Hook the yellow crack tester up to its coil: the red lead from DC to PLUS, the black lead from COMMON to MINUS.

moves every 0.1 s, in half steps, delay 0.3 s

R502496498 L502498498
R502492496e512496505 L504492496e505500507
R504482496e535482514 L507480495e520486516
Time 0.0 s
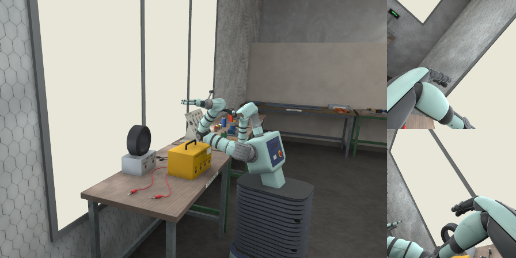C514 R568586763459499409415463538081t513490603i518589604m503590605e614669803 L491553653407501536536507593080t513510603i518411604m503411605e519613697

R509468495502500502500e551466515 L509468495502500502500e534474522
R511456495e557452510 L511458495e540468522
R506450497e555444508 L509450495e540462518
R502444496e550436507 L505444494e541454514
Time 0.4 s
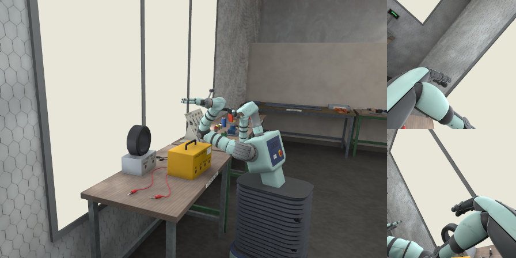C514 R569583763459499409416462538081t513490603i518589604m503590605e620664806 L492549653407500536536506593080t513510603i518411604m503411605e524608700

R500448498e542440502 L498450498e535460510
R498456500e537448496 L498456500e530468505
R498460498e533452493 L498460500e528470505
R500458498e529452493 L500460498e528468503
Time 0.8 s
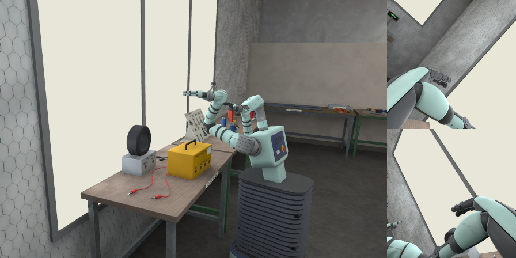C514 R570571762459499409416462538081t513490603i518589604m503590605e630649808 L493537652407499536536506593080t513510603i518411604m503411605e533597702

R502458498e529450495 L502458498e526468503
R500458498e527450495 L500458498e526466501
R500458498e525450495 L500460498e524468501
R500458498e525450495 L500460498e524466501
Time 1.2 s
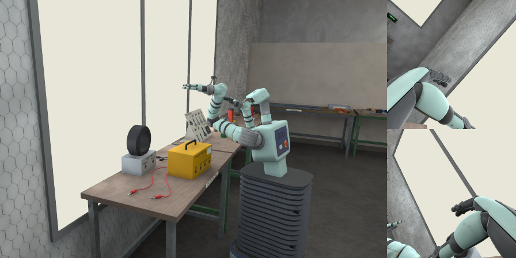C514 R570562762459499409416462538081t513490603i518589604m503590605e637638806 L493528652407499536536506593080t513510603i518411604m503411605e539588703

R500462498e523452494 L498462500e524468501
R498460500e521450496 L498460498e524466501
R498460500e519450496 L498460500e524464501
R500462498e519452496 L500462500e524466501
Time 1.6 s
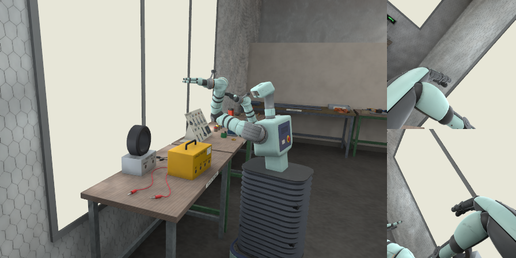C514 R570553763459499409416462538081t513490603i518589604m503590605e643627805 L493520652407500536536506593080t513510603i518411604m503411605e545580703

R500464498e521452496 L500464498e524466503
R498466500e521452496 L498466498e524466503
R498472500500500498500e521456494 L498472500498500498500e526470503
R498482500e518470498 L498484500e521480506
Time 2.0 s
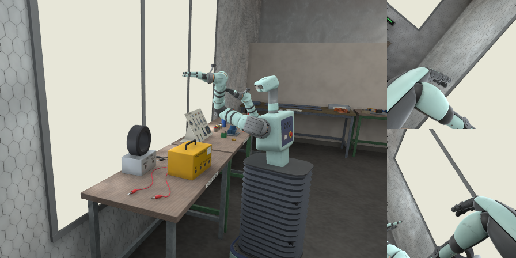C514 R569545763459499409416462538081t513490603i518589604m503590605e647616805 L492512653407500536536506593080t513510603i518411604m503411605e550571704

R498494498e512484503 L498494500e513492505
Le506500505
L498496498
hold
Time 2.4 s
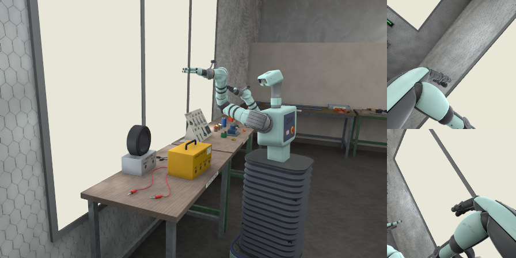C514 R569542763459499409415463538081t513490603i518589604m503590605e652609804 L492508653407501536536507593080t513510603i518411604m503411605e555567705

R503494494500500500500
R505494494 B500500502
B502500511
B505500526
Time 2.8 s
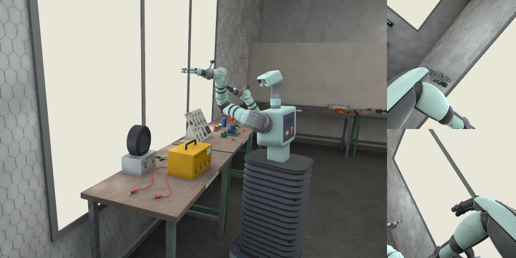C514 R568542764459499409415463538081t513490603i518589604m503590605e651608805 L491508654407501536536507593080t513510603i518411604m503411605e555566705

B508501542
B510501554
B511501562
B512501567
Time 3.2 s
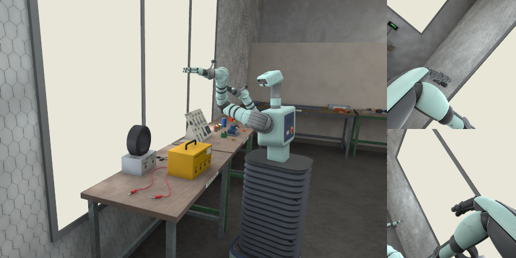C514 R561542759466499406413463532081t513490603i518589604m503590605e640608806 L493508643404501529529507596080t513510603i518411604m503411605e552566699

B513502568
B512501563
B510501555
B508501543
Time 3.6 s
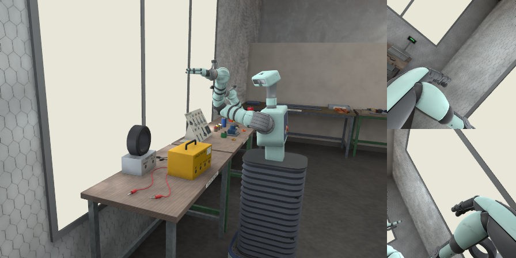C514 R541542744486499401408463514081t513490603i518589604m503590605e610608806 L497508617400501509509507599080t513510603i518411604m503411605e545566683

B505501528
B502500512
hold
hold
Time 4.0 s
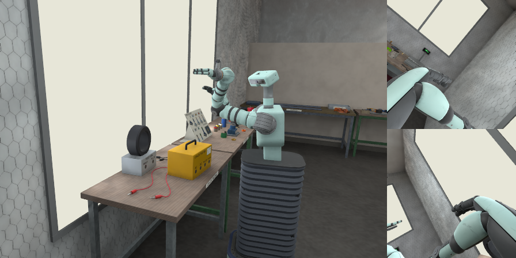C514 R530542731499499400407463501081t513490603i518589604m503590605e590608802 L503508599400501496496507600080t513510603i518411604m503411605e542566672

hold
hold
L498500496
hold
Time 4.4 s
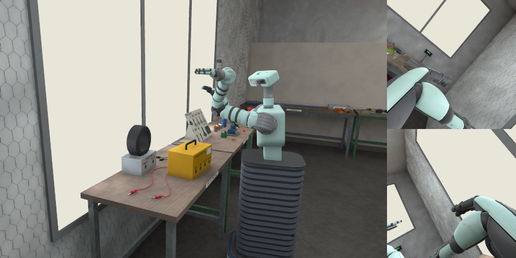C514 R531542731500499400407463501081t513490603i518589604m503590605e590608802 L505508599400501495495507600080t513510603i518411604m503411605e542566672

hold
hold
hold
L498510496494504499500t500498501i500502501m500502500e491520491
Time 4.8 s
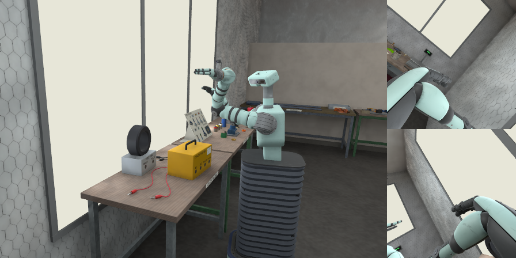C514 R530542731500499400407463501081t513490603i518589604m503590605e590608802 L504508599400501495495507600080t513510603i518411604m503411605e542566672

L494524495488508497500t500493501i500507501m500508500e480540478
L489536493485512494500t500489501i500511501m500512500e477550471
L487546491481514494500t500487500i500512500m500512500e479556470
L487554491475516493500t500488500i500511500m500512500e485558474
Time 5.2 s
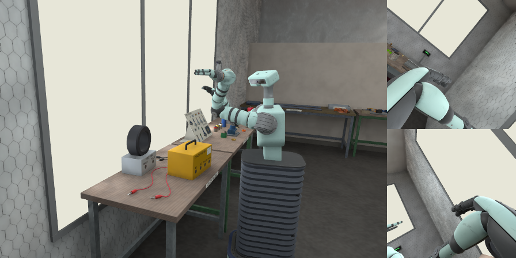C514 R531542731500499400407463501081t513490603i518589604m503590605e590608802 L504511599400502498498511599080t513508604i518414605m503413605e540570670

L485558490473518493500t500489500i500511500m500512500e490554479
L485560492471520493500t500488500i500512500m500512500e492552477
L485560492471520493500t500494500i500506500m500505500
L483560490473520493500t500496500i500505500m500505500
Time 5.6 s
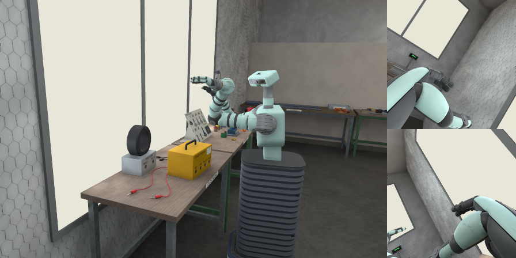C514 R530542731500499400407463501081t513490603i518589604m503590605e590608802 L500522598401507508509527596055t513494604i518427605m503427605e537579665

L483560490473520491500t500497500m500503500
L483560492471520491500t500494499i500505499m500503499
L483560494471520493500t500499500i500501500m500501500
L483560494473520493500t500495499i500504499m500502499
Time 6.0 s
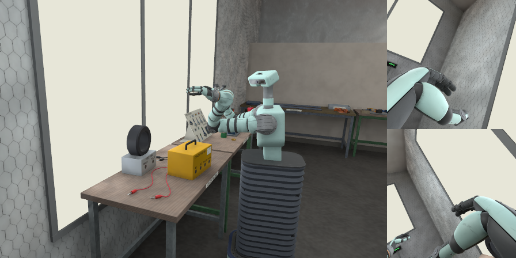C514 R530542731500499400407463501081t513490603i518589604m503590605e590608802 L495538597404517521527548583037t513486605i518437606m504436605e535592658

L483560492473520493500t500501500i500499500m500500501
L483560492473520493500
L483560494471520491500
L483560494471520491500
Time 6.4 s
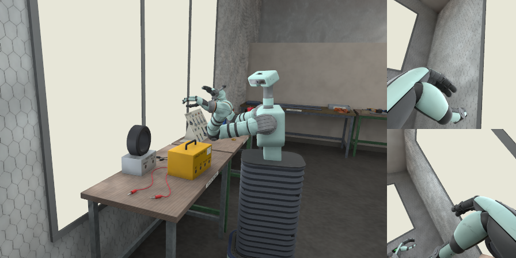C514 R530542731500499400407463501081t513490603i518589604m503590605e590608802 L492550596408527529540561568030t513482604i518440605m504438605e535600653

L483560494473520493500
L483560494473520493500
L483558494471518493500e513534469
L483558494471518493500m500500499e513528471
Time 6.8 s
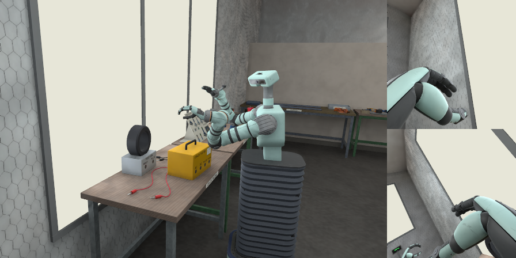C514 R530542731500499400407463501081t513490603i518589604m503590605e590608802 L487567595416541536554572543033t513484604i518438605m504438606e538614642

L482560496473520491500e515528469
L482560496473520491500e515526469
L482560496471518493500e513524471
L482560496471518493500e511520473
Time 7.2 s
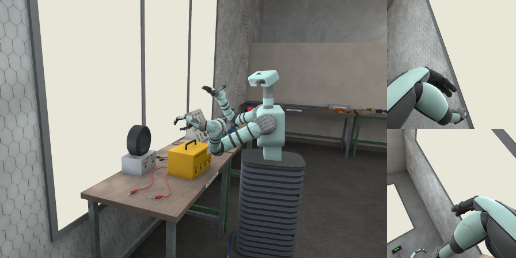C514 R530542731500499400407463501081t513490603i518589604m503590605e590608802 L482581594424554537563576518033t513484604i518438605m504438605e541621635

L482558496471520491500e511516473
L482558496471520491500e511512475
L482560496473518493500e509512477
L482560498473518493500e508510479
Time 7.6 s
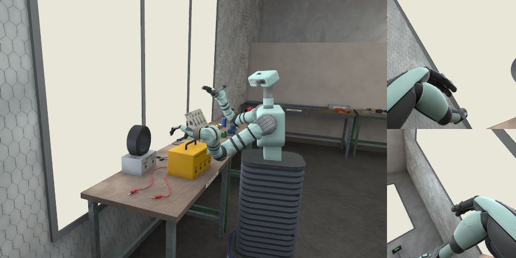C514 R530542731500499400407463501081t513490603i518589604m503590605e590608802 L478596593433566534568573491033t513484604i518438605m504438605e544626629

L482558498471518493500e506506479
L482558496471518491500e504504480
L482560498471518491500e502502482
L482558498471518493500e502500482
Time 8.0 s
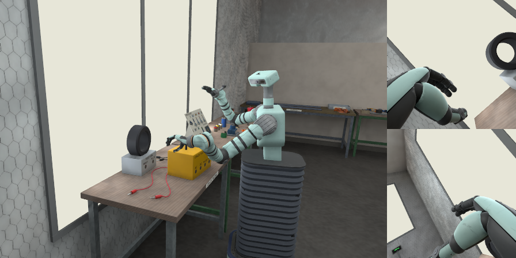C514 R530542731500499400407463501081t513490603i518589604m503590605e590608802 L474608593441575528569566469033t513484604i518438605m504438605e545628625

L482560498471518493500e504500482
L484560498471520493500e502500482
L484558498471520493500e500498482
L482560498471518491500e500496482
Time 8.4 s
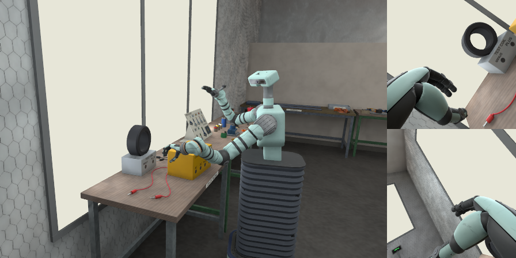C514 R530542731500499400407463501081t513490603i518589604m503590605e590608802 L469625592450585517566550443033t513484604i518438605m504438605e547628619

L482560498471518493500
L484560500473518493500
L484558498473518493500
L484552500475516493500
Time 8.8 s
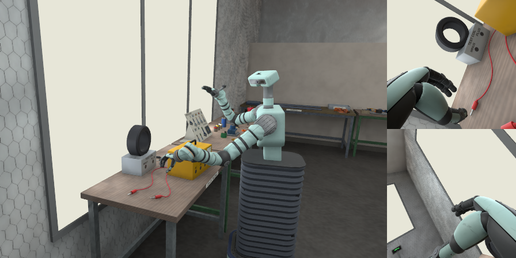C514 R530542731500499400407463501081t513490603i518589604m503590605e590608802 L465640591457590504558531424033t513484604i518438605m504438605e547628615

L486544501477514493500
L492534499482510496500
L496522500488508499500
L498510500492504499500
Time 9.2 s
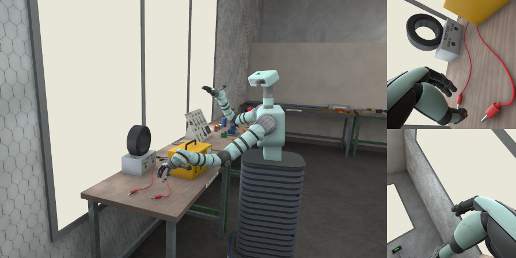C514 R530542731500499400407463501081t513490603i518589604m503590605e590608802 L461652590462592491549512413033t513484604i518438605m504438605e546626611

hold
hold
hold
hold
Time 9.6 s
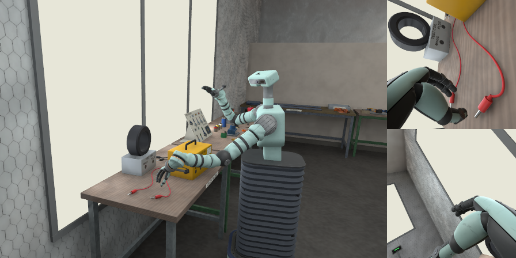C514 R530542731500499400407463501081t513490603i518589604m503590605e590608802 L460656590463592487546506411033t513484604i518438605m504438605e546625610

hold
L504494502
L506492503
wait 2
L500512500t500499500i500501500m500501500
L498528500t500498500m500501500
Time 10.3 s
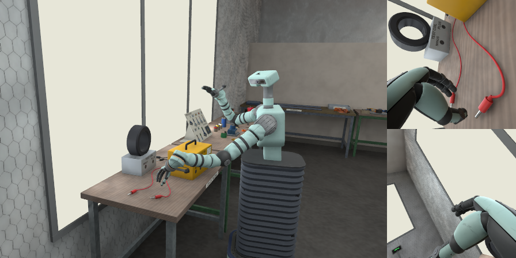C514 R530542731500499400407463501081t513490603i518589604m503590605e590608802 L461655590463592487546506411033t513484604i518438605m504438605e546626610

L498542498500502500500t501488498i500507499m500503499
L498550498t500499500i500500501m500500501
L498548498t500490498i500506499m500503499
L500542498t499503501i500499500m500501500
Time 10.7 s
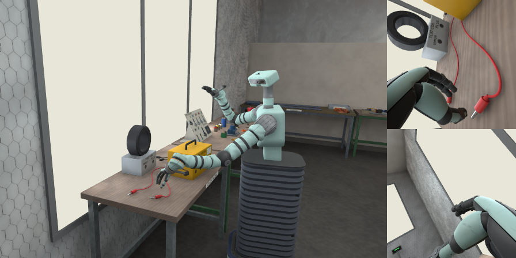C514 R530542731500499400407463501081t513490603i518589604m503590605e590608802 L460660590463592487546506411031t513482604i518439605m504438605e547626610

L500534500t500496500i500504499m500502500
L502526500t500505501i500497501m500500501
L502520500
L504516502
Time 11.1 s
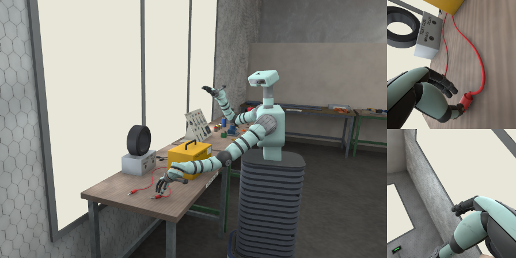C514 R530542731500499400407463501081t513490603i518589604m503590605e590608802 L459672589463592487545506411022t513477604i518443605m504441605e547625607

L504508502i500499500
hold
hold
Lt501502501
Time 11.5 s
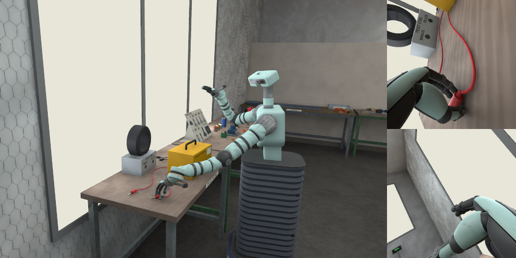C514 R531542731500499400407463501081t513490603i518589604m503590605e590608802 L459676590462592487545506411026t512479604i517441605m504441605e547624606

Lt501499501i501502500m500503500
L502500500502502500500t501497501i500504500m500505500
L502496500t501496500m500505500
Lt501495500i500505500m500505500
Lt501495500i500504500m500505500
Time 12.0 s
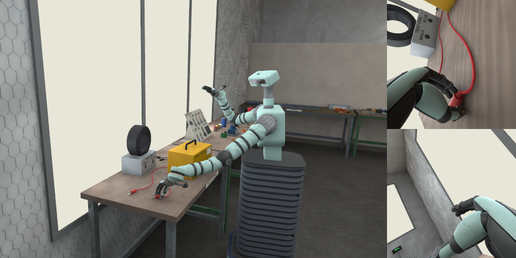C514 R531542731500499400407463501081t513490603i518589604m503590605e590608802 L459676590462592487545506411023t512479605i518443605m504443605e547624605

Lt500495500i500505500m500505500
Lt500499500i500505500m500505500
Lt501497499i500501500m500501499
Lt501492498i500502499m500502499
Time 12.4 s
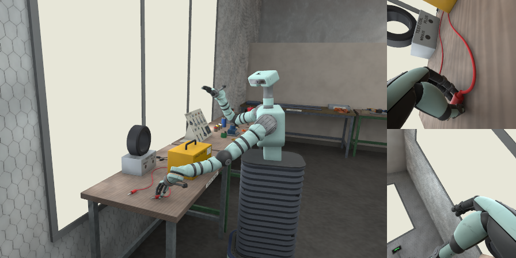C514 R530542731500499400407463501081t513490603i518589604m503590605e590608802 L459676589462592488544506411015t512476605i518448605m504448606e547624605

Lt502487496i500504498m500502498
Lt502487496i500506498m500504498
L504494500i500507498
L504478500t501490497
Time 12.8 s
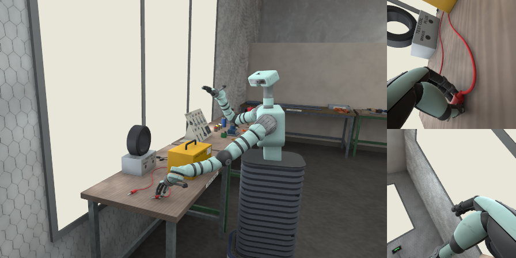C514 R530542731500499400407463501081t513490603i518589604m503590605e590608802 L459676590462592488544507411014t512475605i518448605m503449606e547624605

L504458500t500493498i500505498
L504440502m500504499e494500517
L502430502t500492498
L502438500t500490498i499505499
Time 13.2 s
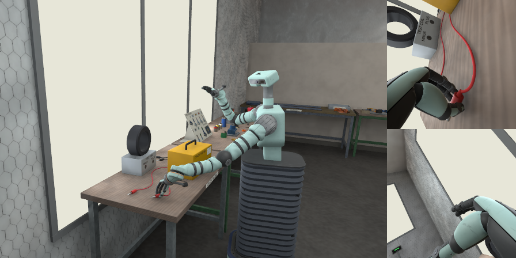C514 R530542731500499400407463501081t513490603i518589604m503590605e590608802 L459672589462592488544507411013t513474604i518448605m503449605e547625606

L502452500t500489497i499506498
L502472500t501488497i499507498m500504498
hold
hold
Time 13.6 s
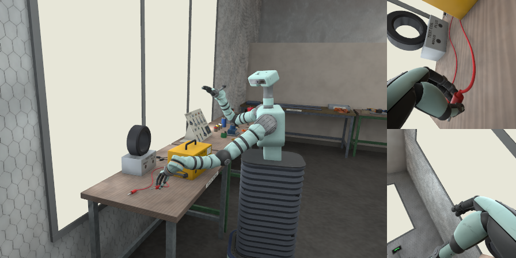C514 R530542731500499400407463501081t513490603i518589604m503590605e590608802 L459660590462592488544507411013t513474604i518448605m503449606e546624609

Lt500492498i500505499
hold
Li500506498 B496496502
Lm501503499 B489488507
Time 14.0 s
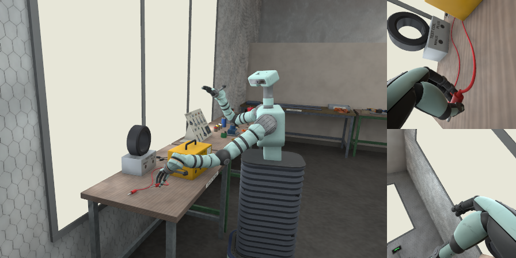C514 R530542731500499400407463501081t513490603i518589604m503590605e590608802 L459658590462592488544507411013t513474605i517448605m503449605e545624609

B480480513
B473472517
B466465521
B461459524
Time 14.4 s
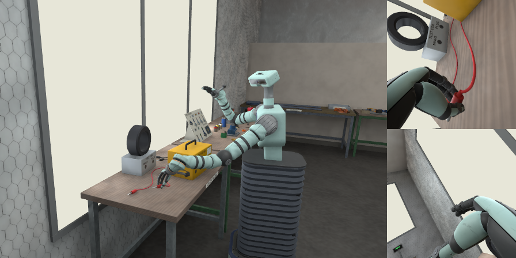C514 R533542731502499400407464498081t513490603i518589604m503590605e593608805 L465660589463592488546507412013t513474605i518448605m504449605e553624611

B459456527
B458455528
B457455527
B459457526
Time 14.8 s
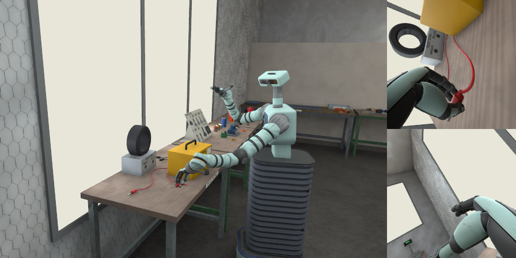C514 R552541739509499400407463492081t513490603i518589604m503590605e604608816 L494658592463592485553507415013t513474605i518448605m504449605e578624620

B463461524
B468466520
B475473516
B482482511
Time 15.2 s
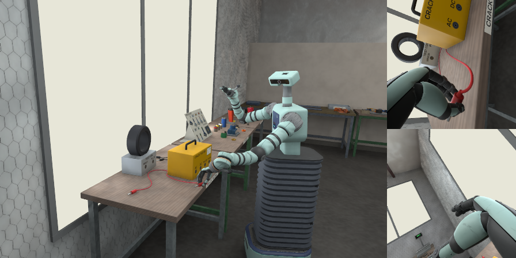C514 R567542747516499401408463485081t513490603i518589604m503590605e612608826 L520658596465592482559507419013t513474605i518448605m504449605e598624628

B491491506
hold
hold
hold
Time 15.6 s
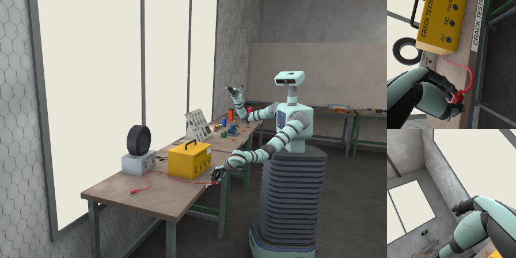C514 R577542754521499402409463481081t513490603i518589604m503590605e619608834 L536657600465592480562507422013t513474605i518448605m504449605e616623636

hold
hold
hold
Lt499492498
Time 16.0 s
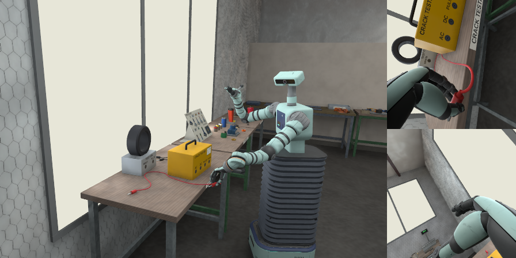C514 R575542751521499402409464481081t513490603i518589604m503590605e619608835 L535659599466592481562507422013t513474605i518448605m504449605e616624636

hold
hold
hold
L504494504
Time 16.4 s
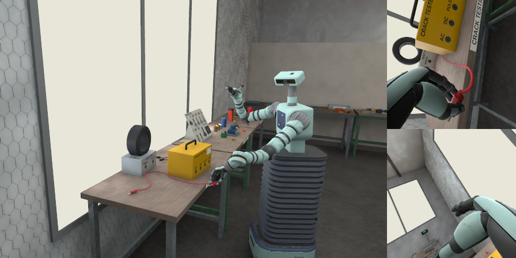C514 R576542752521499402409463481081t513490603i518589604m503590605e619608835 L536658599466592480562507422013t512475605i518448605m504449605e616624636

L506496515498506500500
L507498527496514500500
L508498541494520499500
L508498553492524499500
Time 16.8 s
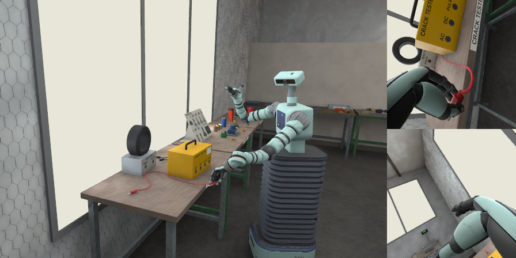C514 R576542752521499402409463481081t513490603i518589604m503590605e619608835 L536658600466592480562506422013t512475605i518449605m504449605e616624636

L509498563492528499500
L511498570492532499500t500491497m500504498
L511498570490534499500t501489497i500506498
L511500570490534499500t501488497i500507498m500505498
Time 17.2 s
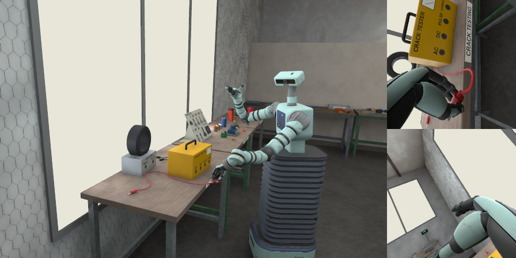C514 R576542752521499402409463481081t513490603i518589604m503590605e619608835 L537659611462591482546501411013t512475605i518449605m504449605e616628643

L511500572490532499500e496510540
L511498572490532499500
L511498570490534499500e504510523
L511498570492534497500e512512505
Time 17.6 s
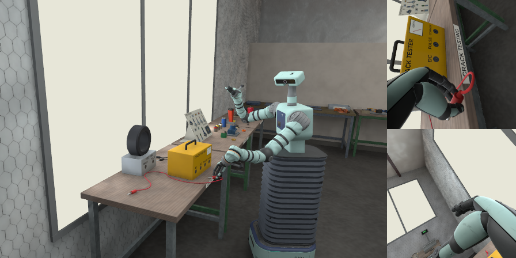C514 R576542752521499402409463481081t513490603i518589604m503590605e619608835 L539659627459590484522493403013t512474605i518449605m504449605e617632651

L511498570492534497500e513512495
L513500570490534499500e513510495
L513500568490532499500e508506501
L511500570492532499500e504502500
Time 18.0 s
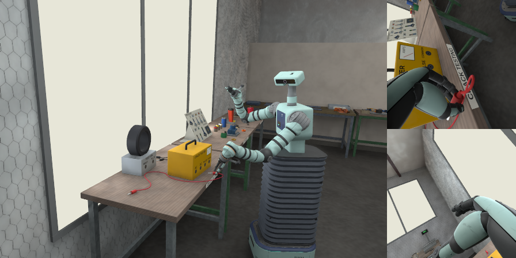C514 R576542752521499402409463481081t513490603i518589604m503590605e619608835 L541659643456589488496485401013t512474605i518449605m504449605e619635655

L511500570492534499500e498500500
L509502567492532497500e494496497
L495510562494526497500e485490506
L480518552496520500500e478482520
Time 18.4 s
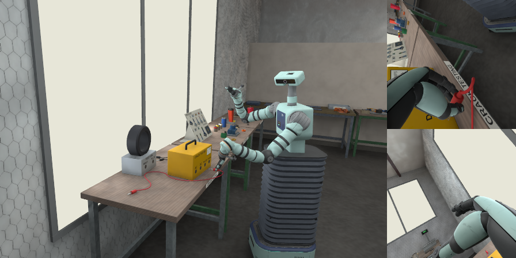C514 R576542752521499402409463481081t513490603i518589604m503590605e619608835 L543660659454589493471477407013t512474605i518449605m504449605e620637655

L474518537498512500500
L478516522
L487508509500500502500
hold
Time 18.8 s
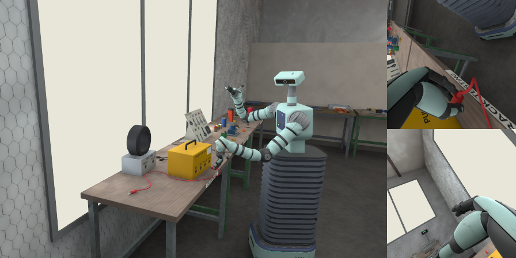C514 R576542752521499402409463481081t513490603i518589604m503590605e619608835 L539664670455589496457474413013t512474605i518449605m504448605e617633658

Lt501492498i499505499m500504499
hold
hold
Lt501492498
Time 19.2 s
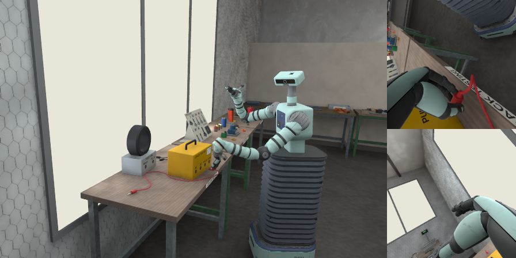C514 R576542752521499402409463481081t513490603i518589604m503590605e619608835 L537665672454589496457474414013t512474605i518449605m504448605e615632659

L502496498
hold
hold
L485498490502504502500
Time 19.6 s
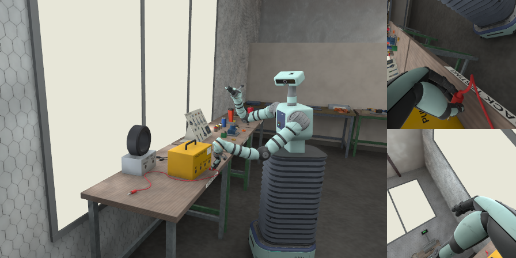C514 R576542752521499402409463481081t513490603i518589604m503590605e619608835 L537665672454589496457474413013t512474605i518448606m503449606e615632659

L469498487502508504500
L469496491502508504500
L472496497502506504500t501490497i500507497m500504498
L480496502t501489497
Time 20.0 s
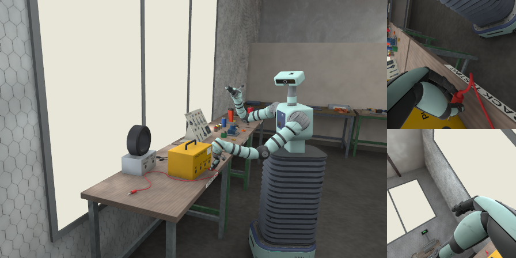C514 R576542752521499402409463481081t513490603i518589604m503590605e619608835 L534666670453588497456474414013t512474605i518448606m503449606e614631658

L487494507t501490497
Lt501492498i499505499m500503499
L502496500
hold
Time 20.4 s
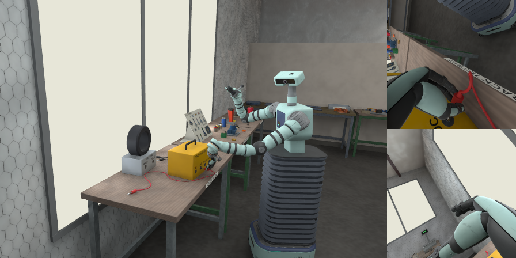C514 R576542752521499402409463481081t513490603i518589604m503590605e619608835 L528665670452587500453474416013t512474605i518449605m503449605e608623658

Li500505498
Lt501490497i500507497m501504498
L500496500t501483494i500511496m501506497
L498496500500502500500t502479492i499513495m501508497
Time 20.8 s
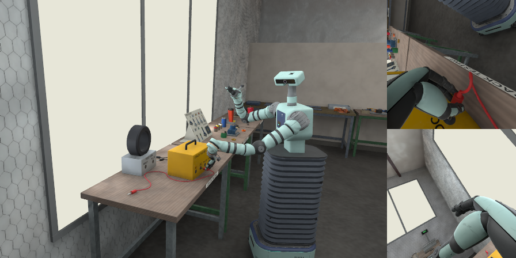C514 R576542752521499402409463481081t513490603i518589604m503590605e619608835 L528665670451587500453474416013t512475605i517449606m503449606e608623658

L494496501500504500500t502479492
L490498501i499513495m500508497
L488498501500502500500
L486496502500504500500t502477491i500515494m500509496
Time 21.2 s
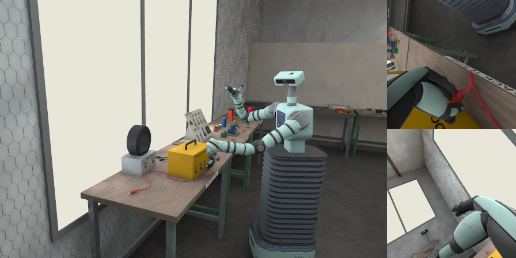C514 R576542752521499402409463481081t513490603i518589604m503590605e619608835 L526665671452587501452474416012t512474604i517449605m504449605e606620658

L483496504t502475489i499518492m500511495
L483498506t502474488i499520491m500513494
L483498506t501475489
L485496504i499521491
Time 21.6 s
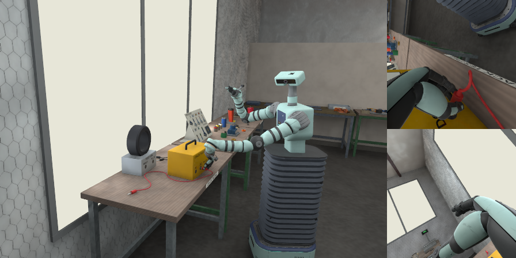C514 R576541752521499402409463481081t513490603i518589604m503590605e619608835 L524665671452588502450474418011t513472604i518448605m504448606e603615658

L490496501
Le477436508
hold
hold
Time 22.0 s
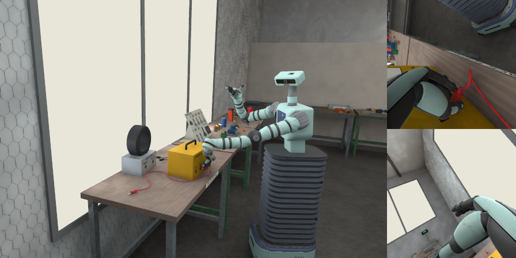C514 R576542753521499402409463481081t513490603i518589604m503590605e619608834 L521666673452588502450474417010t515471604i525449605m504448605e598604660

hold
Lt499488495i492512495m500507497e502508500
Lt500501500i500501500m500501500e508530497
L504492496i501500500m500499500
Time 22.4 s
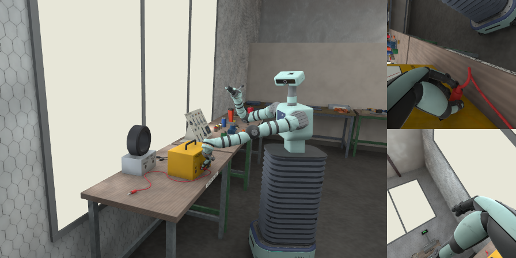C514 R576542753521499402409463481081t513490603i518589604m503590605e619608835 L521666673452588502450474417009t515470604i526450605m504447605e596598661

Lt500502500i502500500
Lt500502500i501500499m500499499
Lt500503500i500498499m500499499
Lt499506500i497495499m500497499
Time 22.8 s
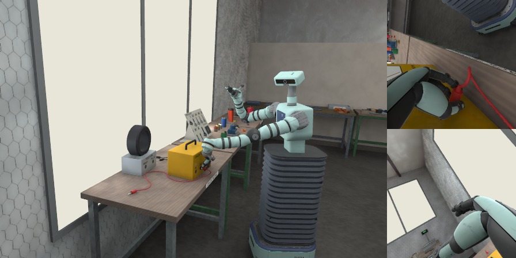C514 R575542752521499402409463481081t513490603i518589604m503590605e619608835 L520666673452588502450474417013t515472604i528447606m504444606e598605660

Lt498506501i492494500m499497500
Li490496500m499497500
Li493499500m499500500
Lt499501500i497501500m500501500
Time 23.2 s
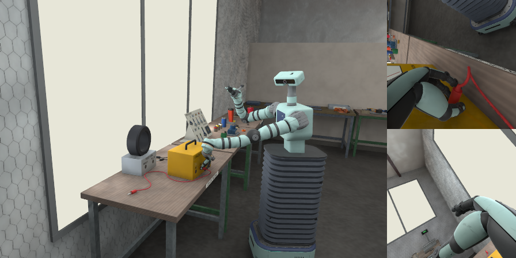C514 R576542752521499402409463481081t513490603i518589604m503590605e619608835 L520666673452588502450474417022t515477604i525442605m504441605e598605660

hold
L508496501498498498500
L510494501498496498500
L510494501500494500500
L510494499500494500500
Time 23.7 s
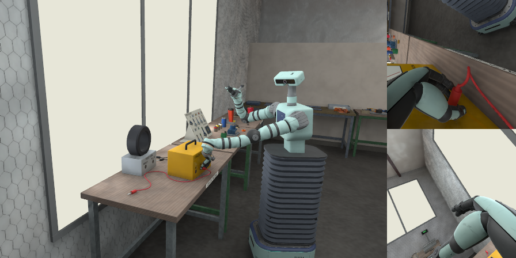C514 R576542752521499402409463481081t513490603i518589604m503590605e619608835 L520666673452588501450474417025t513479604i518442605m503441605e598605660

L512494499498494498500
L510494501498494498500
L508496501500494498500
L508494499500494500500
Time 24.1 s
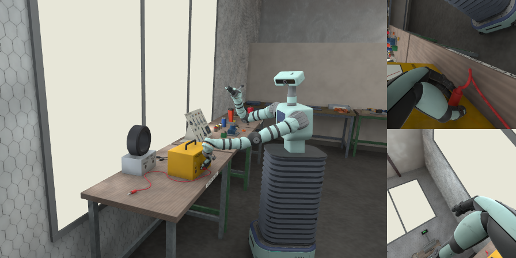C514 R576542752521499402409463481081t513490603i518589604m503590605e619608835 L521665673453588499453474416025t513479604i518442605m503441605e601611660

L508494499500494500500
hold
L506496501
hold
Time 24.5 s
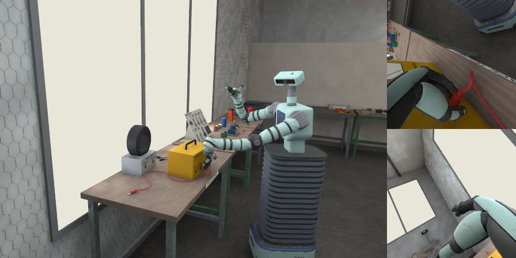C514 R576542752521499402409463481081t513490603i518589604m503590605e619608835 L522665672454589496457474414025t513479604i518442605m503441605e602614660

hold
Lt500495500i500504500m500505500
hold
Lm500505500
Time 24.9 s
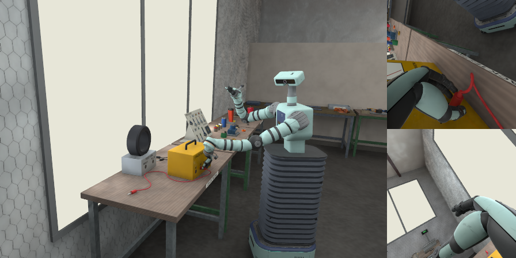C514 R576542752521499402409463481081t513490603i518589604m503590605e619608835 L523665673454589495458474413025t513479604i518442605m503441605e603615661

Lt500496500i500504500m500505500
Lt499496500m500501500
Lt499496500i500499500
Lt500495498i499503499m500503498
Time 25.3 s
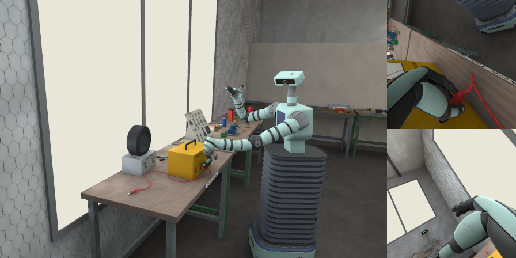C514 R576542752521499402409463481081t513490603i518589604m503590605e619608835 L523665673454589496458474413016t513474604i518445605m503446606e603615661

Lt502484494i499511496m500508497
Lt503475488i499518493m500511495
Lt503474488i499518493m501512495
Li499518493
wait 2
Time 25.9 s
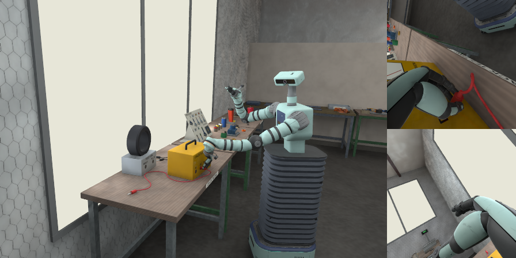C514 R576542752521499402409463481081t513490603i518589604m503590605e619608835 L523665673454589496458474413011t513471604i518447605m503447605e602615661

hold
L502496498500502500500
L500496498
L496498498500502500500
L492498499498504500500
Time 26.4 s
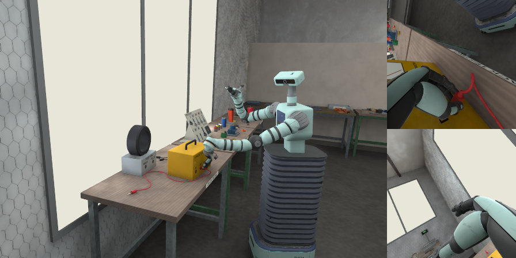C514 R576542752521499402409463481081t513490603i518589604m503590605e619608835 L523665673454589496457474413011t513471604i518447605m504447605e602614661

L490498501
L490498499500500500500e471422505
L492498499e475426505
Le490464503
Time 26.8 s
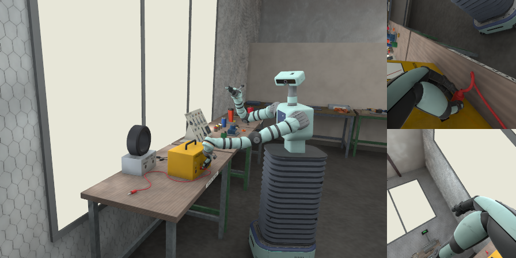C514 R577541752521499402409463481081t513490603i518589604m503590605e619608834 L522665673455589496455473415011t515470604i519446605m505447605e599607661

hold
hold
hold
L498496500t500487495i499510497m499506498e515552496
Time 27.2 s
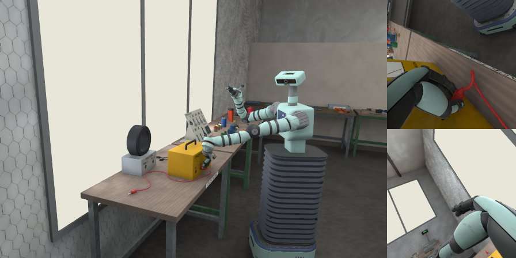C514 R576542752521499402409463481081t513490603i518589604m503590605e619608834 L521665673455589496455474415011t516470603i519446605m505446605e596597661

L506494497t500501500i500501500m500501500e531594491
L511494493i500499500m500499500
Lt500502500i500499500m501498500
Lt500502500i500499500m501498500
L509492495t500503500i500498500m500498500
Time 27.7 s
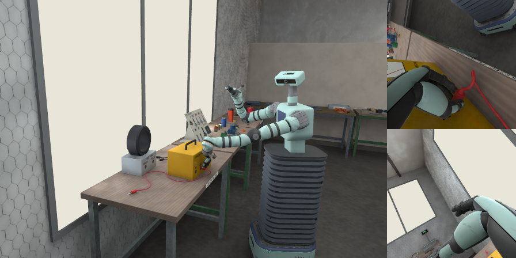C514 R575542752521499402409463481081t513490603i518589604m503590605e619608834 L521664673455589496455474415013t516471604i519444606m504446606e600610660

L514478498t499510500i499493499m500493499
L524462499t498510501i499492499m499493499
L538448498t498508501i499496500m499496500
L553438496t498504501i499501500e529548495
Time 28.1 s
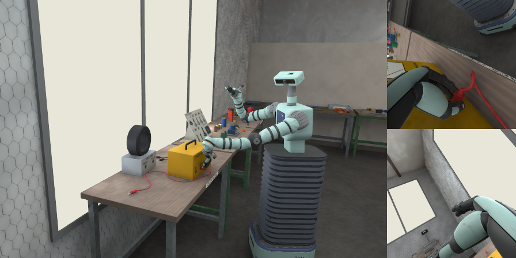C514 R576542752521499402409463481081t513490603i518589604m503590605e619608835 L522663672455589496455474414019t516473603i519441606m505443606e602613660

L564434485506496499500e534548485
L571438475514490499500t499501500e540546466
L568452467522484500500e545540440
L560466464528482501500e547534437
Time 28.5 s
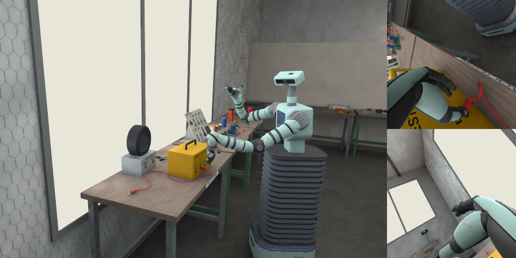C514 R576542752521499402409463481081t513490603i518589604m503590605e619608835 L531652671454589496456474414033t514483605i518437605m504437605e609625659

L556472464530480499500
L554472466532480499500
L554472466532478501500
L554472466530478501500
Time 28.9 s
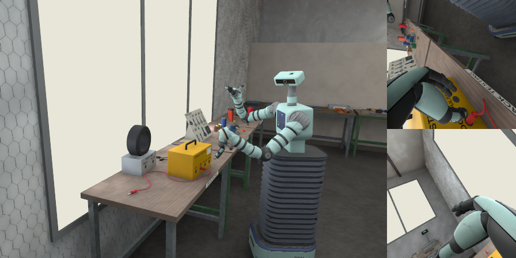C514 R576542752521499402409463481081t513490603i518589604m503590605e619608835 L543643666453588504466486407033t513483604i518438605m504437605e617632649

L556472466530480501500
L556474466530480501500e550526485
L554474466530478501500e549526493
L554474467530478501500e549522493
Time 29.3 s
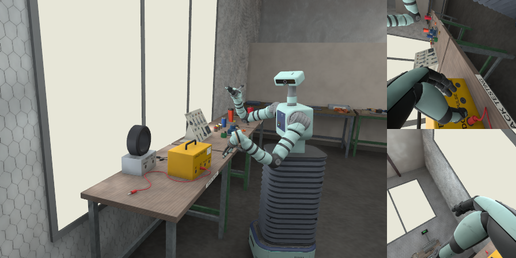C514 R576542752521499402409463481081t513490603i518589604m503590605e619608835 L556636657450585517484510402033t513483604i518438605m504437605e632640639

L554474467530480501500e551520495
L554474467530480501500e549520497
L554474467530480501500e548520501
L554474467530480501500e548518505
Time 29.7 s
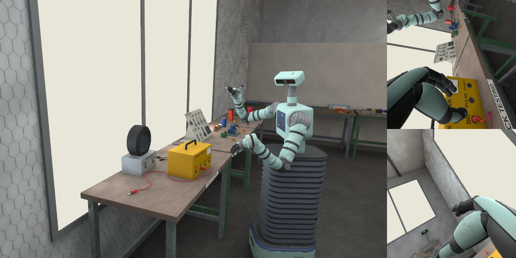C514 R576542752521499402409463481081t513490603i518589604m503590605e619608834 L568631650445579527500532405033t513483604i518438605m504437605e644646637

L554472467530478501500e548516507
L554474467530478501500e545516511
L554474467528480501500e543514513
L554474467528480503500
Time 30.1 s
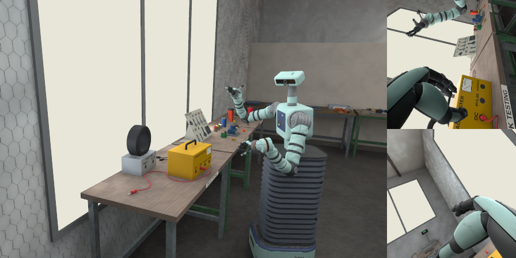C514 R576542752521499402409463481081t513490603i518589604m503590605e619608834 L580625643439572535514553416033t513483604i518438605m504437605e656650638

L554474467530480503500
L554474469530480501500
L554474469528480501500
L554474469528478503500e534510524
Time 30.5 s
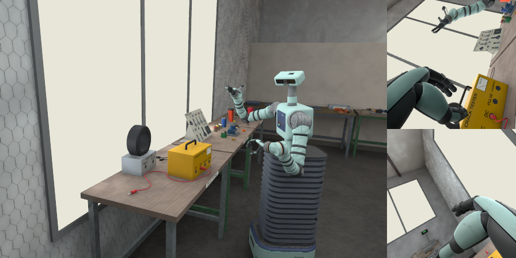C514 R576542752521499402409463481081t513490603i518589604m503590605e619608834 L591619636432562539526570433033t513483604i518438605m504437605e666653641

L554474469530478503500e529510525
L554476469530480501500e530506521
L549478473526482503500
L543480476522484502500
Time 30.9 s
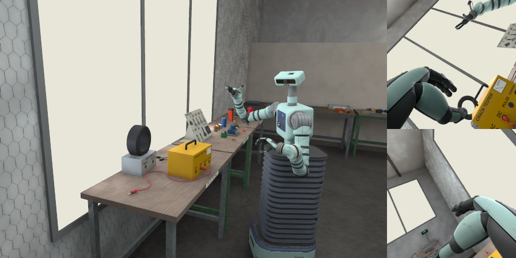C514 R576542752521499402409463481081t513490603i518589604m503590605e619608834 L603614629425553540534583456033t513483604i518438605m504437605e674655645

L532484481518488502500
L523486488512492501500
L513492493506496501500
L504496498502498500500
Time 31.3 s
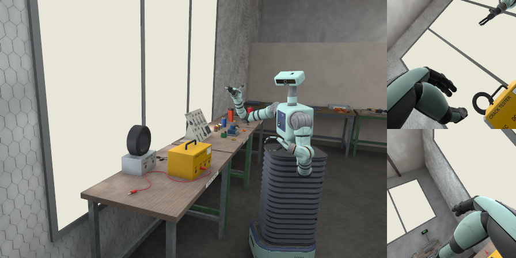C514 R576542752521499402409463481081t513490603i518589604m503590605e619608834 L613609623419544538538590477033t513483604i518438605m504437605e680655649

hold
hold
L502498500
hold
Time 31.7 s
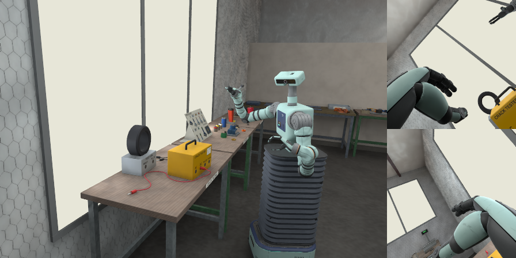C514 R576542752521499402409463481081t513490603i518589604m503590605e619608834 L615608621418542538538591482033t513483604i518438605m504437605e681655649

B501501501
B505505505
B511511510
B516517516
B522522521
B527527526
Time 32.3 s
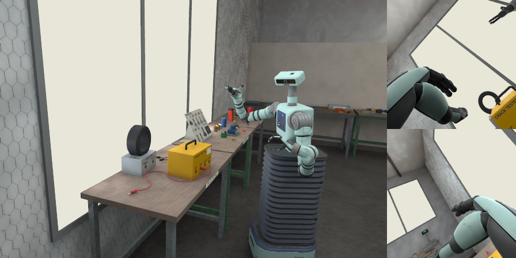C514 R575541751522499402409463480081t513490603i518589604m503590605e615608831 L615607620417542537538591482033t513483604i518438605m504437605e680655647

B531532530
B534537534
B538540537
B541543541
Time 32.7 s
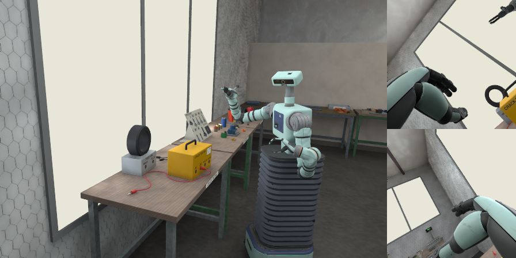C514 R563542731529499404411463474081t513490603i518589604m503590605e595608813 L612608604415542531540591485033t513483604i518438605m504437605e675655635

B544547543
B546549545
B547550547
B547551547
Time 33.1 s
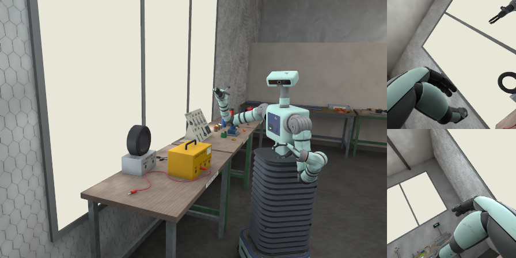C514 R546542698540499408414463463081t513490603i518589604m503590605e568608782 L610608578412543520541591490033t513483604i518438605m504437605e669655615

B547551547
B546550546
B545549546
B543547543
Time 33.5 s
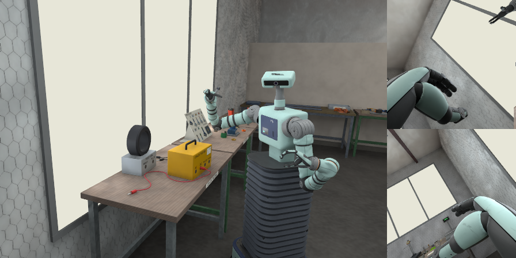C514 R531542655553499415421463451081t513490603i518589604m503590605e541608742 L612608545410543508542590496033t513483604i518438605m504437605e665655591

B542544541
B539540538
B535536534
B531533530
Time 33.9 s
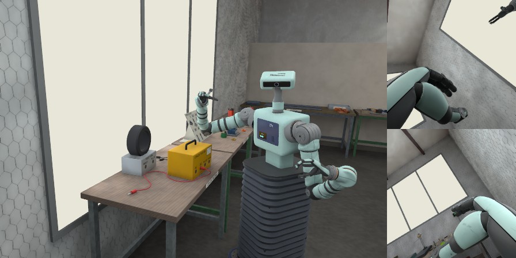C514 R523542613564499423428463441081t513490603i518589604m503590605e521608701 L619608515410542495542591502033t513483604i518438605m504437605e665655568

B526528526
B521522521
B517517516
B511511511
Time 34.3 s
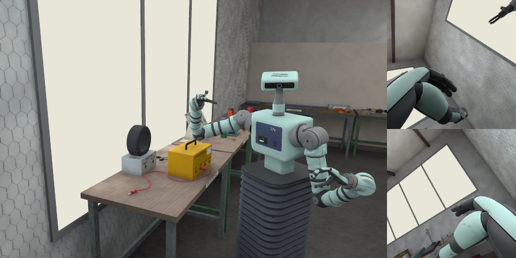C514 R521542580571499430435463434081t513490603i518589604m503590605e511608671 L626608493411543486542591506033t513483604i518438605m504437605e666655552

B505505506
hold
hold
hold
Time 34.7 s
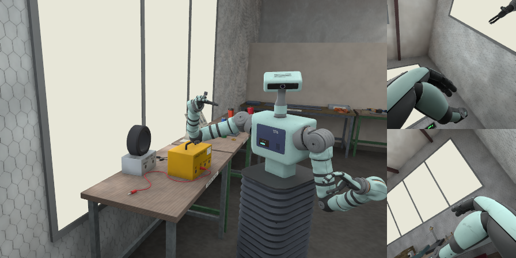C514 R521542566574499433438464431081t513490603i518589604m503590605e508608659 L630608484411543482542591508033t513483604i518438605m504437605e667655547

hold
hold
hold
hold
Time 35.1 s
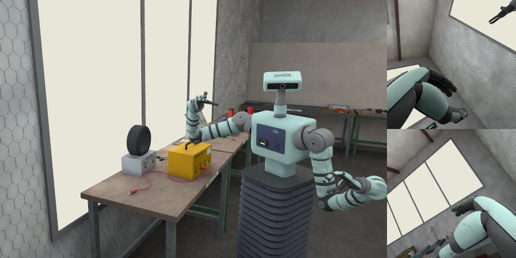C514 R522542568574499433438463431081t513490603i518589604m503590605e507608659 L630608485411542482542591508033t513483604i518438605m504437605e667655547

hold
R502498502
R499506494504500498500
R491522475515502496500
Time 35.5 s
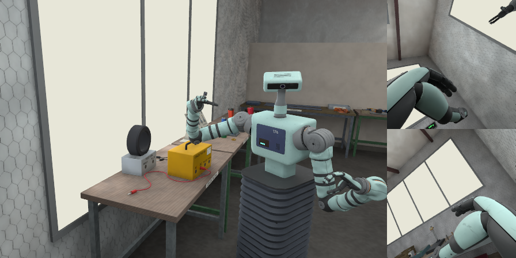C514 R521542567574499433438463431081t513490603i518589604m503590605e507608659 L630608484411542482542591508033t513483604i518438605m504437605e667655547

R481546452527506493500
R469576432539510492500
R454606425549516489500
R433636427562524488500
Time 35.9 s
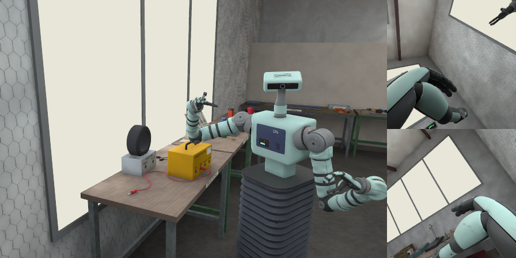C514 R520546563574502433436470429081t513490603i518589604m503590605e507606658 L630608485411542482542591508033t513483604i518438605m504437605e667655547

R412662440570534489500e486448497
R389680470573544494500e486442501
R364688510575554498500e488438503
R341682556574564504500e491440505
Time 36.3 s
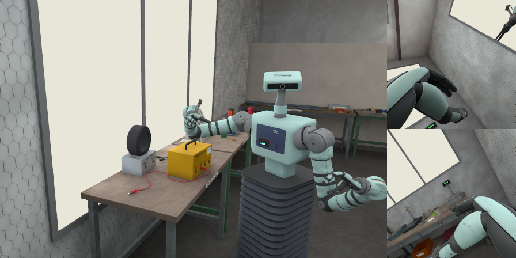C514 R507573546565524428426505433081t513490603i518589604m503590605e504598657 L630608485411542482542591508033t513483604i518438605m504437605e667655547

R328658600571570512500e495442510
R326626638564572519500e497448510
R334592665556572524500e499452512
R353554671547566527500e501456512
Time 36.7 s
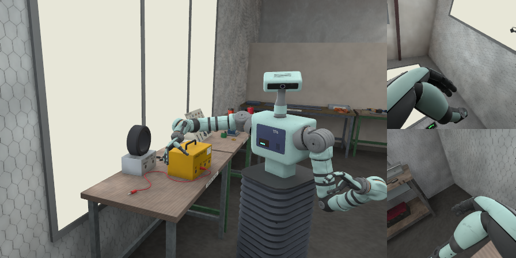C514 R475615551536563431407531480081t513490603i518589604m503590605e502586658 L630608484411542482542591508033t513483604i518438605m504437605e667655547

R376526666539556526500e501466510
R404506643532546523500e503474508
R436494610524534521500e502480504
R465490569515520514500e502490504
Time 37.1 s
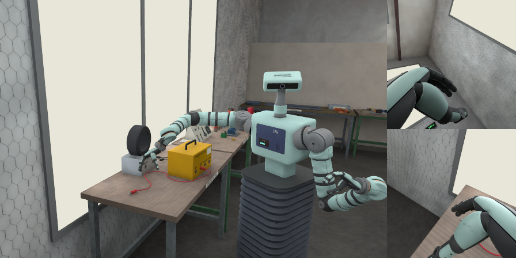C514 R439634587493588454408512537081t513490603i518589604m503590605e502577662 L630608485411542482542591508033t513483604i518438605m504437605e667656547

R485492531507508507500e500498500
Re499496494
R502498500
hold
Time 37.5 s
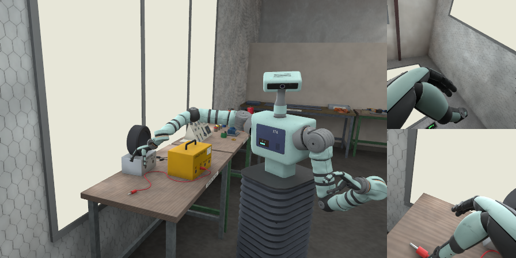C514 R426633608474592470417495556081t513490603i518589604m503590605e503574663 L630608485411542482542591508033t513483604i518438605m504437605e667655547

hold
hold
hold
R504494502
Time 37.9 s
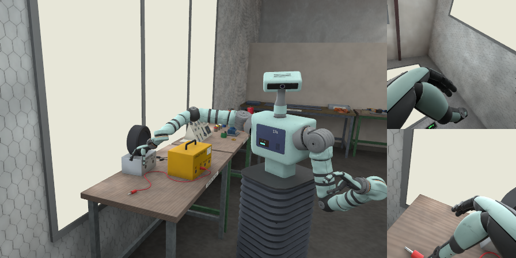C514 R426634608473592471417494556081t513490603i518589604m503590605e503574663 L630608485411542482542591508033t513483604i518438605m504437605e667655547

hold
R504494500
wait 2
R502516502t500504501i500497501m500496500
R502536502t500509501i500491501m500490500
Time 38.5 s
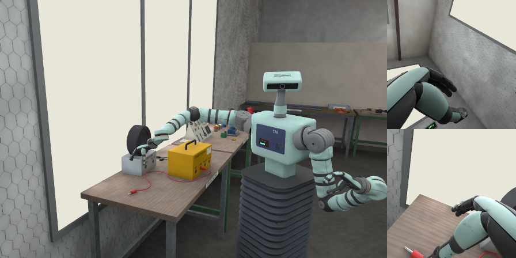C514 R426633608473592471417494556081t513490603i518589604m503590605e503573663 L630608485411542482542591508033t513483604i518438605m504437605e667655547

R502552500500502500500t500511501i500489501m500488500
R502566502t500513500i500488500m500488500
R502570500t500511500i500489500m500488500
R502566500t500511500i500489500m500488500
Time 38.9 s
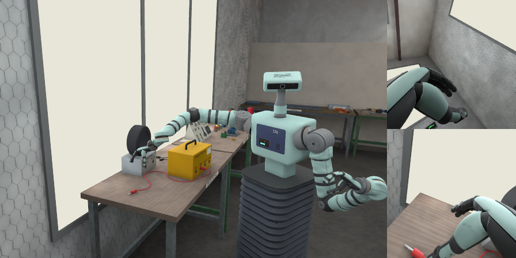C514 R426639608474592471417494556075t513496605i518582606m503583605e502577662 L630608485411542482542591508033t513483604i518438605m504437605e667655547

R502552502t500512500i500489500m500488500
R502536502t500506500i500499500m500499500
R502518500t501515498i500493499m500497499
Rt500501500i500497500m500497500
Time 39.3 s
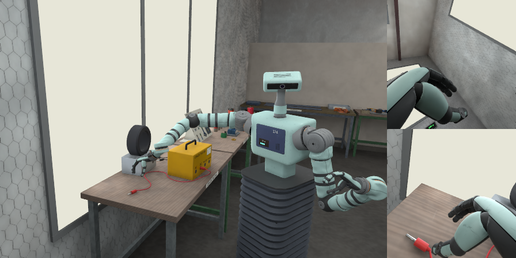C514 R426653608474592471418494557050t513508605i518570606m504570605e502584659 L630608485411542482542591508033t513483604i518438605m504437605e667655547

Rt500505499i500494499
Rt501513497i500488498m500492499
R502500500t500501500i500498500m500498500
R498516496t500499501i500500501m500499500
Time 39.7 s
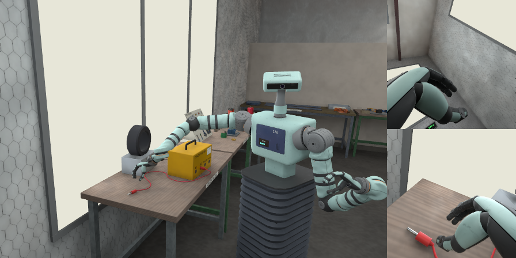C514 R426658608473592471418494557031t513519604i518562605m504564605e502587658 L630608485411542482542591508033t513483604i518438605m504437605e667655547

R493532491t499494502m500500501
R489544487
R490550483500498502500m500499500
R494544485t500499500
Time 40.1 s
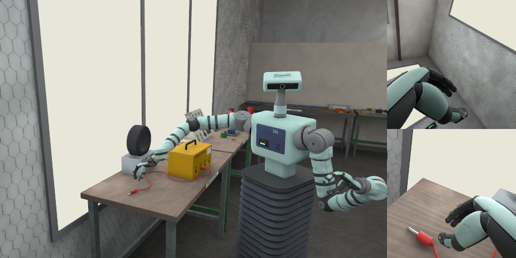C514 R426660608473592471418494557023t513523604i518558605m504560605e502589656 L630608485411542482542591508033t513483604i518438605m504437605e667655547

R495534489
R495526491
R497520492
R500510496
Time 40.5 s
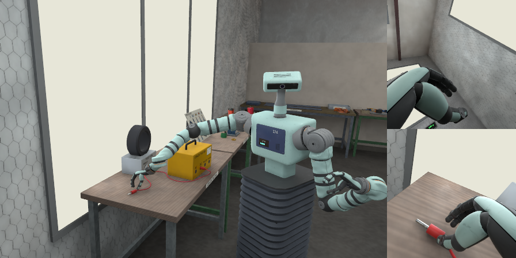C514 R423672604473592471417494556026t513520605i518559606m504559605e504599647 L630608485411542482542591508033t513483604i518438605m504437605e667655547

R502502500
hold
Rm500501501
Rt500503500i500496500m500498501
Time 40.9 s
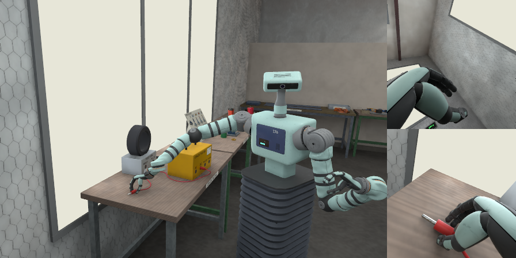C514 R422675603473592471418493556027t513520605i518559606m504559605e505603643 L630608485411542482542591508033t513483604i518438605m504437605e667655547

R502500500t500505500i500494500m500496501
R502498500t500505500i500494500
Rt500505500i500494500m500495500
Rt500505500i500494500m500494500
Rt499500500i500498500
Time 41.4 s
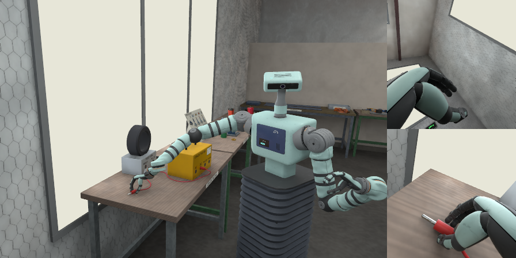C514 R422675603473592471418493556021t513523605i518555606m504557605e505602643 L630608485411542482542591508033t513483604i518438605m504437605e667655547

Rt500499500i500499499m500495500
Rm500494500
hold
Rt500505499i500497499m500499499
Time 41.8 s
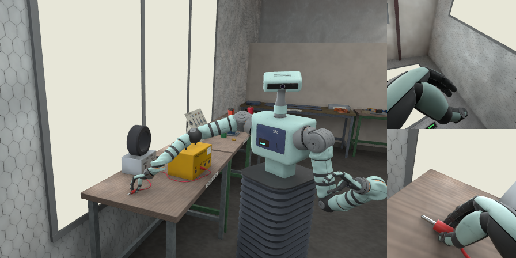C514 R422675603473592471418493556016t513524605i518552606m504553606e505602643 L630608485411542482542591508033t513483604i518438605m504437605e667655547

Rt500510498i500495499m500499499
R502498500t500513496i499493498m500497498
R502482500t501513496i499493498
R504460502t501510497
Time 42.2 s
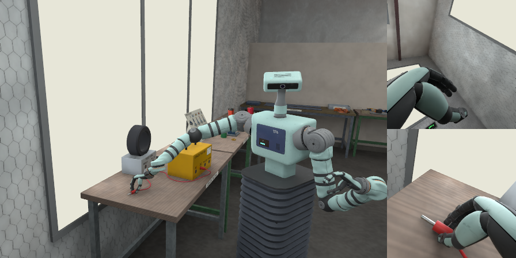C514 R422675603473592471418493556015t513523605i518551605m504551606e505602643 L630608485411542482542591508033t513483604i518438605m504437605e667655547

R505436509498502498500t501508498i500494498
R506422515494506497500
R511416531488512497500t500509498
R517418550485518494500t500511497i500493498
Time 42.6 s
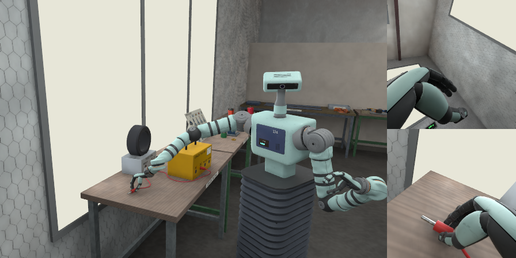C514 R422670603473592471418494556013t513525604i517550605m504551605e503596648 L630608485411542482542591508033t513483604i518438605m504437605e667655547

R522432563481524492500t501512497m500496498
R523446569479526492500
R522458573479528492500
R524466575479528492500i499492497
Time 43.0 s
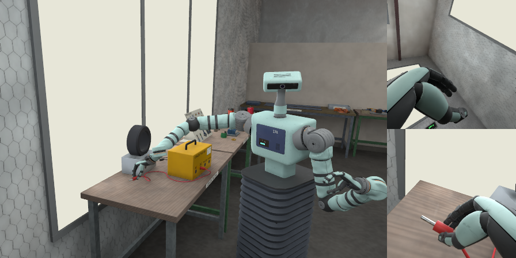C514 R425653611472590465424502565013t512525605i518550605m504551605e502583663 L630608485411542482542591508033t513483604i518438605m504437605e667655547

R524472577479526492500
R526478577479526492500
R526482579479528492500
R526486581479528492500
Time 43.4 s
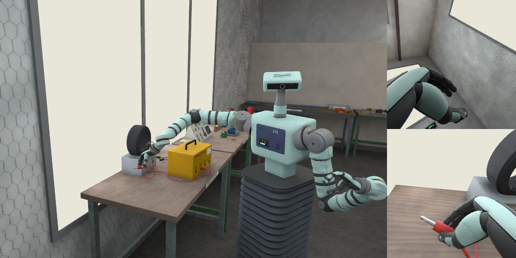C514 R429644626469585457440517578013t512525605i518550605m504551605e507577678 L630608485411542482542591508033t513483604i518438605m504437605e667655547

R528492581479526492500
R528496581479526492500
R528496581479528492500t501508498i500495498m500497499
R530498582479526492500t501509497i500494498
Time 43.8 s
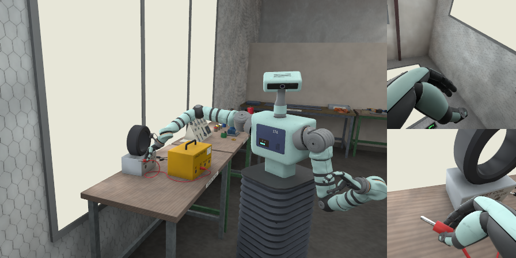C514 R435641644464579450458534584013t512525605i518550605m504551605e514571691 L630608485411542482542591508033t513483604i518438605m504437605e667655547

R528498581479526492500
R528498581479526492500
R528500579479528492500t501508498i499495498
R528502577479528492500
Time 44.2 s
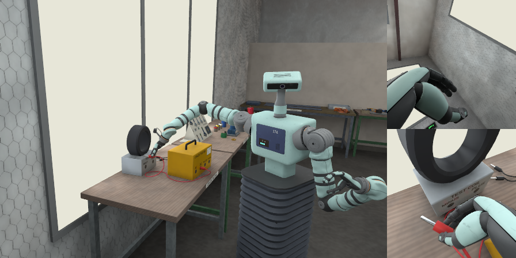C514 R440641659459573446476548584013t512525605i518550605m504551605e521567699 L630608485411542482542591508033t513483604i518438605m504437605e667655546

R526504573479526494500
R525510569481526494500
R523520567481526492500
R520530560481524492500
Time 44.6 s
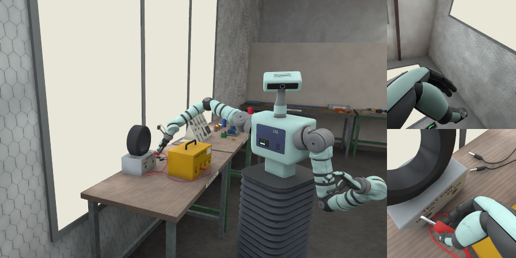C514 R446642679450566444499565576013t512525604i518550605m504551605e530561705 L630608485411542482542591508033t513483604i518438605m504437605e667656546

R511546545485518494500
R503560530490512495500
R498562518496508498500
R495558508498504500500t501510498i500494499
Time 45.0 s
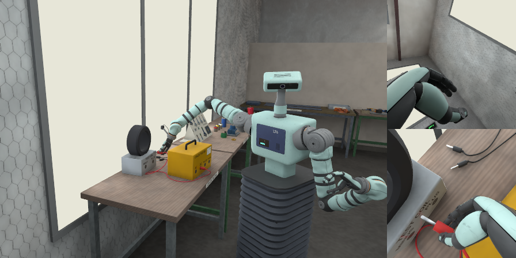C514 R450648693443560444516575565013t512525604i518550605m504551605e530562706 L630608485411542482542591508033t513483604i518438605m504437605e667655546

R496548502t501511497i500493498
R498536502t501512497i500492497m500496498
R500518502t501510498i499493498
Rt501508498i499494498m500497499
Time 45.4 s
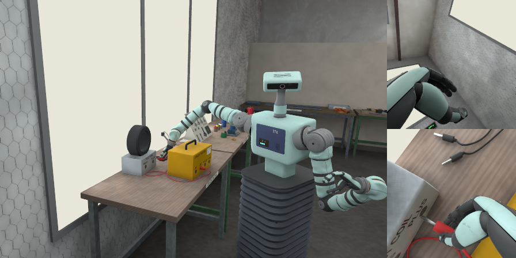C514 R448662696441559445520577561013t513525605i518550605m504551605e525571704 L630608485411542482542591508033t513483604i518438605m504437605e667656546

hold
hold
hold
hold
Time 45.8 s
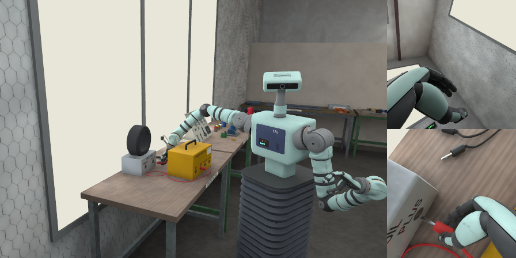C514 R448666697441559445520577561013t512525605i517550605m503551605e525573704 L630608485411542482542591508033t513483604i518438605m504437605e667655546

R500494498
hold
hold
hold
R506494501502504502500
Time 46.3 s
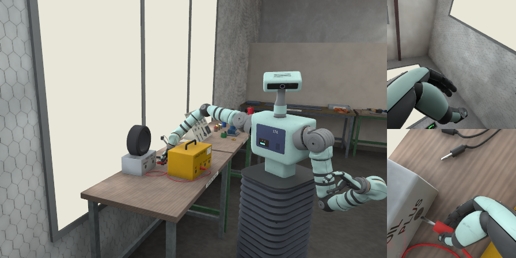C514 R448666697441559445520577561013t512525605i517550605m503551605e524573704 L630608485411542482542591508033t513483604i518438605m504437605e667656546

R508494501502508504500
R502494502500508504500
R491494505500506502500
R487496505
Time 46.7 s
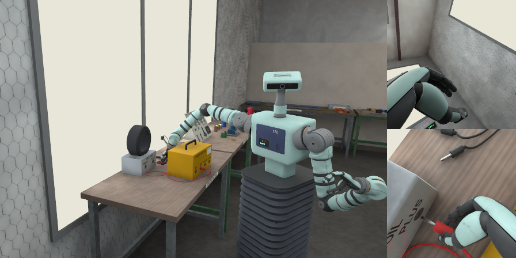C514 R448666697439558447520577561013t512525605i517550605m503551605e525572704 L630608485411542482542591508033t513483604i518438605m504437605e667656546

R490496503
R496496504
hold
hold
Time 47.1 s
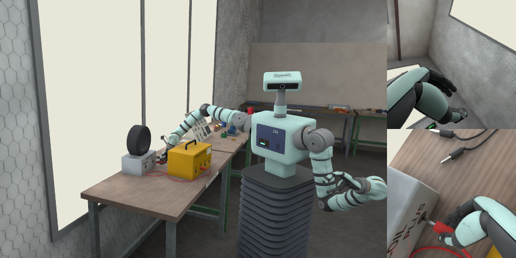C514 R446666698437558449521577560013t512525605i517550605m503551605e524573703 L630608485411542482542591508033t513483604i518438605m504437605e667656546

R502496498
Rt501511497i500493497
R500494500t501517495i500489496m500495498
R498494500t502521492i499486494m500493497
R492494499500502498500t502521492
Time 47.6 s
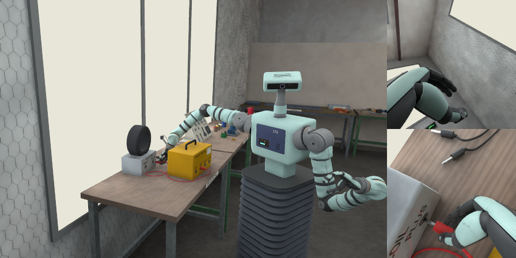C514 R446666698437558449521577560013t512525605i517550605m503551605e524574703 L630608485411542482542591508033t513483604i518438605m504437605e667656546

R488494499498502496500m501492497
R486494499498502498500i500485494
R486492501t503522492i500484494
R482494502500502500500t504524491i500482493m500491496
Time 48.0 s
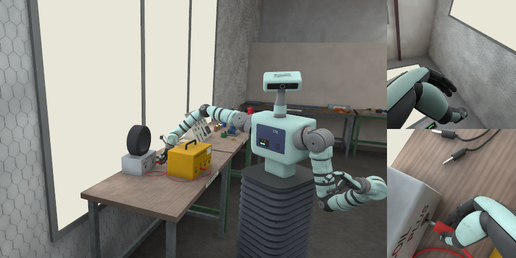C514 R444665698437558449522577560012t512526604i517550605m503551605e523574703 L630608485411542482542591508033t513483604i518438605m504437605e667656546

R480496502t504526489i500480491m500489495
R482494502t505527488i501478490m500488494
R480496502
R476496501i500479490
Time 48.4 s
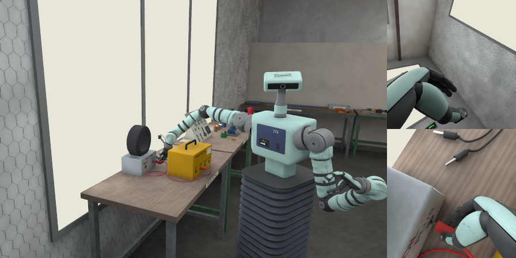C514 R442665699437559449525577559011t510527604i515551605m503552606e522577702 L630608485411542482542591508033t513483604i518438605m504437605e667656546

R478496502
hold
Rt509526489m502487494
hold
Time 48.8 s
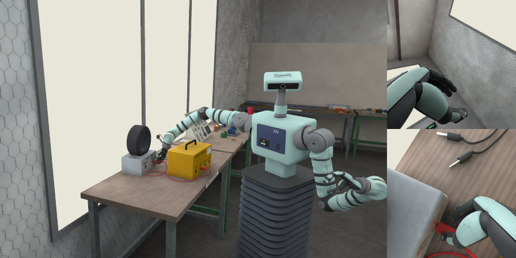C514 R439665700438560450525577559010t509528604i518550605m502552606e521579700 L630608485411542482542591508033t513483604i518438605m504437605e667655546

hold
R496496498t505514496i499490496m500493497
R504496498t499500500i499500500m499500500
Rt499499500i500501500m499501500
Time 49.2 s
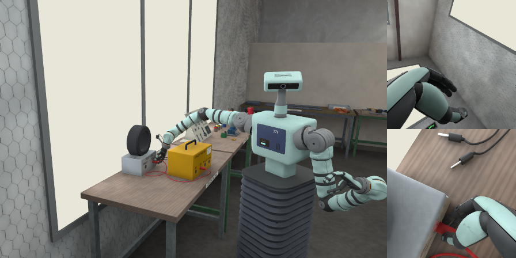C514 R439665700437560450525577559010t508528604i519549605m503552606e521579700 L631608485411542482542591508033t513483604i518438605m504437605e667656546

R502496498t499499500i500501500m500502500
Rt500499500i500502500m500502500
R504494498t500498500i500502500m500503500
R512484505t502492500i500509500m500507499
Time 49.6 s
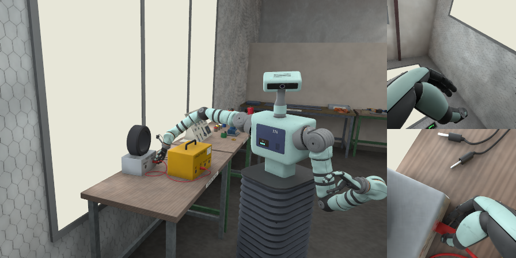C514 R439665700437559450525577559015t508525604i519552605m502554606e521578701 L630608485411543482542591508033t513483604i518438605m504437605e667655546

R523470512t503491500i499511499m501507499
R531452507t504493500i499508500
R537436496i499503500
R538422480
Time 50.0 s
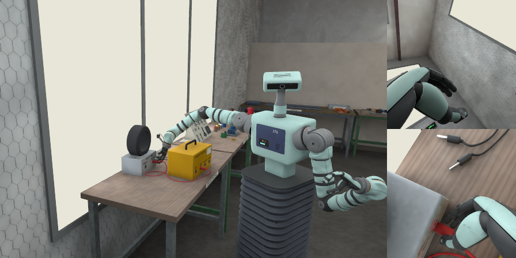C514 R441662701437559450525577559027t509520604i519559605m503560606e523575703 L630608485411543482542591508033t513483604i518438605m504437605e667656546

R536414468
R532408467
R531408475
R528414483
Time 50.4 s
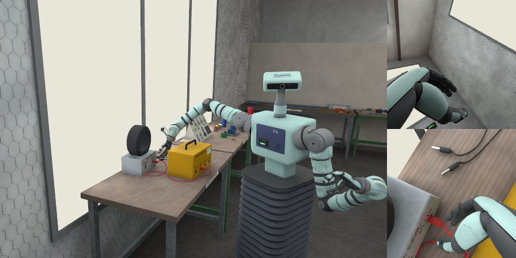C514 R449647698437559450524577559033t512516604i518562605m503562605e531561707 L630608485411542482542591508033t513483604i518438605m504437605e667656546

R525426489e541466510
R519442492
R513456495
R506476497
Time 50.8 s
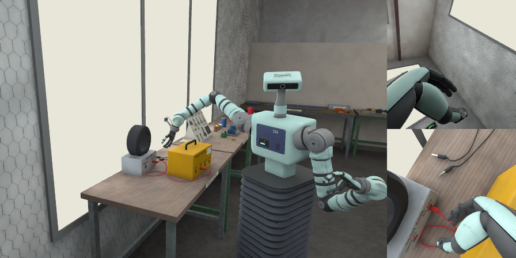C514 R455629694437559450525577559033t512516604i518562605m503562605e541550709 L630608485411542482542591508033t513483604i518438605m504437605e667656546

hold
hold
hold
hold
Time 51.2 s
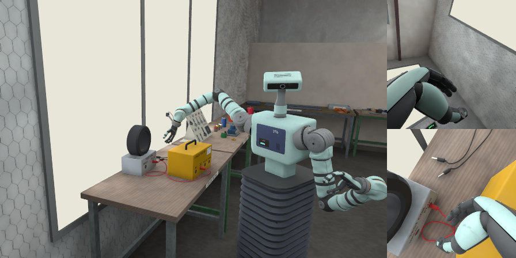C514 R456624693437559450525577559033t512516604i518562605m503562605e544548710 L630608485411542482542591508033t513483604i518438605m504437605e667656546

hold
B499497500
B497488500
R502498502 B494476500
B491464500
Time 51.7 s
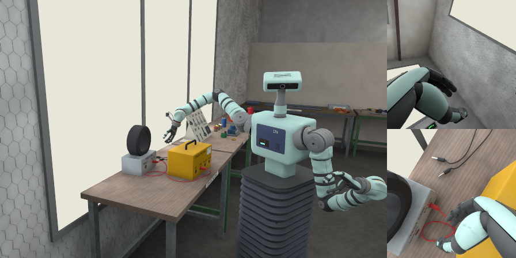C514 R456624693437559450525577559033t512516604i518562605m503562605e544548710 L630608485411542482542591508033t513483604i518438605m504437605e667656547

B488454500
B486447500
B484442500
B484441500
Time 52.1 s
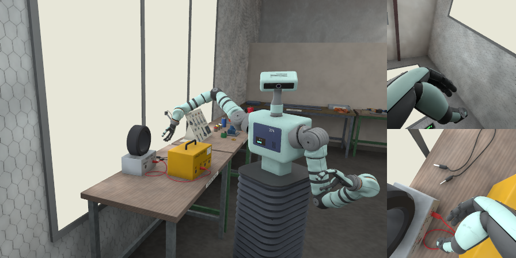C514 R451623707437559450525577559033t512516604i518562605m503562605e538548724 L625608499411542482542591508033t513483604i518438605m504437605e661656561

B485442499
B486446499
B488453500
B490463500
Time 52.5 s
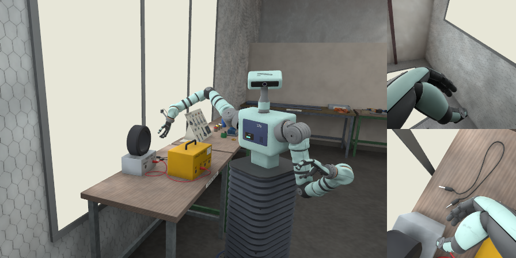C514 R441624733437559449525577559033t512516604i518562605m503562605e529548749 L614608525411542482542591508033t513483604i518438605m504437605e652655586

B493474500
B496486500
hold
hold
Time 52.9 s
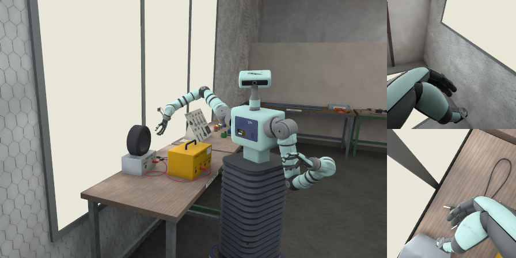C514 R434624751437559449525577559033t512516604i518562605m503562605e523547766 L608607542411542482542591508033t513483604i518438605m504437605e645655602

hold
hold
hold
hold
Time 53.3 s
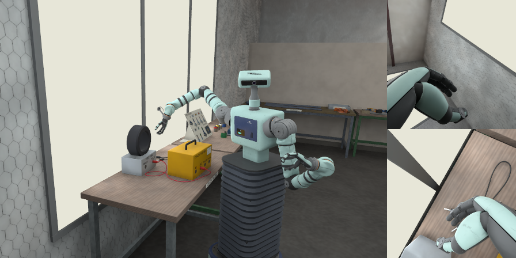C514 R434623750437559450524577559033t512516604i518562605m503562605e522547767 L608608541411542482542591508033t513483604i518438605m504437605e645655603

hold
hold
hold
R504500496498504496500
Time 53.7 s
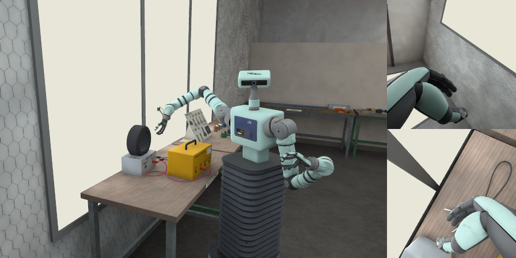C514 R434624751437559450525577559033t512516604i518562605m503562605e522548767 L607608542411542482542591508033t513483604i518438605m504437605e645656603

R504504496495510491500
R504508496493516489500
R507512495491520487500
R509514493490522483500
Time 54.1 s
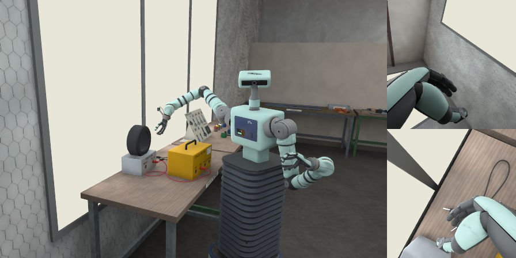C514 R434625750437560451529577557033t512516604i518562605m503562605e521548766 L608608542411542482542591508033t513483604i518438605m504437605e645656603

R509516493488524481500
R509518493488526481500
R509518493488526481500
R509516493488526481500
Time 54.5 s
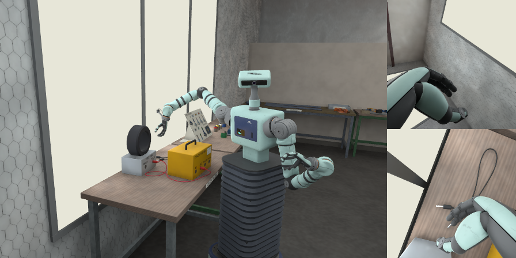C514 R436629749437565457548576544033t512516604i518562605m503562605e518551766 L608608542411542482542591508033t513483604i518438605m504437605e645656603

R509516493488526481500
R509516493488526481500
R509516491488526481500
R509516493488526481500
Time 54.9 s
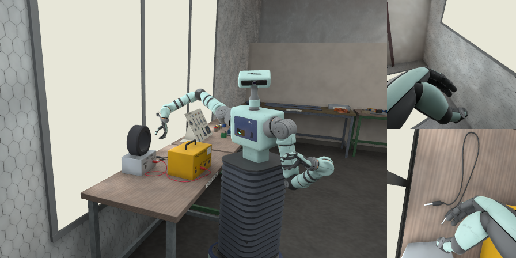C514 R437633748439570463566571525033t512516604i518562605m503562605e514554765 L608608542411542482542591508033t513483604i518438605m504437605e645655603

R509518493488526481500
R509518493488526481500
R509516493488526481500
R509516493488526481500
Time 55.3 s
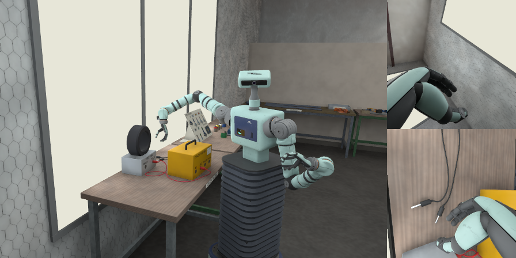C514 R439638746443576468579561504033t512516604i518562605m503562605e510558764 L608608542411542482542591508033t513483604i518438605m504437605e645655603

R509516495488526481500
R509518495488524481500
R509516493488524481500
R509516493488526481500
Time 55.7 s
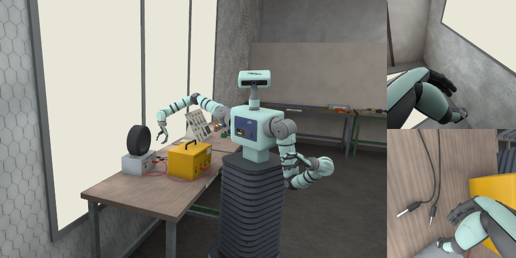C514 R441643745449581472586547482033t512516604i518562605m503562605e507562762 L608608542411542482542591508033t513483604i518438605m504437605e645655603

R509518493488526481500
R509518495490526481500
R509516495490526481500
R509516495488526481500
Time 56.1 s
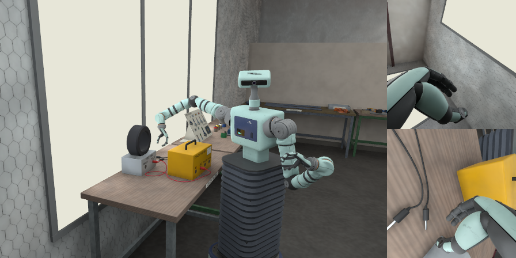C514 R442648744457586473587531461033t512516604i518562605m503562605e503567761 L608608542411542482542591508033t513483604i518438605m504437605e645655603

R509516495488526481500
R507518493488526481500
R507518493488524483500
R509514495490522485500
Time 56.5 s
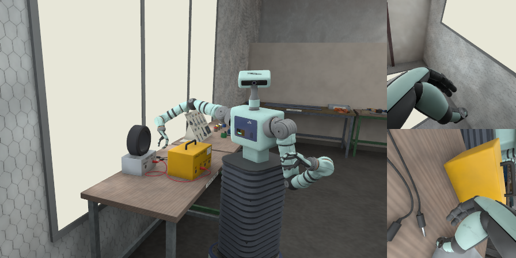C514 R444652743464589473581516444033t512516604i518562605m503562605e502571760 L608608542411542482542591508033t513483604i518438605m504437605e645655603

R508512497492520485500
R506508497493516489500
R504504496495512491500
R504500498
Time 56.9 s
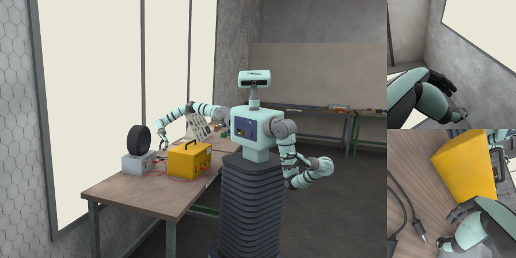C514 R445657741472592471570499428033t512516604i518562605m503562605e500578759 L607608542411542482542591508033t513483604i518438605m504437605e645655603

R502498500
hold
hold
R502514498t501502500i500497500m500497500
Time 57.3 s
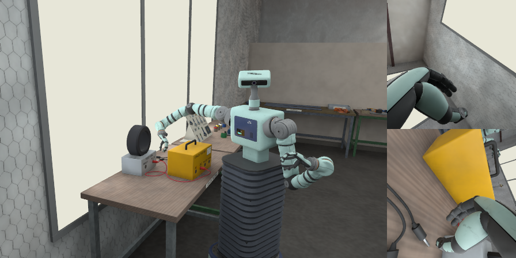C514 R446658741474592471566494425033t512516604i518562605m503562605e499580758 L607608542411542482542591508033t513483604i518438605m504437605e645655603

R502532496498500500500t501504500i500498500m500498500
R502546496t501513498i500492499m500495499
R502552498500502502500t500501500i500499500m500499500
R504546498t501509498i500493499m500495499
R504534498t500496501i500502500m500501500
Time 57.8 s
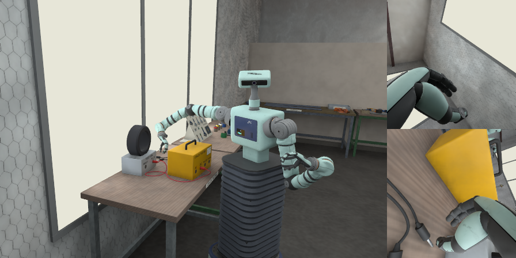C514 R446663740475592470566493425029t513519604i518560605m503560605e498586757 L608608542411542482542591508033t513483604i518438605m504437605e645655603

R502526498t500496501m500501500
R502520500
R502510500
hold
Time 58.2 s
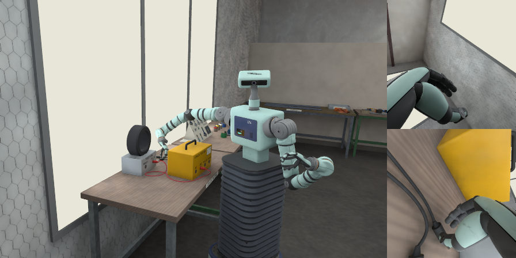C514 R446674740474592470565494424021t513524604i518556605m503558605e497593754 L607608542411542482542591508033t513483604i518438605m504437605e645655603

hold
hold
R500498500t501502500i500499500m500498500
Rt501504500i500497500m500496500
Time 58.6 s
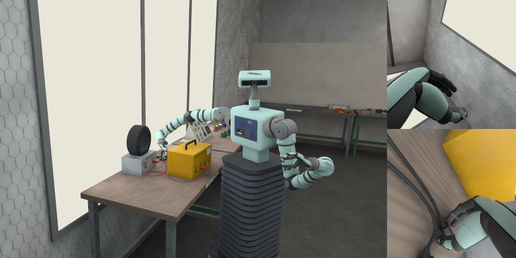C514 R446676740473592470565494424026t512520604i518559605m503559605e497595754 L608608542411542482542591508033t513483604i518438605m504437605e645655603

Rt501504500m500495500
Rt500504500i500497500m500495500
Rt501504500i500496500m500495500
Rt501504500m500495500
Rt501502500i500496500m500495500
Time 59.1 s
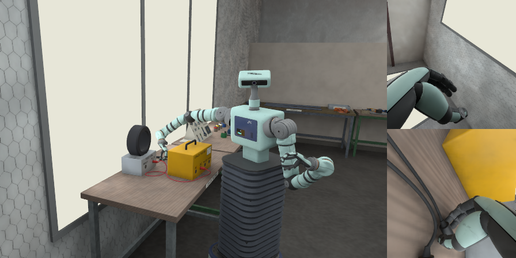C514 R446676740473592470565494424020t512523604i518556605m503554605e497595754 L608608542411542482542591508033t513483604i518438605m504437605e645656603

Rt501499500i500496500m500501500
Ri500496500
Ri500495500
R500496500i500495500
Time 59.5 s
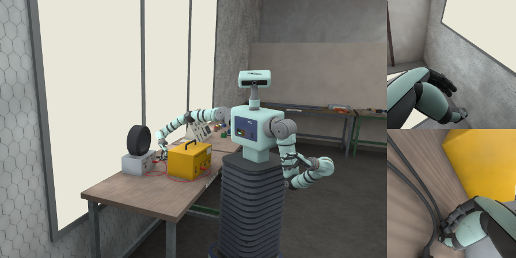C514 R446676740473592470565494424015t512524605i517553605m503551606e497595754 L608608542411542482542591508033t513483604i518438605m504437605e645656603

R500480500
R500460500t500506499i500498499m500498499
R502440500t501511498i500496498m500497499e501444512
R504428500t501507499i500498499e504440515
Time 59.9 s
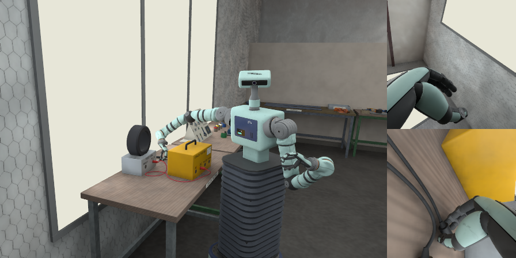C514 R446674740474592470565494424017t513522605i518550606m503553605e497593754 L608608542411542482542591508033t513483604i518438605m504437605e645656603

R504436500t501506499i500496499
R504452498t501506498i500495498
R502472498t501508498i500494498m500498499
hold
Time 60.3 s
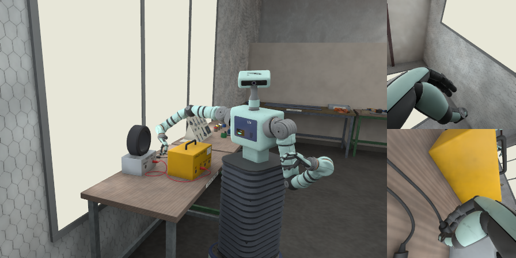C514 R446661740473592470565495424014t513524605i518551606m503552605e499581758 L608608542411542482542591508033t513483604i518438605m504437605e645656603

hold
hold
B500500499
B499505493
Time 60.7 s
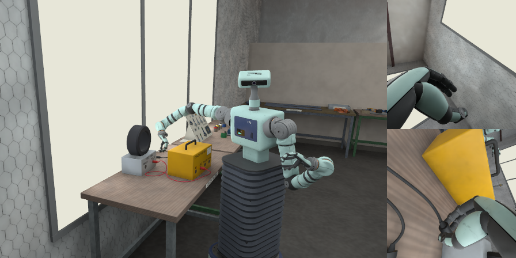C514 R446658740473592470565494424014t513525604i518550605m503551605e499579758 L607608542411542482542591508033t513483604i518438605m504437605e645656603

B498514482
B496525469
B495534457
B494542447
B494549438
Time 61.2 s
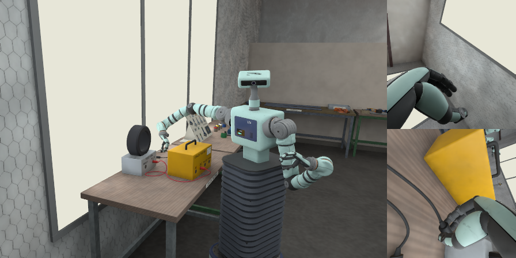C514 R449659743473592470563494423014t513525604i518550605m503551605e504579759 L605607541411543484542590506033t513483604i518438605m504437605e645656600

B493554432
B493557428
B494558426
B494557427
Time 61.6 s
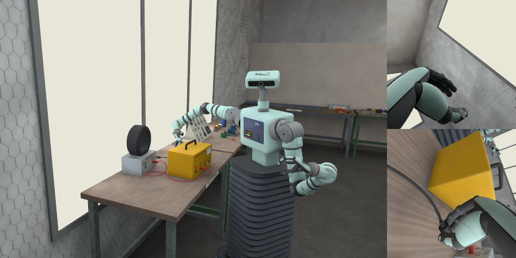C514 R481658753468592476548494412014t513525604i518550605m503551605e541579759 L597608525409542501542591499033t513483604i518438605m504437605e646656574

B493555431
B494550436
B495544443
B495536454
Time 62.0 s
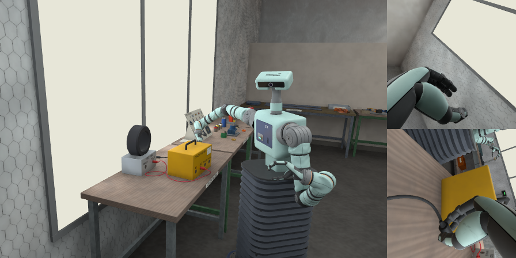C514 R519658758463592484527494404014t513525604i518550605m503551605e579579751 L582608510412542521541591490033t513483604i518438605m504437605e640656547

B496527466
B497517478
B499508490
hold
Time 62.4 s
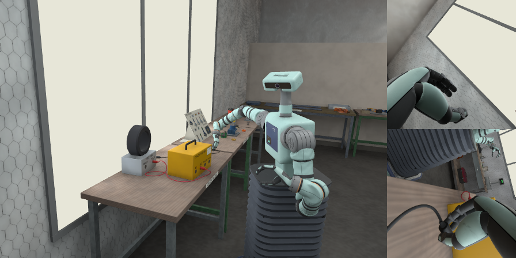C514 R547658756461592491511495401014t513525604i518550605m503551605e603579741 L569608501416542535539591483033t513483604i518438605m504437605e633656530

hold
hold
hold
hold
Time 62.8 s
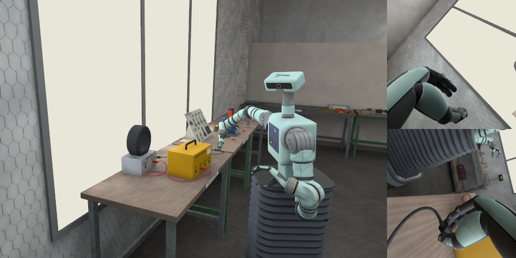C514 R552658756461592491508494401014t513525604i518550605m503551605e605579739 L566608500418542537538591482033t513483604i518438605m504437605e632656528

hold
hold
hold
R512496485498504500500
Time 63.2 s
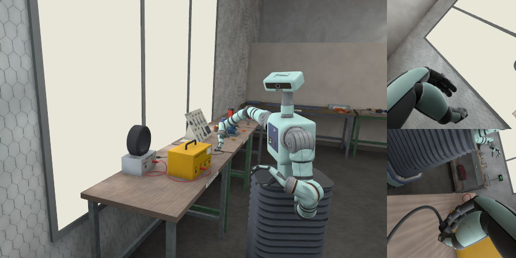C514 R552658756461592491508494401014t513525604i518550605m503551605e605579739 L566608500418542537538591482033t513483604i518438605m504437605e632656528

R524496466496508502500
R536496449494510501500t502509498i499494498m501497500
R543496438492514501500
R546498426492516501500t502510497i499493497m500497499
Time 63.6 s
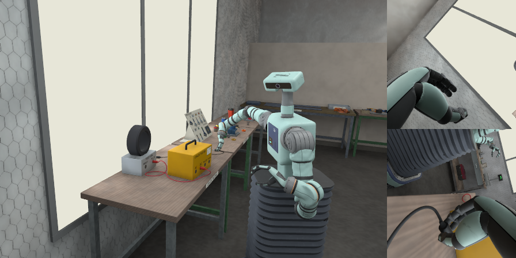C514 R552659755461592491507494400014t513525604i518550605m503551605e607578739 L566608501418543537538590482033t513483604i518438605m504437605e632656528

R547498415490518501500t502511497
R544498408488520503500i499492498
R536500405488520503500t501511497
R524500402488518501500
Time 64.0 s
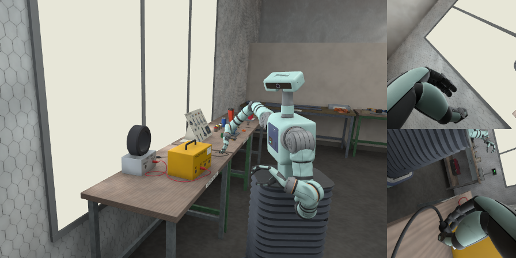C514 R562659740459591491495488401013t513525604i518550605m504551605e617564739 L566608500417542537538591482033t513483604i518438605m504437605e632656528

R515500401488518501500
R496500403488520503500
R478500405486522502500
R459500413486522502500
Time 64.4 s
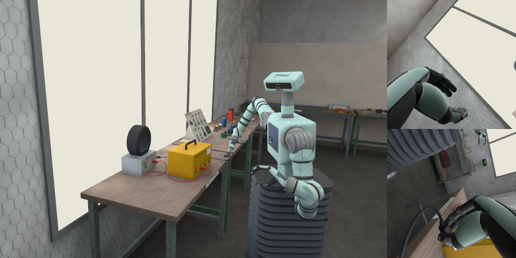C514 R568659719456589490480480404013t513525604i517550606m503551605e620559737 L566608500417542537538591482033t513483604i518438605m504437605e632656528

R446502426488522503500
R439510449490518501500
R440518474492512501500
R452520495496506502500
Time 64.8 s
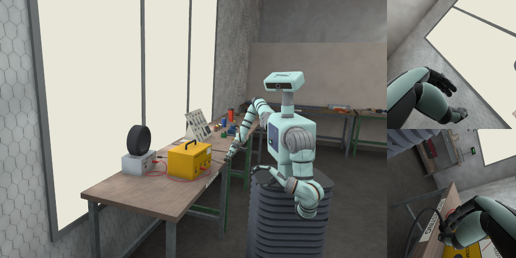C514 R562660699453587489465470411013t513525604i517550606m503551605e617564739 L566608500417542537538591482033t513483604i518438605m504437605e632656528

R467516507
R483508506
Rt500508498i500494498m500498499
R500496500
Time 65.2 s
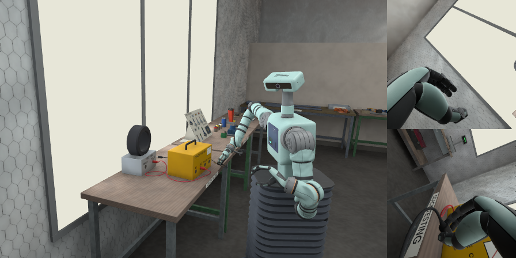C514 R551664694452587489459466416013t513525604i517550606m503551605e613572740 L566608500418542537538591482033t513483604i518438605m504437605e632656528

hold
R500496502
R496496518500502502500
R490494533
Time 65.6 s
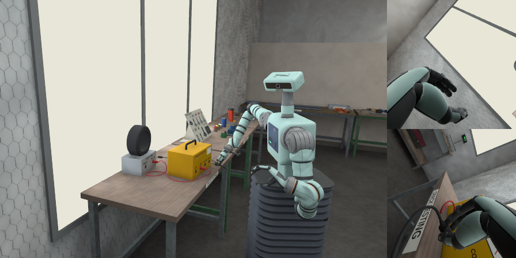C514 R549666695451587489459466416013t513525604i517550606m503551605e612574740 L566608500418542537538591482033t513483604i518438605m504437605e632656528

R486494533502500502500
R484494522
R484496514
R487496509
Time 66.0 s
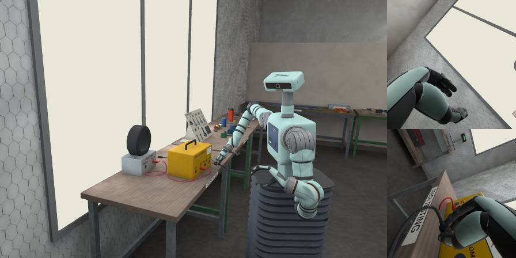C514 R547665700451586489458466416013t513525604i517550606m503551605e612573740 L566608500418542537538591482033t513483604i518438605m504437605e632656528

R492496503
hold
hold
hold
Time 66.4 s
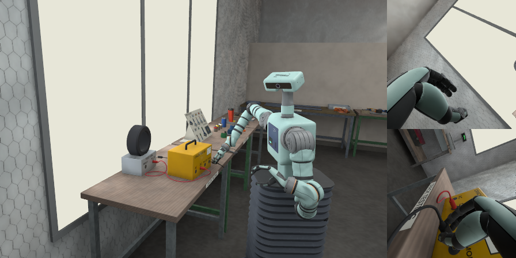C514 R543665703450586489459466416013t513525604i517550606m503551605e611574740 L566608500418542537538591482033t513483604i518438605m504437605e632656528

hold
hold
R502498500
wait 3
R502498500t501513496i500491497m501497499
R500498502500498500500t501520493i499487494m501494498
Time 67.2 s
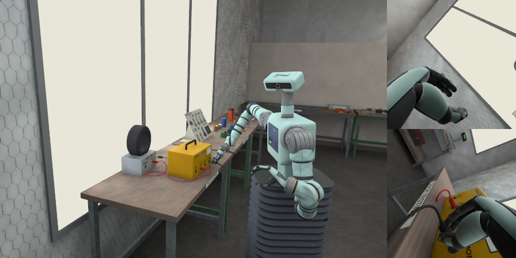C514 R543665703450586490459466416013t513525604i517550606m503551605e611574740 L566608500418542537538591482033t513483604i518438605m504437605e632656528

R495498506t502521493i499486494
R491500507500496502500t502521492i499485494
R489500509502496502500i500486495m500494498
R487500511t502524491i500484494m500493497
R485500512t502525489i499481492m500491496
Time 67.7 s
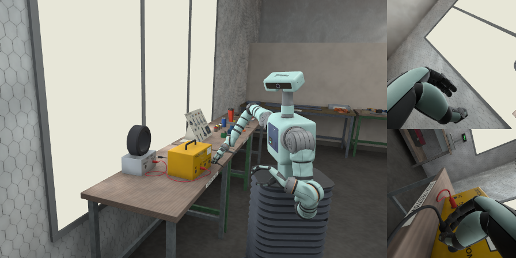C514 R543665703450586489459466415012t512525604i517550605m504550605e610574740 L566608500418542537538591482033t513483604i518438605m504437605e632656528

R485500510500500500500t503527488i499478490m500489495
R483500512e484502496
R482500514t502526488e486502499 Le500500500
R482500514i502478490
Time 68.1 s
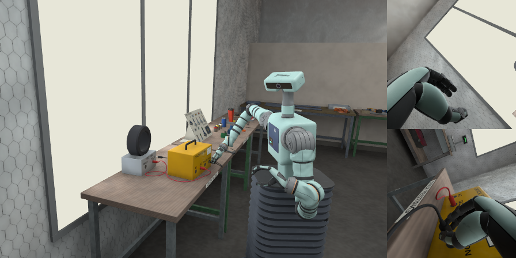C514 R540665705450586488462466414011t513527604i515551606m504551605e609575740 L566608500417542537538591482033t513483604i518438605m504437605e632656528

R485500512
R489502511
R489502511t498526489
hold
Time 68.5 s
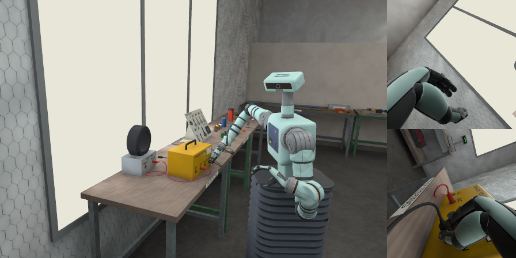C514 R538665706450586488462466414011t516528604i517551606m504551605e607576739 L566608500417542537538591482033t513483604i518438605m504437605e632656528

hold
R498500504t500520492i499484494m500493498
R502498500t500507498i499494498m500497499
R502498500500500500500t500499500i500501500m500501500
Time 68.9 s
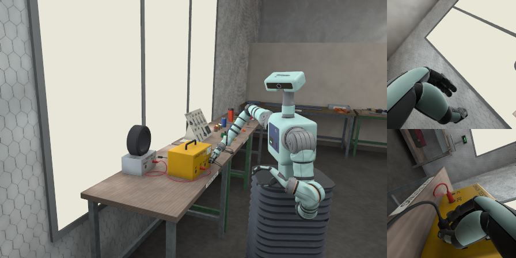C514 R537665706450586488462466414011t516528604i518552606m504551605e607576739 L567608500417542537538591482033t513483604i518438605m504437605e632656528

R502498500i500501500m500501500
Rt500499500i500502500m500502500
R504496500t500498500i500502500m500502500
R510482501t499494500i500506499m500506500
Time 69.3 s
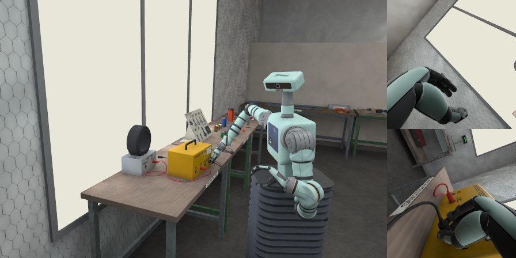C514 R538665706450586488462466414015t517526604i518554606m503552605e607575739 L566608500418542537538591482033t513483604i518438605m504437605e632656528

R522466502t498491500i499510499m500511500
R536452500t497493500i499507499m500508500
R546440499m500504500
R555430496i500499500
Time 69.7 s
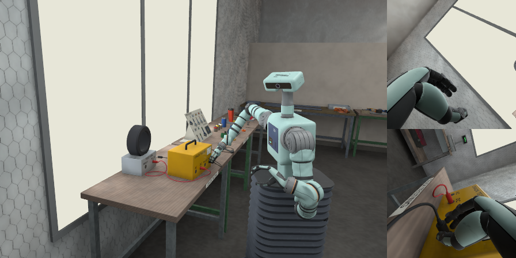C514 R539663707450586488462466414022t516522604i518558606m503556605e608574739 L566608500418542537538591482033t513483604i518438605m504437605e632656528

R557422492t499499500i500499500
R547412489
R535408488
R525416489
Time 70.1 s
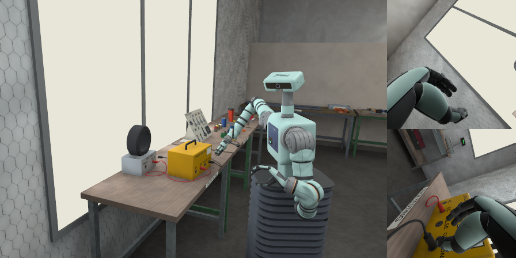C514 R551647706450586489462466414033t514517604i518562605m503562605e621557737 L566608500417542537538591482033t513483604i518438605m504437605e632656528

R521426490
R517442494
R511458495
R504476496
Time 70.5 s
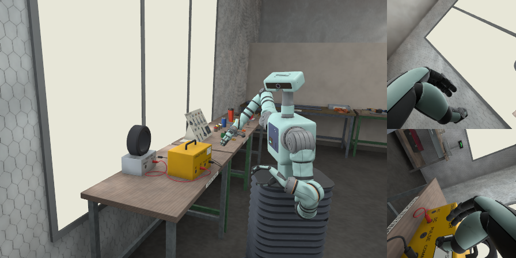C514 R558629704450586489462466414033t513517604i518562605m503562605e631542729 L566608500417542537538591482033t513483604i518438605m504437605e632656528

hold
hold
hold
hold
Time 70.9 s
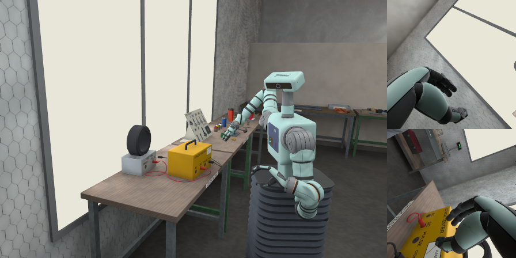C514 R559624703450586489462466414033t513517604i518562605m503562605e634538726 L566608500417542537538591482033t513483604i518438605m504437605e632656528

hold
B502498500
B508491500
R500498502 B517482500
B526473500
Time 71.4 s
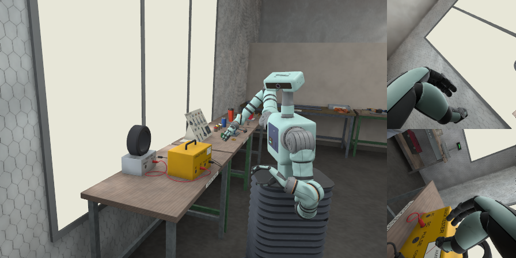C514 R559624703450586488462466414033t513517604i518562605m503562605e634538726 L566608500417542537538591482033t513483604i518438605m504437605e632656529

B533465500
B538459500
B540456500
B541455500
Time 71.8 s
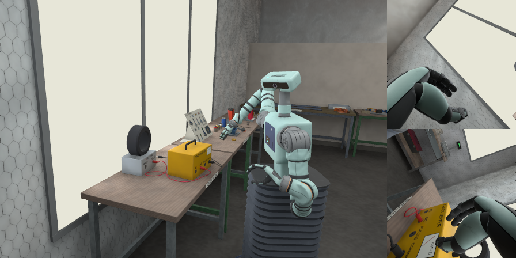C514 R551623712449585489462466414033t513517604i518562605m503562605e623538737 L558608509417542537538591482033t513483604i518438605m504437605e621656540

B540457500
B537460500
B532466500
B526473500
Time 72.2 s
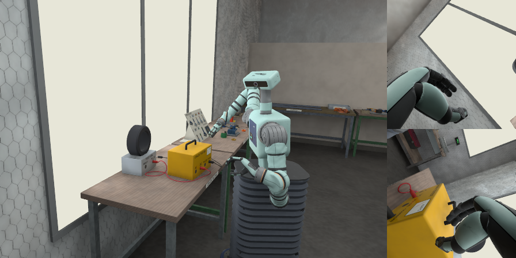C514 R532624732450586488462466414033t513517604i518562605m503562605e605538757 L539608529418542537538591482033t513483604i518438605m504437605e603656559

B518482500
B508491500
hold
hold
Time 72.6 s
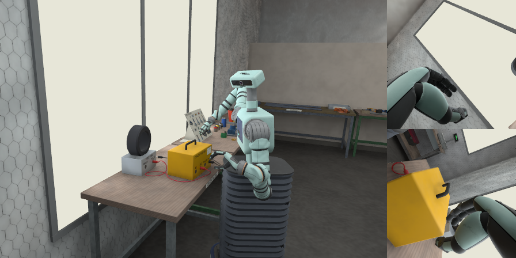C514 R519624746450586488462466414033t513517604i518562605m503562605e595538767 L526608543418543537539590482033t513483604i518438605m504437605e593656570

hold
hold
hold
hold
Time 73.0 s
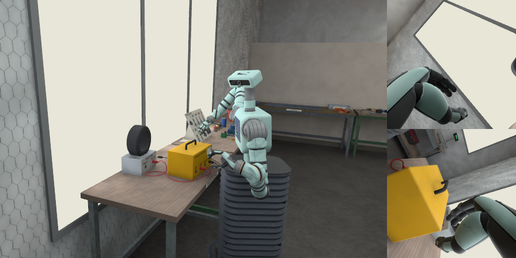C514 R519623746449586489462466414033t513517604i518562605m503562605e593538769 L526608543417542537538591482033t513483604i518438605m504437605e591656572

hold
hold
hold
R484498500502498500500
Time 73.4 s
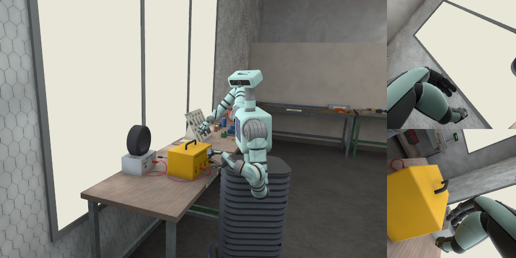C514 R518624747450586488462466414033t513517604i518562605m503562605e593538770 L525608544418543537538590482033t513483604i518438605m504437605e591656572

R461500504502498498500
R443500504504498498500
R431500505506496499500
R417500507508494497500
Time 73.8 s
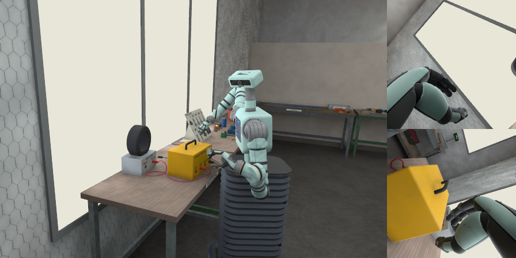C514 R515624747450586489463467413033t513517604i518562605m503562605e591540771 L525608544417542537538591482033t513483604i518438605m504437605e591656572

R407500506508494497500
R403500506508494497500
R403500506508494499500
R402504510508496499500
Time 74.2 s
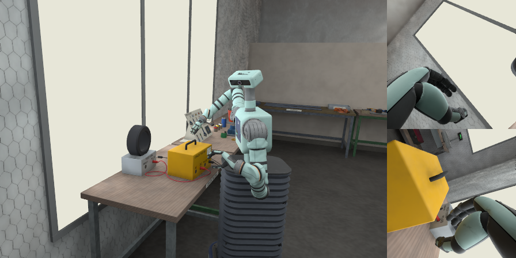C514 R501625749452587490465471411033t513517604i518562605m503562605e583545775 L525608544418542537538591482033t513483604i518438605m504437605e591656572

R404512510510496499500e434600515
R409526506510494497500
R415540503510494497500
R421552504510494497500
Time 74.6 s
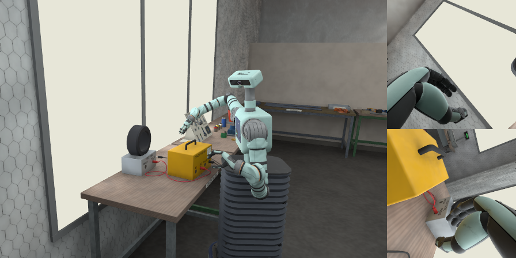C514 R477626751455589493469478408033t513517604i518562605m503562605e568570783 L525608544418542537538591482033t513483604i518438605m504437605e591656572

R429560505510494497500
R435566503510494499500
R441570502510494499500
R451564503510496499500
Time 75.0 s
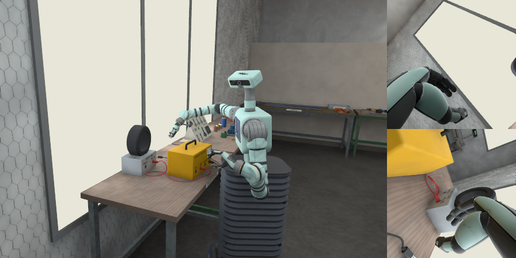C514 R461635752458591496473484405033t513517604i518562605m503562605e554582780 L525608544418543537539590482033t513483604i518438605m504437605e591656572

R460556502510496499500
R470544501508496499500
R478530500
R490514499
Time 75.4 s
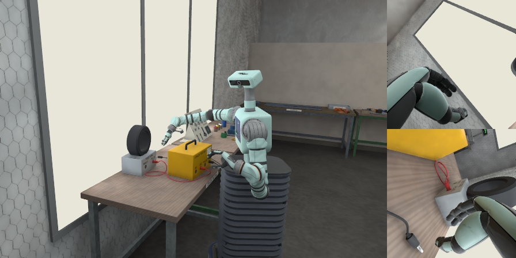C514 R446652753460592501477491403033t513517604i518562605m503562605e535596768 L525608544418543537539591482033t513483604i518438605m504437605e592656572

R498502500502500500500
hold
hold
R502514498t499502500i500497500m500498500
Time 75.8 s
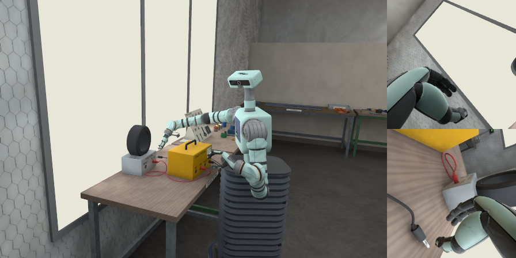C514 R442658754460592503479493403033t513517604i518562605m503562605e530599763 L525608544418542537538591482033t513483604i518438605m504437605e592656572

R502532500t500504500i500498500m500499500
R500546500t501513497i500492498m500496499
R500550500502498500500t500501500i500499500m500499500
R502544498t500509498i500493499m500496499
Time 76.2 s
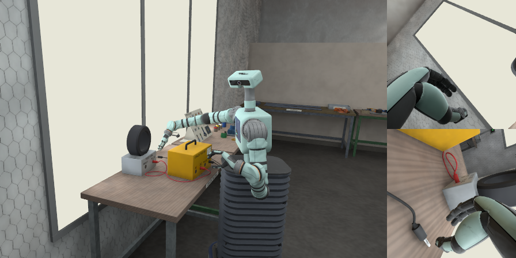C514 R442661754461592503479494403031t513517604i517561605m503562605e529601762 L525608544418542537538591482033t513483604i518438605m504437605e592656572

R502536498t499495502i500503501m500500501
R502528500t499496501
R502520500i500504501
R502510500
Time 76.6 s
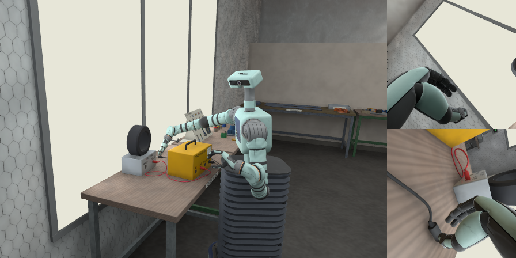C514 R442672754460592503480494402019t513525603i517555605m503559604e525607755 L525608544418542537538591482033t513483604i518438605m504437605e592656572

hold
hold
Rt501498500
Rt501502500i500497500m500497500
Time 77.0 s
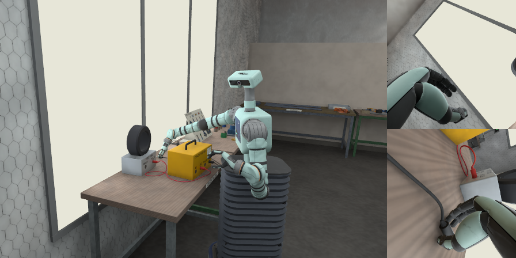C514 R442676754460592503480494402026t512521604i517559605m503559605e523608751 L525608544418542537538591482033t513483604i518438605m504437605e592656572

Rt501504500i500495500m500494500
R502496498i500494500
Rt500504501i500493500m500494500
R502498500t500503501i501493500m500494500
Rt500504500i501493500m500494500
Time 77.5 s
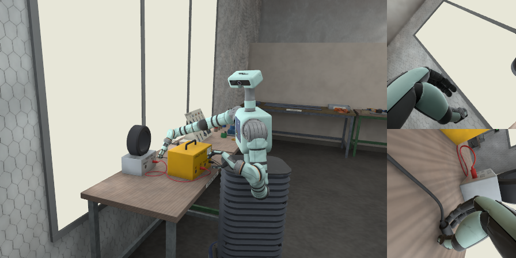C514 R442676754460592503479494402020t513523604i517556606m503555606e523608752 L525608544418542537538591482033t513483604i518438605m504437605e591656572

Rt500500499i500492499m500499499
Rt500504499i500496499m500498499
Rt501509498i500494498m500497499
Rt501514497i500493497m500496499
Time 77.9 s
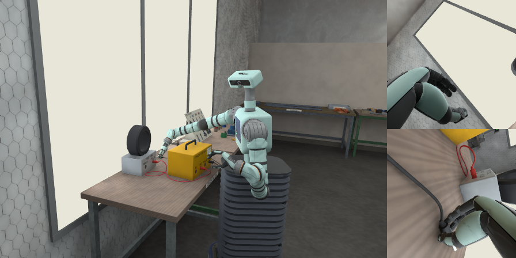C514 R442675753460592503479494402015t513524605i518551607m503551606e523608752 L525608544418542537538591482033t513483604i518438605m504437605e592656572

Rt501515496i499491497m501495498
R502498502
R502482502t501513496i499490497
R502464498m500495498
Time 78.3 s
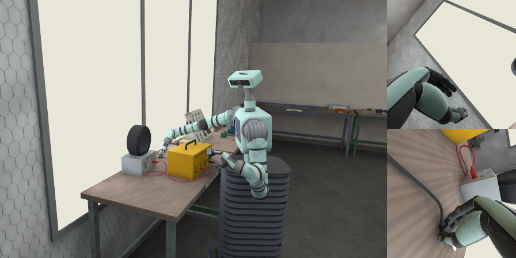C514 R442675753460592503479494402013t513526605i518551606m503551606e523608752 L525608544418542537538591482033t513483604i518438605m504437605e591656572

R504444498t500510497i500493497m500496498
R509430495
R516424478i500493498
R529426457t501512497
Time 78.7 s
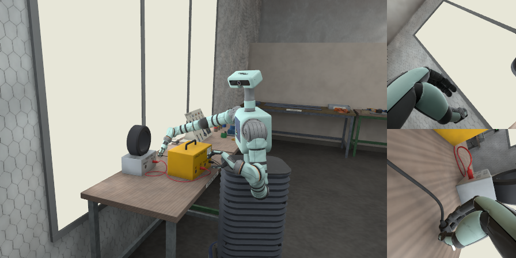C514 R441671754461592503479495402013t513526605i517551606m504550606e525606755 L525608544418542537538591482033t513483604i518438605m504437605e591656572

R541440440498500500500t501513497i500492498
R546454430t501514496i499491497m500495498
R548460425
R548460423
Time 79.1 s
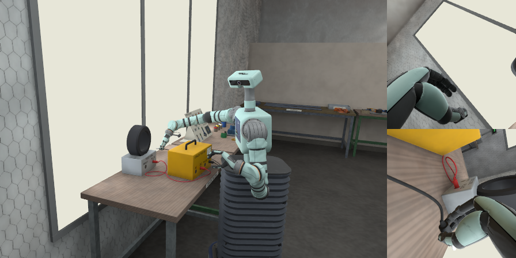C514 R446655747460592504479495402013t513525605i518551606m504550605e534597767 L525608544418542537538591482033t513483604i518438605m504437605e592656572

R540460422
R531460421
R520464428
R509468437
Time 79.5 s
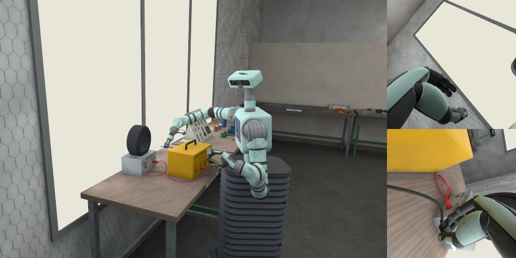C514 R457646729460592504479495402012t513525605i517551606m503550605e542586774 L525608544418542537538591482033t513483604i518438605m504437605e591656572

R503474452t501512497i500492498m500496499
R504482466t501510497i500493498
R504488480
hold
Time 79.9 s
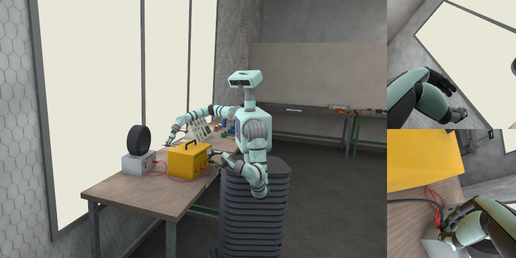C514 R459640715461592503479495402013t513525605i517551606m503551605e540582773 L525608544418542537538591482033t513483604i518438605m504437605e591656572

hold
hold
hold
B501501500
B504509500
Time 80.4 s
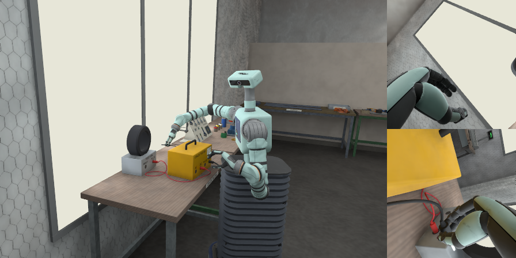C514 R459638713461592503479494402013t513525605i518551606m503550606e539582773 L525608544418542537538591482033t513483604i518438605m504437605e591656572

B511522500
B517534500
R494496483 B520541499
B520540499
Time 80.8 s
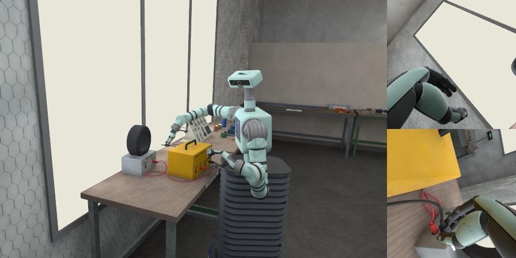C514 R458639710460592502479493402013t513525605i518551606m503550606e536582768 L524607542417542537538591481033t513483604i518438605m504437605e589656567

B515530500
B508515500
hold
hold
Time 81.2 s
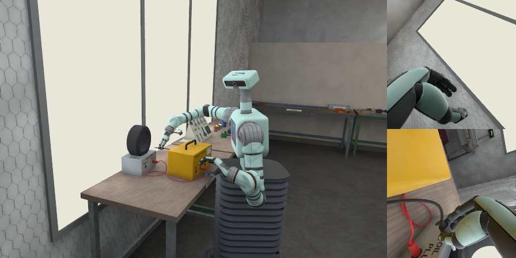C514 R448638690461592504479495402013t513525605i518551606m503550606e529582752 L513609521418543538539591483033t513483604i518438605m504437605e581656551

hold
hold
hold
hold
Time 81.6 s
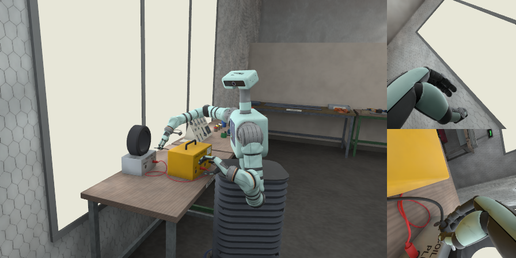C514 R449638693460592503479494402013t513525605i518551606m503550606e528582751 L515607524417542537538591481033t513483604i518438605m504437605e581656551

hold
hold
hold
hold
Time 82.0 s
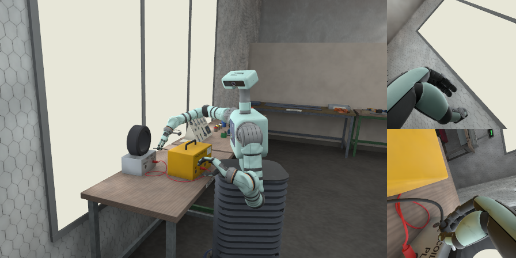C514 R448638691461592503479495402013t513525605i518551606m503550606e528582751 L514608522418542538538591482033t513483604i518438605m504437605e580656550

hold
R499498490506500499500
R498500482515502496500
R497502476523502494500
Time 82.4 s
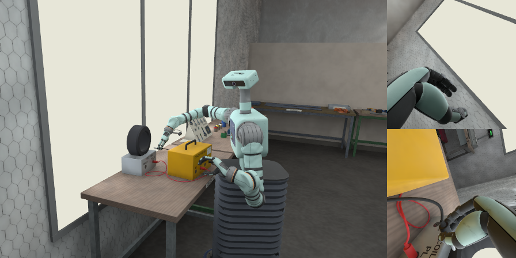C514 R449638691461592503479494402013t513525605i518551606m503550606e528582751 L514608523418542538538591482033t513483604i518438605m504437605e580656550

R495506469527504493500
R494506465531504491500t500512497
R492506461535504492500t500513496i499492497
R492508461537504492500t501514496i499491497
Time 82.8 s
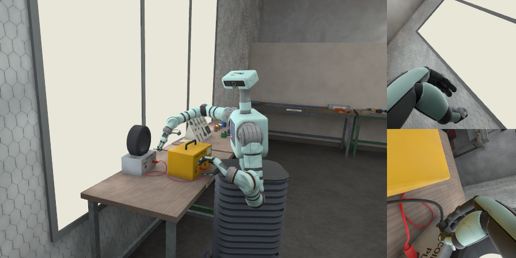C514 R448640687465592518477510403013t513525605i518551606m503550606e521579746 L514608523418542537538591482033t513483604i518438605m504437605e581656550

R492508461535504492500
R492506461535504492500i500491497
R494508461535504492500
R494514461535504490500
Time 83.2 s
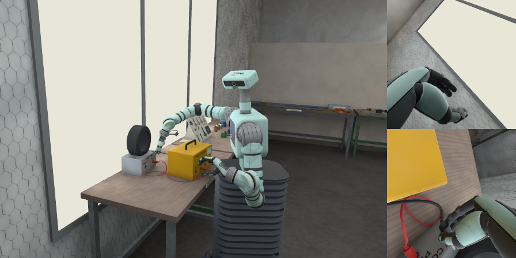C514 R445642679472586543476537410013t512525605i517550606m503550606e508576734 L514608522418542537538591482033t513483604i518438605m504437605e581656550

R494522459533504489500
R494540459529504493500
R496558461523502496500
R499564470514502498500
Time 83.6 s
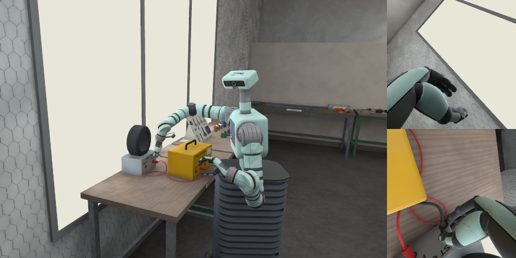C514 R444646671480573565478561424013t512525605i518550606m503550606e498575715 L514608522418542537538591482033t513483604i518438605m504437605e581656550

R500562478
R502554484
R503540490
R502520496500498500500t501512497i499492497
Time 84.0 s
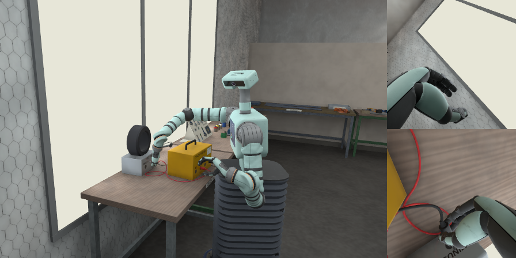C514 R443660664483565574478571433013t512525605i518550606m503550606e493584700 L514608522418542538538591482033t513483604i518438605m504437605e581656550

R502504500t501510498i499493498
hold
Rt502511497
hold
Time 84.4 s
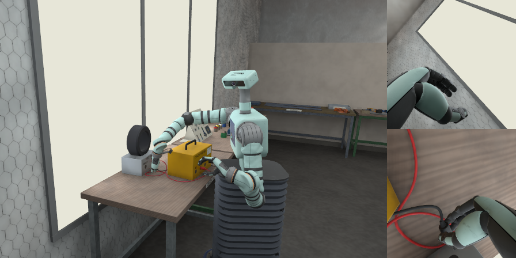C514 R443666663483565574479571433013t512525605i518550606m503550606e493588698 L514608522418542538538591482033t513483604i518438605m504437605e581656550

hold
hold
R502498502
hold
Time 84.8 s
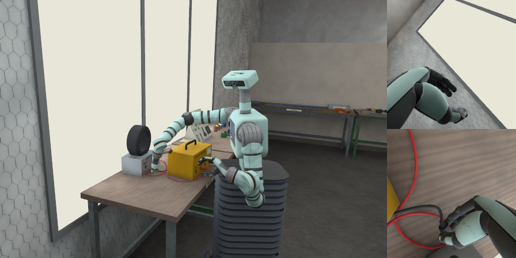C514 R443666663483565574479571433013t513525605i518551606m503550606e493588698 L514608522418542538538591482033t513483604i518438605m504437605e581656550

hold
R502496502
hold
R497496510
R490496523500498500500
R483496528500496500500
R481496524
R482496518500498500500
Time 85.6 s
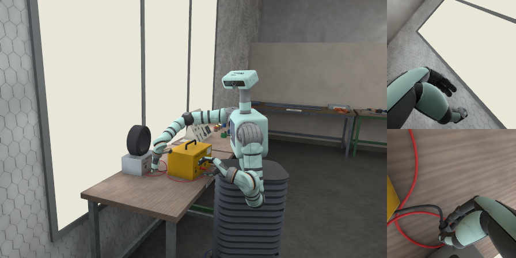C514 R442666664483565574479571433013t513525605i518551606m503550606e494588699 L514608522418542538538591482033t513483604i518438605m504437605e581656550

R485496510
R489496505
hold
Rt500512497i500492497
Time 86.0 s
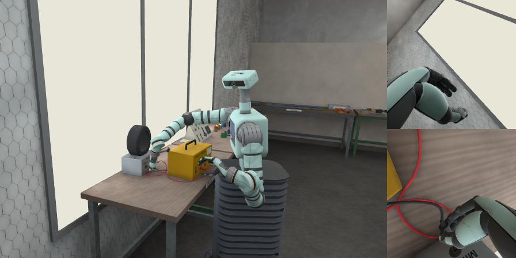C514 R437666669481565574481571432013t513525605i518551606m503550606e494589699 L514608522418542538538591482033t513483604i518438605m504437605e581656550

Rt500510497i500493497
hold
R502498502t501516495i499490496m501495498
R500498504t503523492i499486495m501493497
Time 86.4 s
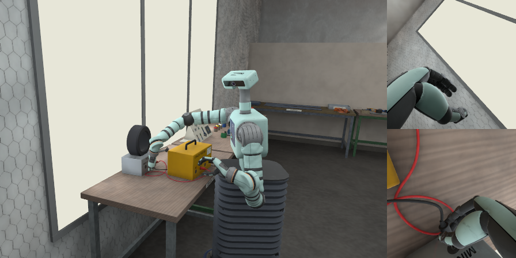C514 R436666669481565574481571432013t513525605i518550606m503550606e494589699 L514608522418542538538591482033t513483604i518438605m504437605e581656550

R497496506498498500500t503524491i499486494m500492496
R493494507498498498500i499485494
R491494511498498498500
R489496511498498498500
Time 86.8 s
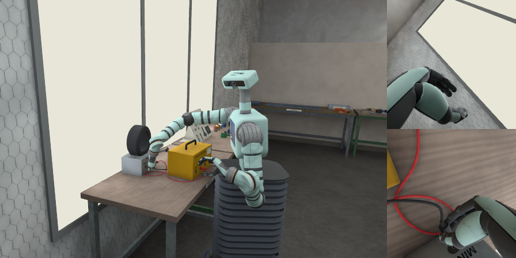C514 R436666669481565573481571432012t513526605i518550606m504550606e494589699 L514608522418542538538591482033t513483604i518438605m504437605e581656550

R487496511500498498500t502525490i497484493m501491496
R483496512t502528488i497481492m501490496
R481496512t502529486i498479490m501489495
R483496512t501529487i500478490
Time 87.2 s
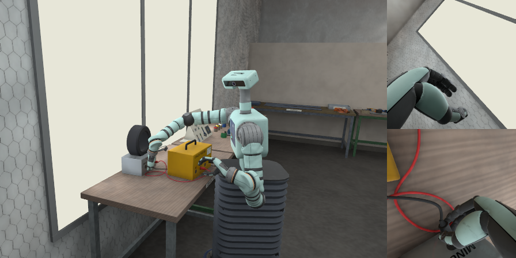C514 R434665670481567572484570431011t514526605i520550606m503550605e494590698 L514608522418542538538591482033t513483604i518438605m504437605e581656550

R482496514
R483494512t500528487
R487494511
R491496511
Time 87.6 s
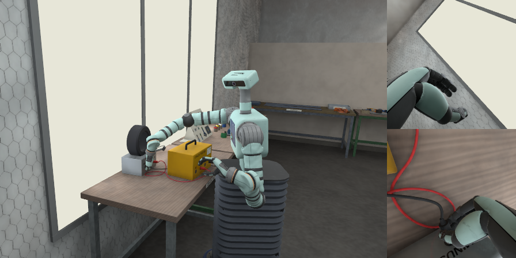C514 R431665671481567572484571431011t515528604i517551606m503551605e494591696 L514608522418542538538591482033t513483604i518438605m504437605e581656550

R493496511
hold
Rt497527487m501488495
R495496508t498514495i499488496m501494498
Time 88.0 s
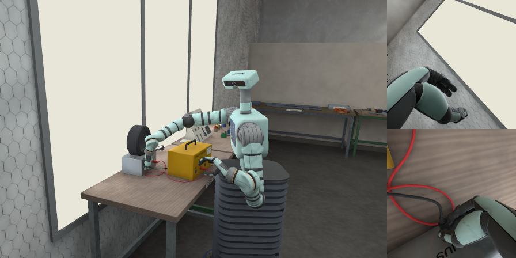C514 R430665672481567572484571431011t517528604i519552606m503551605e494591695 L514608522418542538538591482033t513483604i518438605m504437605e580656550

R502496502t500501500i500500501m500499500
R504496500t500499500i500501500m500501500
Rt500499500i500501500m499502500
Rt500499499i500502499m500502499
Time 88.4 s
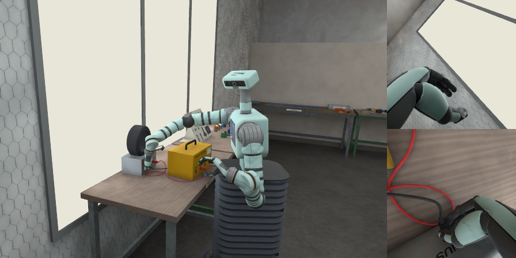C514 R430665671481566572484571431012t517527605i519553607m503551606e494591695 L514608522418542538538591482033t513483604i518438605m504437605e580656550

Rt500498499i500502499m500503499
R507490495t498492500i499508499m500508500
R510478485t497491500i499509499m500508500
R516462480i499506499
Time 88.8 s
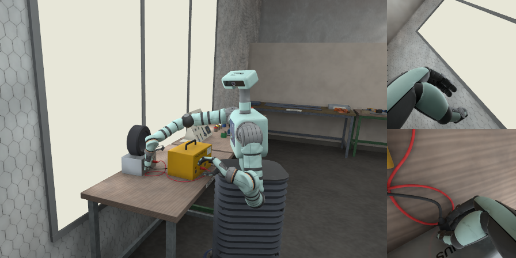C514 R430665672481566572484571431017t517525604i519555606m503554605e493591696 L514608522418542538538591482033t513483604i518438605m504437605e581656550

R528444481t498497500i499502500
R539430490t498499500
R548420501e506430539
R548412505
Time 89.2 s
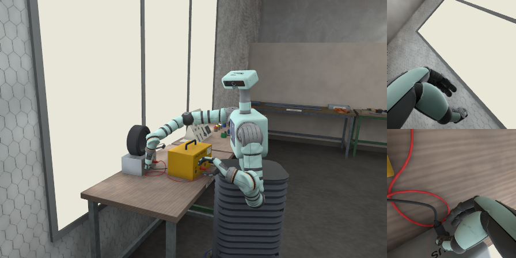C514 R433658667481566572484571431033t514517604i518563605m503562605e493585698 L514608522418542538538591482033t513483604i518438605m504437605e581656550

R542408502
R536412498
R529420495m501500500
R521434494
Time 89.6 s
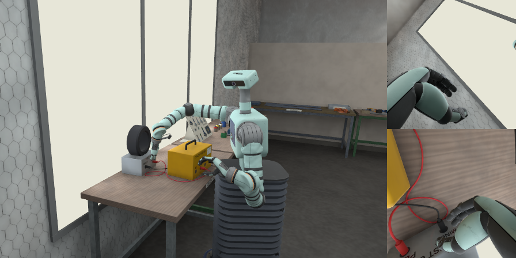C514 R443639667480566572484570431033t513516604i518563606m503562605e495569706 L514608522418542538538591482033t513483604i518438605m504437605e581656550

R517450496
R512466497
hold
hold
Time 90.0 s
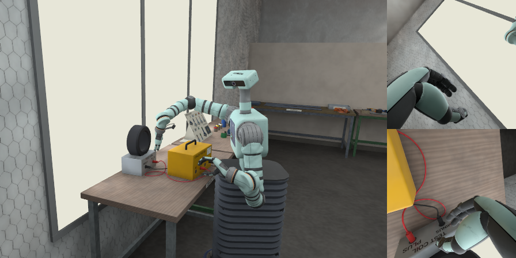C514 R448625666481566572484571431033t513516604i518563606m504562605e497560708 L514608522418542538538591482033t513483604i518438605m504437605e581656550

hold
hold
hold
hold
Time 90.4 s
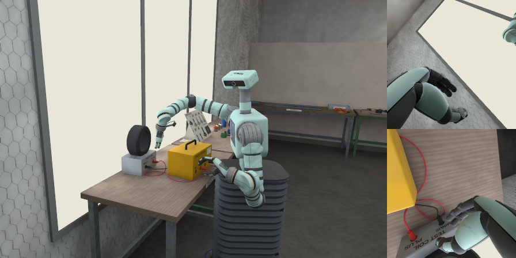C514 R448624665481566572484571431033t513516604i518563606m504562605e498559708 L514608522418542538538591482033t513483604i518438605m504437605e581656550

hold
hold
hold
hold
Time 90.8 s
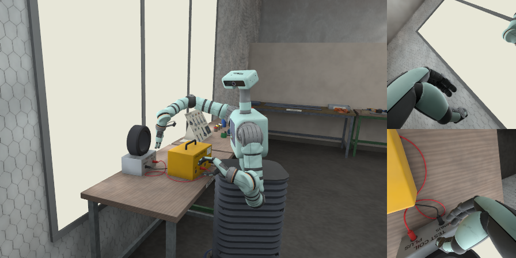C514 R448624665481566572484571431033t513516604i518563606m504562605e497559708 L514608522418542538538591482033t513483604i518438605m504437605e581656550

hold
hold
hold
hold
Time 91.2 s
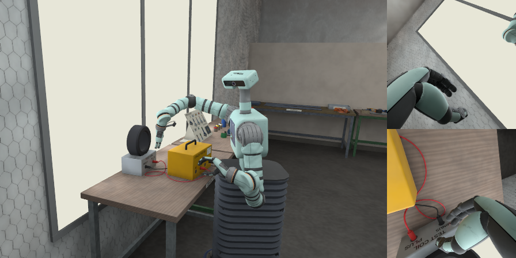C514 R448624665481566572484571431033t513516604i518563606m504562605e497559708 L514608522418542538538591482033t513483604i518438605m504437605e581656550

done
